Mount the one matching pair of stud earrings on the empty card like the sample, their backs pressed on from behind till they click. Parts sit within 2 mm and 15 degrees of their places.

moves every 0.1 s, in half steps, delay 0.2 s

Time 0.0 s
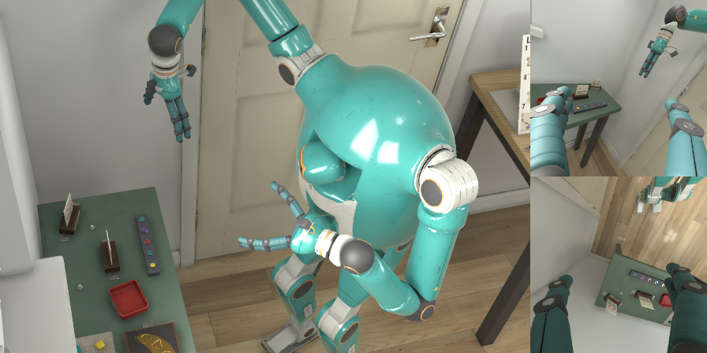C549 R472837584501600500564500423126t500425646i512574647m488574647e502763650 L530839515413506548544468584126t500575645i512426647m488426647e627893497

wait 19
B504503496
B515510486
B529517475
B537522467
B538523466
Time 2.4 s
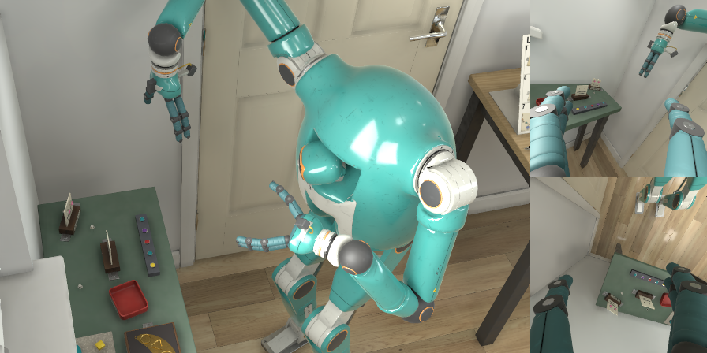C549 R472837584500600500563499422126t500425646i512574647m488574647e503763648 L529839514413507550545468583126t500575645i512426647m488426647e625893494

B531519473
B517511484
B505504492
B501503489
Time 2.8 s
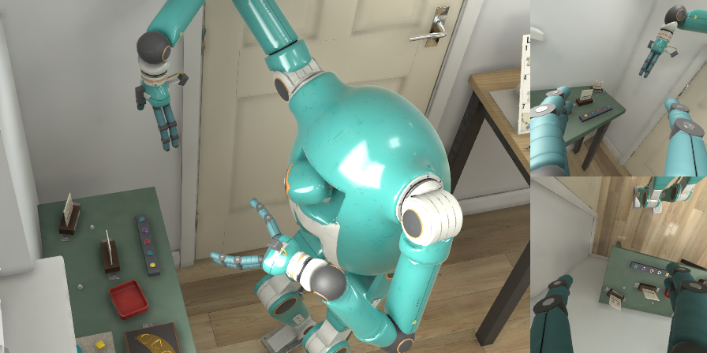C549 R466837577501600500555500417126t500425646i512574647m488574647e504763640 L517839502419506558553467578126t500575645i512426647m488426647e611893474

B504507478
B509512465
B512517453
B515521443
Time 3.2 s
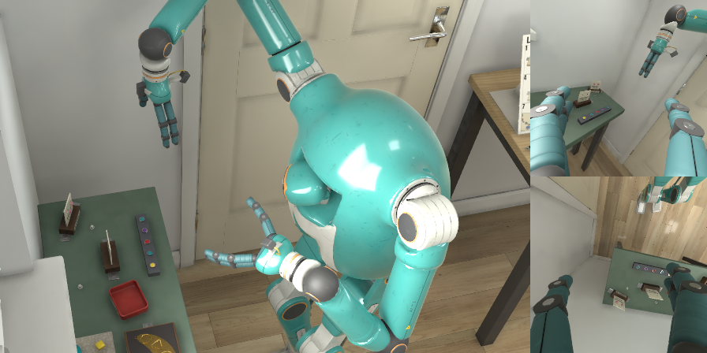C549 R467837581501600500551500414126t500425646i512574647m488574647e508763640 L514839504421507561556468576126t500575645i512426647m488426647e607893470

B517523436
B519524430
B520526426
B520526425
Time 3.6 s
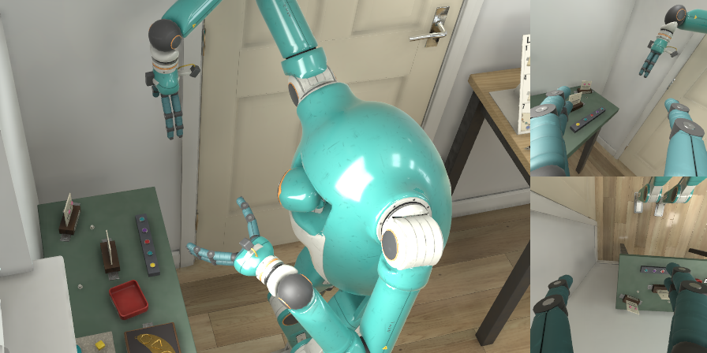C549 R473837590500600500536500407126t500425646i512574647m488574647e523763642 L506839505433506574568468565126t500575645i512426647m488426647e592893457

B519526426
B518525429
B517523434
B516520441
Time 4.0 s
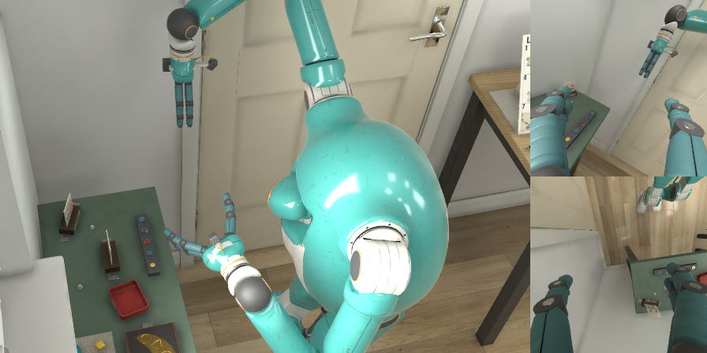C549 R482837600500600500514500401126t500425646i512574647m488574647e543763640 L496839511451506587581468548126t500575645i512426647m488426647e568893445

B513517450
B510514460
B507510471
B504506484
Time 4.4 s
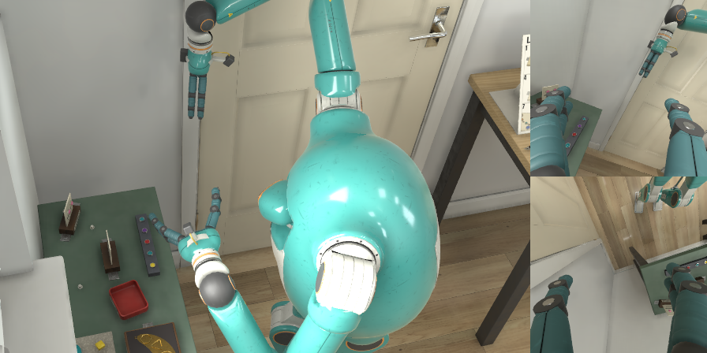C549 R491837607500600500496500400126t500425646i512574647m488574647e559763636 L488839517468506595589467532126t500575645i512426647m488426647e548893439

hold
hold
hold
hold
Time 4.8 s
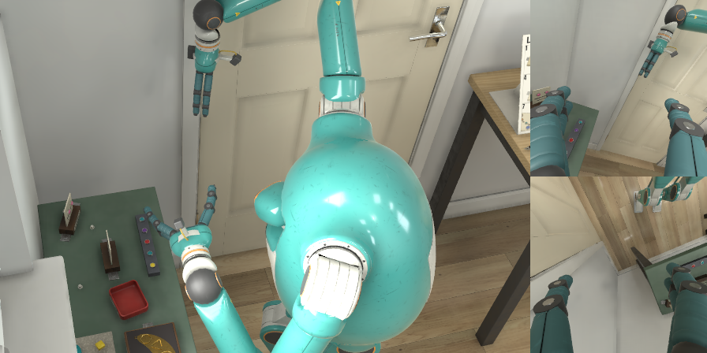C549 R495837609501600500490500401126t500425646i512574647m488574647e563763634 L486839519474506596591467527126t500575645i512426647m488426647e541893438

hold
Rt500502500i500498500m500498500 Lt500497500i500503500m500503500
Rt500511500i500489500m500489500 Lt500489500i500511500m500511500
Rt500512500i500488500m500488500 Lt500488500i500512500m500512500
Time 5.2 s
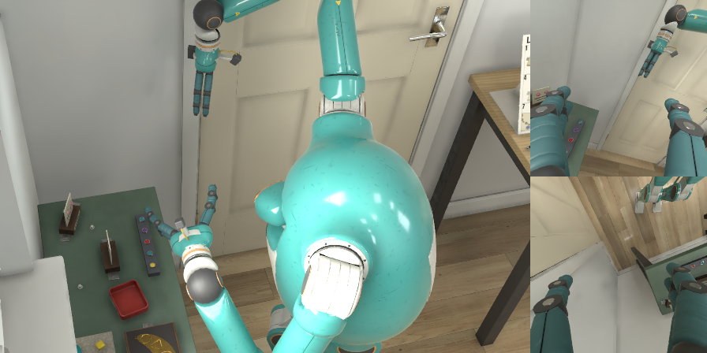C549 R495837610501600500490500400126t500425646i512574647m488574647e563763634 L486839519473506596591468527126t500575645i512426647m488426647e541893438

Rt500510499i500489499m500489499 Lt500490500i500511500m500511500
Rt500507499i500490499m500490499 Lt500493500i500511500m500511500
Rt500506500i500489500m500489500 Lt500494500i500511500m500511500
Rt500506500i500488500m500488500 Lt500495500i500511500m500511500
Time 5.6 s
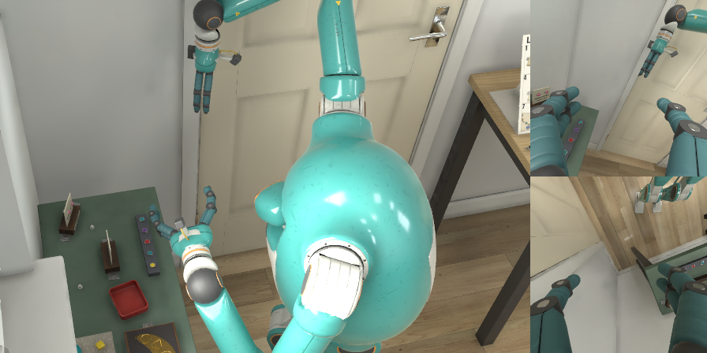C549 R495837610501600500490500400106t500437646i512561647m488561647e563763634 L486839519473506596591468527107t500563646i512439647m488439647e541893438

Rt500506500i500488497m500488497 Lt500494500i500511499m500511499
Rt500508500i500488493m500488493 Lt500493500i500511494m500511494
Rt500508500i500487486m500487486 Lt500492500i500512489m500512489
Rt500509498i500488487m500488487 Lt500491499i500512486m500512486
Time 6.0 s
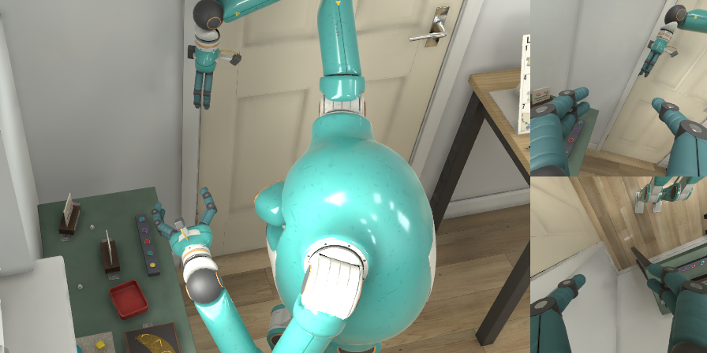C549 R495837610501600500490500400084t500445646i512546646m488546646e563763634 L486839519473506596591468527086t500556646i512452647m488452647e541893438

Rt500509495i500489492m500489492 Lt500491495i500511490m500511490
Rt500509491i500490497m500490497 Lt500491491i500510494m500510494
Rt500511487i500489499m500489499 Lt500491488i500509498m500509498
Rt500511489i500489499m500489499 Lt500488488i500512499m500512499
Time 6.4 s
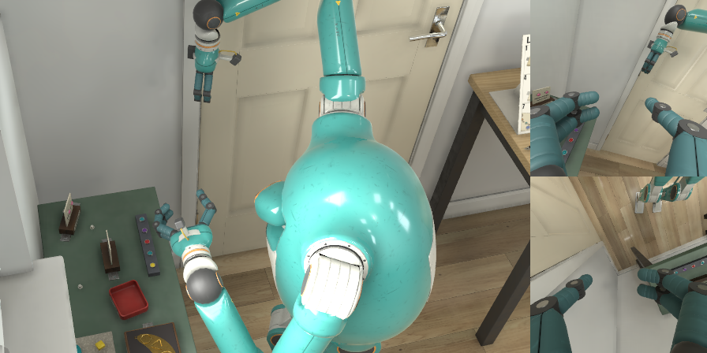C549 R495837610501600500490500400060t500454644i512531632m488531632e563763634 L486839519473506596591468527062t500546645i512467634m488467634e541893438

Rt500509493i500495499m500495499 Lt500490492i500511500m500511500
Rt500507498i500496500m500496500 Lt500492496i500505500m500505500
Rt500506499 Lt500495499i500504500m500504500
Rt500505500 Lt500495500
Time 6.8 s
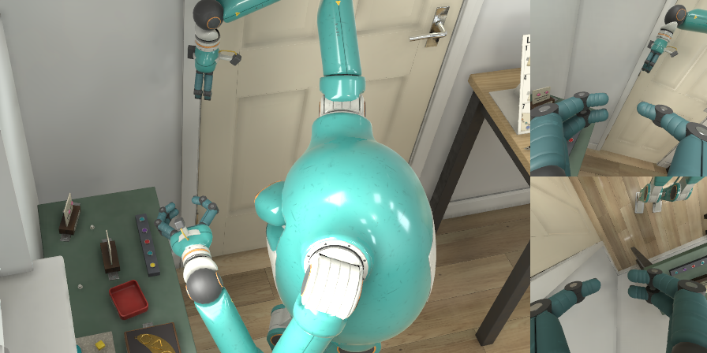C549 R495837610501600500490500400032t500470630i512518630m488518630e563763634 L486839519473506596591468527032t500530630i512482631m488482631e541893438

Rt500507500 Lt500493500
Rt500506500 Lt500493500
Rt500506500 Lt500494500
Rt500501499i500498499m500498499 Lt500495500
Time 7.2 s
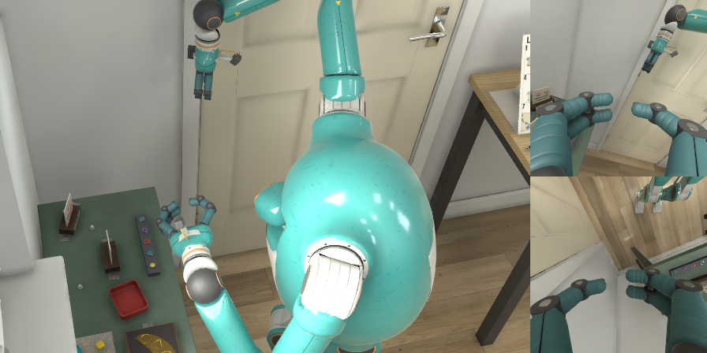C549 R495837610501600500490500400023t500477629i512517631m488517631e563763634 L486839519473506596591468527022t500524629i512485631m488485631e541893438

Rt500501500i500500501m500500501 Lt500499499i500502499m500502499
Rt500501500i500501500m500501500 Lt500499500i500501500m500501500
Ri500501500m500501500 Lt500498499i500502499m500502499
Lt500498500i500499500m500499500
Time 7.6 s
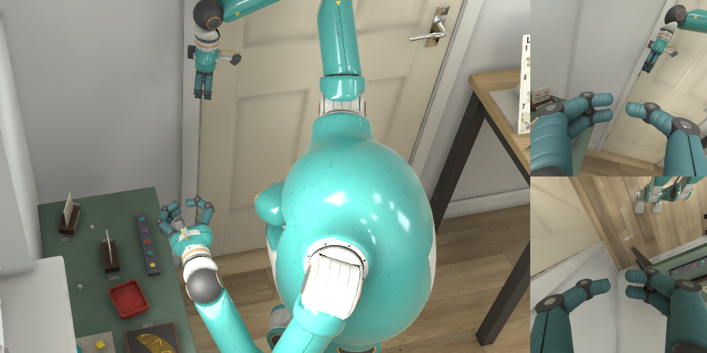C549 R495837610501600500490500400018t500481629i512516631m488516631e563763634 L486839519473506596591468527014t500517629i512486630m488486630e541893438

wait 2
Lt500500501
R498502498498500502500
R494504491491498504500
R489508484482498507500e506512511
R484510477475498512500e510514514
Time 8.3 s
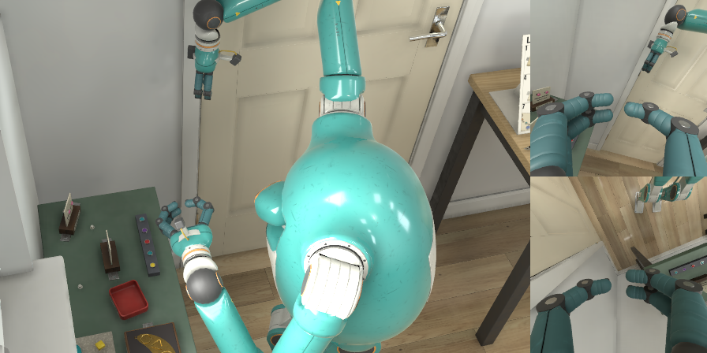C549 R495837609500600499490499400017t500482629i512517630m488517630e563763634 L486839519473506596591468527013t500516630i512486630m488486630e541893438

R479510470470498517500e514522521
R472508464464498522500e516528525
R464506461459498527500e515538531
R457496458455502533500e516544533
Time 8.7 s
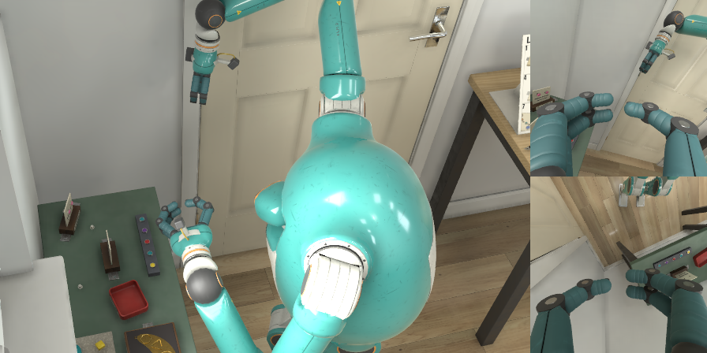C549 R491839604491598482493481402017t500482629i512517630m488517630e565766637 L486839519473506596591468527013t500516630i512486630m488486630e541893438

R449490458453504534500e514548533
R442486463450508538500e510558534
R436480470450514540500e510566536
R433474480452522540500e506570534
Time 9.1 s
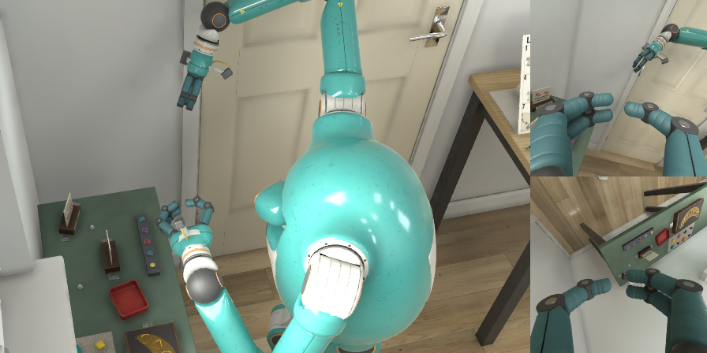C549 R481839594470582451500449414017t500482629i512517630m488517630e568775644 L486839520473506596591468527013t500516630i512486630m488486630e541893438

R432478492454528538500e501572529
R430486504459532535500e493576527
R430496514464538528500e486578522
R434508516468540521500e481576517
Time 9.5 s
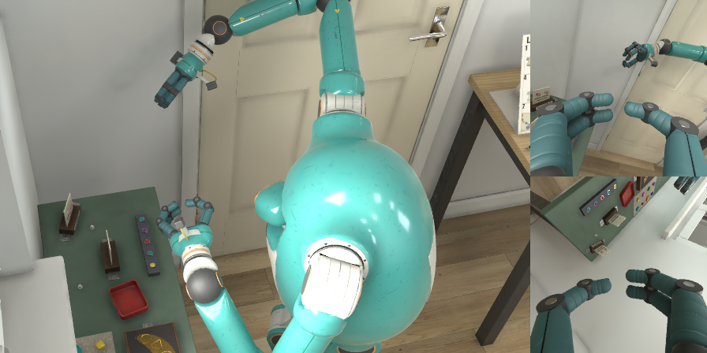C549 R466833588441547434508422438017t500482629i512517630m488517630e569790651 L486839520473506596591468527013t500516630i512486630m488486630e541893438

R443530524473542513500
R449546521479542504500e473576505
R460558517485540495500e471572501
R470574509492536488500e466566496
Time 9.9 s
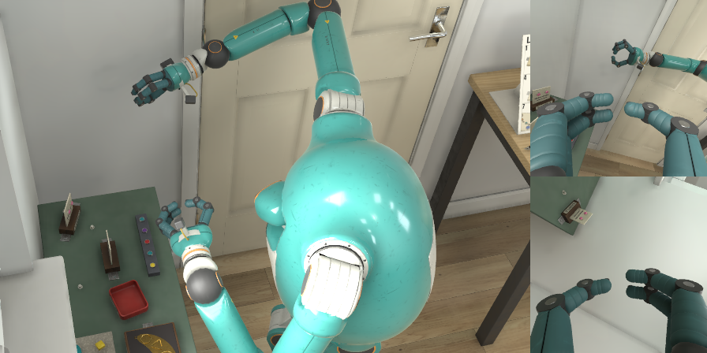C549 R453833591420522444507411454017t500482629i512517630m488517630e565807655 L486839519473506596591467527013t500516630i512486630m488486630e541893438

R480588498495532481500e463560493
R490582488500526480500e463550489
R501586484504520476500e466546488
R508580479507516475500e468540486
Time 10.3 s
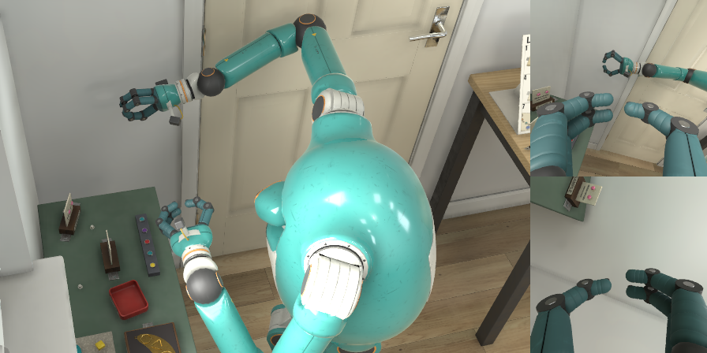C549 R443850594408524469488407464017t500482629i512517630m488517630e558822654 L486839520473506596591468527013t500516630i512486630m488486630e541893438

R513576474507510473500e468536486
R515560474506506477500
R516554477506504481500
R513534482506502487500
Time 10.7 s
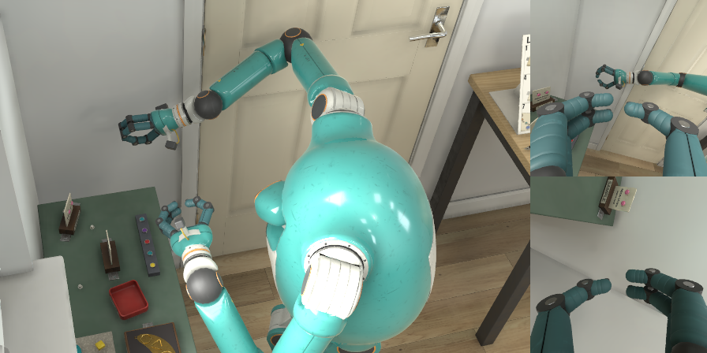C549 R445868589411542481467413463017t500482629i512517630m488517630e551831651 L486839520473506596591468527013t500516630i512485630m488486630e541893438

R510526488504502489500
R505514493
R503504496500500498500
hold
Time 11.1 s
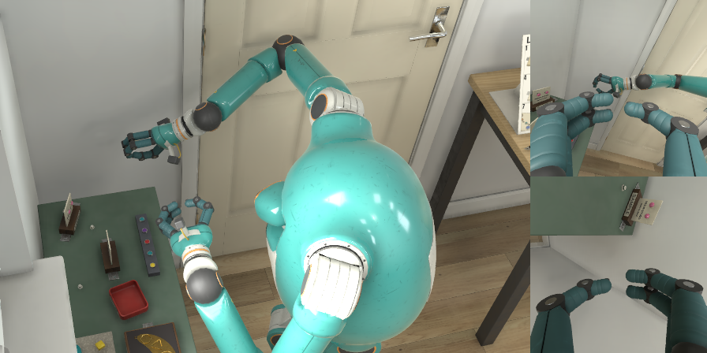C549 R448877585416553485456419460017t500482629i512517630m488517630e547835649 L486839519473506596591468527013t500516630i512486630m488486630e541893438

hold
L494498499497504495500
L488498498491508492500
L478496498484512487500
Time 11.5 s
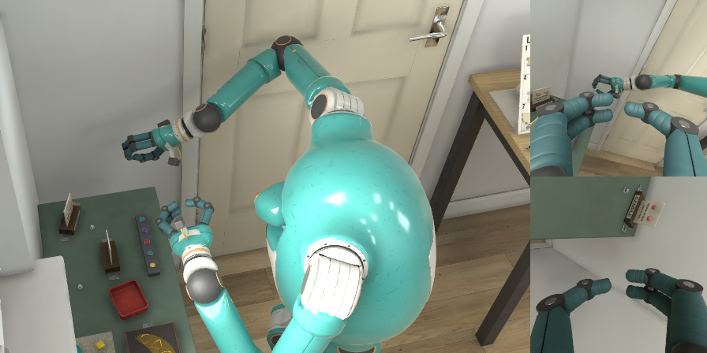C549 R448878585417553485456420460017t500482629i512517630m488517630e547835649 L486839519473506596591468527013t500516630i512485630m488485630e541893438

L468494498479518480500
L456494498472526475500
L445496500466530474500
L436498503460530472500
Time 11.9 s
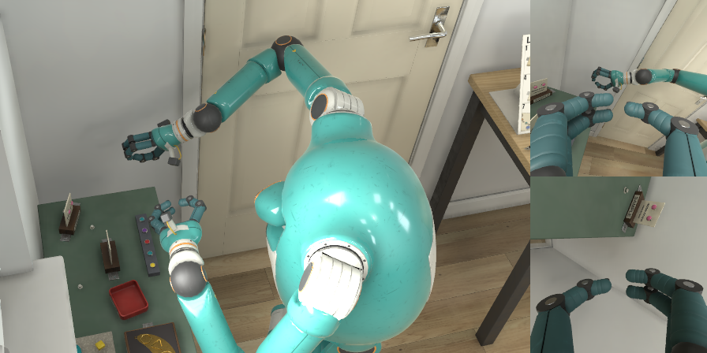C549 R448877585417553485456420460017t500482629i512517630m488517630e547835649 L482839519484519597589461522013t500516630i512486630m488485630e526887434

L432502506456532474500e386394522
L425508511453530479500e398388538
L418518518450526487500e407376540
L412532525448518497500e421364534
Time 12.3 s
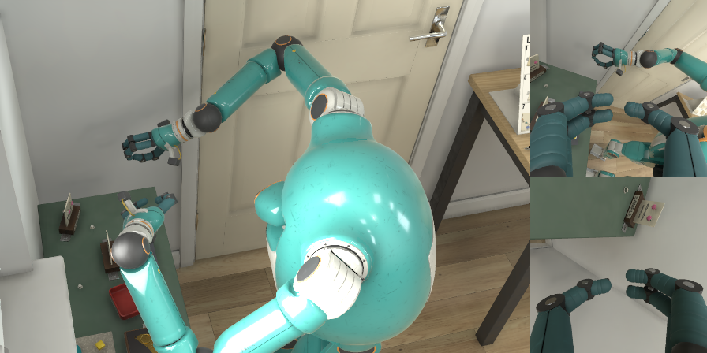C549 R448877585417553485456420460017t500482629i512517630m488517630e547835649 L469839520513547587584448515013t500516630i512485630m488485630e499866435

L407542530448508509500e439374546
L412554535453494522500e464416554
L425566543460480531500
L439570546469468537500
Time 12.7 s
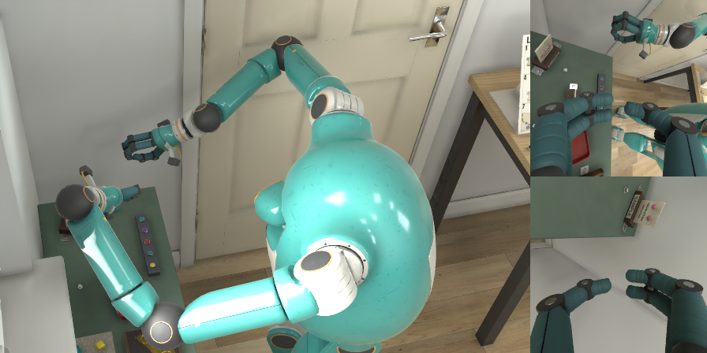C549 R448877585417553485456420460017t500482629i512517630m488517630e547835649 L450847524527575560585452522013t500516630i512485630m488485630e482838445

L449572544476460540500
R500500500 L462572542482454542500
L470568541487450540500
L478566541491450537500e512540533
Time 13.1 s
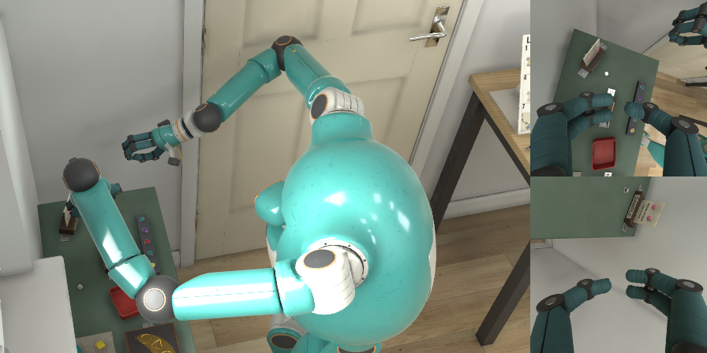C549 R448878585417553485456420460017t500482629i512517630m488517630e547835649 L435862533496591540585482549013t500516630i512485630m488485630e480834453

L483562538494450533500e515542541
L488558534497452530500
L493554529499454526500e513520549
L493546525500460522500e510506547
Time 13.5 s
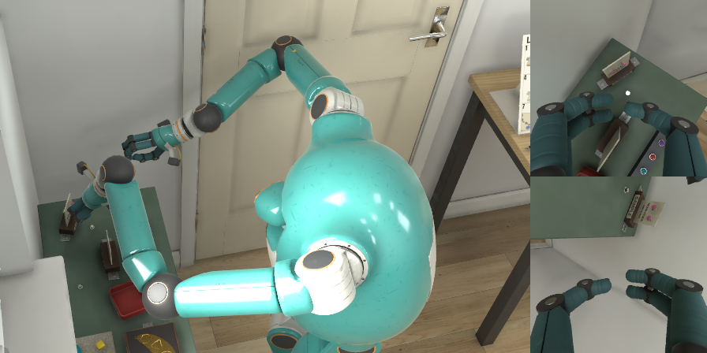C549 R448878585417553485456420460017t500482629i512517630m488517630e547835649 L429876541459588524562508578013t500516630i512485630m488485630e482841460

L494538519501466518500e506496544
L498536514500472512500e503492537
L498528512501480508500e502488533
L501522508499486506500e504492525
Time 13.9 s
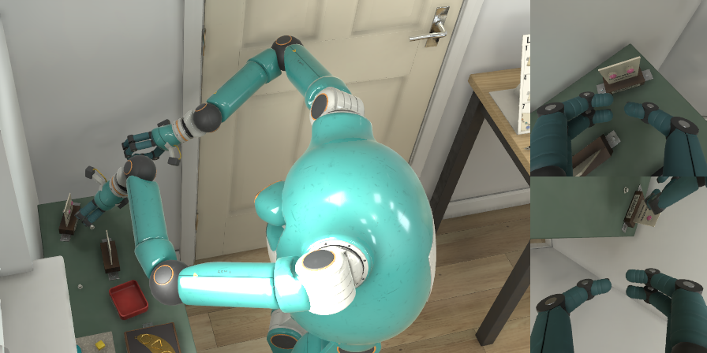C549 R448878585417553485456420460017t500482629i512517630m488517630e547835649 L427887546440580508534516593013t500516630i512485630m488485630e485843471

L499514504499492504500e503494517
L500510502500496500500e501496508
L500504500
hold
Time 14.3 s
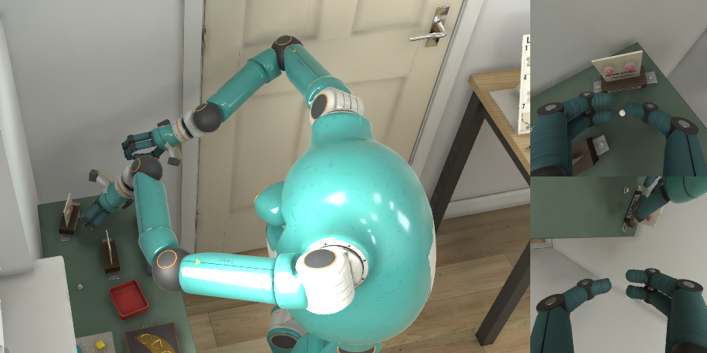C549 R448878585417553485456420460017t500482629i512517630m488517630e547835649 L427892548436577500522518596013t500516630i512485630m488485630e485841476

hold
hold
hold
L502510498
L502520498e500500500
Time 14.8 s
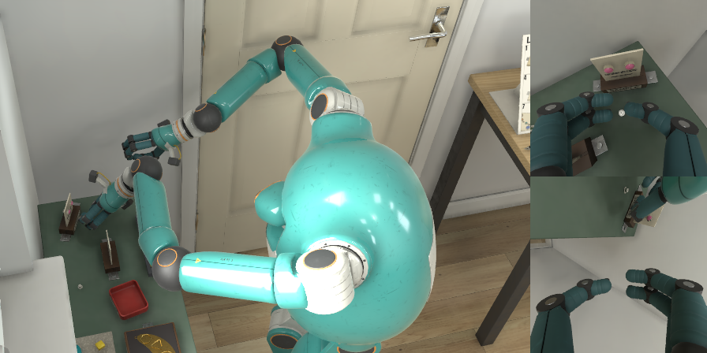C549 R448878585417553485456420460017t500482629i512517630m488517630e547835649 L427892548436577500521518596013t500516630i512485630m488485630e485841477

L502528498e498494502
L502528498e497492504
L502524498e499492504
L500516500e499494504
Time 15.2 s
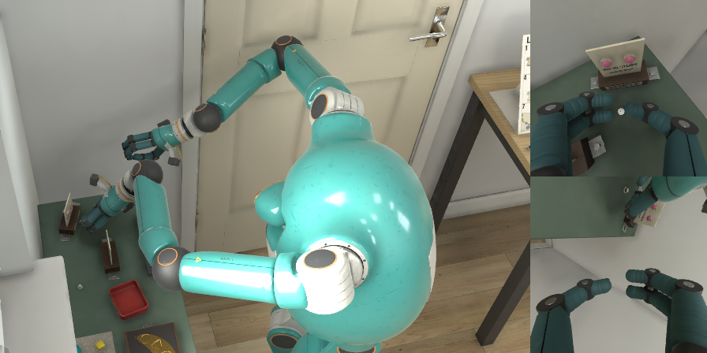C549 R448878585417553485456420460017t500482629i512517630m488517630e547835649 L427896547436577500521518596013t500516630i512485630m488485630e485841477

L500512500e499498504
L502510500
L500504500
hold
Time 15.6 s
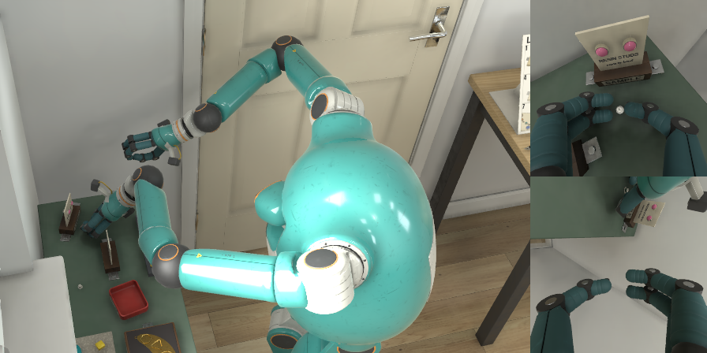C549 R448878585417553485456420460017t500482629i512517630m488517630e547835649 L428901547436577500521518596013t500516630i512485630m488485630e485840478

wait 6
L500502500
hold
L500502500
hold
Lm500500501
hold
hold
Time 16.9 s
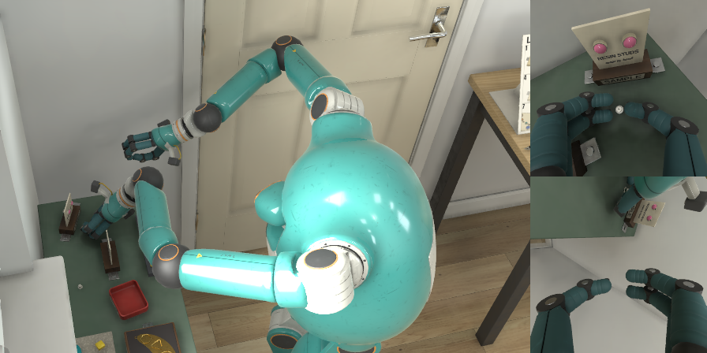C549 R448878585417553485456420460017t500482629i512517630m488517630e547835649 L428901547436577500521518596013t500516630i512485630m488486630e485840478

L500500500t500495500i500505501m500504501
L500498500
Lt500495500i500505500m500505500
Lt500496500i500506500m500505500
Lt500496500i500506500m500505500
Lt500496500m500505500
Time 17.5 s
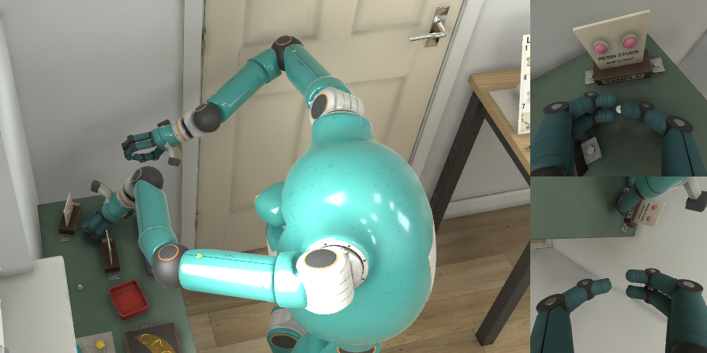C549 R448878585417553485456420460017t500482629i512517630m488517630e547835649 L428901547437577500521518596004t500511630i512490631m488489631e485840478

Lt500501499i500501499m500501499
L500502500t500499498i500501499m500502499
hold
Lt500498499i500501499m500502499
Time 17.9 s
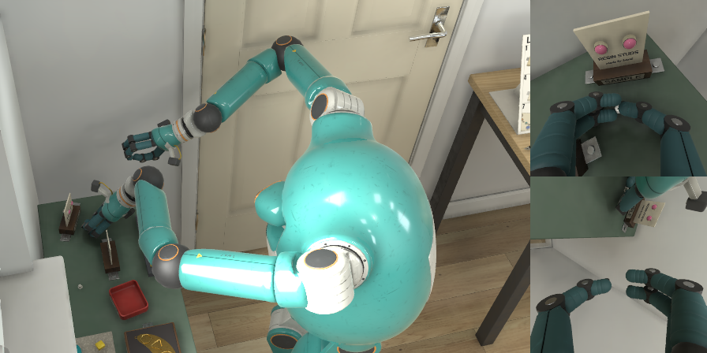C549 R448878585417553485456420460017t500482629i512517630m488517630e547835649 L428901547437577500521518596000t500509630i512495631m488491631e485840478

hold
hold
L500492500
L500482500502500500500
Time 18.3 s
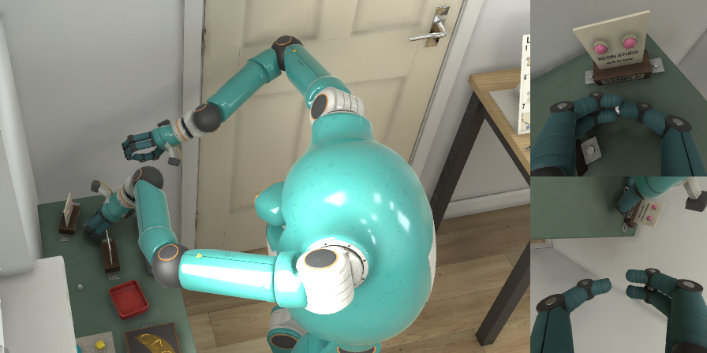C549 R448878585417553485456420460017t500482629i512517630m488517630e547835649 L428901547436577500521518596000t500509630i512496630m488491631e485840477

L496466501511498496500
L494456501520494491500
L490448500533490488500
R500502500500500498500 L486448501544486484500
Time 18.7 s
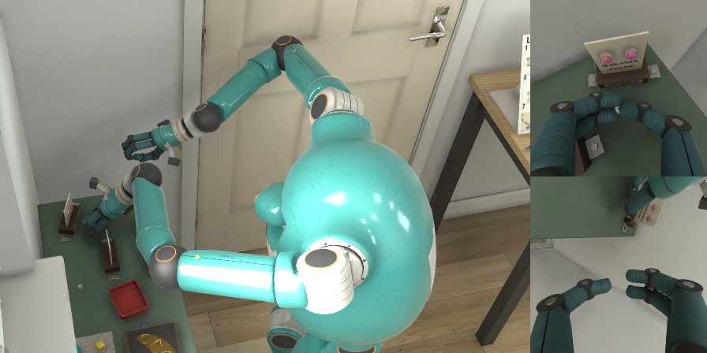C549 R448878585417553485456420460017t500482629i512517630m488517630e547835649 L427896547438579503520512597000t500509630i512496630m488491631e484838476

R501502496499502496500 L484452497550484483500
R499504492497506491500 L487456496554484483500
R501508482497510483500 L488462490555486486500
R503510474494512477500 L489468484557488488500
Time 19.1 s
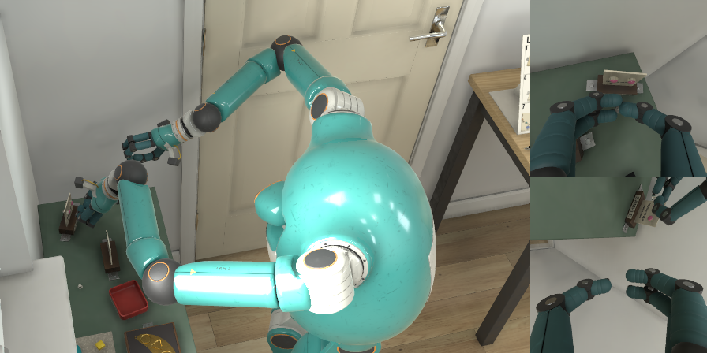C549 R448878585418555486453420461017t500482629i512517630m488517630e546835649 L425884548446581524509477597000t500509630i512496630m488491631e481837465

R507514463494516468500 L494478477559494490500
R511516453495518462500 L500484467558502492500
R514514446496518457500 L508494455556514494500
R515514442498518453500 L514502446552526495500e548548405
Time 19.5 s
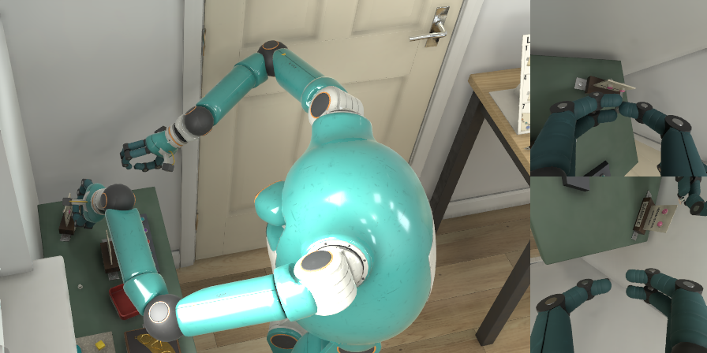C549 R450881578429570491434431470017t500482629i512517630m488517630e537837645 L423877544451569554499438578000t500509630i512496630m488491631e484844449

R514512446500516455500 L519512442539532497500e548544427
R513508452501514460500 L522518445527536499500e541538455
R514508458504510464500 L523522451518540499500e531530477
R516510458506510465500 L524526456511542498500e517522495
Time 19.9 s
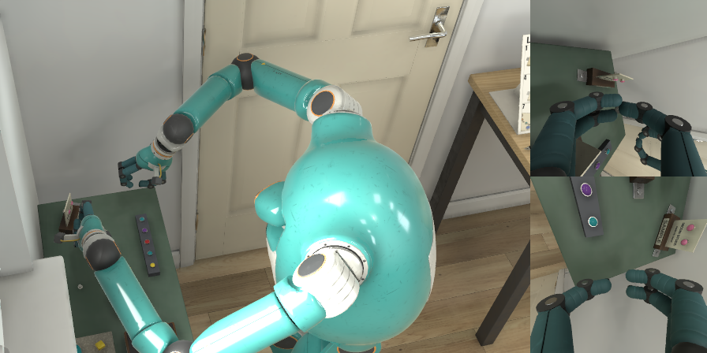C549 R453884566456590498412456480017t500482629i512517630m488517630e520839633 L427878533467548581508415553000t500509630i512496630m488491631e493855430

R513512462506510467500 L525524464507540497500
R510512467505508470500 L521522473503534496500
R509514475504508476500 L513520484501526496500
R506516481503506482500 L507516497502516498500
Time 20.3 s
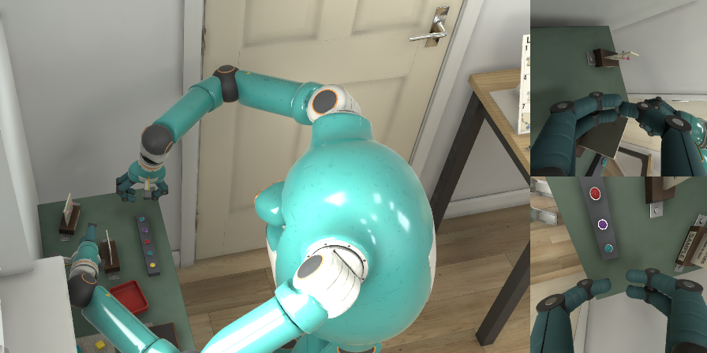C549 R457887558481598505403482486017t500482629i512517630m488517630e508840620 L432883523492541591520412542000t500509630i512496630m488491631e497860427

R502516488502504488500 L504512501502508498500
R501514494501502492500
R501510496501502496500
hold
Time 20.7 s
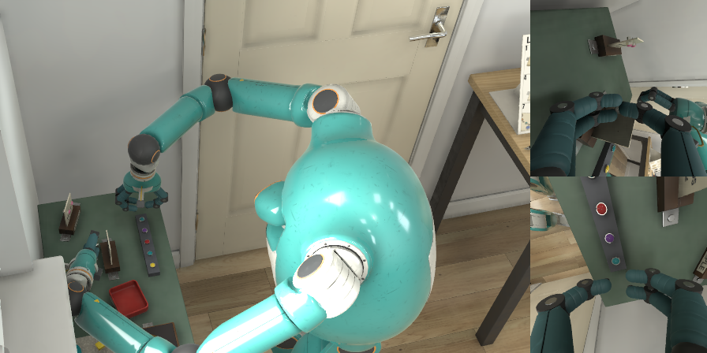C549 R458890554494600508401494490017t500482629i512517630m488517630e504841612 L434886522503540591523411539000t500509630i512496630m488491631e496860431

hold
hold
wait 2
R500510498
R501520494
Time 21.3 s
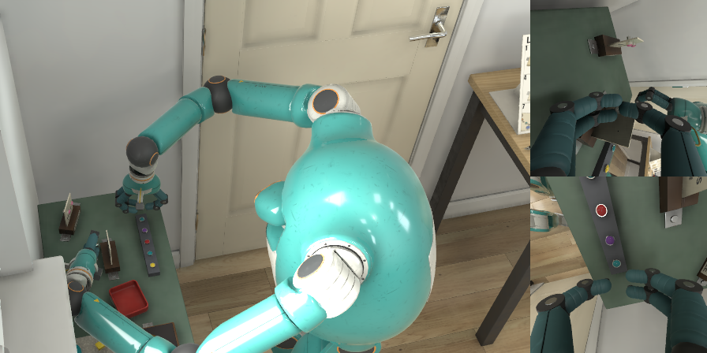C549 R459891554495600508401495490017t500482629i512517630m488517630e503841611 L434886522503540591523411539000t500509630i512496630m488491631e496860431

R499526492
R499526492
R501522494
R500516498
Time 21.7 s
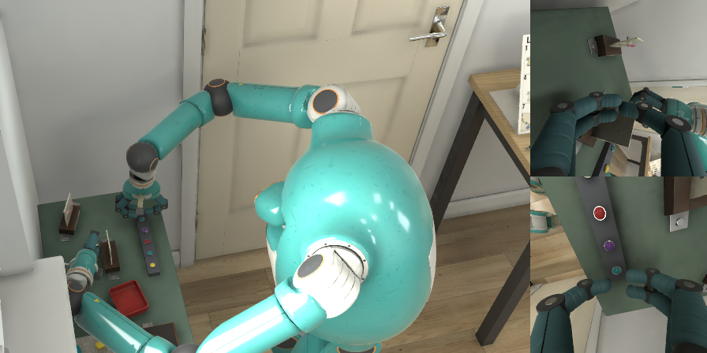C549 R459895552495600508401495490017t500482629i512517630m488517630e504843610 L434886522503540591523411539000t500509630i512496630m488491631e496860431

R500512500
R500510500
hold
hold
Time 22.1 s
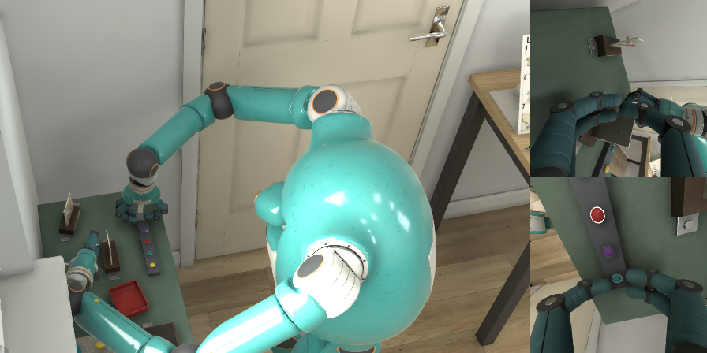C549 R459899552495600508401495490017t500482629i512517630m488517630e504845609 L434886522503540591523411539000t500509630i512496630m488491631e496860431

hold
Rt500500501
hold
Ri500500501
Rt500499501
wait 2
R502500500
R502498500t500499502
hold
R500498500 Lm500503498
hold
Rt500499500
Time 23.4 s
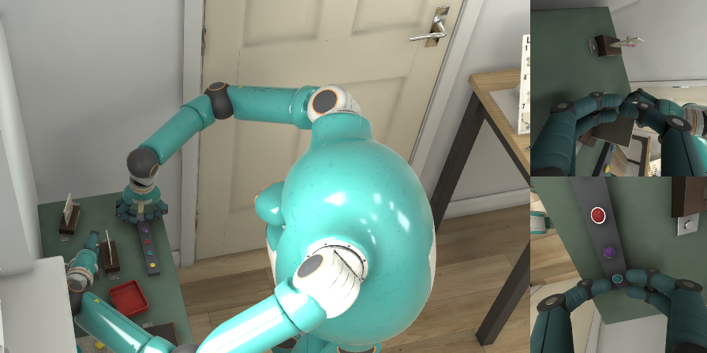C549 R459899552495600508401495490017t500483630i512517631m488517630e504845610 L434886522503540591523411539000t500509630i512496630m488491631e496860431

hold
hold
Rt500500499
Rt500501499
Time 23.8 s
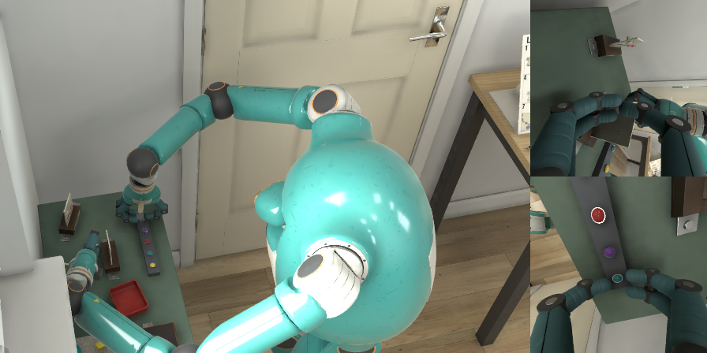C549 R459898552495600508401495490017t500482629i512517631m488517630e504845609 L434886522503540591523411539000t500509630i512496630m488491630e496860431

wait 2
Rt500505500i500494499m500495500
hold
Rt500504500i500495500m500495500
Rt500503500i500495500m500495500
Rt500503500i500495500m500495500
Rt500499500i500499500m500495500
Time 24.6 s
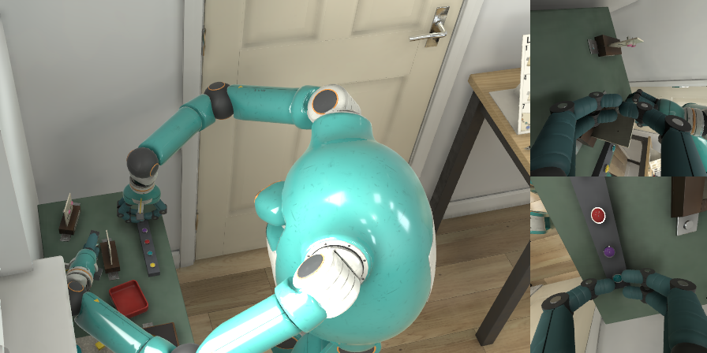C549 R459898552495600508401495490007t500487630i512511631m488512631e504845609 L434886522503540591523411539000t500509630i512496630m488491630e496860431

Ri500500499m500495500
Rt500502498i500498498m500500499
Rt500503498i500497499m500500499
Rt500503499
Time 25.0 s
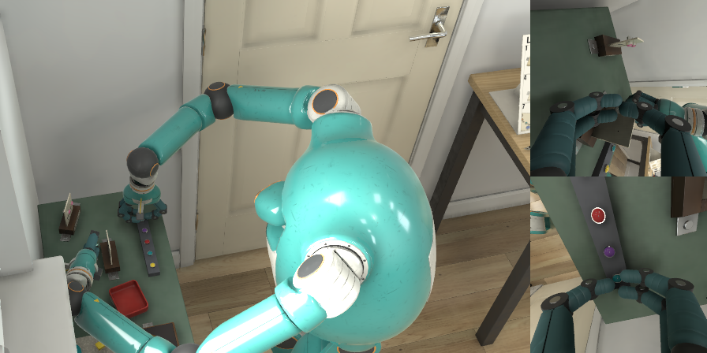C549 R459898552495600508401495490004t500486630i512510631m488506631e504845609 L434886522503540591523411539000t500509630i512496630m488491630e496860431

hold
hold
hold
hold
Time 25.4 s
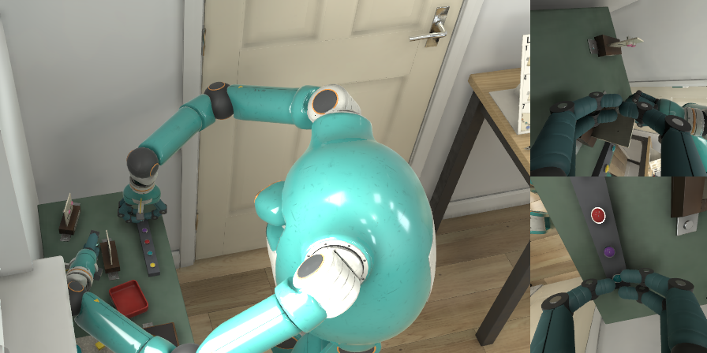C549 R459898552495600508401495490004t500487630i512510631m488507630e504845609 L434886522503540591523411539000t500509630i512496630m488491630e496860431

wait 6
R500498500
R500496500
R500494500
R500494500i500496497
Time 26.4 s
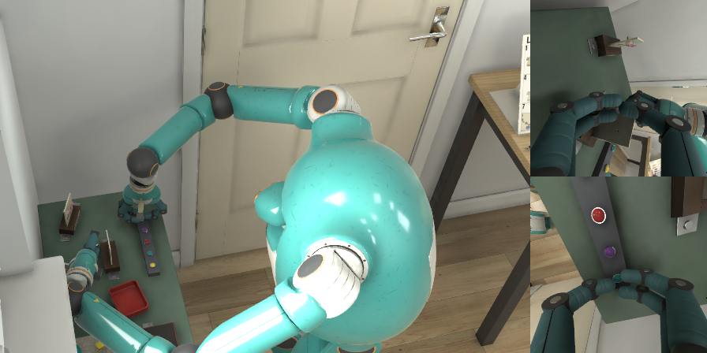C549 R459898552495600508401495490004t500487630i512511632m488507630e504845609 L434886522503540591523411539000t500509630i512496630m488491630e496860431

R500494500
R500496500
hold
hold
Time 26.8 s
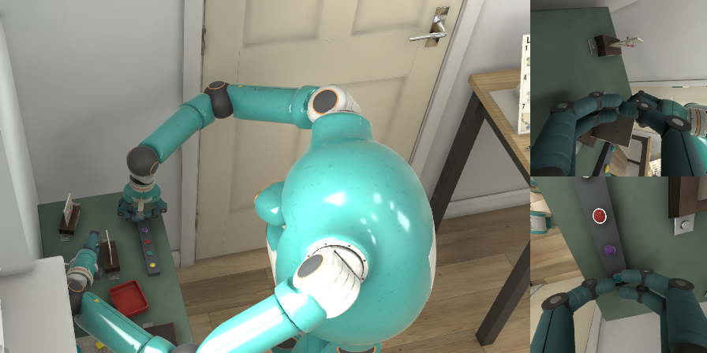C549 R459897552495600508401495490004t500487630i512510631m488507630e504844610 L434886522503540591523411539000t500509630i512496630m488491630e496860431

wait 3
R500492500
R498482500
R496476497493506507500
R495476493483512513500
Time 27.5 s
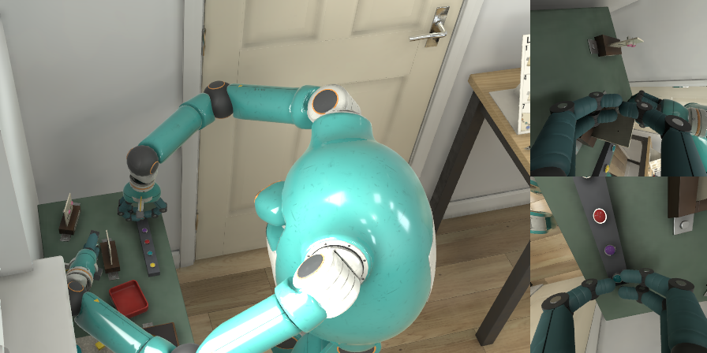C549 R459896552495600508401495490004t500487630i512510631m488507630e504844610 L434886522503540591523411539000t500509630i512496630m488491630e496860431

R494478487474518518500
R491482482467522523500e530514536
R488488477460526527500
R488490475458528529500
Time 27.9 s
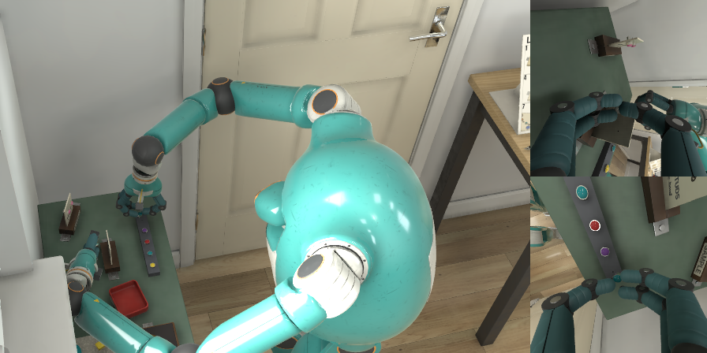C549 R457891550486599497401486500004t500487630i512510631m488507630e506845614 L434886522503540591523411539000t500509630i512496630m488491630e496860431

R491494474456530529500
R491496474456532529500
R492500474457532527500
R493502472459532527500
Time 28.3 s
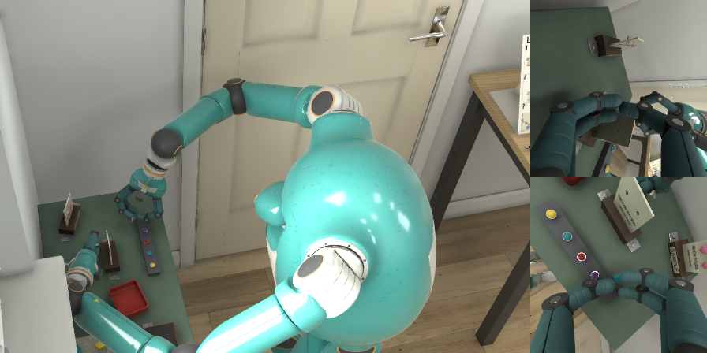C549 R454888544463589472409470528004t500487630i512510631m488507630e516852621 L434886522503540591523411539000t500509630i512496630m488491630e496860431

R495502473459532527500
R497504473458532529500
R496506475459534527500
R498506475459536527500
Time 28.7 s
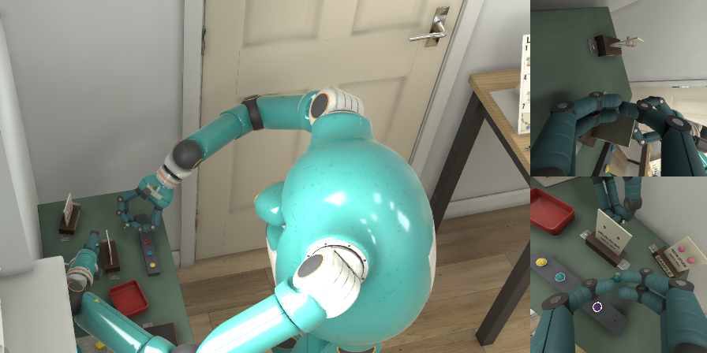C549 R452887538438567459426468559004t500487630i512510631m488507630e530867621 L434886522503540591523411539000t500509630i512496630m488491630e496860431

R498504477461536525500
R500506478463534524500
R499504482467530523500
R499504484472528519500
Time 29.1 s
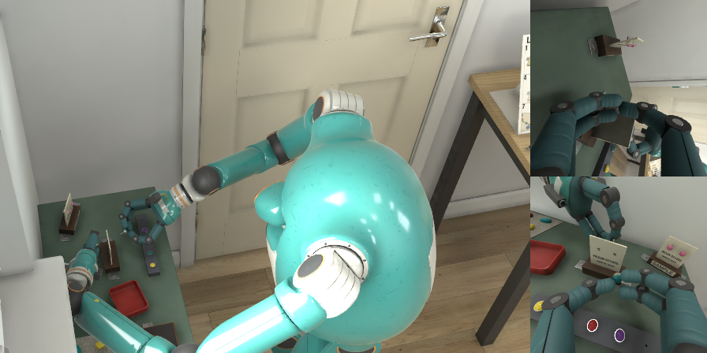C549 R451887533417540461451480584004t500487630i512510631m488507630e549887607 L434886522503541591523411539000t500509630i512496630m488491630e496860431

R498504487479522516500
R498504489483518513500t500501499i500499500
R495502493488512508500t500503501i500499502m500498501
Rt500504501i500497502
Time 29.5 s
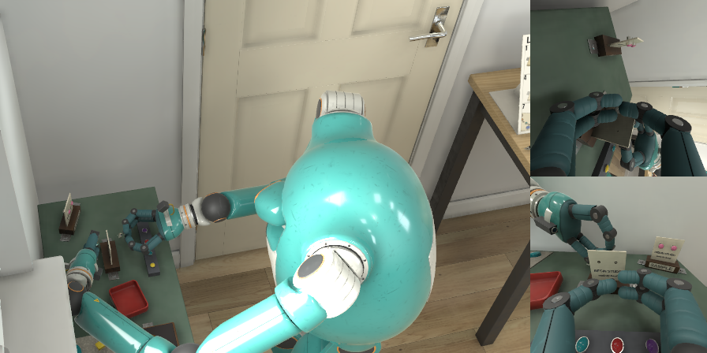C549 R450887529406520473471494596000t500489629i512507629m488507630e566897585 L434886522503540591523411539000t500509630i512496630m488491630e496860431

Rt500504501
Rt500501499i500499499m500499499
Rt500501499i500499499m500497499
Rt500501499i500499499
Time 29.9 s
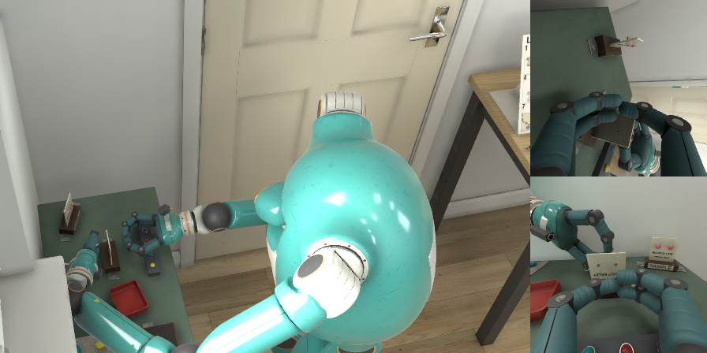C549 R450887529404515477477498597000t500493630i512505631m488505631e570897577 L434886522503540591523411539000t500509630i512496630m488491630e496860431

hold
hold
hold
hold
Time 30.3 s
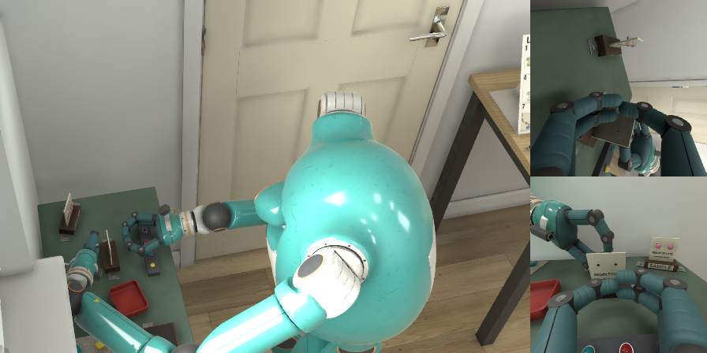C549 R450887529404515477477498597000t500493629i512504630m488503630e570897577 L434886522503540591523411539000t500509630i512496630m488491630e496860431

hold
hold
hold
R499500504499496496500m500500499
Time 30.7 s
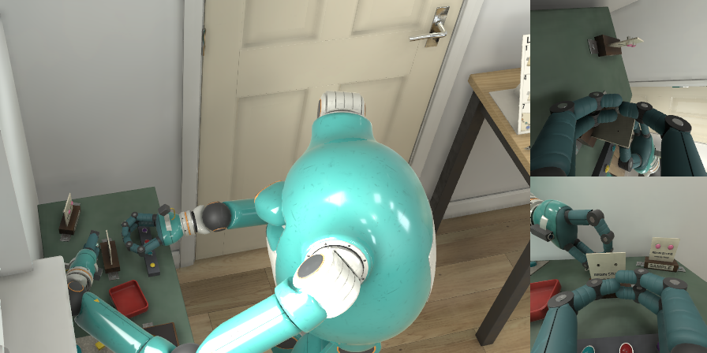C549 R450887529404515477477498597000t500493629i512504630m488503630e570897577 L434886522503540591523411539000t500509630i512496630m488491630e496860431

R499498508498488489500t500497500i500504500m500504500
R497498518499480484500t500492501i500509501m500510501
R493500525500472478500t500490501i500511501m500512501
R492502535506468467500t500492500
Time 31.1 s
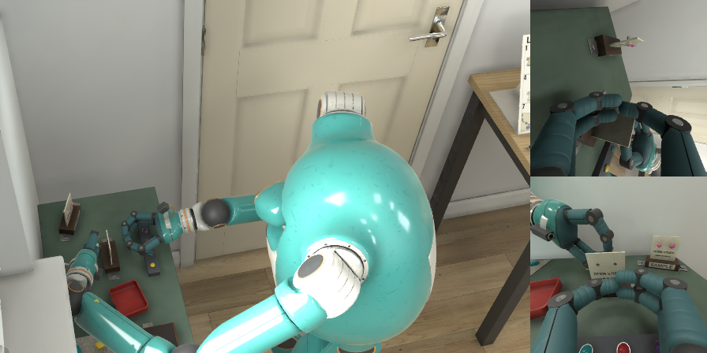C549 R450887529406518473472500596000t500493629i512505630m488504630e567897583 L434886522503540591523411539000t500509630i512496630m488491630e496860431

R494504542516470458500i500505500e396414636
R497504540523478453500
R497506538527486450500
R500508535532494449500
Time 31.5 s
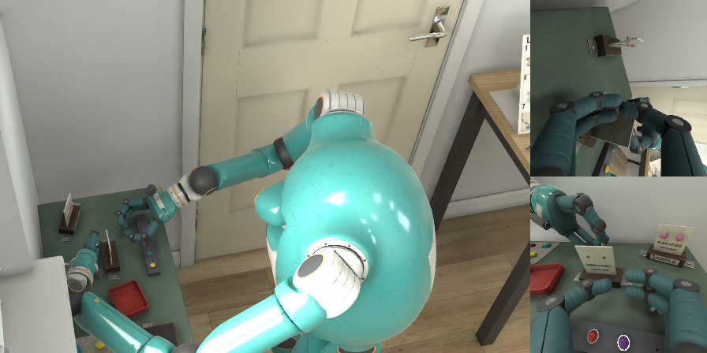C549 R449889536421541455452503588015t500483629i512515631m488515631e549885611 L434886522503540591523411539000t500509630i512496630m488491630e496860431

R501510531536502450500
R499512526535508452500
R500512524533512453500e420450469
R500512520530514459500
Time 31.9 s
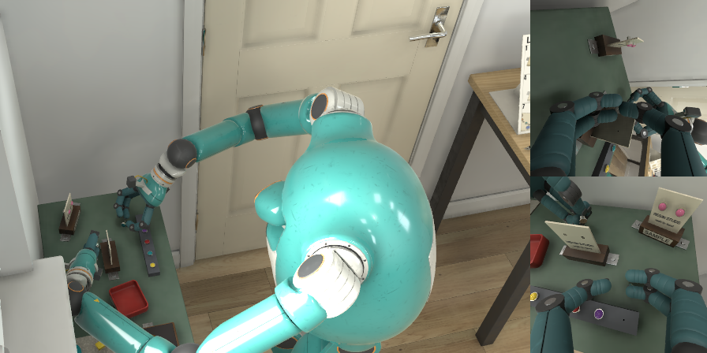C549 R449892544445576466449501586017t500482629i512516631m488516631e529869618 L434886522503540591523411539000t500509630i512496630m488491630e496860431

R501512516525514464500
R502514511519514471500
R501512508516510479500
R501510504511506484500
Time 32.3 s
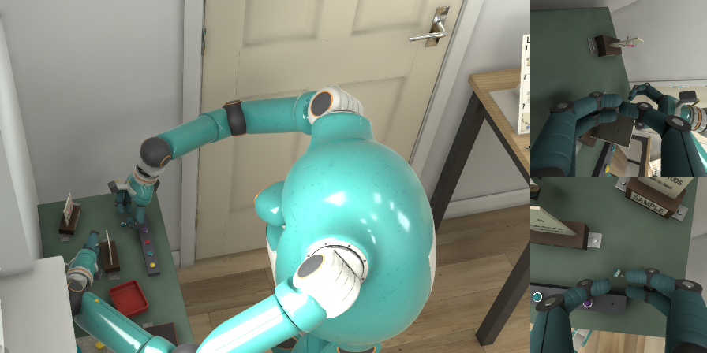C549 R450895549471595489457497590017t500482629i512516631m488516631e514860610 L434886522503541591523411539000t500509630i512496630m488491630e496860431

R500510502506504489500
hold
hold
hold
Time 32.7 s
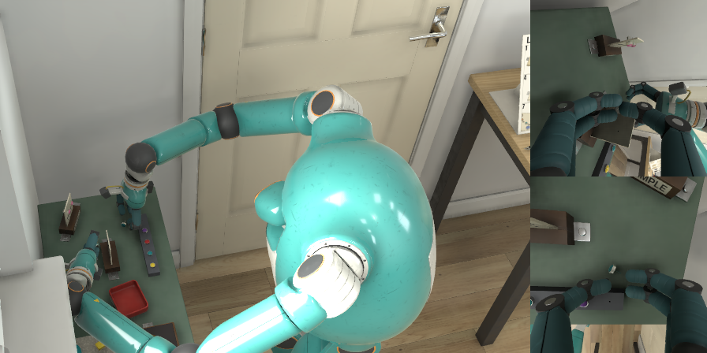C549 R450898551483599499462494592017t500482629i512516631m488516631e509858605 L434886522503540591523411539000t500509630i512496630m488491630e496860431

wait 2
R500504500
R500508500
R500514500
R500516500
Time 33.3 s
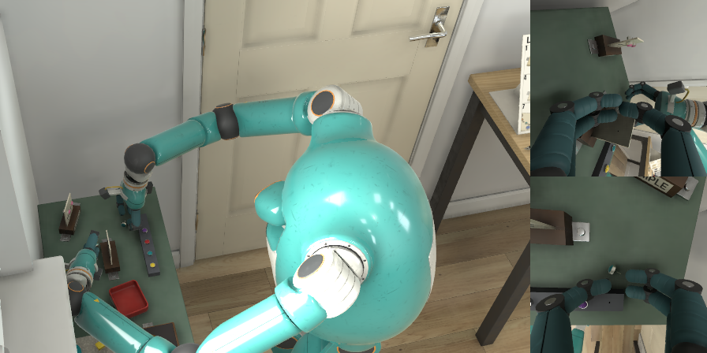C549 R450898551483599500462494592017t500482629i512516631m488516631e509858605 L434886522503540591523411539000t500509630i512496630m488491630e496860431

R500514500
R500510500
R498506500
R496502499
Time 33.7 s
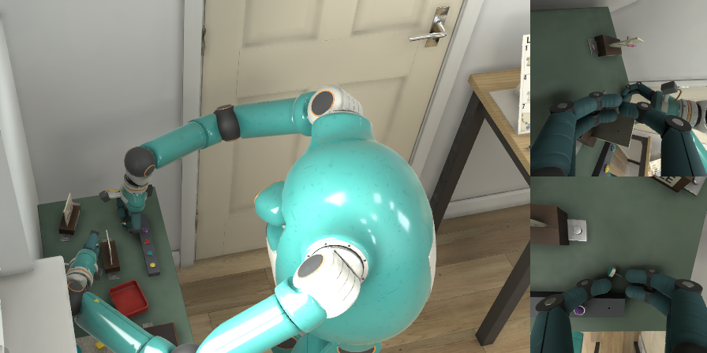C549 R450901551483599499462494592017t500482629i512516631m488516631e510859604 L434886522503540591523411539000t500509630i512496630m488491630e496860431

R496500499m500501500
R496500501
R494500501
R494500501
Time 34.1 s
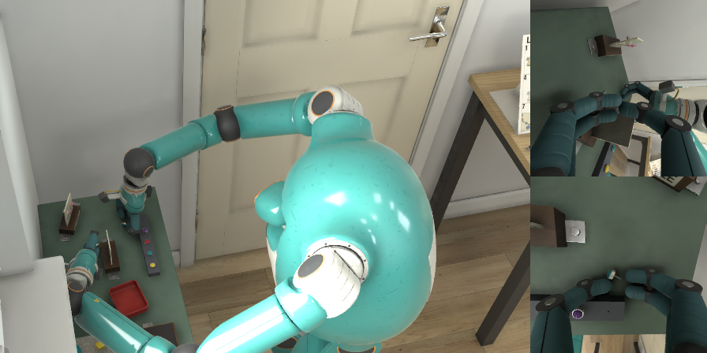C549 R449902551483599500462494592017t500482629i512516631m488516631e510859604 L434886522503540591523411539000t500509630i512496630m488491630e496860431

R494500501
R492500501
R491500503
R491500503
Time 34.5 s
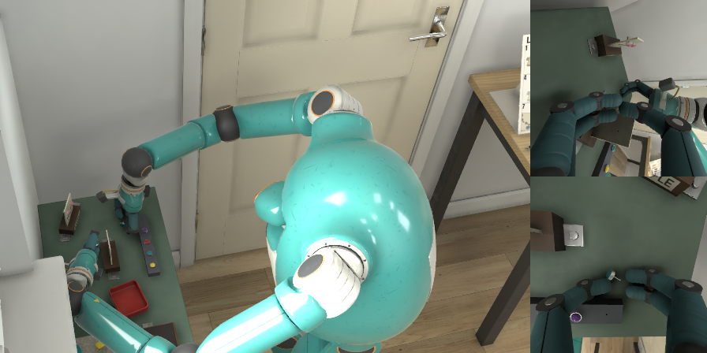C549 R448902551483599499462494592017t500482629i512516631m488516630e509859604 L434886522503540591523411539000t500509630i512496630m488491630e496860431

R491500503
R491500503
R491500503
R492500501
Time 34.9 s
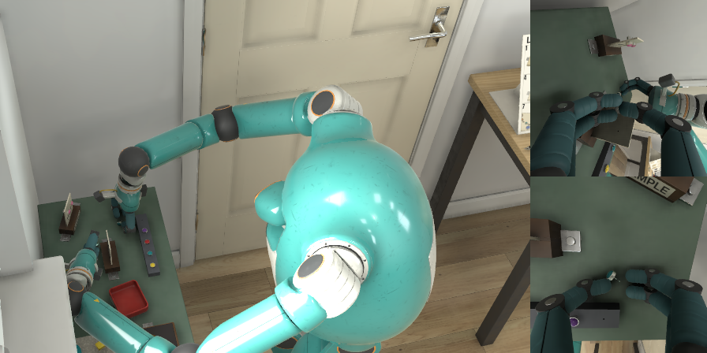C549 R446902551483599499462494592017t500482629i512516631m488516630e509858603 L434886522503540591523411539000t500509630i512496630m488491630e496860431

R492500501
R494500501
R494500501
R496500501
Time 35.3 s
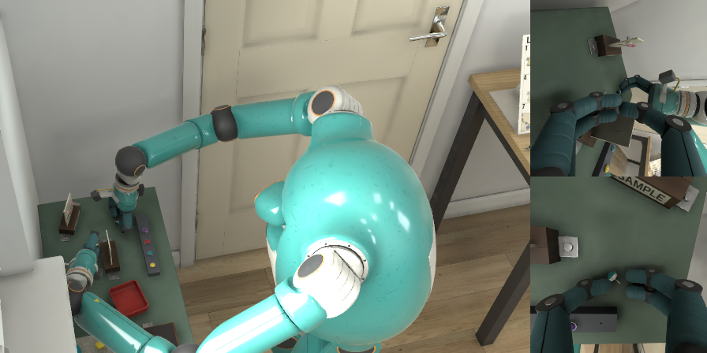C549 R444902551483599500462494592017t500482629i512516631m488516630e508858602 L434886522503540591523411539000t500509630i512496630m488491630e496860431

R496500501
hold
hold
hold
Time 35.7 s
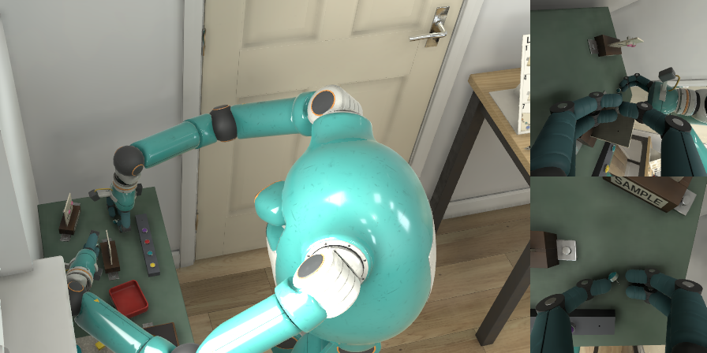C549 R443902552483599500462494592017t500482629i512516631m488516630e508857602 L434886522503540591523411539000t500509630i512496630m488491630e496860431

hold
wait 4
R498500500500496498500
R498498498500488498500
R499498496501478496500
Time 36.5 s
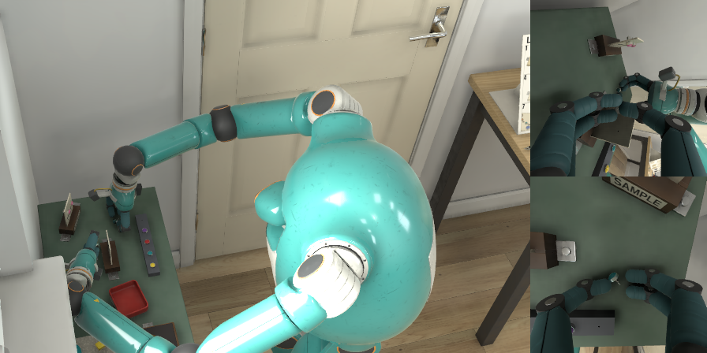C549 R443902552484599499461494592017t500482629i512516631m488516630e508857602 L434886522503540591523411539000t500509630i512496630m488491630e496860431

R497498493503470494500
R495498493503462492500
R495500493503458492500
R495500493503454492500
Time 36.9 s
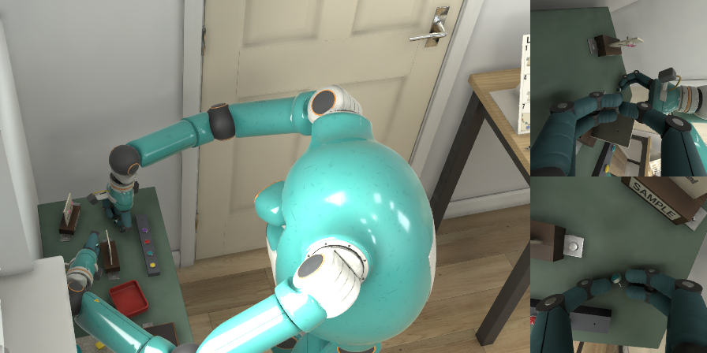C549 R443902551487599499445494583017t500482629i512516631m488516630e506856601 L434886522503540591523411539000t500509630i512496630m488491630e496860431

R497500493503452492500
R495500493503454492500e483476491
R497502495504456491500
R497500495503460492500
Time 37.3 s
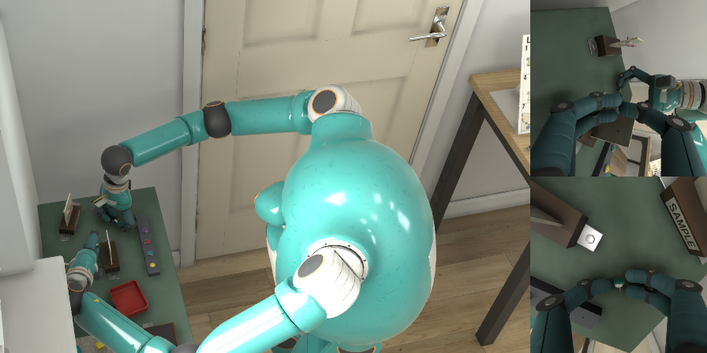C549 R442902549493600498419496559017t500482629i512516631m488516630e503852599 L434886522503540591523411539000t500509630i512496630m488491630e496860431

R497502493501466494500
R499502496501476496500
R500502498502484498500
R500502500
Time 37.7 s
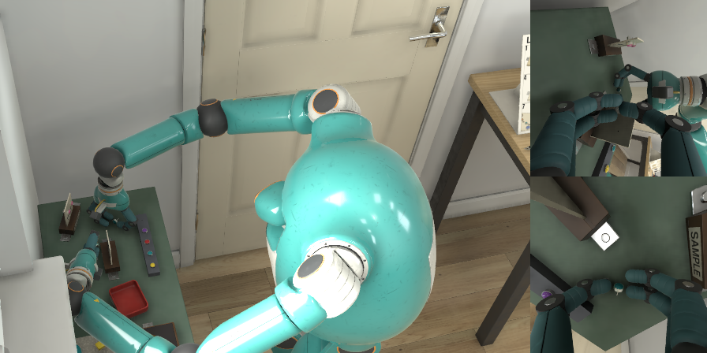C549 R441902548499600499406500533017t500482629i512516631m488517630e500848596 L434886522503540591523411539000t500509630i512496630m488491630e496860431

hold
R500502502
hold
R500502500
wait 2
R500500500500494498500t500505500i500495500m500495500
R500500500500488498500
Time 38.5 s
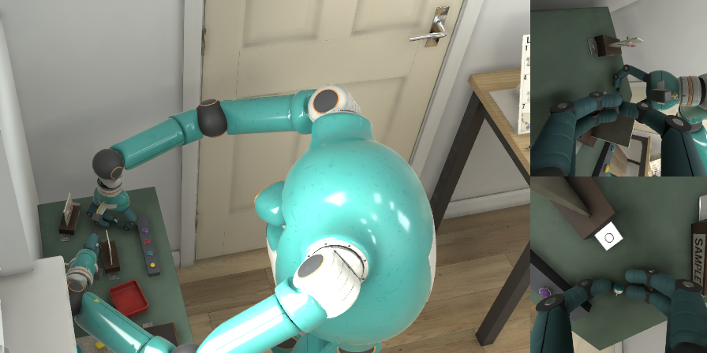C549 R441902548499600500404499529017t500482629i512516630m488516630e500847596 L434886522503540591523411539000t500509630i512496630m488491630e496860431

Rm500495500
Rt500503500i500495500m500495500
Rt500498500m500500501
Ri500495500m500501500
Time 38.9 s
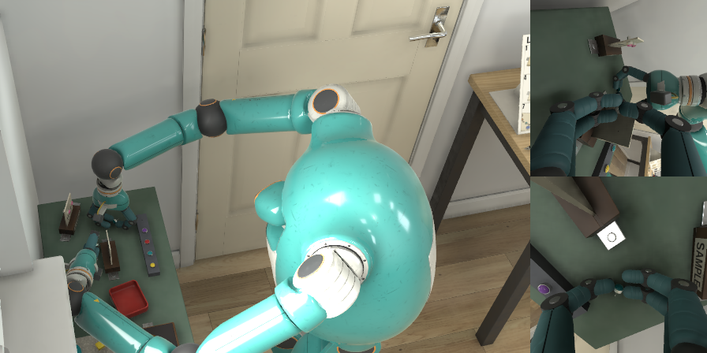C549 R441902548500600500403500524009t500486629i512512630m488512630e499847595 L434886522503540591523411539000t500509630i512496630m488491630e496860431

Ri500495500
Rt500501500i500501500m500499500
Rt500504499i500500499m500497499
Rt500505498i500500499m500496499
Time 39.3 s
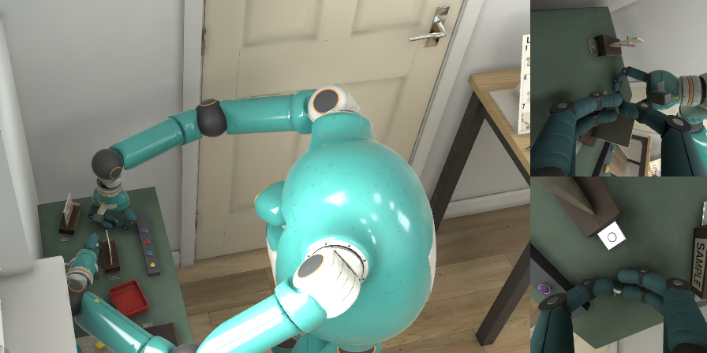C549 R441902548500600500403500524007t500485629i512507630m488512630e499847595 L434886522503540591523411539000t500509630i512496630m488491630e496860431

hold
Ri500499500
Ri500499500m500496499
hold
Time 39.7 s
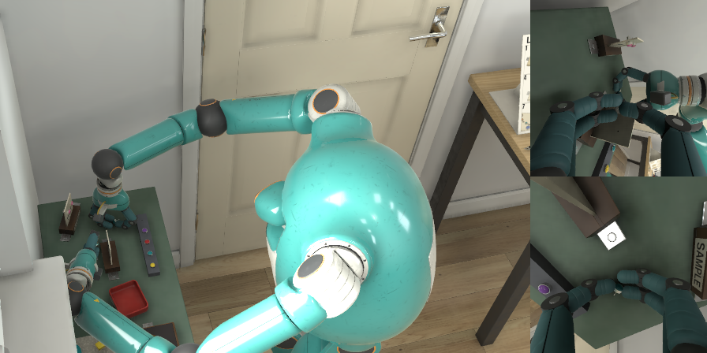C549 R441902548500600500403500524004t500487629i512507629m488511630e499847595 L434886522503540591523411539000t500509630i512496630m488491630e496860431

Rt500502500i500499500
hold
hold
R500494500
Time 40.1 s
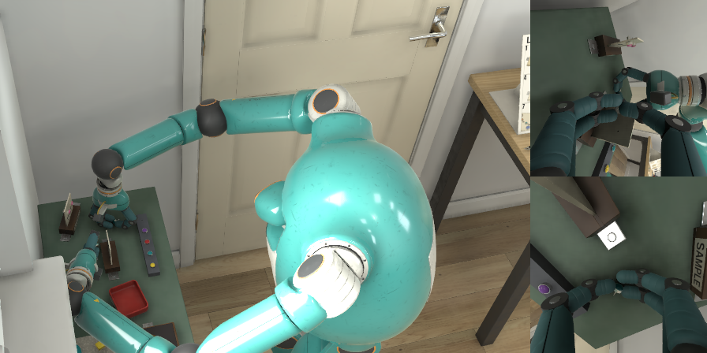C549 R441902548500600500403500524003t500488629i512506629m488510631e499847595 L434886522503540591523411539000t500509630i512496630m488491630e496860431

R500486500500498500500
R500480500498494502500t500503499i500499500m500495498
R502478500498488502500
R506474501498474500500
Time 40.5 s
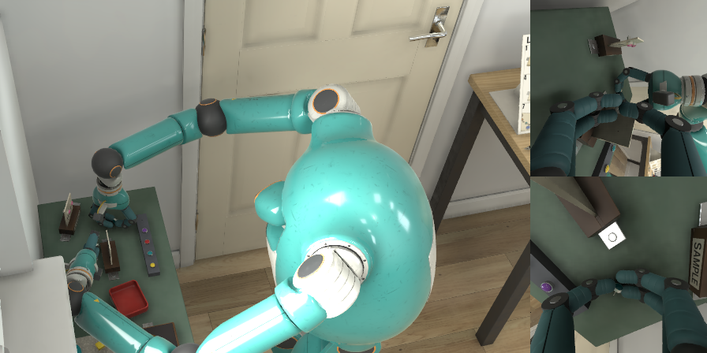C549 R441901548500600500403500523003t500487629i512505629m488510631e499847596 L434886522503540591523411539000t500509630i512496630m488491630e496860431

R508472501496460501500
R510474500491450503500
R514476499491444503500
R516478499491442504500
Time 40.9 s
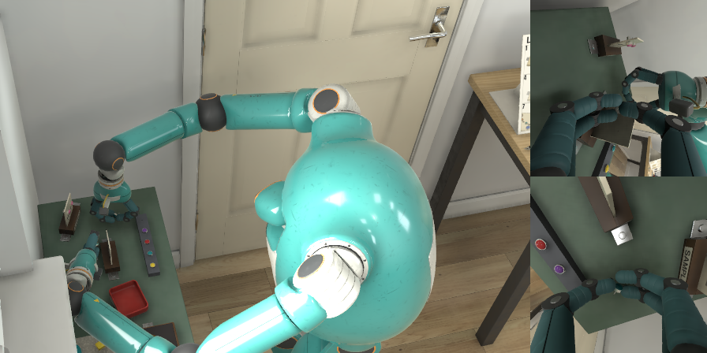C549 R443895548499600498400499504002t500488630i512504629m488510631e499844599 L434886522503540591523411539000t500509630i512496630m488491630e496860431

R515480497491442504500
R515482497493442505500
R515484495493442507500
R514486492494442509500e504488521
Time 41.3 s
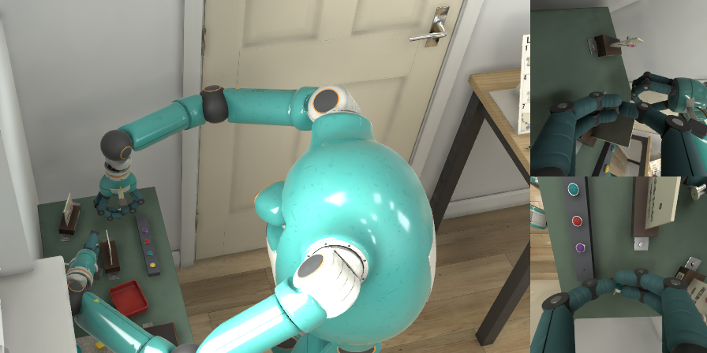C549 R445891548498600492406495467002t500488630i512504629m488510631e501843604 L434886522503540591523411539000t500509630i512496630m488491630e496860431

R512488490496442509500
R512490490496442509500
R511492486496442511500
R509494485500444512500
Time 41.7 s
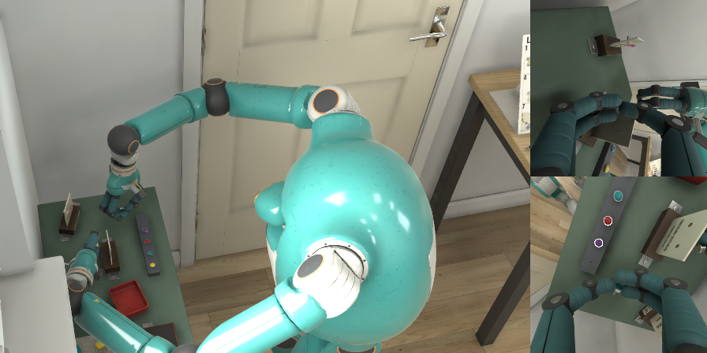C549 R449887546497599486434487426002t500488630i512504629m488510631e502841608 L434886522503540591523411539000t500509630i512496630m488491630e496860431

R509496483502444513500
R508498481502442513500
R506500481504442511500
R502502476508444512500
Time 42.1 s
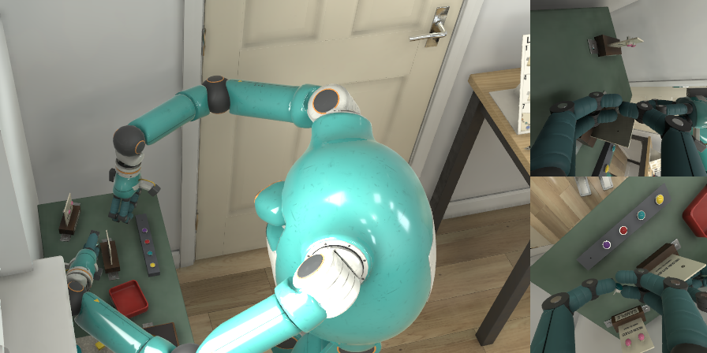C549 R451886543495598484468483407002t500488630i512504629m488510631e502840609 L434886522503540591523411539000t500509630i512496630m488491630e496860431

R501504474510444512500
R499506471510444510500
R497508469513444508500
R495510471515448509500
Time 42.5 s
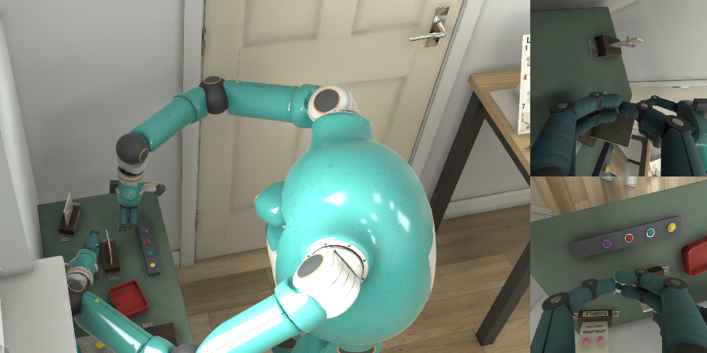C549 R452886537492599486518487402002t500488630i512504629m488510631e500838607 L434886522503540591523411539000t500509630i512496630m488491630e496860431

R493508472515454507500
R492508476513462504500
R493508481509470504500
R494504487506478501500
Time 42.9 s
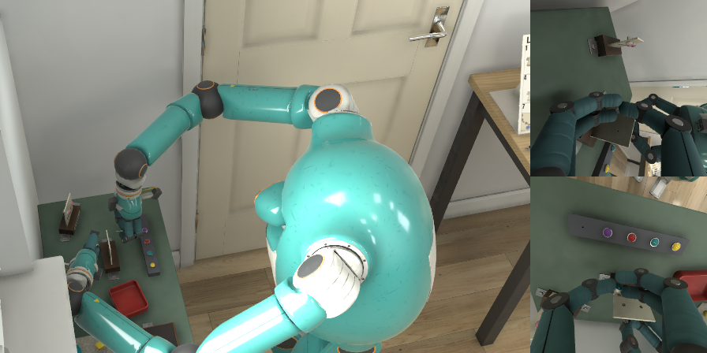C549 R451888531490599493555500416002t500488630i512504629m488510631e496836599 L434886522503541591523411539000t500509630i512496630m488491630e496860431

R495502495504486501500
hold
hold
R500500500
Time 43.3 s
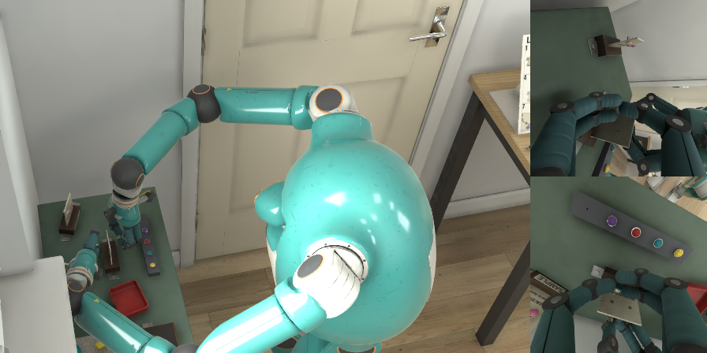C549 R450889528490599497569505428002t500488630i512504629m488510631e494834595 L434886522503540591523411539000t500509630i512496630m488491630e496860431

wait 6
R498500500
R498500498500504500500
R497500495500506500500
R495498495500508500500
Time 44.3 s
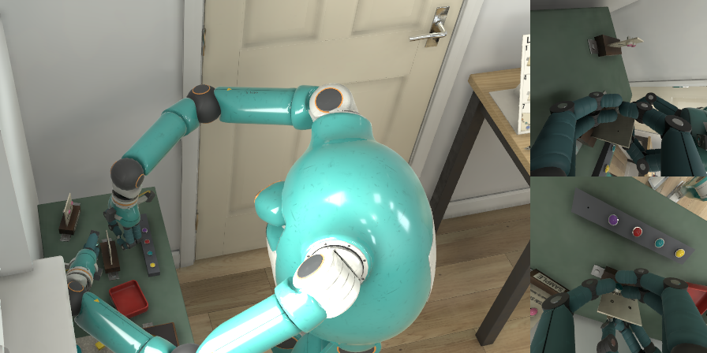C549 R449889528489599497569505427002t500488630i512504629m488510631e494835595 L434886522503540591523411539000t500509630i512496630m488491630e496860431

R493498495500510502500
R495498495500508502500
R497500495500506500500
R496500497500506500500
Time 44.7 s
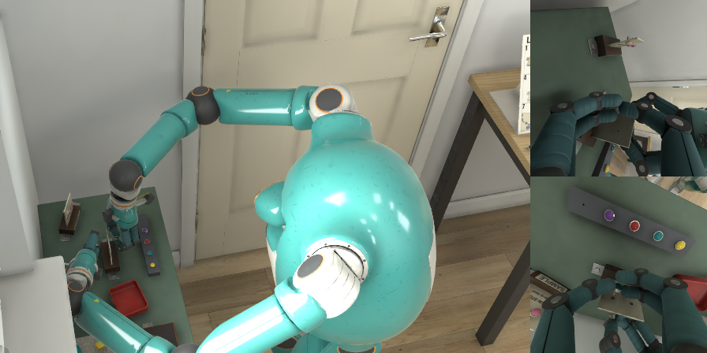C549 R448889527489599498564505423002t500488630i512504629m488510631e494834593 L434886522503540591523411539000t500509630i512496630m488491630e496860431

R498500498
hold
hold
hold
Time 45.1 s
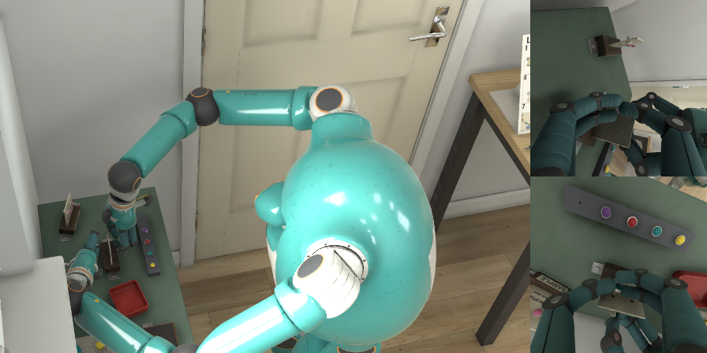C549 R448889526488599498561505421002t500488630i512504629m488510631e494834592 L434886522503540591523411539000t500509630i512496630m488491630e496860431

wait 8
R498500502
R498500502500498500500
R498498500
hold
R498500498
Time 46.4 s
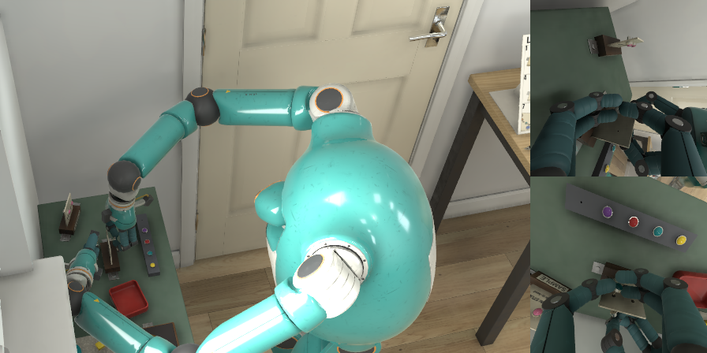C549 R447889527488599498562505422002t500488630i512504629m488510631e494834592 L434886522503540591523411539000t500509630i512496630m488491630e496860431

hold
R498500500
hold
hold
hold
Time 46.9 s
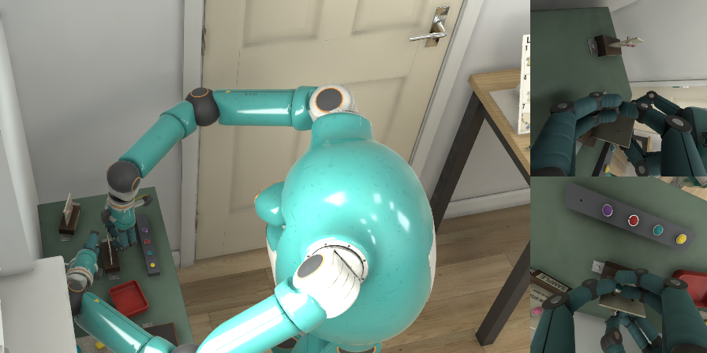C549 R447889526488599498562505422002t500488630i512504629m488510631e493834592 L434886522503540591523411539000t500509630i512496630m488491630e496860431

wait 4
R500500500500502498500
hold
R498500500
R498500500500502500500
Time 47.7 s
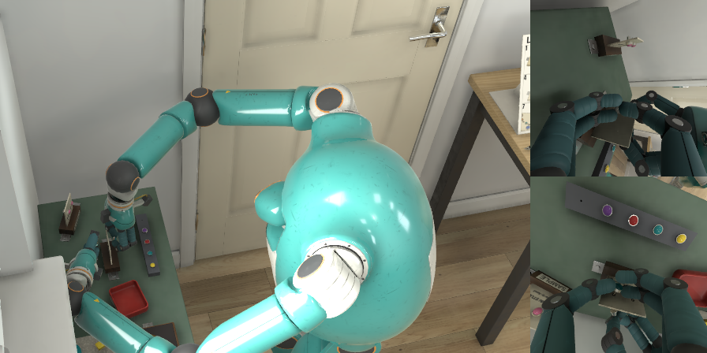C549 R447889526489599498561505421002t500488630i512504629m488510631e493834591 L434886522503540591523411539000t500509630i512496630m488491630e496860431

R498500500
hold
hold
R498500500500502500500
hold
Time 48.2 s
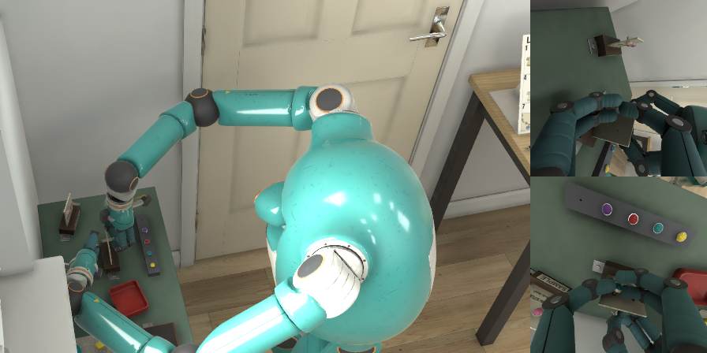C549 R447889526489599498561505421002t500488630i512504629m488510631e493834591 L434886522503540591523411539000t500509630i512496630m488491630e496860431

hold
hold
hold
hold
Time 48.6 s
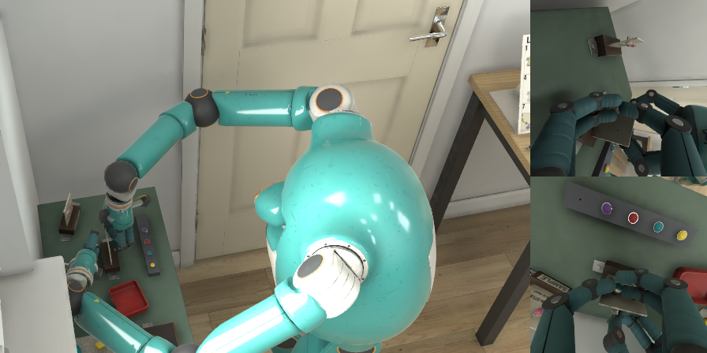C549 R446889526489599498560505420002t500488630i512504629m488510631e493834591 L434886522503540591523411539000t500509630i512496630m488491630e496860431

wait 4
R500500500500498500500
R500500500500494500500
R498500500500494500500
R498500500500494500500
R498500500500494500500
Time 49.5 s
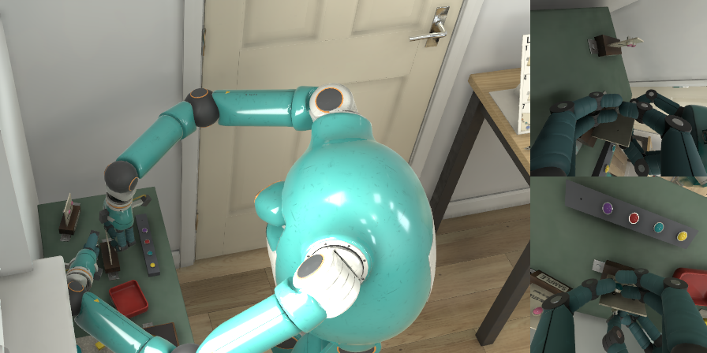C549 R446889526489599498562505421002t500488630i512504629m488510631e493834591 L434886522503540591523411539000t500509630i512496630m488491630e496860431

hold
R498500502
hold
R498500500
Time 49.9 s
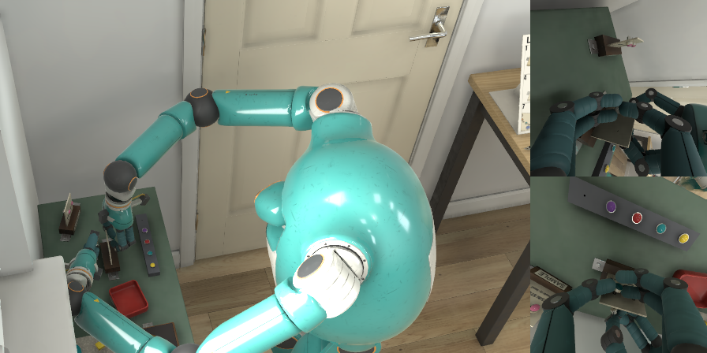C549 R446889526489599498565505424002t500488630i512504629m488510631e493834591 L434886522503540591523411539000t500509630i512496630m488491630e496860431

hold
hold
hold
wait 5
Rt500501499m500497498
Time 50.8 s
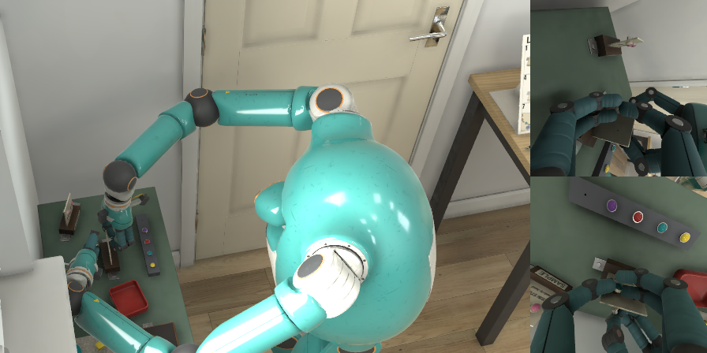C549 R446889526489599498564505424002t500488630i512504629m488510631e493834591 L434886522503540591523411539000t500509630i512496630m488491630e496860431

Rt500501500m500499500
Rt500498500i500502500m500502500
Rt500497500i500503500m500503500
Rt500496500i500505500m500504500
Rt500492500i500511501m500507500
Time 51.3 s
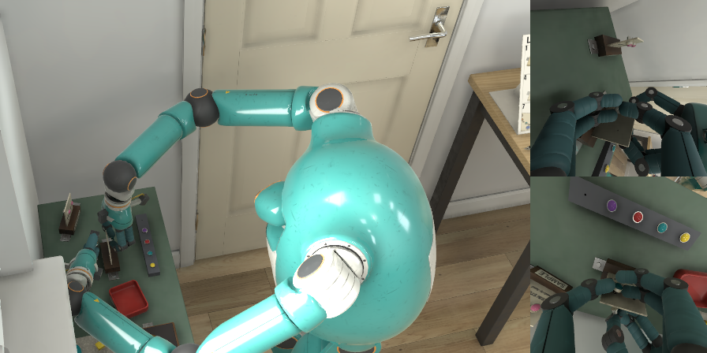C549 R446889526489599498564505424005t500486630i512505629m488511631e493834591 L434886522503540591523411539000t500509630i512496630m488491630e496860431

Rt500494500i500511501
hold
Rm500501499
Rt500499500
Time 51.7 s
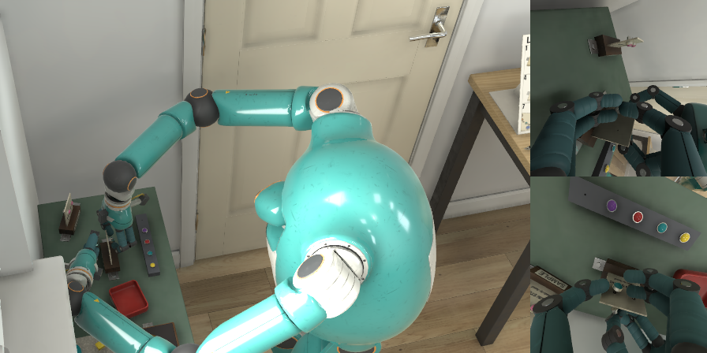C549 R446889526489599498564505424020t500479630i512516630m488518631e493834591 L434886522503540591523411539000t500509630i512496630m488491630e496860431

hold
hold
hold
Rt500501500
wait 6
Rt500500499e498486502
Re495474503
Re493470503
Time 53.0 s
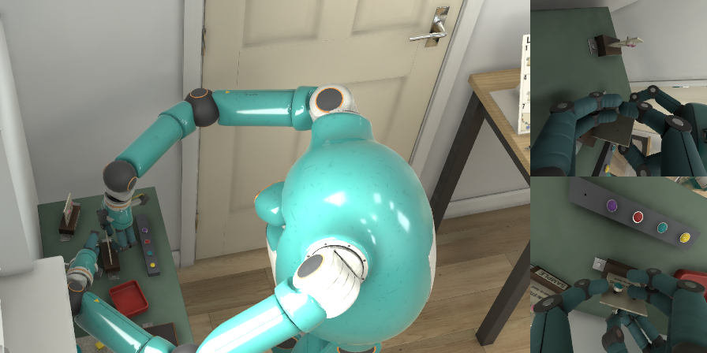C549 R446889526489599498564505424022t500479630i512518630m488518630e493834591 L434886522503540591523411539000t500509630i512496630m488491630e496860431

R502500500t500501500
R510498502t500503499i500498499m500498499
R517496505498502500500t500504499m500497499
R519494508494508497500i500498499
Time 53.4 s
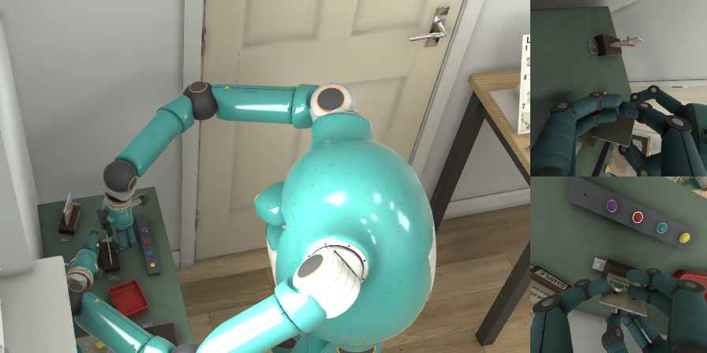C549 R446889526489599498564505424021t500480629i512518630m488518630e492829591 L434886522503540591523411539000t500509630i512496630m488491630e496860431

R519490508489518492500t500499501i500501501m500501501
R515488507484532485500t500501500i500499500m500499500
R513486506479546482500t500499501i500501501m500500501
R511486506477554482500t500500501i500500501
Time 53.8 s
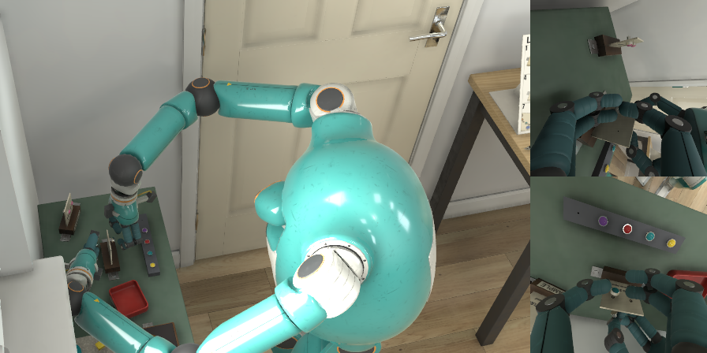C549 R450887528493599493556498417017t500482629i512517630m488516630e493830596 L434886522503540591523411539000t500509630i512496630m488491630e496860431

R509486508475556481500
R509490508475558481500m500501500
R509492508475558483500
R509492506476560487500
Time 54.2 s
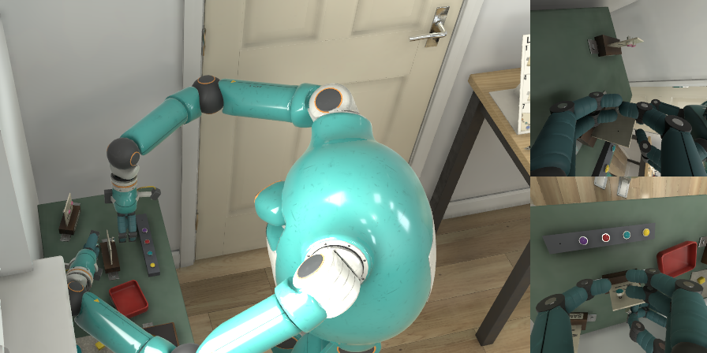C549 R453884529501597476517476404017t500482630i512517631m488516631e496833602 L434886522503540591523411539000t500509630i512496630m488491630e496860431

R509492506475560489500
R507492505475560491500
R507494505475560491500
R507496505473560493500
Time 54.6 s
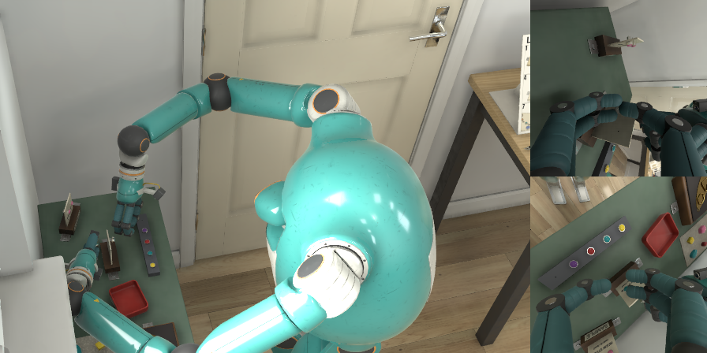C549 R455882530495591458471458414018t500482630i512517631m488517631e503839611 L434886522503540591523411539000t500509630i512496630m488491630e496860431

R506498503472560497500
R506500503472560499500
R506500501471560501500
R506502501471560503500
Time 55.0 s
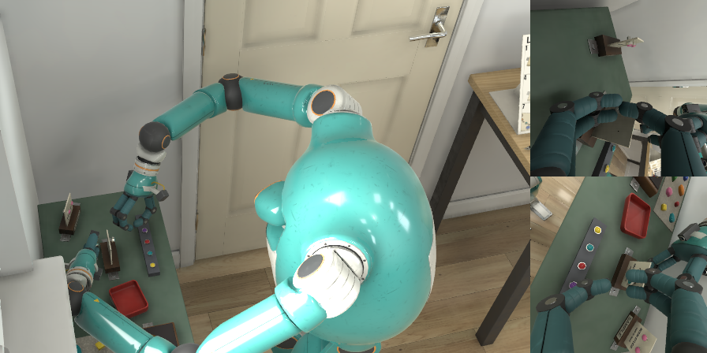C549 R455880530476581446436445446018t500482630i512517631m488517631e512847620 L434886522503540591523411539000t500509630i512496630m488491630e496860431

R504502501469558504500
R502504498466556506500
R503506496466556508500
R501508496464556508500
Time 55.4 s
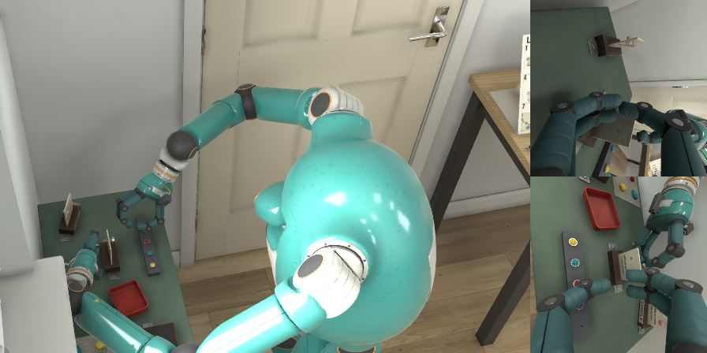C549 R456880531450567445423437492018t500482630i512517631m488517631e523858624 L434886522503540591523411539000t500509630i512496630m488491630e496860431

R499510496460554509500
R499512496457550511500
R499512496457548513500
R495514495453546512500
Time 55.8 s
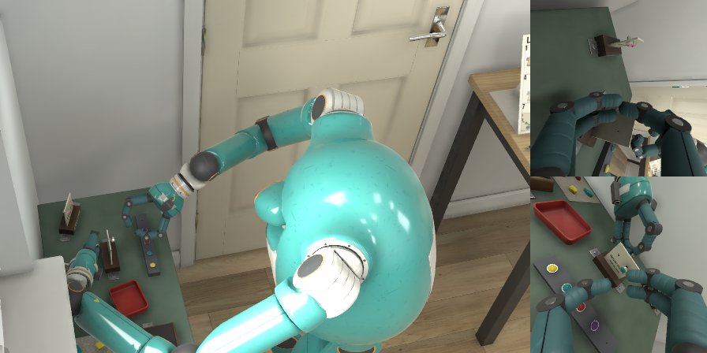C549 R455881530426548454433438542018t500482630i512517631m488517631e538877615 L434886522503540591523411539000t500509630i512496630m488491630e496860431

R493518493450540509500
R491518492450534509500
R491518492450530507500
R491516492452524506500e560512407
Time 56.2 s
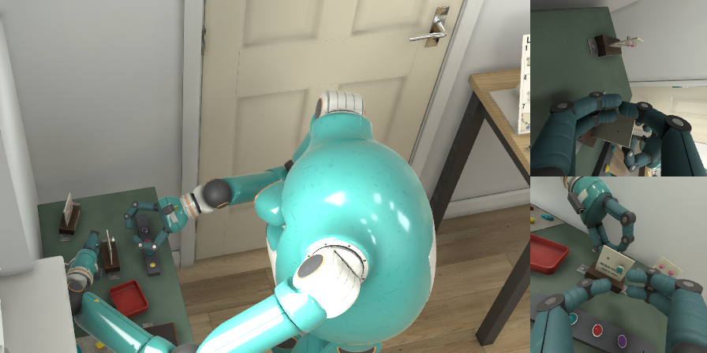C549 R454884529410528466457458580018t500482630i512517631m488517631e560894594 L434886522503540591523411539000t500509630i512496630m488491630e496860431

R491514492457518502500
R491512494465514502500
R493510495476510500500
R494504497484508499500e505498470
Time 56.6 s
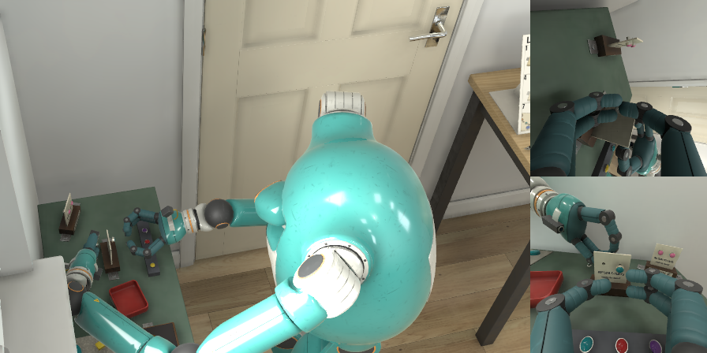C549 R451886528404515475473488596018t500482630i512517631m488517631e573897573 L434886522503540591523411539000t500509630i512496630m488491630e496860431

R496502499490506498500
R498500500
hold
hold
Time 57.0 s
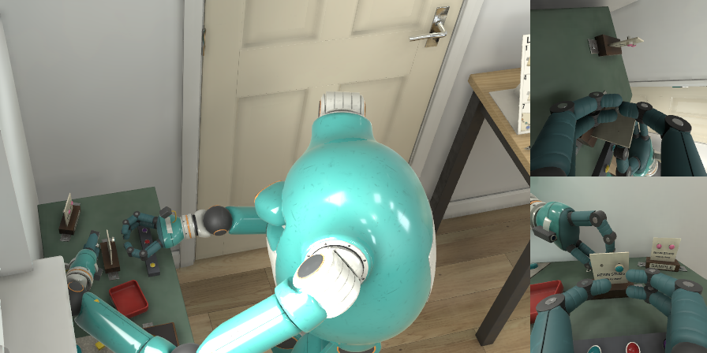C549 R450887528403513478478499598018t500482630i512517631m488517631e575897566 L434886522503540591523411539000t500509630i512496630m488491630e496860431

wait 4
R498500502
R493498505500500502500 L500500502
R490498508 L501500504
R490496510497500504500 L501502506500502500500
R488496510497500504500 L503502507
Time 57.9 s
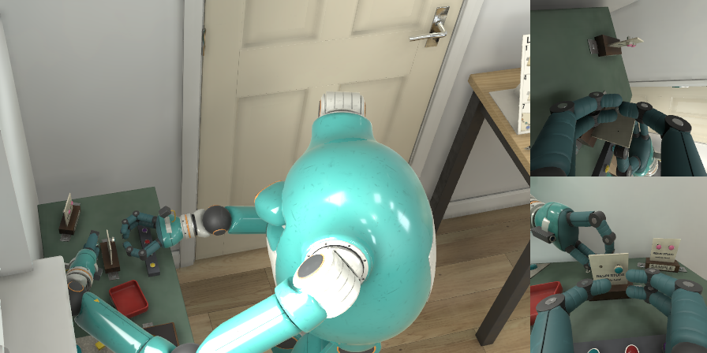C549 R449887528403512478478499598018t500482630i512517631m488517631e575897566 L434886522503540591523411539000t500509630i512496630m488491630e496860431

R488496510499500504500 L503502509500502498500
R490496508 L503502509502502498500
R495498507500500502500 L501502508502502498500
R495500503 L501502506500502498500
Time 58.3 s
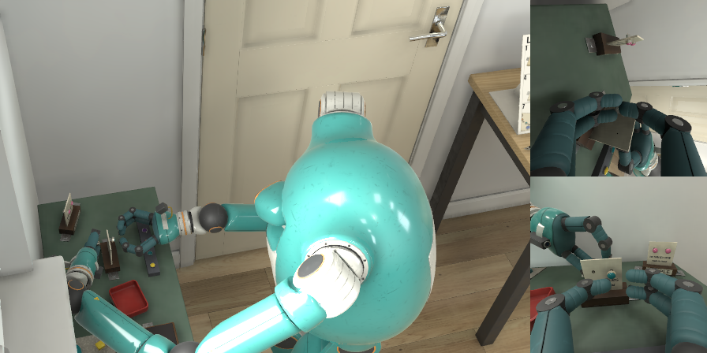C549 R447886530403510478478500598018t500482630i512517631m488517631e573897567 L434886524504540591523411539000t500509630i512496630m488491630e496860433

R494500501 L503500509500502500500
R494498499 L503502507500502500500
R494500497 L501502504
R494500497 L501502504500502498500
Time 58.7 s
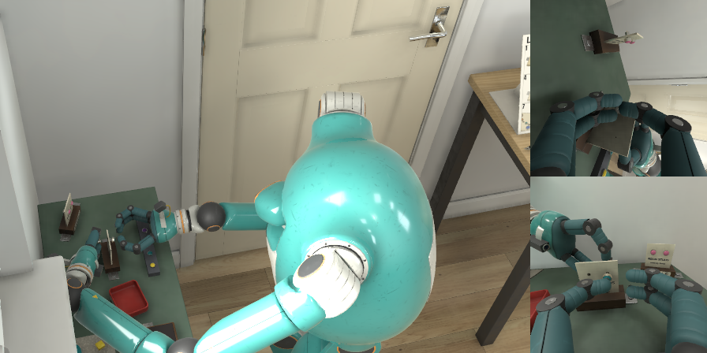C549 R445886531403509478478500598018t500482630i512517631m488517631e571897568 L434887526506539592523410537000t500509630i512496630m488491630e495860434

R494498499
R494498499
R494500497
R494500497
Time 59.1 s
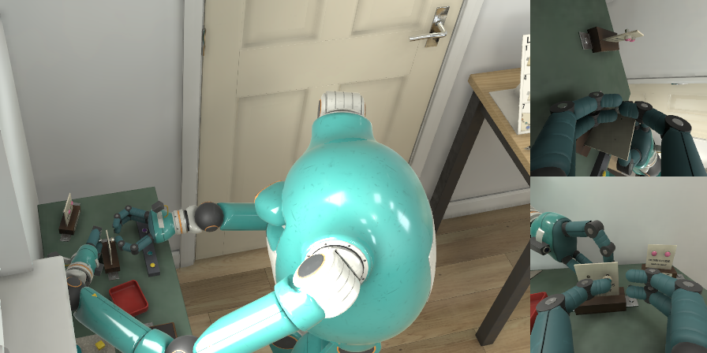C549 R444886531403509478478500598018t500482630i512517631m488517631e570897568 L435887526507539592522410537000t500509630i512496630m488491630e495860436

R494498499
R494500499
R496500499
R496500499
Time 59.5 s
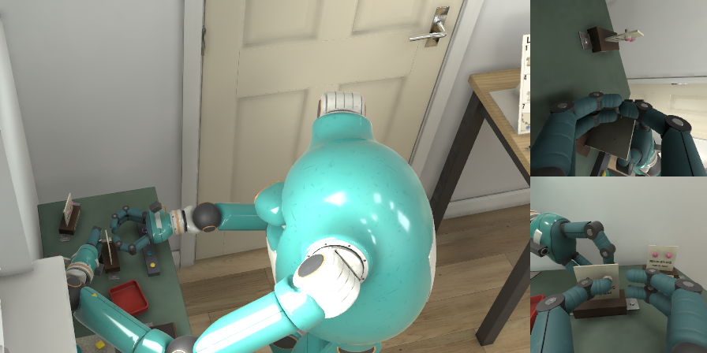C549 R443885530403509478478500598018t500482630i512517631m488517631e569897567 L435887526507539592522410537000t500509630i512496630m488491630e495860436

R494500499
hold
hold
hold
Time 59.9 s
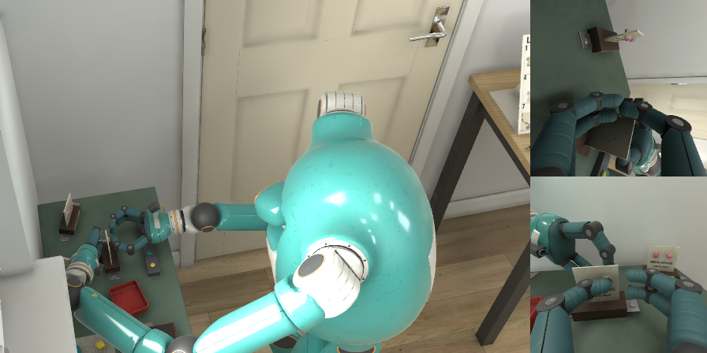C549 R442886530403509478478500598017t500482629i512517631m488517631e568897567 L435887526507539592522410537000t500509630i512496630m488491630e495860436

hold
Rt500500501
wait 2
L500500500500502500500
L500498498500504498500
L501496496501506496500
L503496494501508496500
L503498496500506498500
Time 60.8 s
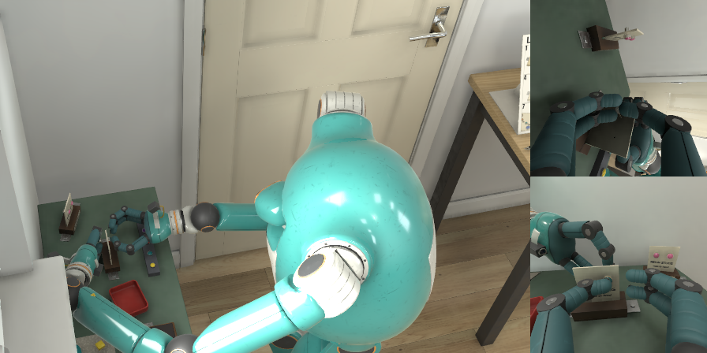C549 R442886530403509478478500597017t500483629i512517631m488517631e568897567 L435887526509539592522410536000t500509630i512496630m488491630e494860436

Rt500499502 L500500498498504498500
L502502500
L504502503500502498500
L504504503
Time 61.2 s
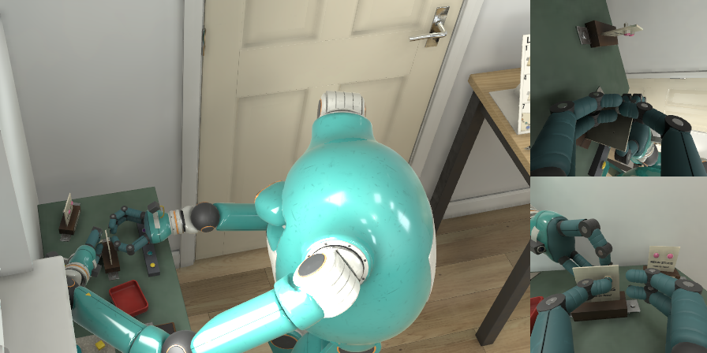C549 R442886530403509478478500597017t500483629i512517631m488517631e568897567 L436886525514539591522409536000t500509630i512496630m488491630e493858437

L502502502
L502502502
L502502502
L502502502
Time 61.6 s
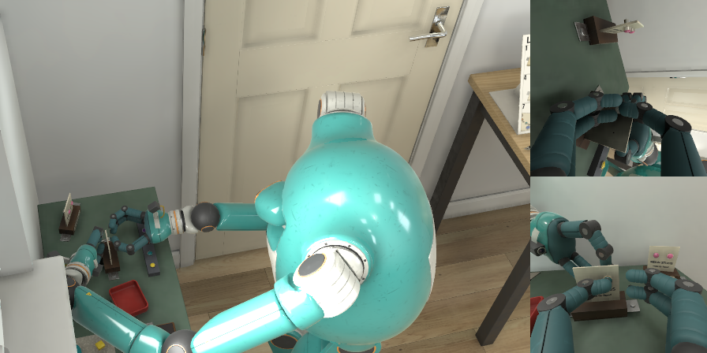C549 R442886530403509478478500597017t500483630i512517631m488517631e568897567 L436887526515539591522409535000t500509630i512496630m488491630e493858438

L502502502
L502502502
Rt500498501 L502502502
L502502502
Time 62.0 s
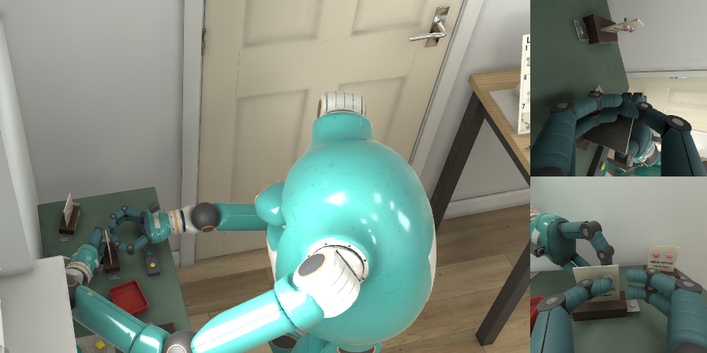C549 R442886530403509478478500597017t500483630i512517631m488517631e568897567 L437887526515539591522409535000t500509630i512496630m488491630e493859438

L504502503
hold
hold
hold
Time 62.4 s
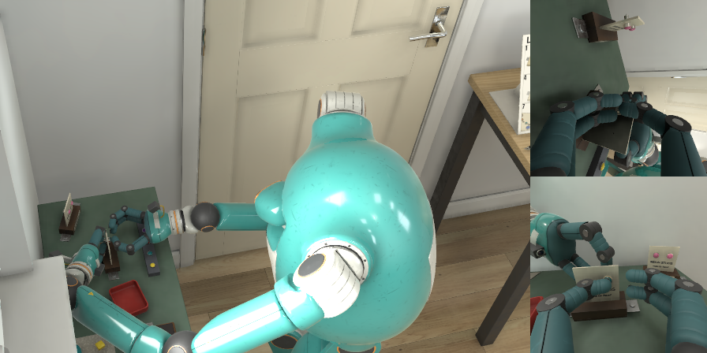C549 R442886530403509478478500597017t500482629i512517631m488517631e568897567 L438887527515539591522409535000t500509630i512496630m488491630e494859438

hold
Lm500502500
hold
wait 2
Lt500499500m500501500
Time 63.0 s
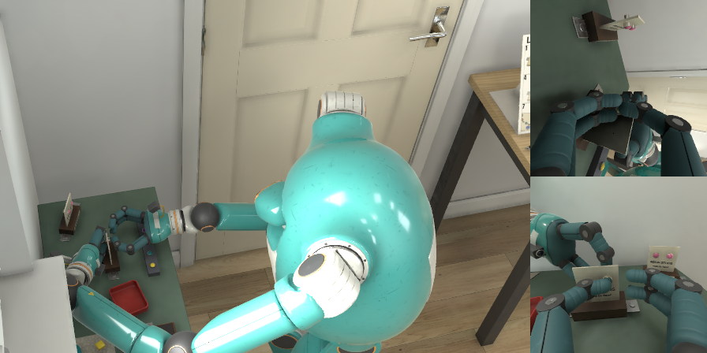C549 R442886530403509478478500597018t500482629i512517631m488517631e568897567 L438887527515539591522409535000t500509630i512496630m488491631e494859438

Lt500501500i500499500m500499500
Rt500499502 Lt500503500i500497500m500497500
Lt500504500i500496500m500496500
Lt500506500i500491501m500495500
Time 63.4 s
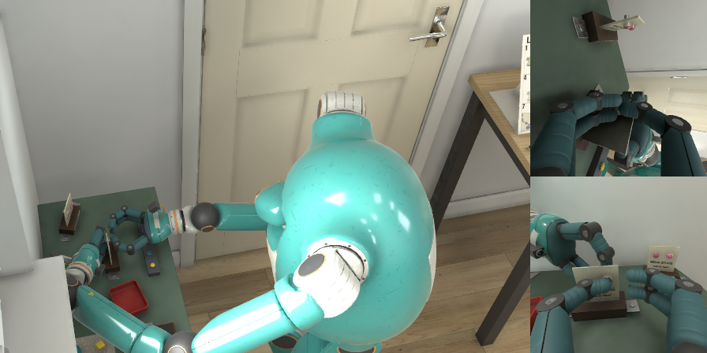C549 R442886530403509478478500597018t500482629i512517631m488517631e568897567 L438887527515539591522409535000t500509630i512496630m488491631e494859438

Li500492501
hold
hold
Li500498500
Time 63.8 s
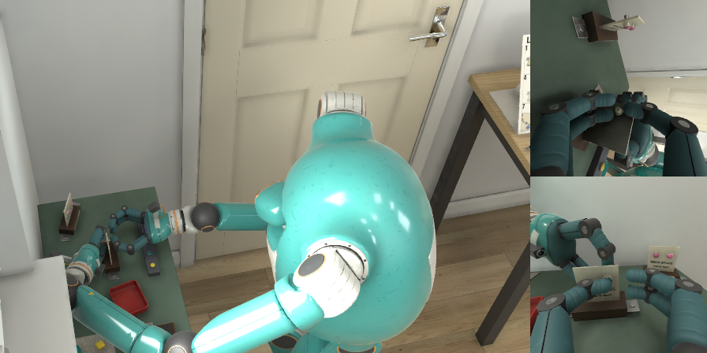C549 R442885530403509478478500597017t500482630i512517631m488517631e568897567 L438887527515539591522409535012t500515630i512487630m488486631e494859438

Li500499500
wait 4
L498500500
L496500499
L492502499499496492500
L490502498497492483500
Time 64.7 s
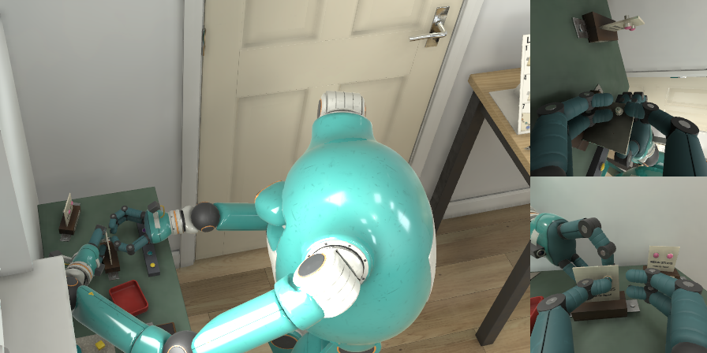C549 R442886530403509478478500597017t500482630i512517631m488517631e568897567 L437887527515539591522409535014t500516630i512485631m488485631e494859438

Rt500498501 L490502500496490477500
L488502500495488471500
L488500500494490475500
Rt500499501 L490500498497492481500
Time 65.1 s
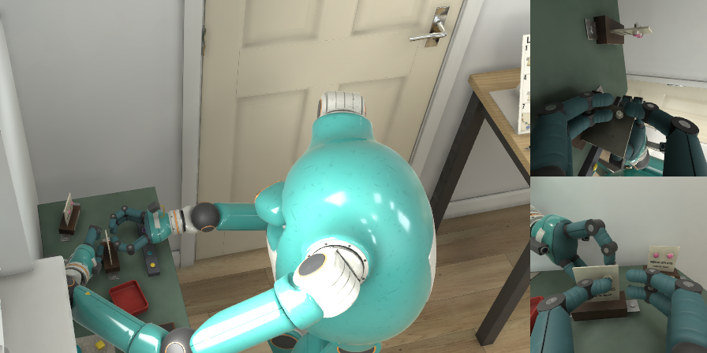C549 R442886530403509478478500597017t500482630i512517631m488517631e568897567 L435888527515539591506408538014t500516630i512485631m488485631e493858439

hold
hold
hold
hold
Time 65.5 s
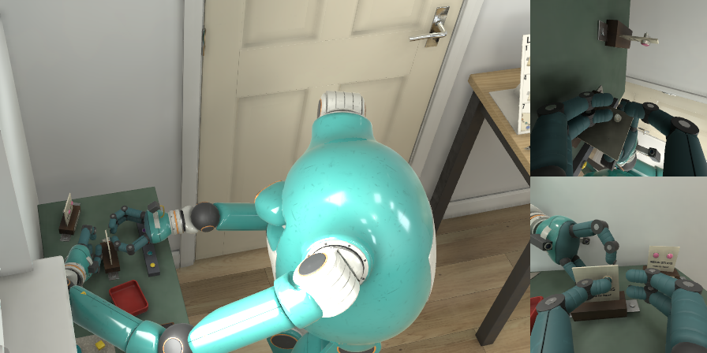C549 R442886530403509478478500597018t500482629i512517631m488517631e568897567 L434888526515539591494408540014t500516630i512485631m488485631e491857440

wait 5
L500498502
L499494504
L499492504
L502494502
hold
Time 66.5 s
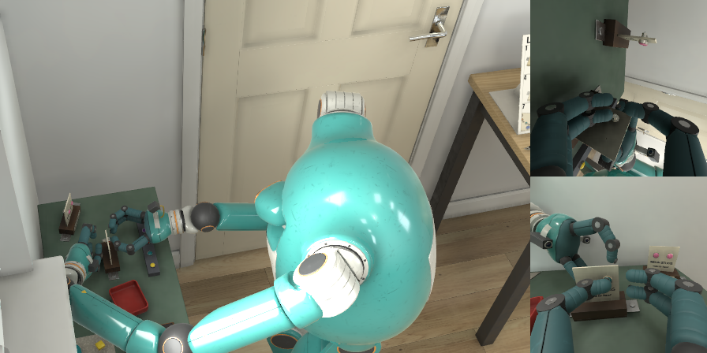C549 R442886530403509478478500597017t500482629i512517631m488517631e568897567 L434887527515539591494408540014t500516630i512485631m488485631e491856440

L504500501
R494500499 L506500501
R492500499 L506500501
R490500498t500499502 L504502503
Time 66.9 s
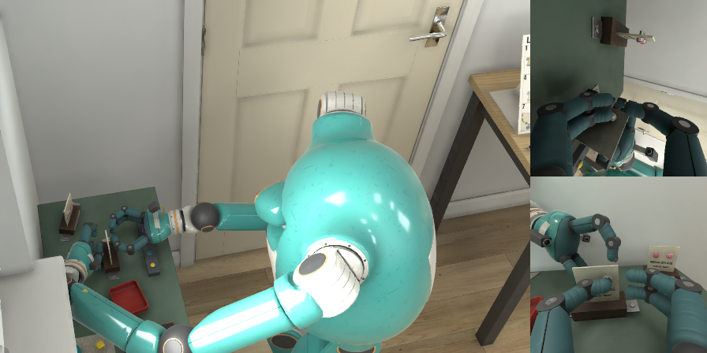C549 R442886530403509478478500597017t500482629i512517631m488517631e568897567 L435886527515539591494408540014t500516630i512485631m488485631e491856440

R490500498 L504502503
R488500498 L506502503
R486498499t500498504 L507502505
R486498499 L509502506
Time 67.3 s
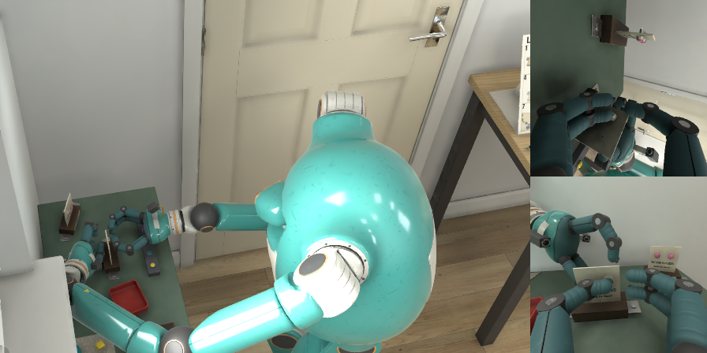C549 R442886530403509477477500597016t500484628i512517631m488517631e567897567 L435886527514539591494408540014t500516630i512485631m488485631e492857439

R484498499t500497505 L509502506m500499500
R482498499t500496506 L511504508
R480498500t500495506
hold
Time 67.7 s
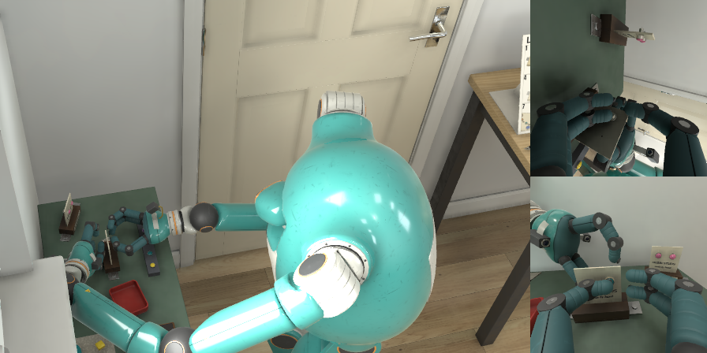C549 R441886529403509477477500597015t500485626i512517631m488517631e567897567 L435886528514539591494408540014t500516630i512485631m488485630e492857439

Rt500494508 L511502506
Rt500494508 Lm500500502
Rt500493509
hold
Rt500492509
R482498501 Lm500500501
R489498502t500492510 L504502503m500501501
R499498504t500491510 L496500497
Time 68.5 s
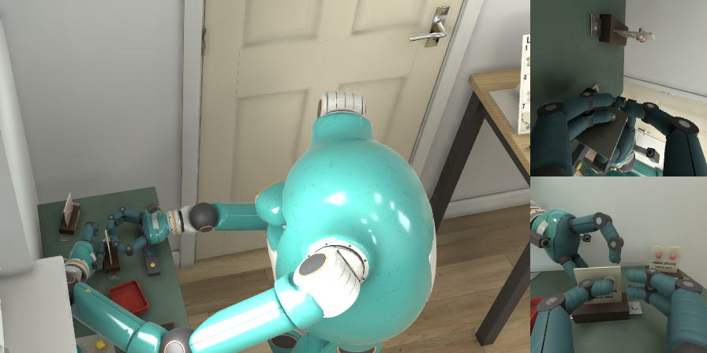C549 R441886529403509477477500597015t500484626i512517631m488517631e567897568 L435886528514539591495408540014t500516630i512485631m488485630e492857439

R511498506502502500500 L496496489502498502500m500501501
R519498506504498499500e513502521 L498490479503496507500
R521498506513490494500t500495503e498502558 L499486471508494514500
R523494508522484492500t500503497e478498589 L499484471514490523500
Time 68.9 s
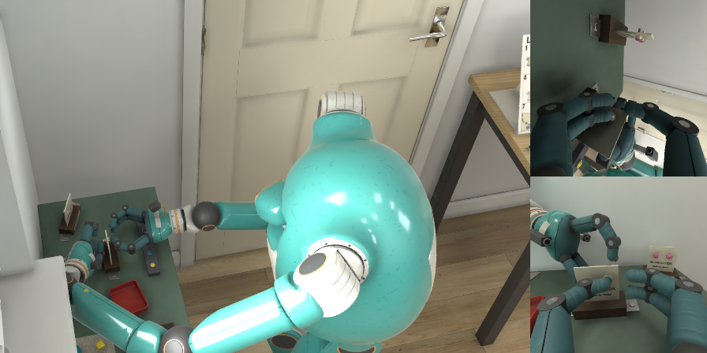C549 R443885531403509477477499597020t500480633i512517631m488517631e569897568 L435885527514538591495408539014t500516630i512485631m488485631e492857438

R521496508531476487500t500506495e455486614 L499488471519486530500
R515500507537470484500t500506495 L496488467520482536500
R511498504540466483500t500503497 L492490464518478544500
R510500502540466481500 L492494466513476549500
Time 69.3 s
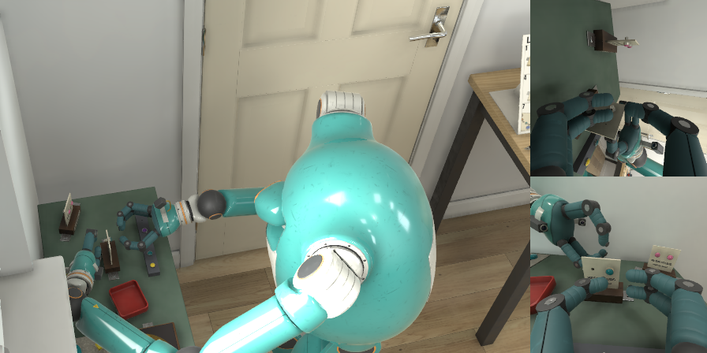C549 R448885532407519468465486593021t500479633i512517631m488517631e564896586 L435882520501531595507405531013t500516630i512485631m488486631e499862429

R508498501542466481500t500501499 L490494468505474550500
R508498499542466481500 L490496468495474548500
R509498497542466481500e409424553 L489498470484478546500
R509496496542466481500 L489502474472480542500
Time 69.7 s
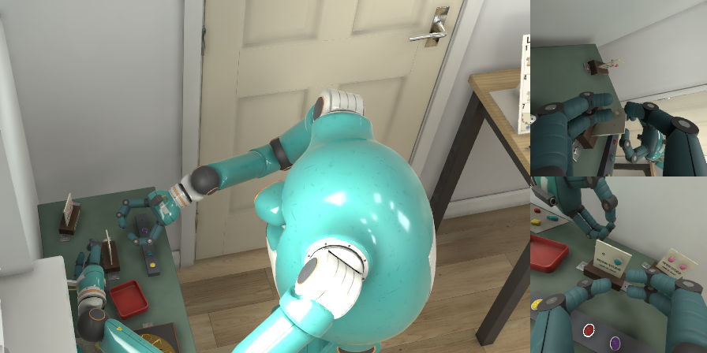C549 R451886531421543456440466573018t500482630i512517631m488517631e546885608 L432880513475518595536411526013t500516630i512485631m488486631e512871422

R509496496540466479500 L487504479461484536500
R511498494540466479500 L489506484454490530500e481454460
R511496494540466479500 L490506488449498525500e472454475
R514496492540466479500 L492510490447502521500
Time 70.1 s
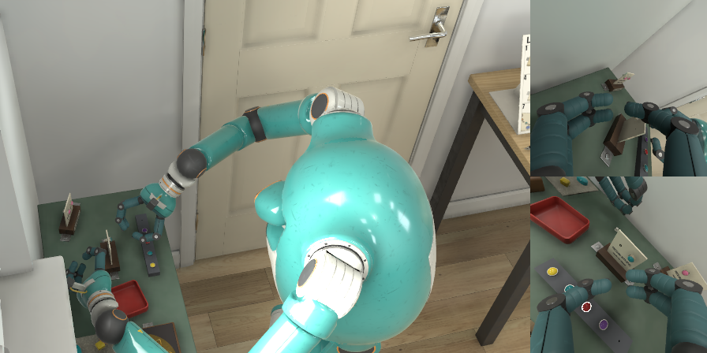C549 R454886531441567456420457541017t500483630i512517631m488517631e527869617 L429880507455525586557434549013t500516630i512485631m488486631e516869413

R516494493540466479500 L491510492446506517500
R518498491540468479500 L493512495445510514500
R518498491540468481500 L492512497447514513500
R518500491538470480500 L494514497452518510500
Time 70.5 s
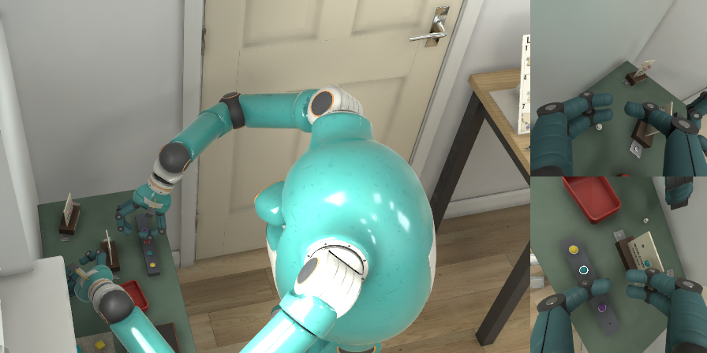C549 R457886529463587468407463505017t500483630i512517631m488517631e512855613 L428883505450548572566468567013t500516630i512485631m488486631e509860410

R518502491532474481500 L496514499458518507500
R516504493527476485500 L498514502464516506500
R513506494523480488500 L500514502471514505500
R511508496518486489500 L500512502477512504500
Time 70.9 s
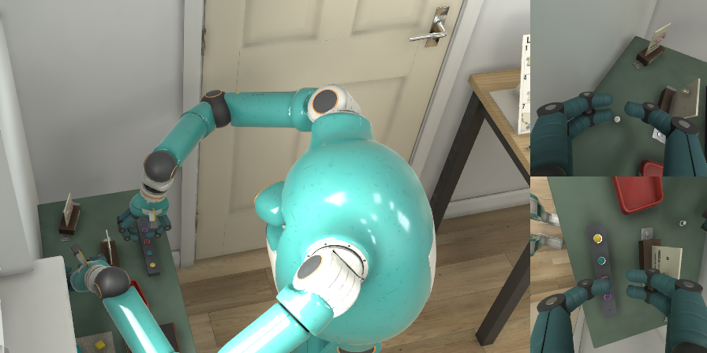C549 R461887528479597486405477478017t500483630i512517631m488517631e501846603 L426886504452566558575496566013t500516630i512485631m488486631e501852413

R509510497516488493500 L500512502483510505500
R507512497511490494500 L500514502485508503500
R505512497507494495500e492488488 L500512502489506502500
R502512498507496497500e493486495 L500512500493504503500
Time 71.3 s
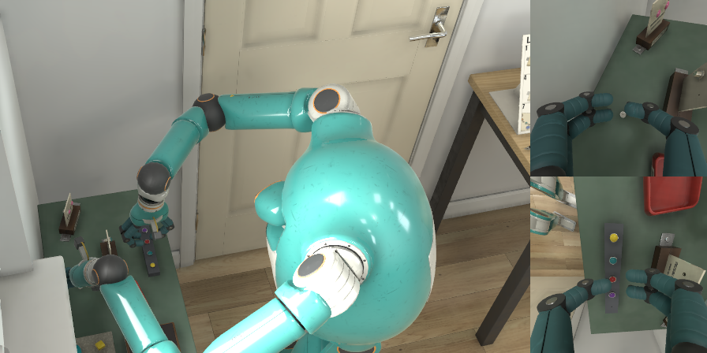C549 R465889528490599502408491461017t500483630i512517631m488517631e498843596 L426890504455575548582513556013t500516630i512485631m488486631e497848416

Re496492497 L500508500
R500502500500498500500
hold
hold
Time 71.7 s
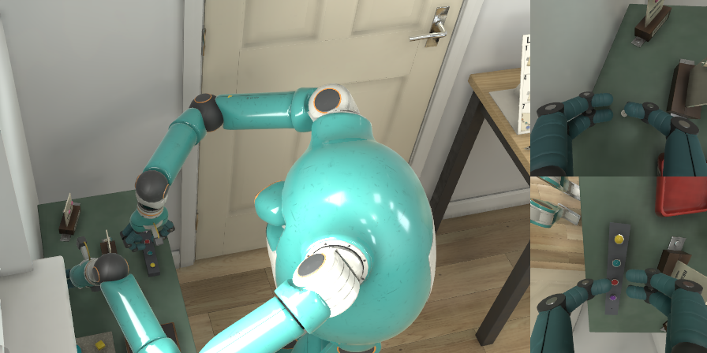C549 R465891527492599506410495457017t500483630i512517631m488517631e496841594 L426892504455577545583518553013t500516630i512485631m488486631e496848417

hold
R501510496 L502510498
R503520492 L506520499
R503526492 L506528499
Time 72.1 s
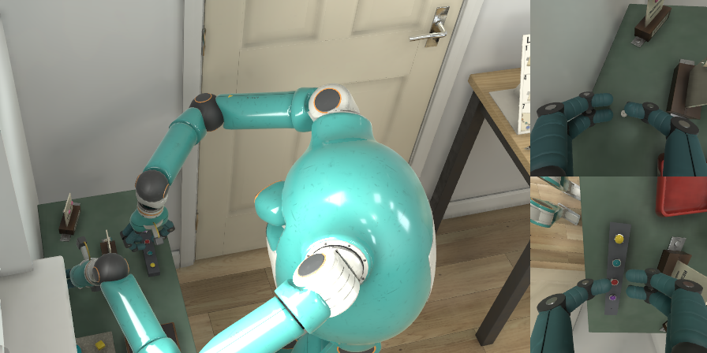C549 R465891528492600506410495457017t500483630i512517631m488517631e496841594 L426892504455577545583518553013t500516630i512485631m488486631e496848417

R503526494 L506530499
R501522496 L504526499
R500516498 L502518500
R500512500 L500512500
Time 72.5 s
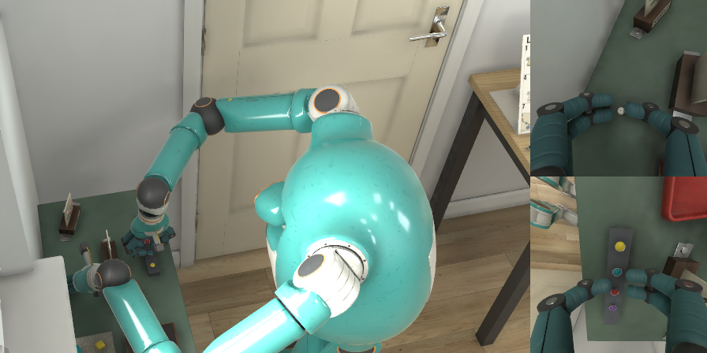C549 R466896526492600506410495457017t500483630i512517631m488517631e497844593 L427898504455577545583518553013t500516630i512485631m488486631e497851417

R500510500 L500508500
L500506498
Lm500499500
hold
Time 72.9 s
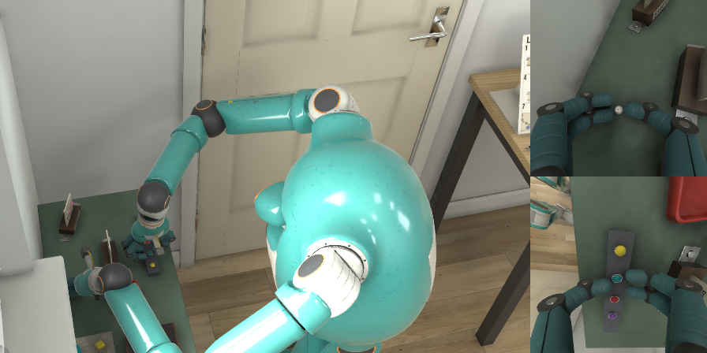C549 R466899526492600506410495457017t500483630i512517631m488517631e498845593 L428900504455577545583518553013t500516630i512485631m488486631e498852418

Rt500499500
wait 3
R502500500 L498502498
R502496498 L499500496m500500501
L499498496
hold
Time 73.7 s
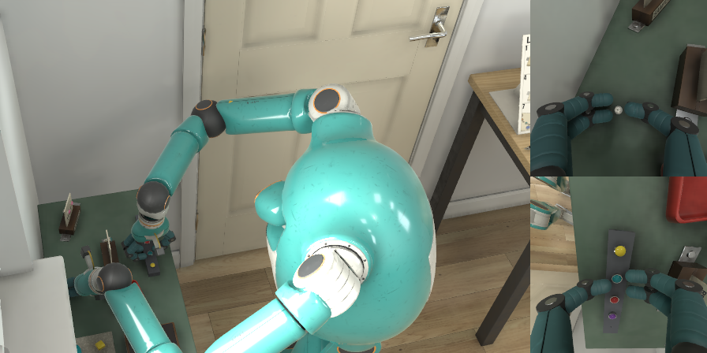C549 R466899526492600505410495457017t500482629i512516630m488517631e498845593 L428901504455577545583518553014t500516630i512485631m488486630e498852418

hold
hold
hold
hold
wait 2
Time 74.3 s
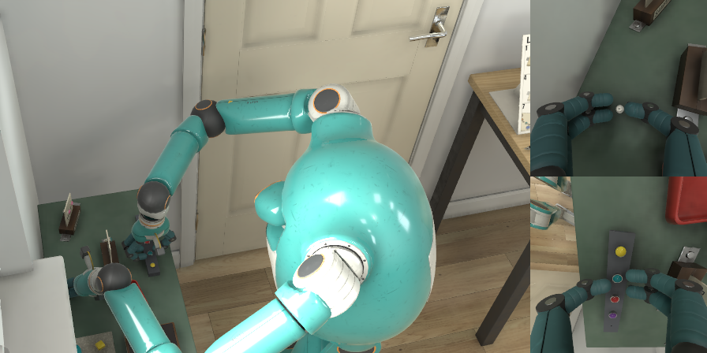C549 R466898526492600506410495457018t500482629i512517631m488517631e497845593 L427900504455577545583518553014t500516630i512485631m488485631e498852417

hold
Rt500505500i500495500m500495500 Lt500495500i500505500m500505500
hold
Ri500494500m500495500 Lt500495500i500505500m500505500
Rt500503500i500494499m500495500 Lt500496500i500505500m500505500
Rt500503500i500494499m500495500 Lt500496500i500505500m500505500
Rt500499500i500499500m500495500 Lt500496500i500505500m500505500
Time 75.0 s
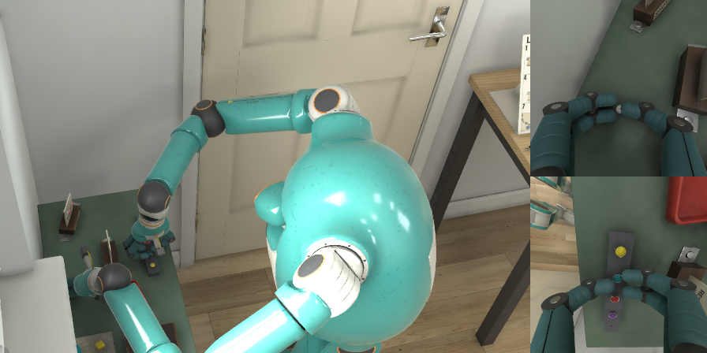C549 R466898526492600506410495457008t500487629i512511631m488512631e497845593 L427900504455577545583518553004t500511630i512490631m488490631e498852417

Rm500495500 Lt500500499i500500499m500501499
Rt500501498i500498498m500500499 Lt500500498i500500499m500501499
Rt500503499i500497499m500500499
Ri500497499 Lt500498499i500502500m500502500
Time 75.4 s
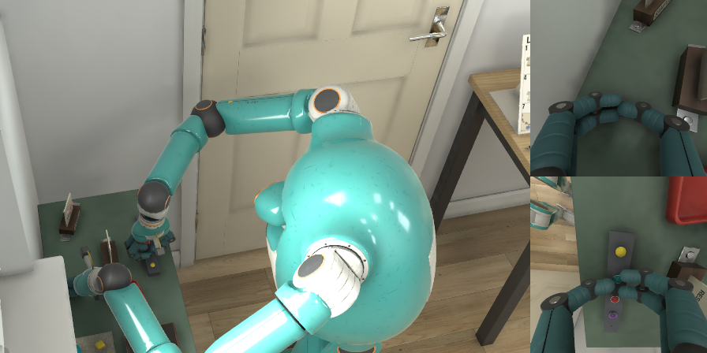C549 R466898526492600506410495457004t500486629i512510631m488506631e497845593 L427900504455577545583518553000t500508630i512494630m488493630e498852417

hold
hold
Ri500496498
hold
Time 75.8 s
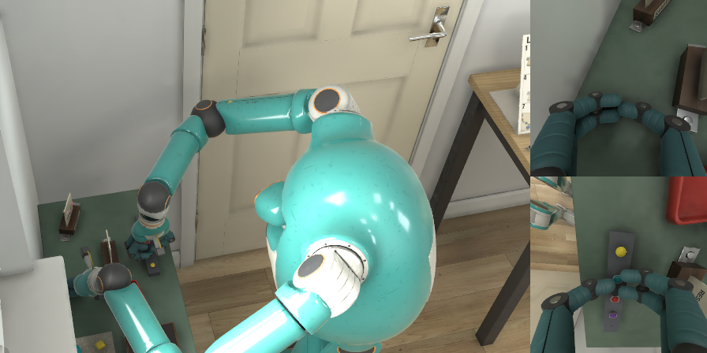C549 R466898526492600506410495457004t500487630i512510632m488507630e497845593 L428900504455577545583518553000t500508629i512495630m488494630e498852417

hold
hold
hold
hold
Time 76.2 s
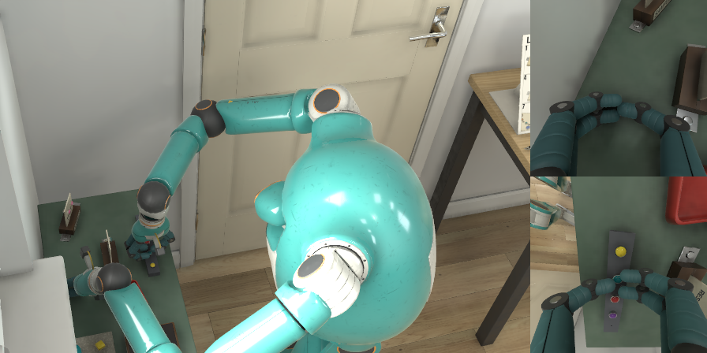C549 R466898526492600506410495457004t500487630i512510632m488507630e497845593 L428900504455577545583518553000t500507629i512495630m488495630e498852417

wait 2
L500500500i500499500
L500498500500502500500t500503500i500496500m500497500
L500498500500514500500t500507501i500492501m500492501
L500498500500528500500t500508501i500491501m500491501
L500500500500534500500
L500500500500534500500m500497500
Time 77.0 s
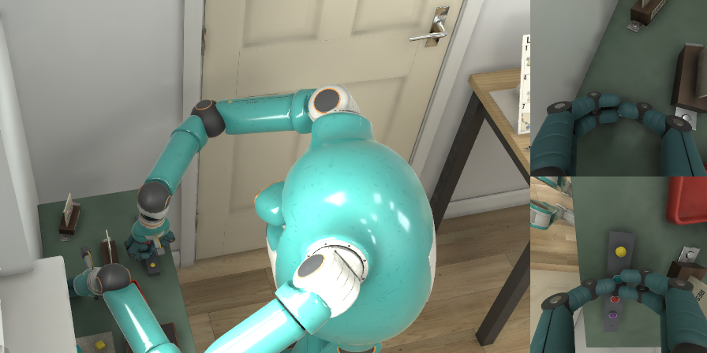C549 R466898526492600506410495457004t500487630i512510632m488507630e497845593 L428900504457577547585518549001t500510629i512492630m488492630e498851417

L500498500500534500500
L500500500500532500500
L500502502500520500500
L500502502500508500500
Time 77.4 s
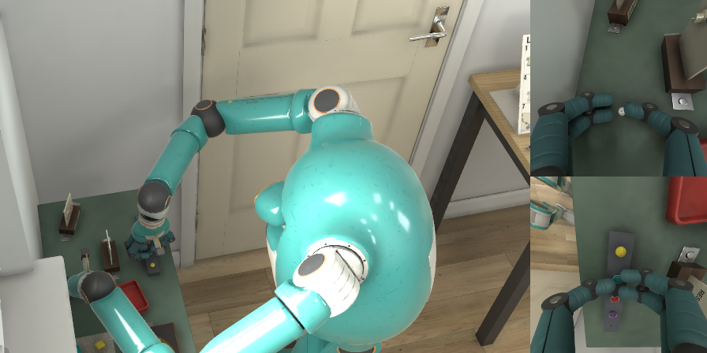C549 R466898526492600506410495457004t500487630i512510632m488507630e497845593 L428900504470577556595518526013t500515630i512486631m488486631e496847417

L500502500
hold
hold
hold
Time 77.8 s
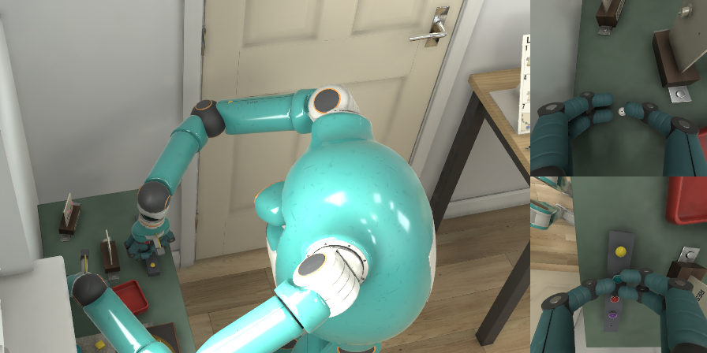C549 R466898526492600506410495457004t500487630i512510632m488507630e497845593 L428900504475577559597518517013t500515630i512485631m488486631e495847418

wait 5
L504500499t500494500i500506500m500505500
L509500496
Lt500495500i500506500m500505500
Lt500496500i500506500m500505500
Lt500497500i500505500m500505500
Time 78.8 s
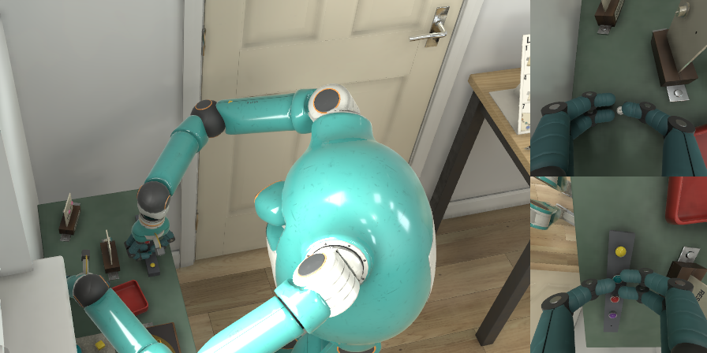C549 R466898526492600506410495457004t500487630i512510632m488507630e497845593 L429900503475577559597518517005t500511630i512489631m488489631e496847417

Lt500496500m500505500
Lt500499498i500501498m500502498
Lm500502498
hold
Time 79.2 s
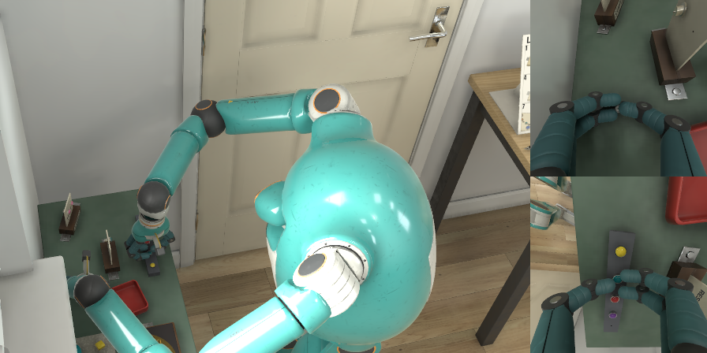C549 R466898526492600506410495457004t500487630i512510632m488507630e497845593 L429900503475577558597518517000t500509631i512495631m488491632e496847416

Lt500498499i500501500m500503499
hold
hold
R498498502
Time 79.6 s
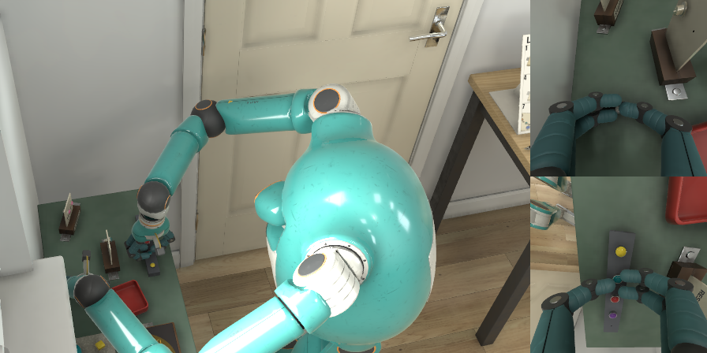C549 R466898526492600506410495457004t500487630i512510631m488507630e497845593 L429900503475577558597518517000t500509629i512495629m488491631e496847417

hold
R500494500 L500500500
R500492500 L500498500
R500494500
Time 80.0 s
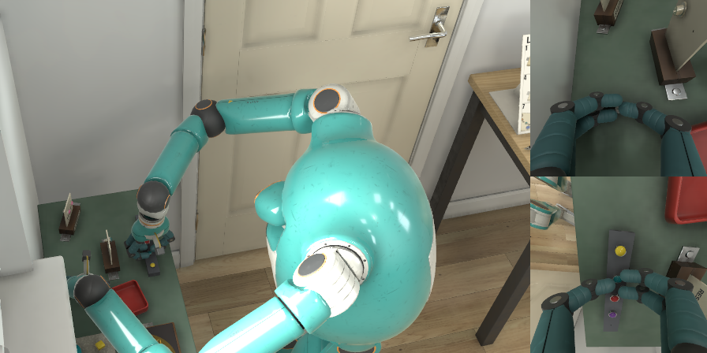C549 R466898526492600506410495457004t500487630i512510631m488507630e497845593 L429900503475577558597518517000t500509630i512496630m488491631e496847417

R500496500 L500498502
hold
L500498500
hold
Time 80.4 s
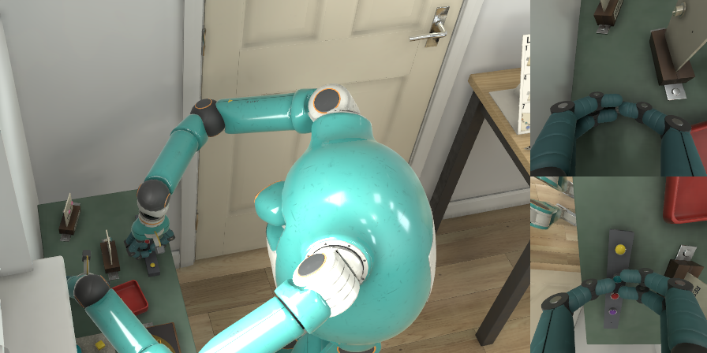C549 R466897526492600506410495457004t500487630i512510631m488507630e497844593 L429900503475577558597518517000t500509630i512496630m488491631e496847416

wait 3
R500504500
R500506500
R500506500
R500506500
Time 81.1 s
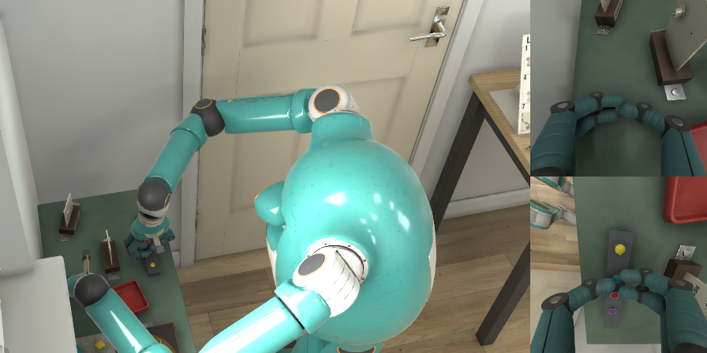C549 R466897526492600506410495457004t500487630i512510631m488507630e497844593 L429900503475577559597518517000t500509630i512496630m488491631e496847416

R500506500
hold
hold
Rt500502499i500497498
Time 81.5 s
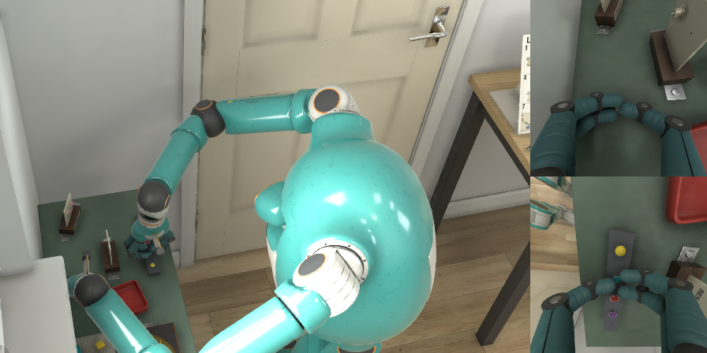C549 R466898526492600506410495457004t500487630i512510631m488507630e497845593 L429900503475577559597518517000t500509630i512496630m488491631e496847416

Rt500501500i500499500
Rt500499500i500501500m500501500
Rt500498500i500502500m500503500
Rt500496500i500504500m500504500 Lm500504498
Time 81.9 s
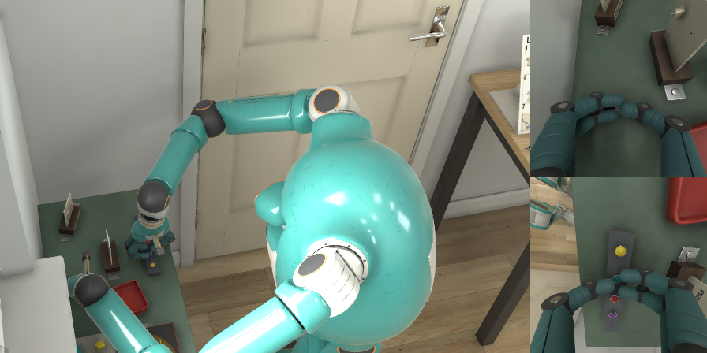C549 R466898526492600506410495457004t500487630i512510632m488507630e497845593 L429900503475577559597518517000t500509630i512496630m488491631e496847416

Rt500495500i500507500m500508501
Rt500497500i500505500
Ri500503499m500505500
hold
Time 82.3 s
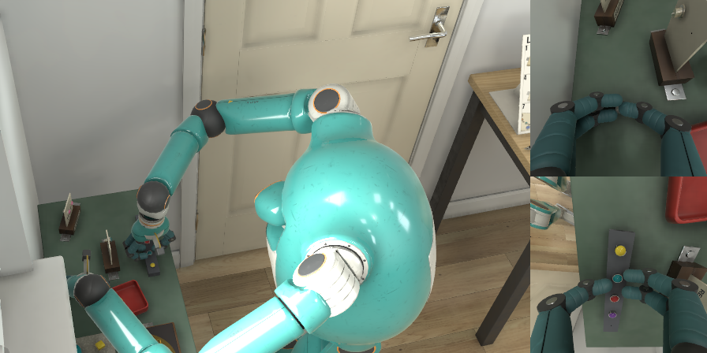C549 R466898526492600506410495457014t500483630i512515631m488513630e498845593 L429900503475577559597518517000t500509630i512496630m488491631e496847416

hold
Rm500501500
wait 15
Rt500506500i500495500m500495500
hold
Ri500495500m500495500
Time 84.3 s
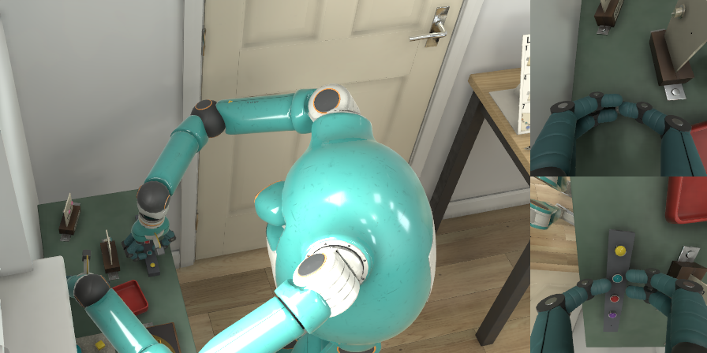C549 R466898526492600506410495457017t500482630i512517631m488516630e498845593 L429900503475577559597518517000t500509630i512496630m488491631e496847416

Rt500503500i500495500m500495500
Rt500498499i500495500m500495500
Rt500498499i500495500m500495500
Ri500500499m500495500
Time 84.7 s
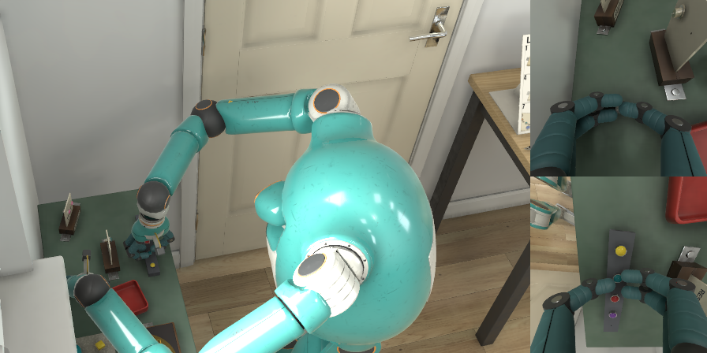C549 R466898526492600506410495457006t500487630i512511631m488510630e498845593 L429900503475577559597518517000t500509630i512496630m488491631e496847416

Rt500503499i500499499m500500499
hold
Rt500504499i500498499m500501499
Rt500503499
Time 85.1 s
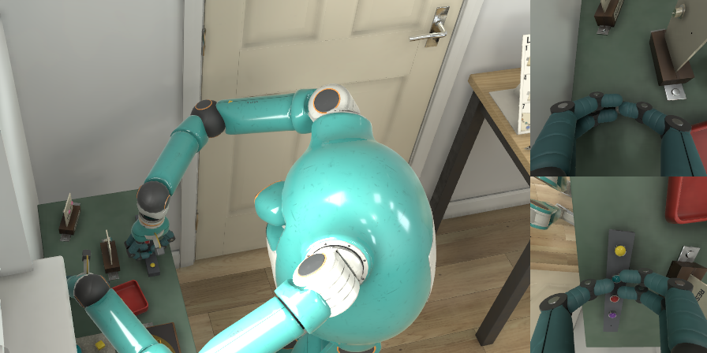C549 R466898526492600506410495457005t500486629i512510631m488506630e497845593 L429900503475577559597518517000t500509630i512496630m488491631e496847416

Ri500496498
hold
Ri500497498
hold
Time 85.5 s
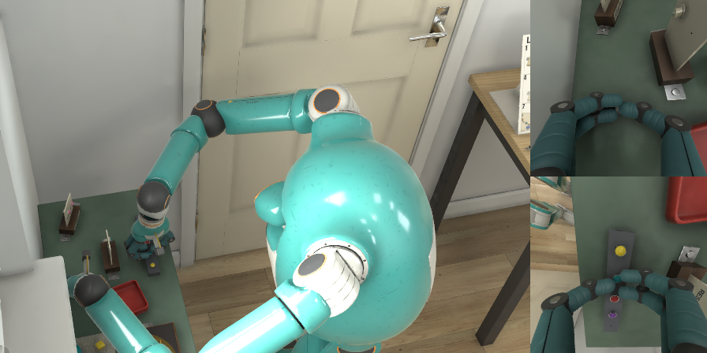C549 R466898526492600506410495457004t500487630i512510631m488507629e498845593 L429900503475577559597518517000t500509630i512496630m488491631e496847416

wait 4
R500498500
R500494500
R498492500
R500494500
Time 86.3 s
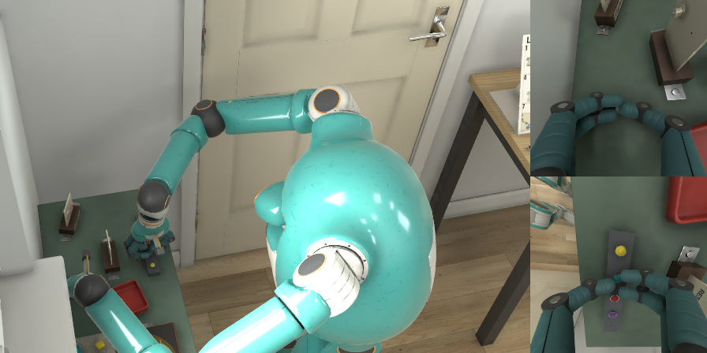C549 R466898526492600506410495457004t500487630i512510631m488507629e497845593 L429900503475577559597518517000t500509630i512496630m488491631e496847416

R500496500
hold
R500498500
hold
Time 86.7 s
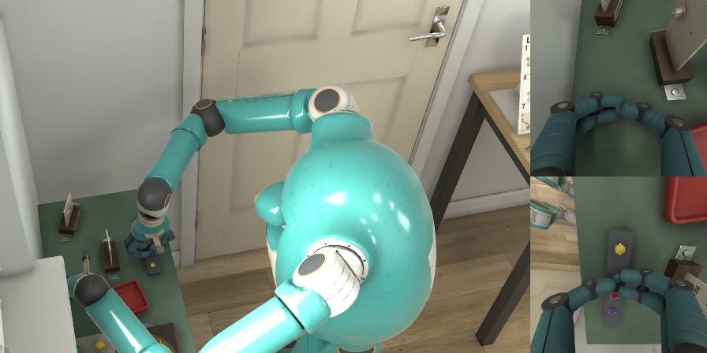C549 R466897526492600506410495457004t500487630i512510631m488507629e497844593 L429900503475577559597518517000t500509630i512496630m488491631e496847416

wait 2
R500502500
R500504500
R500506500
R500508500
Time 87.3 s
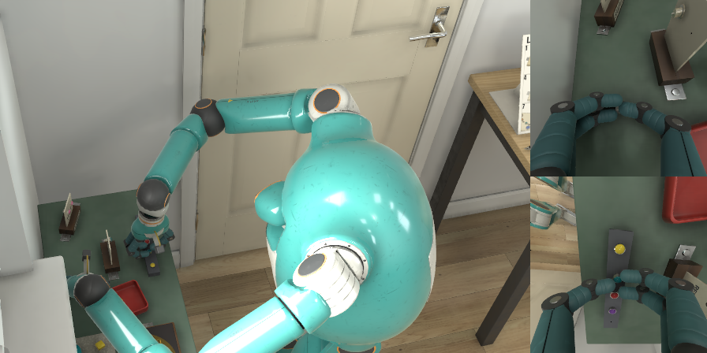C549 R466897526492600506410495457004t500487630i512510631m488507629e497844593 L429900503475577559597518517000t500509630i512496630m488491631e496847416

hold
R500506502
hold
hold
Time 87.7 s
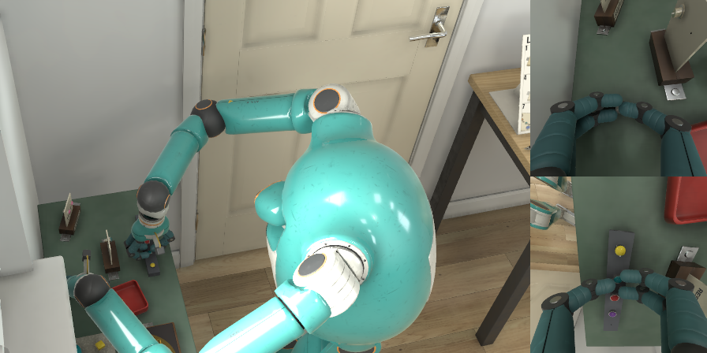C549 R466898526492600506410495457004t500487629i512510631m488507629e497845593 L429900503475577559597518517000t500509630i512496630m488491631e496847416

hold
Rt500501499i500498499
Rt500500499i500499500
Rt500498500i500502500m500502500
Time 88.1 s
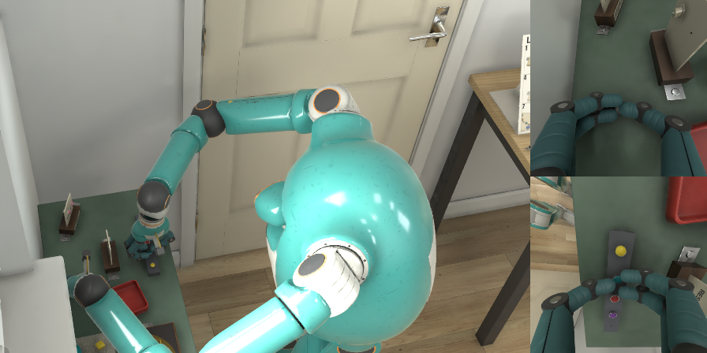C549 R466898526492600506410495457004t500487629i512510631m488507629e498845593 L429900503475577559597518517000t500509630i512496630m488491631e496847416

Rt500497500i500503500m500503500
Rt500496500i500505500m500505500
Ri500505500m500507501
Rt500498500m500506501
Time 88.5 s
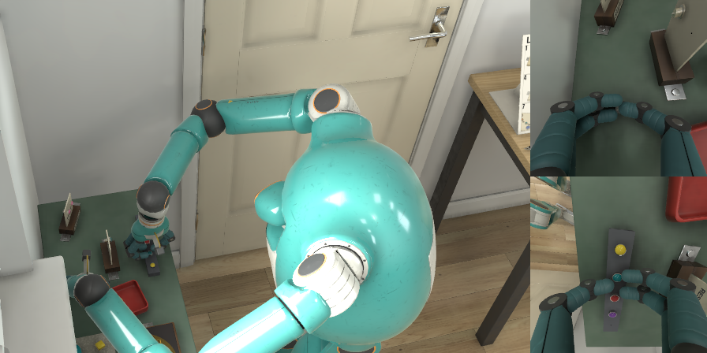C549 R466898526492600506410495457009t500485629i512512631m488509629e498845593 L429900503475577559597518517000t500509630i512496630m488491631e496847416

Rm500505501
hold
hold
hold
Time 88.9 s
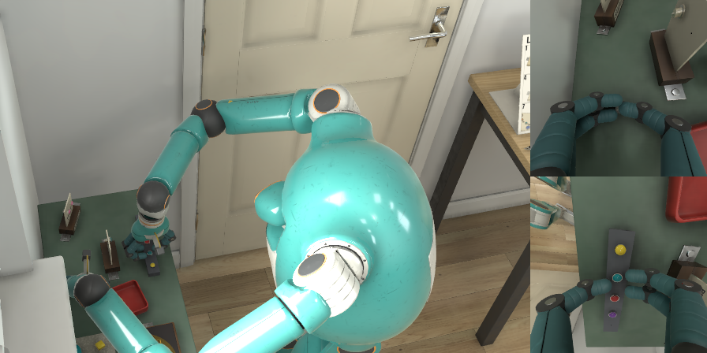C549 R466898526492600506410495457016t500483629i512516631m488516630e498845593 L429900503475577559597518517000t500509630i512496630m488491631e496847416

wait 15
Rt500506500i500495500m500495500
hold
Rt500505500i500494500m500495500
Rt500504500i500494500m500495500
Rt500498500i500494500m500495500
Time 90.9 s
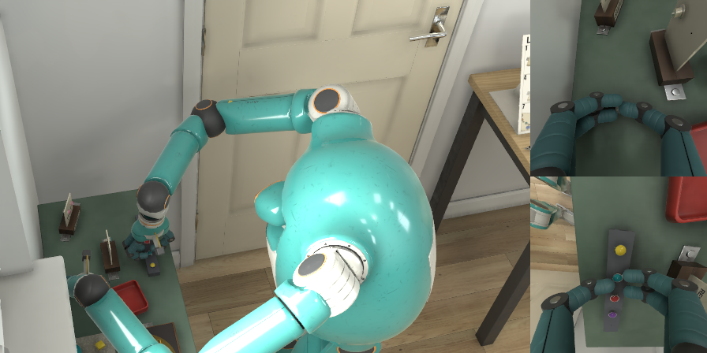C549 R466898526492600506410495457008t500487629i512513631m488513631e498845593 L429900503475577559597518517000t500509630i512496630m488491631e496847416

Ri500500499m500495500
R500502500m500495500
Rt500503498i500498498m500500499
Rt500504499i500497499m500501499
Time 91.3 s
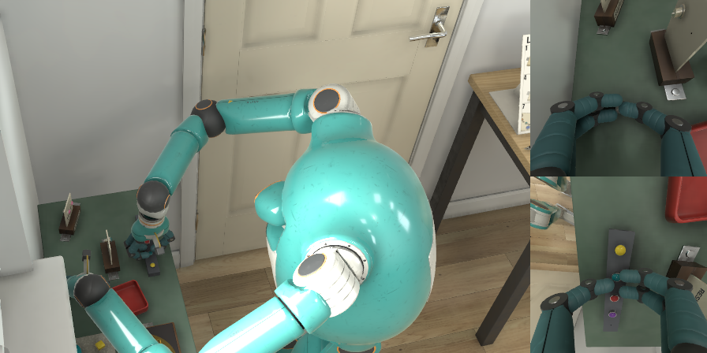C549 R466898526492600506410495457005t500486630i512510631m488507631e498845593 L429900503475577559597518517000t500509630i512496630m488491631e496847416

hold
hold
hold
hold
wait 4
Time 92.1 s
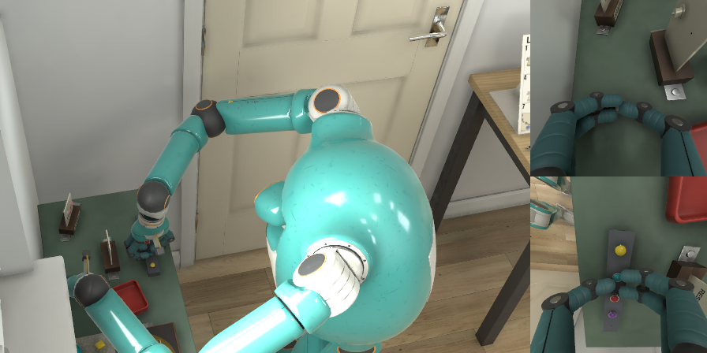C549 R466898526492600506410495457004t500487630i512510631m488507630e498845593 L429900503475577559597518517000t500509630i512496630m488491631e496847416

hold
R500498500
hold
R500494500
R500492500
R500494500
R500496500
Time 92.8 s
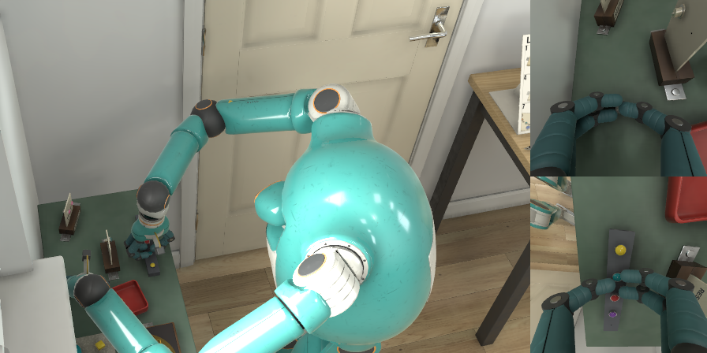C549 R466898526492600506410495457004t500487630i512510631m488507630e497845593 L429900503475577559597518517000t500509630i512496630m488491631e496847416

hold
hold
hold
hold
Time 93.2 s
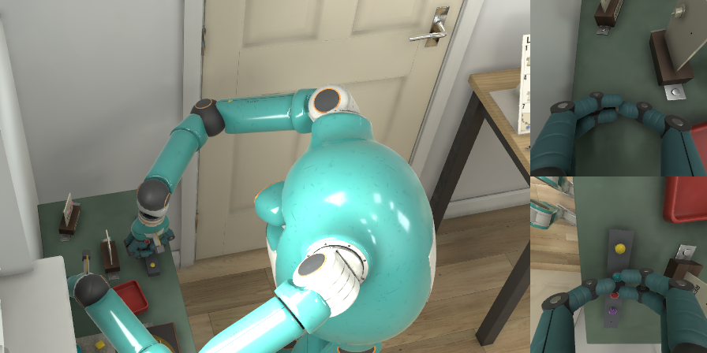C549 R466897526492600506410495457004t500487630i512510631m488507630e497844593 L429900503475577559597518517000t500509630i512496630m488491631e496847416

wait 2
R500504500
R500506500
R500506500
R500506500
hold
R500502500
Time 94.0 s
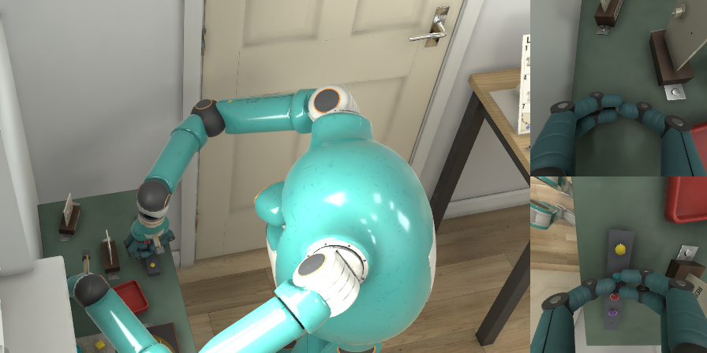C549 R466898526492600506410495457004t500487630i512510631m488507630e497845593 L429900503475577559597518517000t500509630i512496630m488491631e496847416

hold
hold
Rt500501499i500498499
Rt500501500i500499500
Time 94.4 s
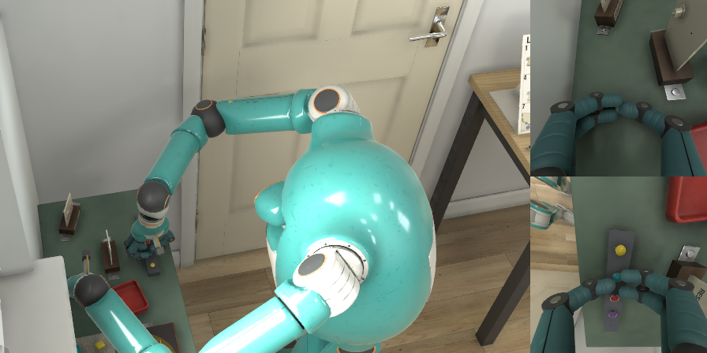C549 R466898526492600506410495457004t500487630i512510631m488507630e498845593 L429900503475577559597518517000t500509630i512496630m488491631e496847416

Rt500498500i500502500m500502500
Rt500497500i500503500m500503500
Rt500495500i500505500m500505500
Ri500505500m500507501
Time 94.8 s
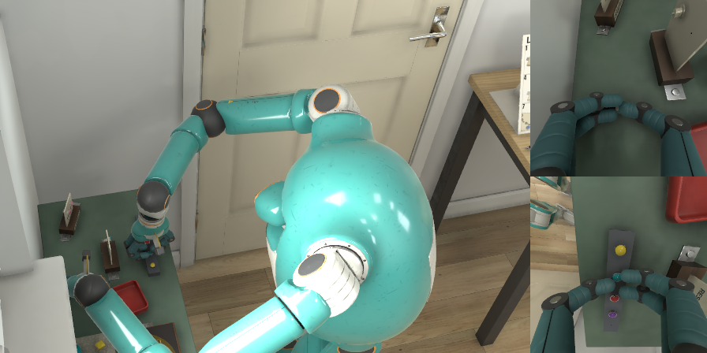C549 R466898526492600506410495457006t500486630i512511631m488508630e498845593 L429900503475577559597518517000t500509630i512496630m488491631e496847416

Rm500506501
hold
Rm500502500
hold
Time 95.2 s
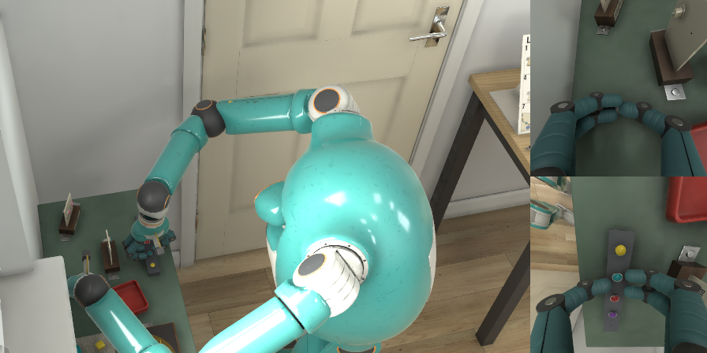C549 R466898526492600506410495457016t500482630i512516631m488515631e498845593 L429900503475577559597518517000t500509630i512496630m488491631e496847416

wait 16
R500500498t500506500i500494500m500495500
hold
R500502498i500494500m500495500
Rt500504500i500494500m500495500
R500500500t500499499i500494499m500495500
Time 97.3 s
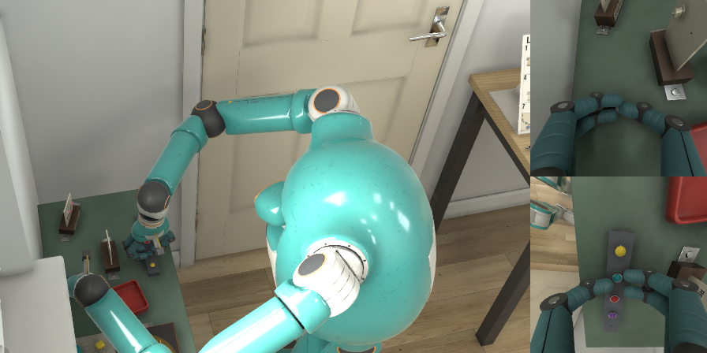C549 R466898526492600506410495457010t500486630i512513631m488513631e498845592 L429900503475577559597518517000t500509630i512496630m488491631e496847416

Ri500499499m500495500
Rt500501499i500498499m500500499
Rt500504498i500498498m500500499
Ri500498499
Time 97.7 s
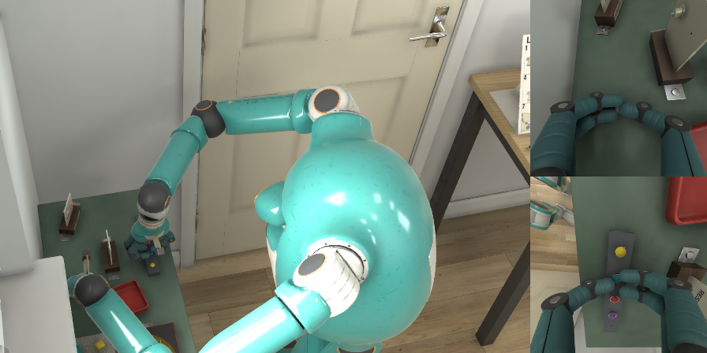C549 R466898525492600506410495457005t500486630i512509632m488507631e498845592 L429900503475577559597518517000t500509630i512496630m488491631e496847416

hold
Rt500503499
Ri500497498
hold
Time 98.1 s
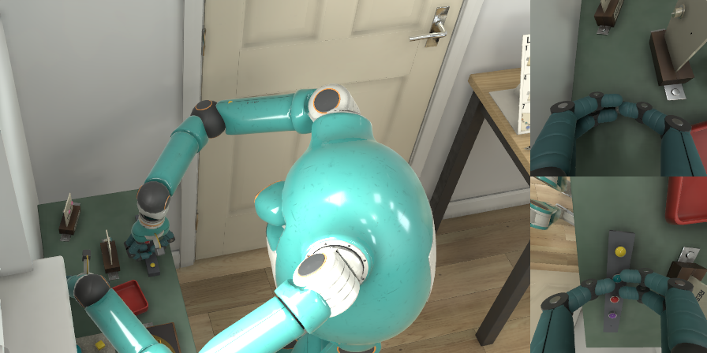C549 R466898526492600506410495457005t500487630i512510631m488507630e498845592 L429900503475577559597518517000t500509630i512496630m488491631e496847416

hold
R500498500
hold
R500494500
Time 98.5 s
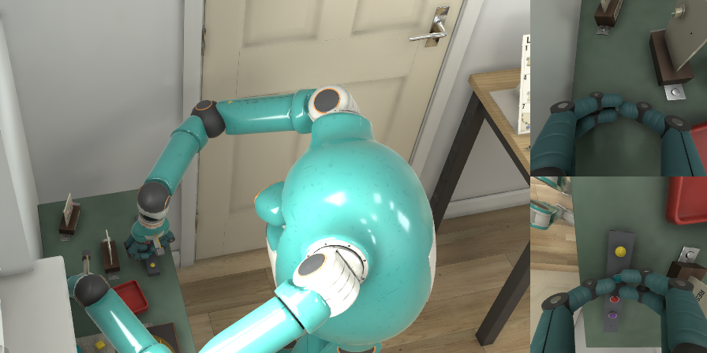C549 R466898526492600506410495457005t500487630i512510631m488507630e498845592 L429900503475577559597518517000t500509630i512496630m488491631e496847416

R500492500
R500494500
R500496500
hold
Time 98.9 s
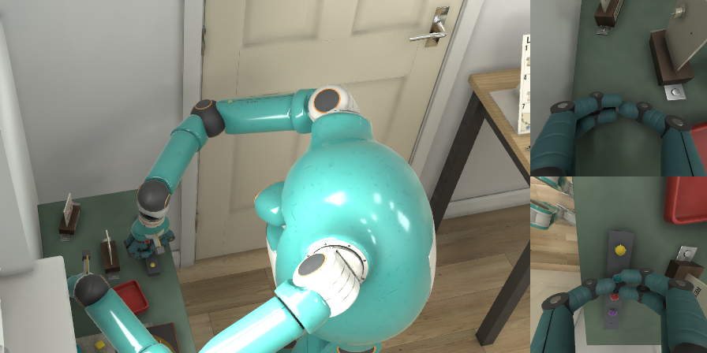C549 R466897526492600506410495457004t500487630i512510631m488507630e497845592 L429900503475577559597518517000t500509630i512496630m488491631e496847416

hold
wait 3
R500498498
hold
R500496500
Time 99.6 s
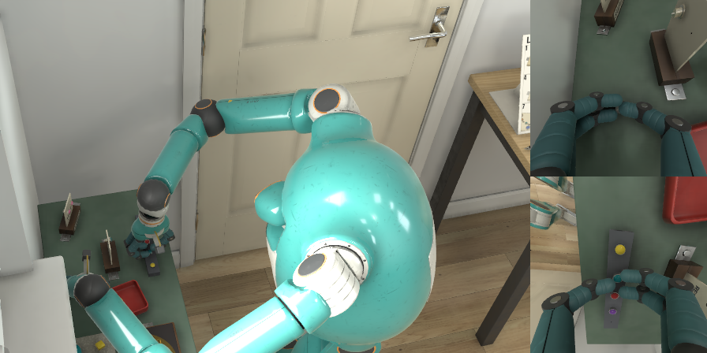C549 R466897526492600506410495457004t500487630i512510631m488507630e497844593 L429900503475577559597518517000t500509630i512496630m488491631e496847416

hold
R500498500
hold
hold
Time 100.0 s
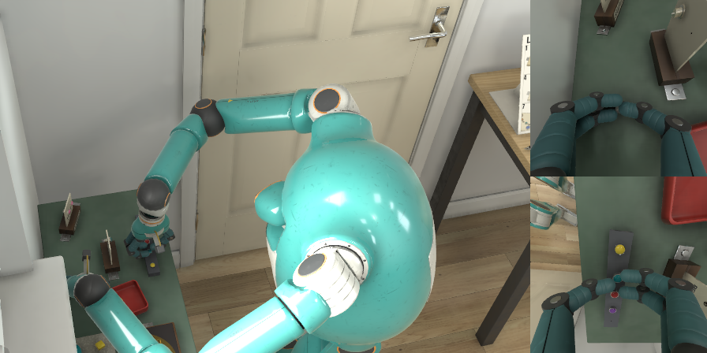C549 R466896526492600506410495457004t500487630i512510631m488507630e497844592 L429900503475577559597518517000t500509630i512496630m488491631e496847416

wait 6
R500492500498502500500 L500492500502500500500
R498484500495506503500 L500484500504498499500
R496480501489510506500 L504480501511494498500
R496480501480516511500 L508478501517488495500
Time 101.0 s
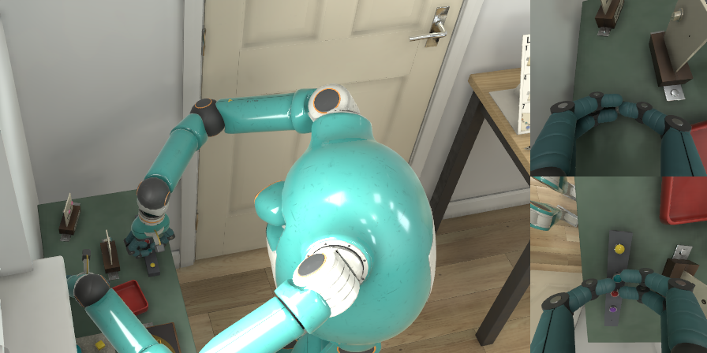C549 R466895525492600505409494458004t500487630i512510631m488507630e497844593 L429899503475577559597518517000t500509630i512496630m488491631e496847416

R494480501471524515500 L512478500525484494500
R490484500464530518500 L514480501534480494500
R488488500460532519500 L518482503538478491500
R486490499458534519500 L518482503543478487500
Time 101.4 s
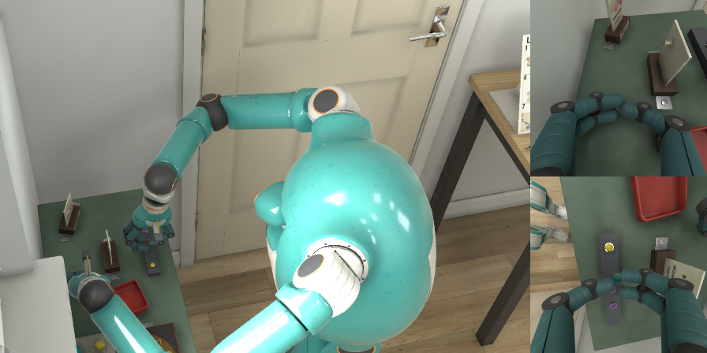C549 R464890525482598489406480474004t500487630i512510631m488507630e500846599 L431894504472568568595511529000t500509630i512496630m488491631e499848412

R486494499458534519500 L518482503544480484500
R488496500458534519500e556546541 L517486505544484480500
R490496498458534521500 L515486505543486475500
R490500498458536521500 L515488505542490471500
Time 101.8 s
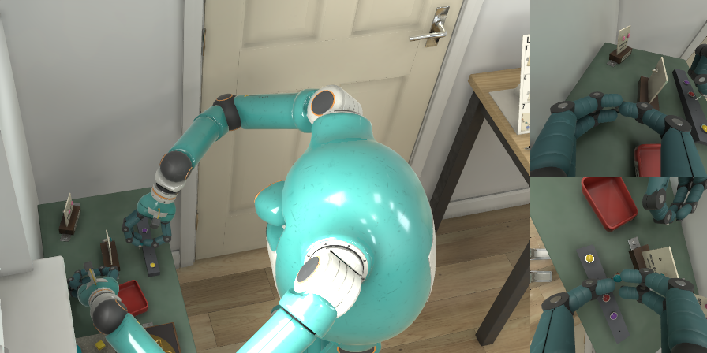C549 R461888524463587466407464508004t500487630i512510631m488507630e510855610 L435889505466547581589488544000t500509630i512496630m488491631e508855407

R490500498458536519500 L513488508537494466500
R491500496458534519500 L510488510531498461500
R491502496458536519500 L506490509524502456500
R491502494458536517500 L502492511517506452500
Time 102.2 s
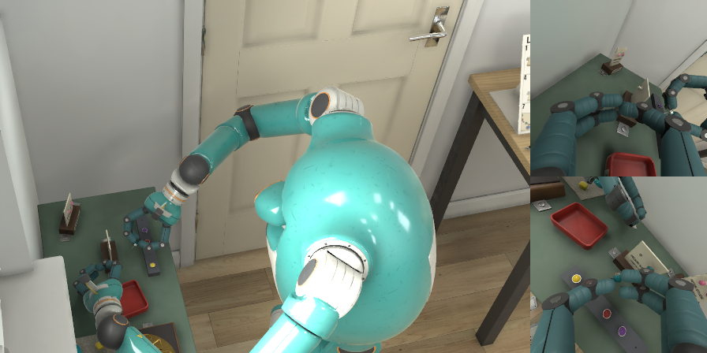C549 R458886524441566454420460545004t500487630i512510631m488507630e524868614 L438885506469530590579455542000t500509630i512496630m488491631e515864408

R491502494460536517500 L498492512509506451500
R493504495460538519500 L496496511503506452500
R493502495460538517500 L494498511496508455500
R493502495465534516500 L491500515491508460500
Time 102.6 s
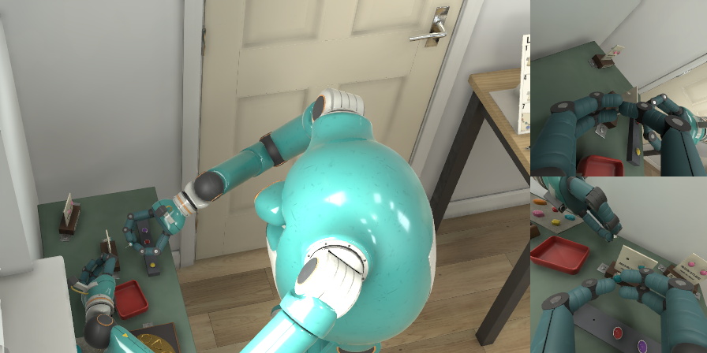C549 R455886523421542456442471576004t500487630i512510631m488507630e542884607 L438884509483529594557425533000t500509630i512496630m488491631e511864412

R493502495469530515500e575536410 L489502514490504466500
R493502495473528513500e565524412 L491504515489502470500
R493502495478522510500e551514420 L493504515492502476500
R494500497482518507500e539506432 L493504515493502482500
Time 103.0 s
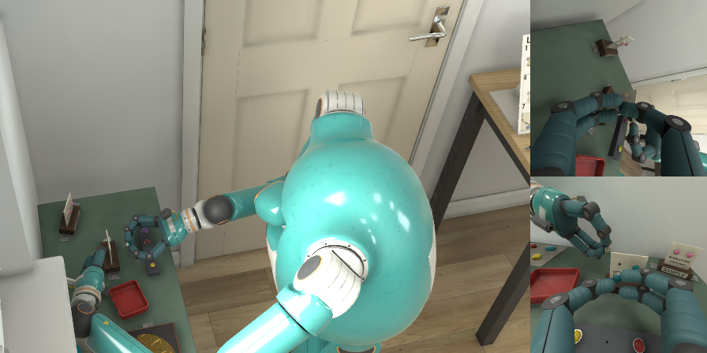C549 R453886522408523468465489593004t500487630i512510631m488507630e561895588 L437885512497537593534413536000t500509630i512496630m488491631e502857417

R494502497489512506500 L494508513496500489500
R494500497493508505500 L494504511499498494500
L499504506
L500500502
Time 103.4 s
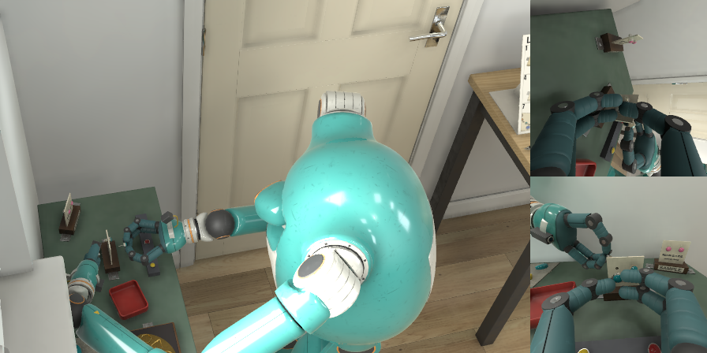C549 R452886522404514478477498597004t500487630i512510631m488507630e570897573 L436886515502540591524411539000t500509630i512496630m488491631e497854421

hold
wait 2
R496500499 L500500502500502500500
R494502499500500502500 L501502506
R492504499497500504500 L504504511500502498500
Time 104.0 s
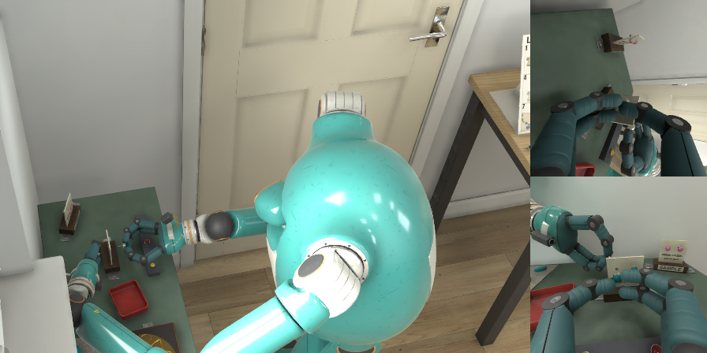C549 R452885522403514478478499598004t500487630i512510631m488507630e571897571 L435886515502540591523411539000t500509630i512496630m488491631e497854422

R491504496497500504500 L506504513500504498500
R489504496497498504500 L503502515502504498500
R488504498497498506500 L502504513502504498500
R492504499 L502504511
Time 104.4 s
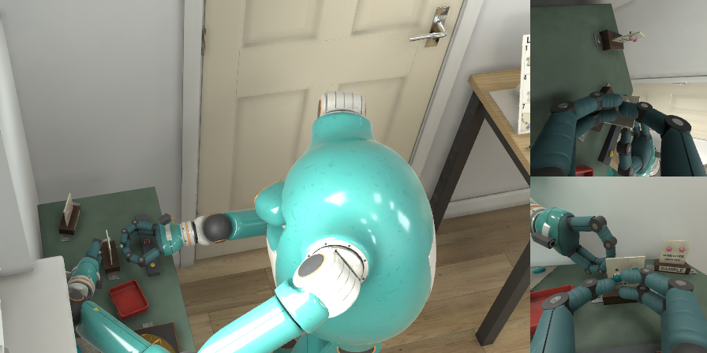C549 R450886521403512478478500598004t500487630i512510631m488507630e570897569 L436886517505540591523411538000t500509630i512496630m488491631e496855424

R494502497500500502500 L503500509500502498500
hold
hold
hold
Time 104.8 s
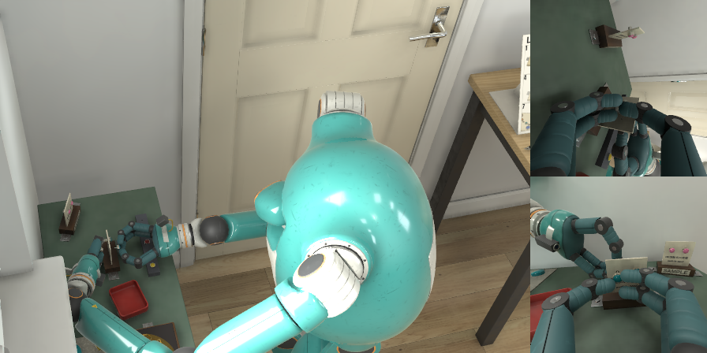C549 R448887521403509477477501597004t500487630i512510631m488507630e570897568 L437887520507539592523410537000t500509630i512496630m488491631e495855427

Rt500501500i500495498
hold
hold
hold
hold
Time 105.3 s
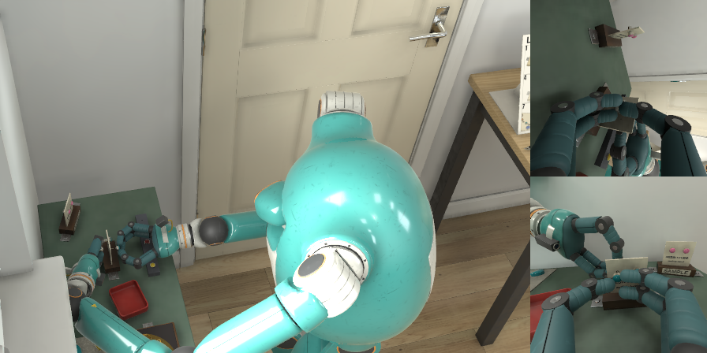C549 R448887521403509477477501597005t500487631i512510631m488507630e570897568 L437887520507539592523410537000t500509630i512496630m488491631e495855427

Rt500503498i500497498
hold
hold
R500500502500496498500
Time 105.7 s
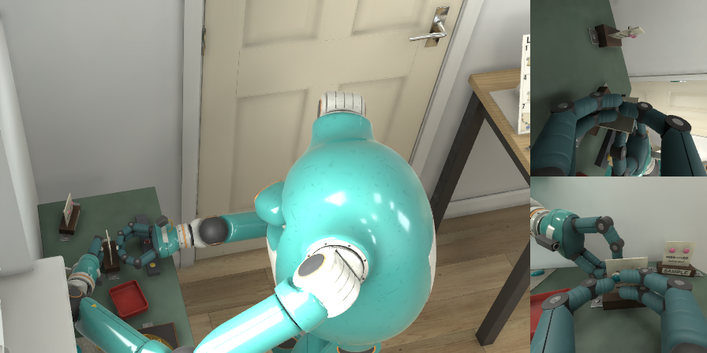C549 R448887521403509477477501597005t500486631i512509631m488507630e570897568 L437887520507539592523410537000t500509630i512496630m488491631e495855427

R498502502501492496500
R498502502503490496500
R500504502503490494500
hold
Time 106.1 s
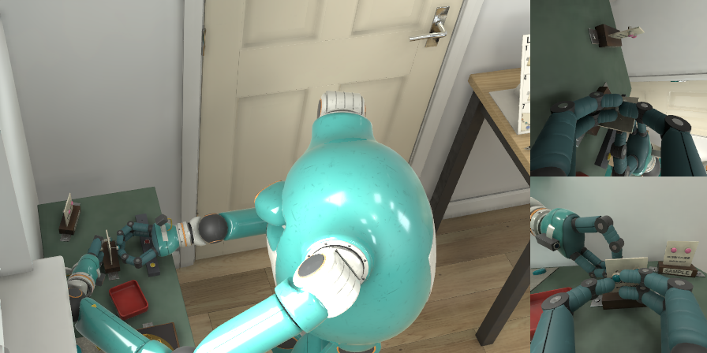C549 R448887521404510475474501597005t500487631i512510631m488507630e568897572 L437887520507539592523410537000t500509630i512496630m488491631e495855427

hold
hold
hold
hold
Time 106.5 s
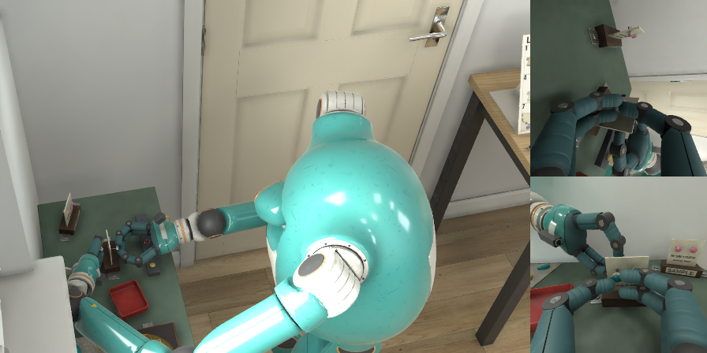C549 R448887521405513470470500595005t500487631i512510631m488507630e565897578 L437887520507539592523410537000t500509630i512496630m488491631e495855427

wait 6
R500500498
R498498498
hold
hold
hold
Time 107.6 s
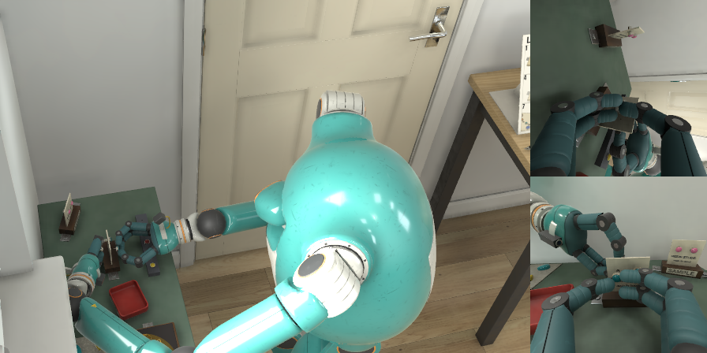C549 R447887520405513470470500595005t500487631i512510631m488507630e565897577 L437887520507539592523410537000t500509630i512496630m488491631e495855427

hold
Rt500503498i500498499
hold
hold
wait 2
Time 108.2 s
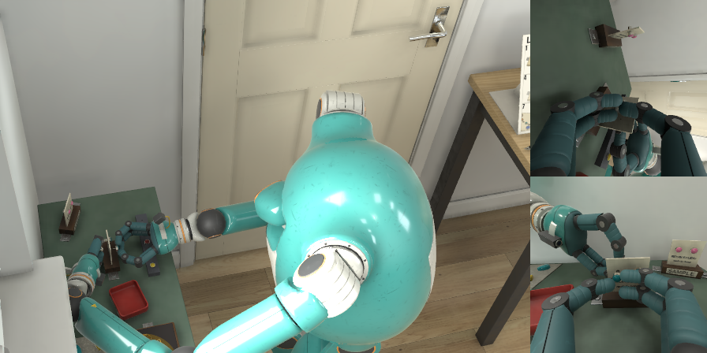C549 R447887520405513470470500595005t500487630i512510631m488507630e564897577 L437887520507539592523410537000t500509630i512496630m488491631e495855427

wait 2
R498500500
hold
R498500500
R498500500
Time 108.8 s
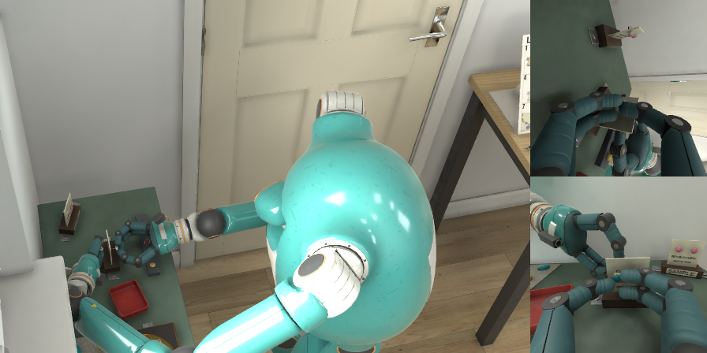C549 R447887520405513470470500595005t500487630i512510631m488507630e564897577 L437887520507539592523410537000t500509630i512496630m488491631e495855427

R496500497
R496500497
R496500499
R496502499
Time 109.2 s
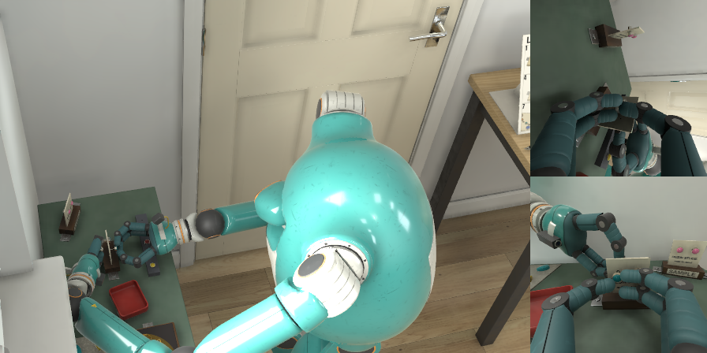C549 R447887520405513470470500595005t500487630i512510631m488507630e564897577 L437887520507539592523410537000t500509630i512496630m488491631e495855427

hold
hold
R500500500
hold
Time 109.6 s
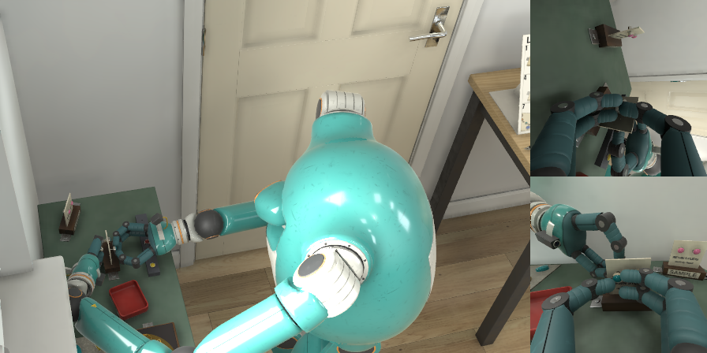C549 R446887520405512470470500595005t500487630i512510631m488507630e563897577 L437887520507539592523410537000t500509630i512496630m488491631e495855427

hold
R496500499
R494500499
R492500499
R494500499
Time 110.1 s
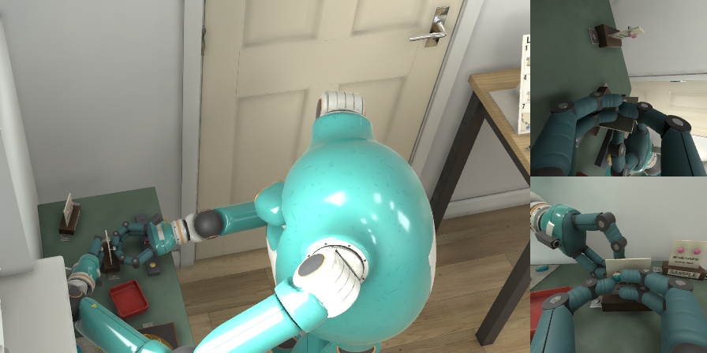C549 R446887520405513470470500595005t500487630i512510631m488507630e563897576 L437887520507539592523410537000t500509630i512496630m488491631e495855427

R496500499
hold
hold
hold
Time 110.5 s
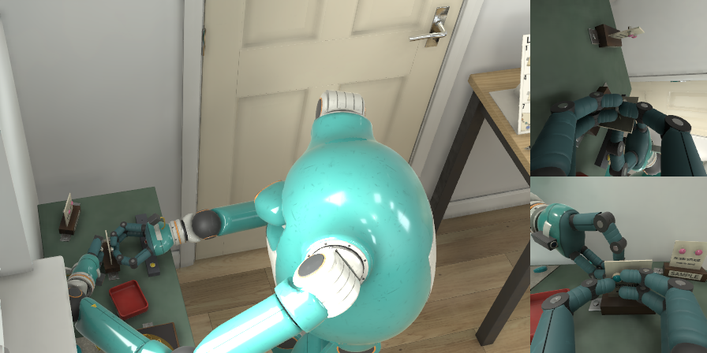C549 R445887520405513470470500595005t500487630i512510631m488507630e562897576 L437887520507539592523410537000t500509630i512496630m488491631e495855427

Rt500501500i500499500
Rt500499500i500501500m500501500 L500502500
Rt500498500i500503500m500503500
Rt500496500i500504500m500504500
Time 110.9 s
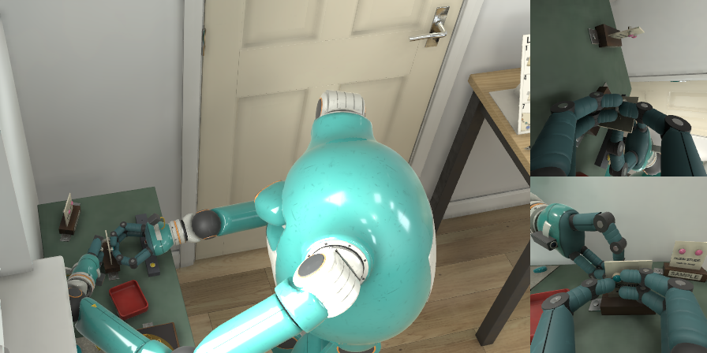C549 R445887520405513470470500595005t500487630i512510631m488507630e562897576 L437887520507539592523410537000t500509630i512496630m488491631e495855427

Rt500495500i500505500m500505500
Ri500506500m500506500
Rt500499499i500506500
Ri500505500m500504501
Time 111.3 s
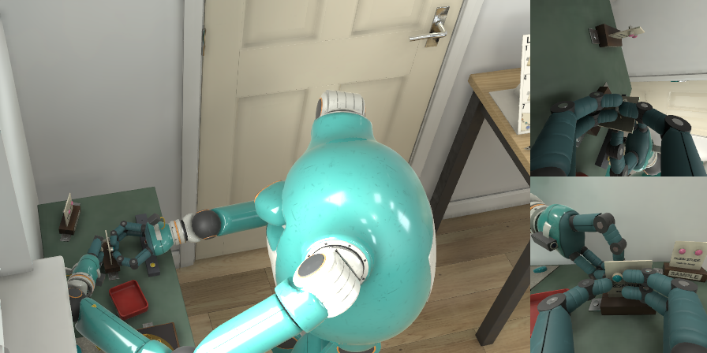C549 R445887520405513470470500595011t500483630i512513631m488511630e562897576 L437887520507539592523410537000t500509630i512496630m488491631e495855427

hold
hold
L498500500
R500500500
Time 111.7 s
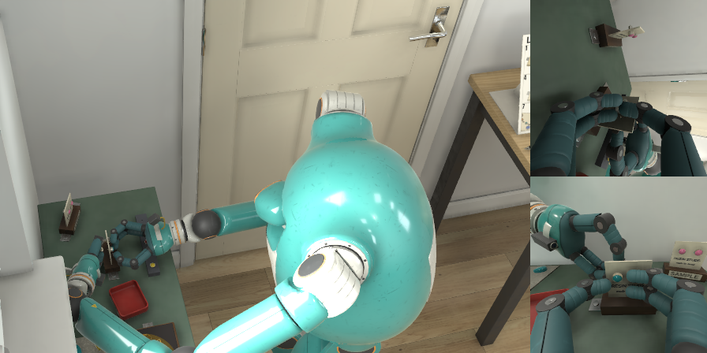C549 R445887520405513471470500595018t500482629i512518630m488516631e562897576 L437887520507539592523410537000t500509630i512496630m488491631e495855427

R502500500i500501501
R506500501i500500501
R512500502500502502500
R515500505499506504500i500498500 L500502500
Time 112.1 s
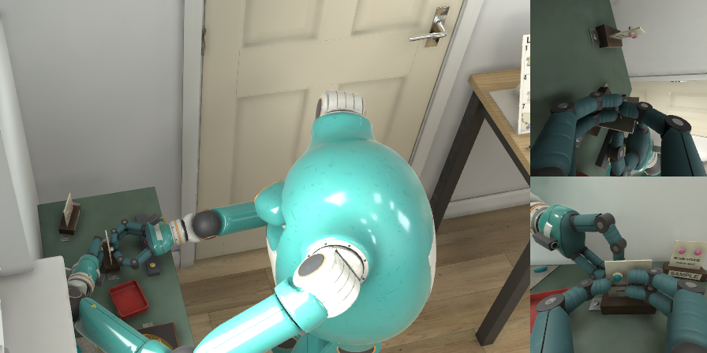C549 R445887520405513471470500595018t500482629i512519631m488517631e562897576 L437887520507539592523410537000t500509630i512496630m488491631e495855427

R509496508499508504500
R500494512499506504500
R493492515500506502500
R493494515500508502500
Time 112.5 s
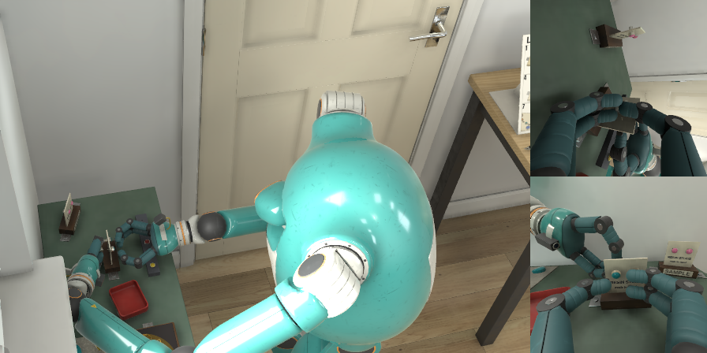C549 R447887521404510475474500597017t500482629i512517631m488517631e567897573 L437887520507539592523410537000t500509630i512496630m488491631e495855427

R493496507
R492500499
R491500496
R490500498
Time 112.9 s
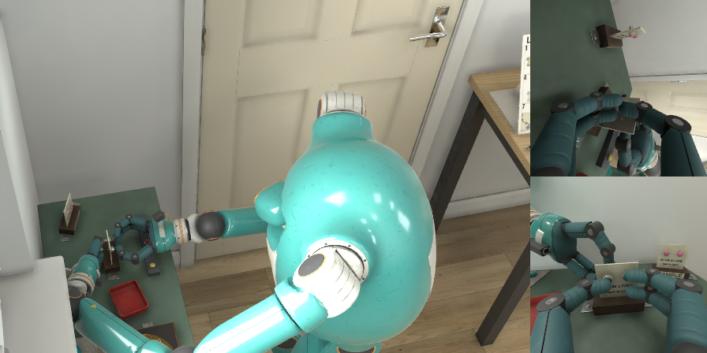C549 R445886524403509478478500598017t500482629i512517631m488517631e568897570 L437887520507539592523410537000t500509630i512496630m488491631e495855427

R492498499e489500504
R492500499e491500504
Re494500501
hold
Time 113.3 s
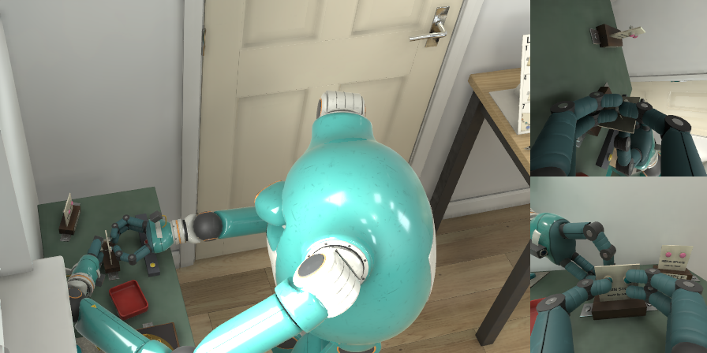C549 R444886523403509478478500598017t500483629i512517631m488517631e566897570 L437887520507539592523410537000t500509630i512496630m488491631e495855427

Rt500499502 L498500500
hold
hold
Rt500498503
hold
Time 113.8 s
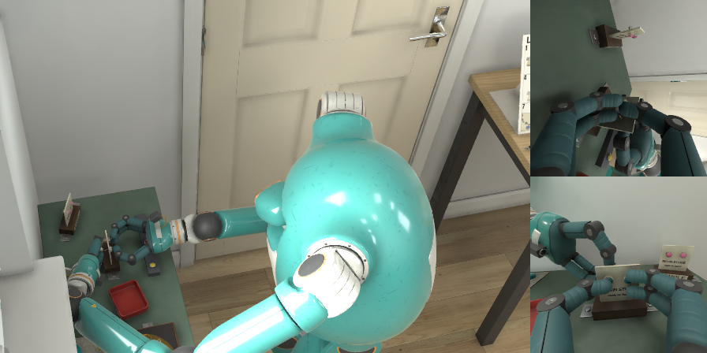C549 R444886523403509478478500597016t500483628i512517631m488517631e565897570 L437887520507539592523410537000t500509630i512496630m488491631e495855427

hold
Rt500498503 L500500498500502500500
L503500496500504498500
Rt500498504 L503500496501506496500
L505500497501508496500
Rt500497504 L503498496499506496500
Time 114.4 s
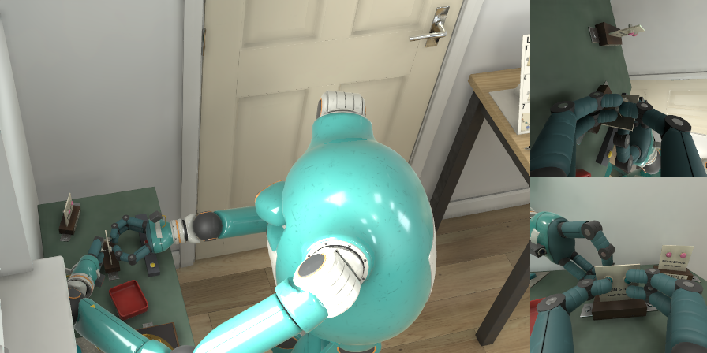C549 R444886523403509478478500597017t500483629i512517631m488517631e565897570 L437887519509539592523410536000t500509630i512496630m488491631e495855427

L502500498499504496500
L502502500
L502502502500502500500
L502502502
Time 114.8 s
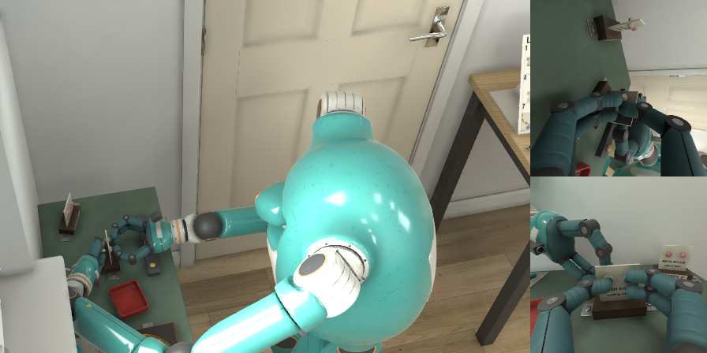C549 R444886523403509478478500597016t500483629i512517631m488517631e565897570 L438887519514539591521409536000t500509630i512496630m488491631e494854428

Rt500496503 L502504502
L502504502
L502502502
L502502502
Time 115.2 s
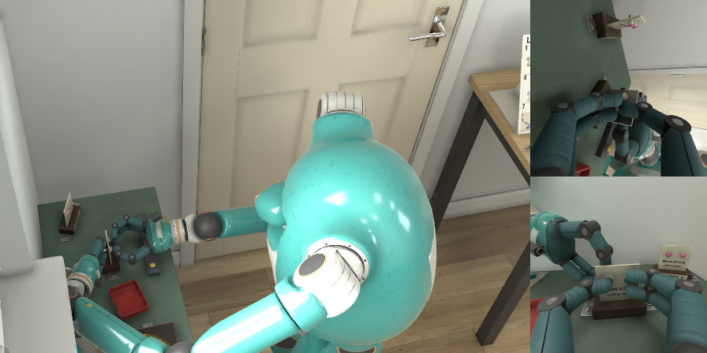C549 R444886523403509478478500597017t500483629i512517631m488517631e565897571 L439887519515539591522409535000t500509630i512496630m488491631e494854429

L500502502
L499502504
L499502504
L502502502
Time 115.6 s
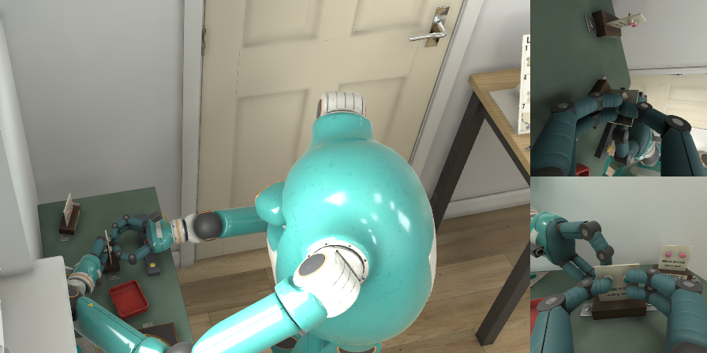C549 R444886523403509478478500597017t500483629i512517631m488517631e565897571 L439887520515539591522409535000t500509630i512496630m488491631e494855429

L504502503
hold
Rt500496504
hold
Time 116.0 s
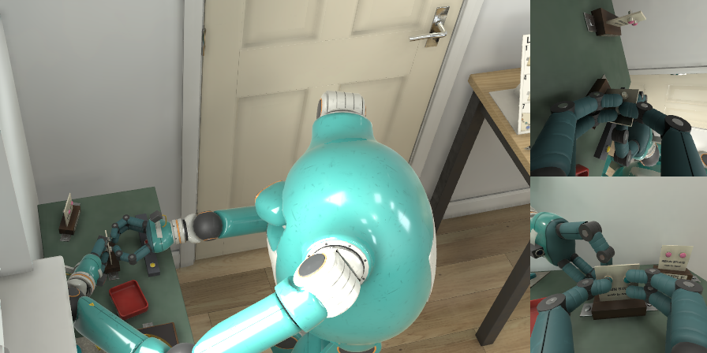C549 R444886523403509478478500597017t500483629i512517631m488517631e565897571 L440887520515539591522409535000t500509630i512496630m488491631e494855428

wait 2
Lt500499500m500502499
Lt500499500m500501500
Lt500502500i500498500m500498500
Lt500503499i500497500m500497500
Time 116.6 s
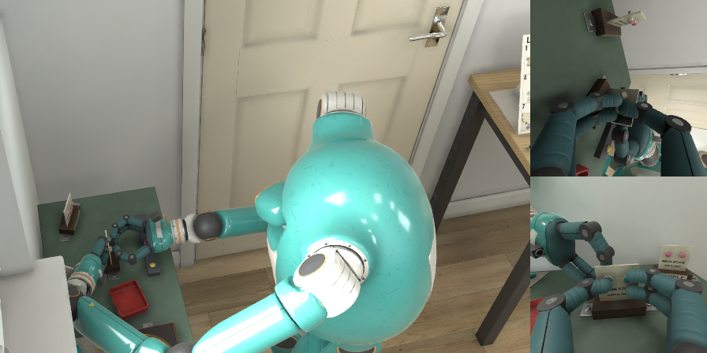C549 R444886523403509478478500597017t500483629i512517631m488517631e565897571 L440887520515539591522409535000t500509630i512496630m488491631e494855428

Lt500505500i500495500m500495500
Rt500495504 Lt500506500i500491500m500492500
Li500492501m500493500
Lm500497500
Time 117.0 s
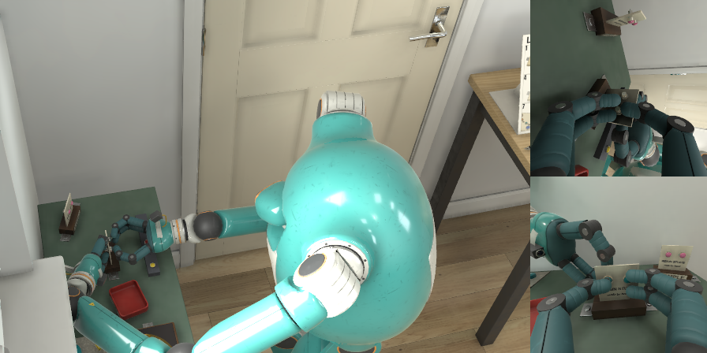C549 R444886523403509478478500597017t500482629i512517631m488517631e565897571 L440887520515539591522409535004t500512630i512494630m488489631e494855428

Lm500501500
hold
Li500499500
hold
hold
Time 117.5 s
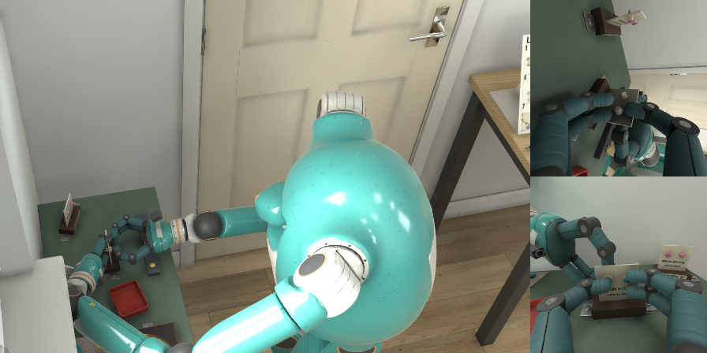C549 R444886523403509478478500597017t500482630i512517631m488517631e565897571 L440887520515539591522409535014t500516630i512486630m488485631e494855428

Rt500496503
hold
L496502499
L492502499499498496500
L492500499498496489500
L490502498497492481500
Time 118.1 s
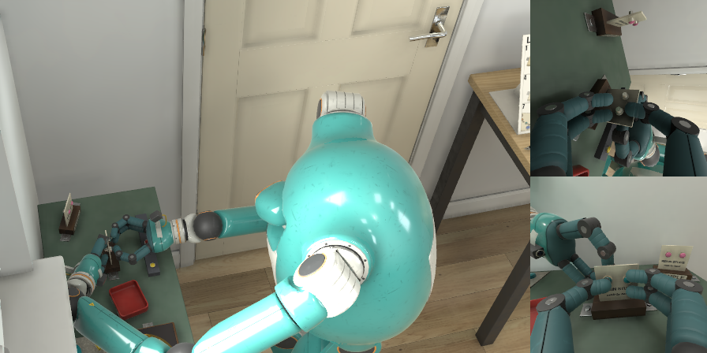C549 R444886523403509478478500597017t500482629i512517631m488517631e565897571 L440888520515539591521409536014t500516630i512485631m488485631e494855429

L486504499497488473500
L486502499495488471500
Rt500497503 L488502498496490477500
L492502499499492486500
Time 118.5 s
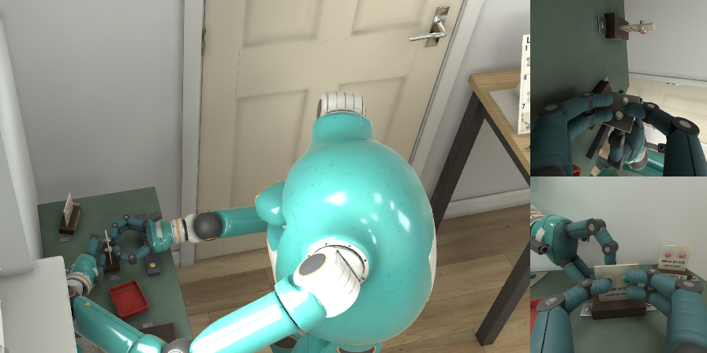C549 R444886523403509478478500597017t500482629i512517631m488517631e565897571 L437888520515539591504408539014t500516630i512485630m488485631e493854430

L496502499499496494500
hold
L498500500
hold
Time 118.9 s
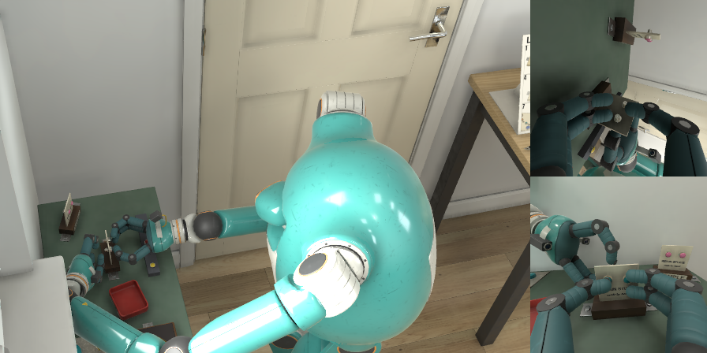C549 R444886523403509478478500597017t500482629i512517631m488517631e565897571 L436888520514539591494409540014t500516630i512485630m488485631e492853431

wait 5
Rt500497502
hold
L498502500
hold
L498502500
Rt500498503
L498500500
hold
R494500499 L498498502
L500494502
L499492504
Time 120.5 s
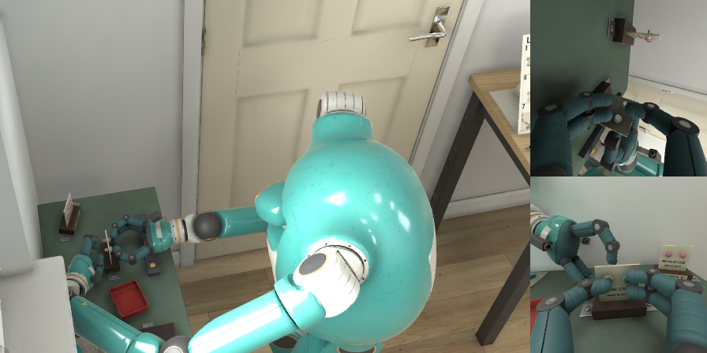C549 R444886523403509478478500597017t500483629i512517631m488517631e565897570 L436888520514539591494409540014t500516630i512485631m488485631e492853431

L500494502
L502498502
L504500501
R492500499 L504502501
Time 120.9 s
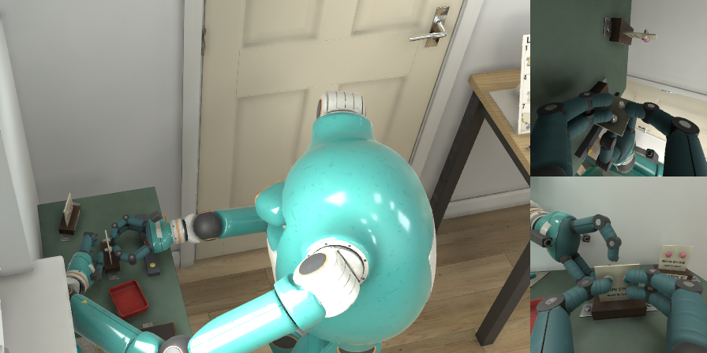C549 R444886523403509478478500597017t500483629i512517631m488517631e565897570 L436886520514539591494409540014t500516630i512485631m488485631e492852431

R490500498 L504502501
R488500498t500497503 L504500503
R488500498 L504500503
R486500498 L506502503
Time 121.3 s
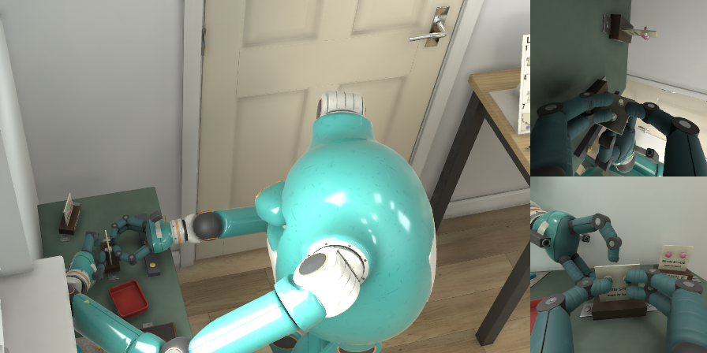C549 R444886523403509478478500597017t500483629i512517631m488517631e565897570 L437886521514539591494409540014t500516630i512485631m488485631e492853430

L507502505
R486500499t500496505 L507502505
R484500499 L509502506500502498500
R482500499t500495506 L509502508
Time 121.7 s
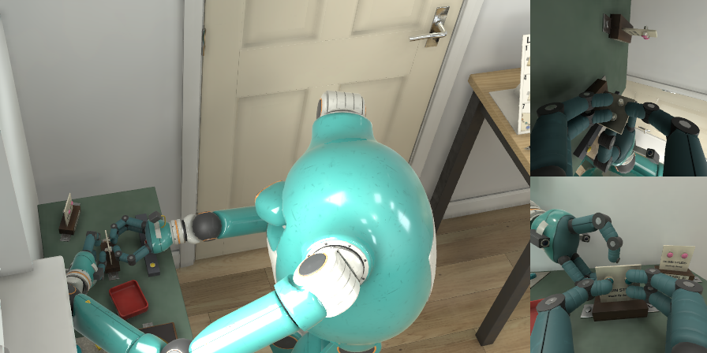C549 R444886523403509477477500597016t500484627i512517631m488517631e565897570 L437886521514539591494409540014t500516630i512485630m488485630e492853430

R482500499 L511502508
Rt500494507
Lm500500501
Rt500493508
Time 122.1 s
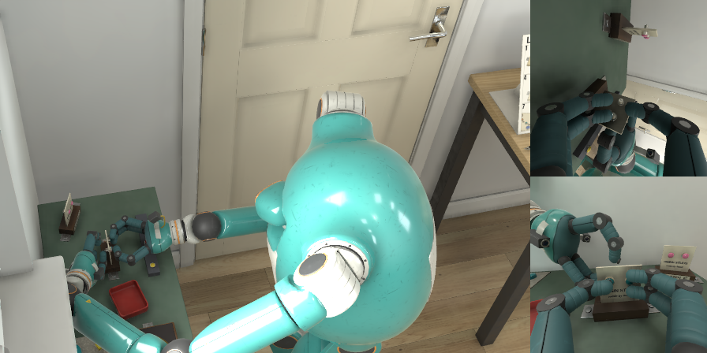C549 R443886522403509477477500597015t500484626i512517631m488517631e564897570 L438886521514539591494409540014t500516630i512485631m488485630e492853429

hold
Lm500500502
Rt500492509
Rt500486509i500505500m500505500 L509502506t500504500i500495500m500495502
R489500502t500477509i500511500m500511500 L502502502t500512500i500487500m500485502
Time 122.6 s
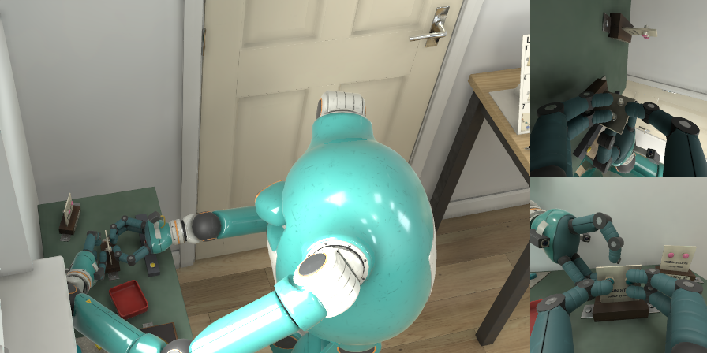C549 R443886522403509477477500597015t500484626i512517631m488517631e564897570 L438886521514539591494409540014t500516630i512485631m488485630e492853429

R496500501t500475509 L494500497t500512500m500482501
R504500499t500476507m500507500 L494496489504498499500
R512498502t500486504 L496486479510496502500m500496499
R525494511500502502500t500502499 L503478470517494505500m500502499
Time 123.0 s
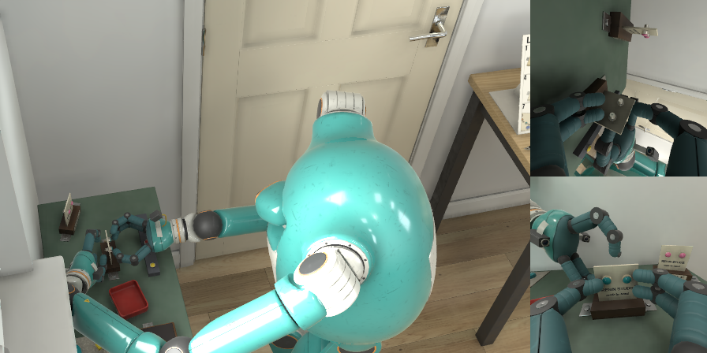C549 R444886523403509477477500597036t500472631i512525631m488525631e565897571 L438886521515539591494409540034t500526630i512476631m488474632e492853430

R529488521499504504500t500511496 L513468464525492509500
R522478535497508506500t500511496e529502509 L521458451532488512500
R514470547497510506500t500506497e523500510 L527450440540486513500
R509470552497510508500e519500509 L538452436541490511500m500501500
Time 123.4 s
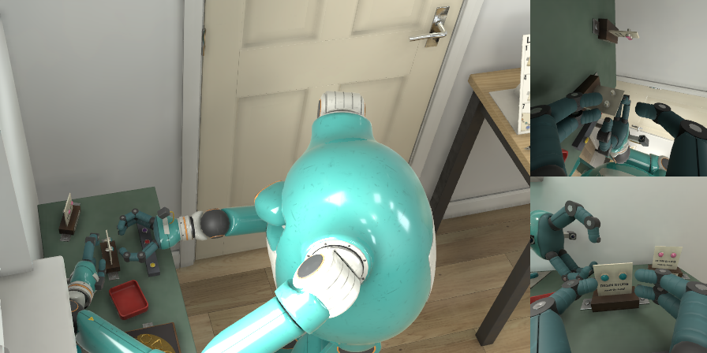C549 R449884527402507480480500598044t500467632i512528631m488528631e570897571 L439880513508525596497403525041t500529630i512472631m488471631e497856423

R507470552499510508500t500501499 L547458443531500508500
R506474546499508506500 L549478466511516498500
R505474540499506506500 L543496487492526488500
R504480531499504506500 L530510501484526487500
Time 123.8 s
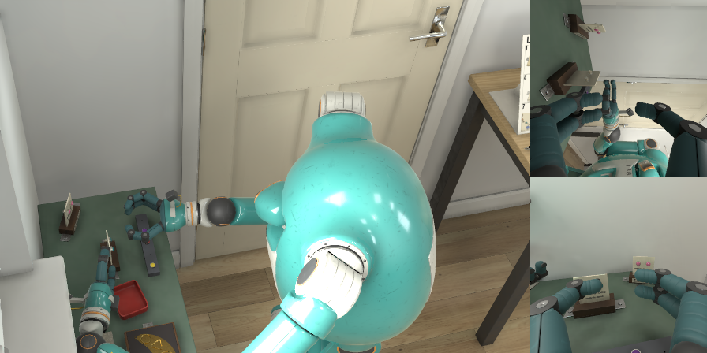C549 R451878537401502486486501599040t500470630i512528631m488528631e574898574 L446870502502502600503400502040t500529630i512472631m488472631e512864411

R506486523499504504500 L519512506484520489500
R505490515 L511510506489514492500
R503492509502502502500 L506506503493510495500
R501496504 L502504502
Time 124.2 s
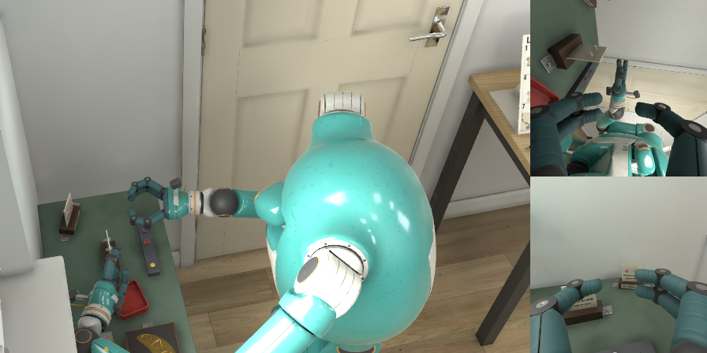C549 R452873545400498490490501600040t500471629i512528631m488528631e576898576 L454871501521511597495401512040t500529630i512472631m488472631e508860410

R500498500500500502500
hold
hold
hold
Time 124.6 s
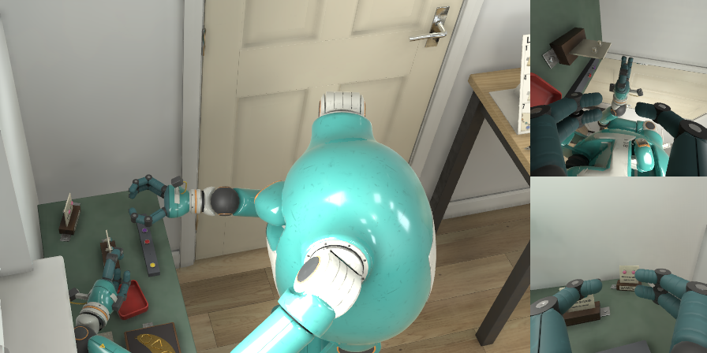C549 R452872545400497491491501600040t500471629i512528631m488528631e577898576 L454872501524512596493401514040t500529630i512472631m488472631e507858412

hold
hold
L502498502
hold
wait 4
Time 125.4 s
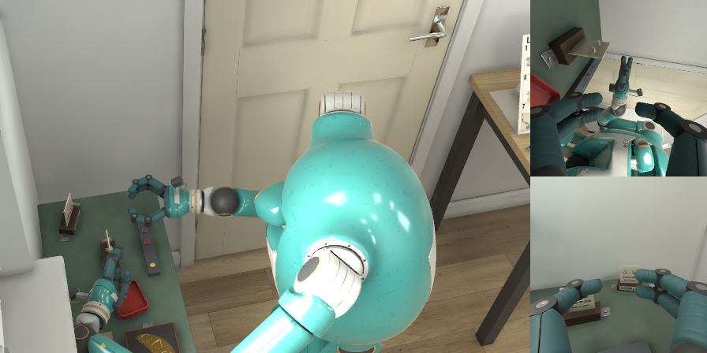C549 R452872545400497491491501600040t500471629i512528631m488528631e577898576 L455872501524512596494401514040t500529630i512472631m488472631e507858411

hold
hold
hold
hold
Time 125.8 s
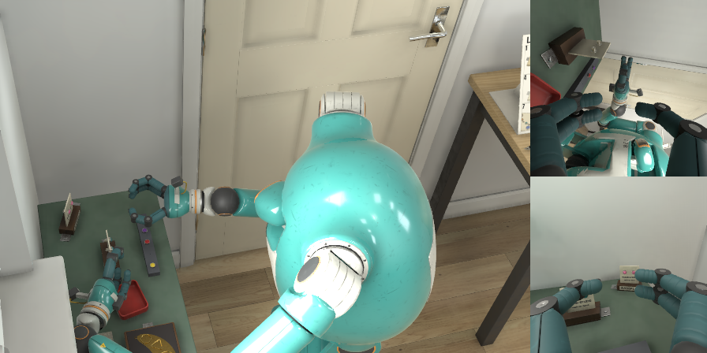C549 R452872545400497491491501600040t500471629i512528631m488528631e577898576 L455872501524512596494401514040t500529630i512472631m488472631e507858411

hold
hold
hold
hold
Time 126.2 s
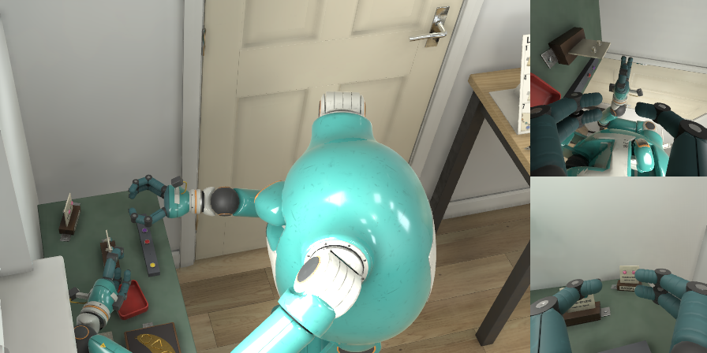C549 R452872545400497491491501600040t500471629i512528631m488528631e577898576 L455872501524512596494401514040t500529630i512472631m488472631e507858411

done
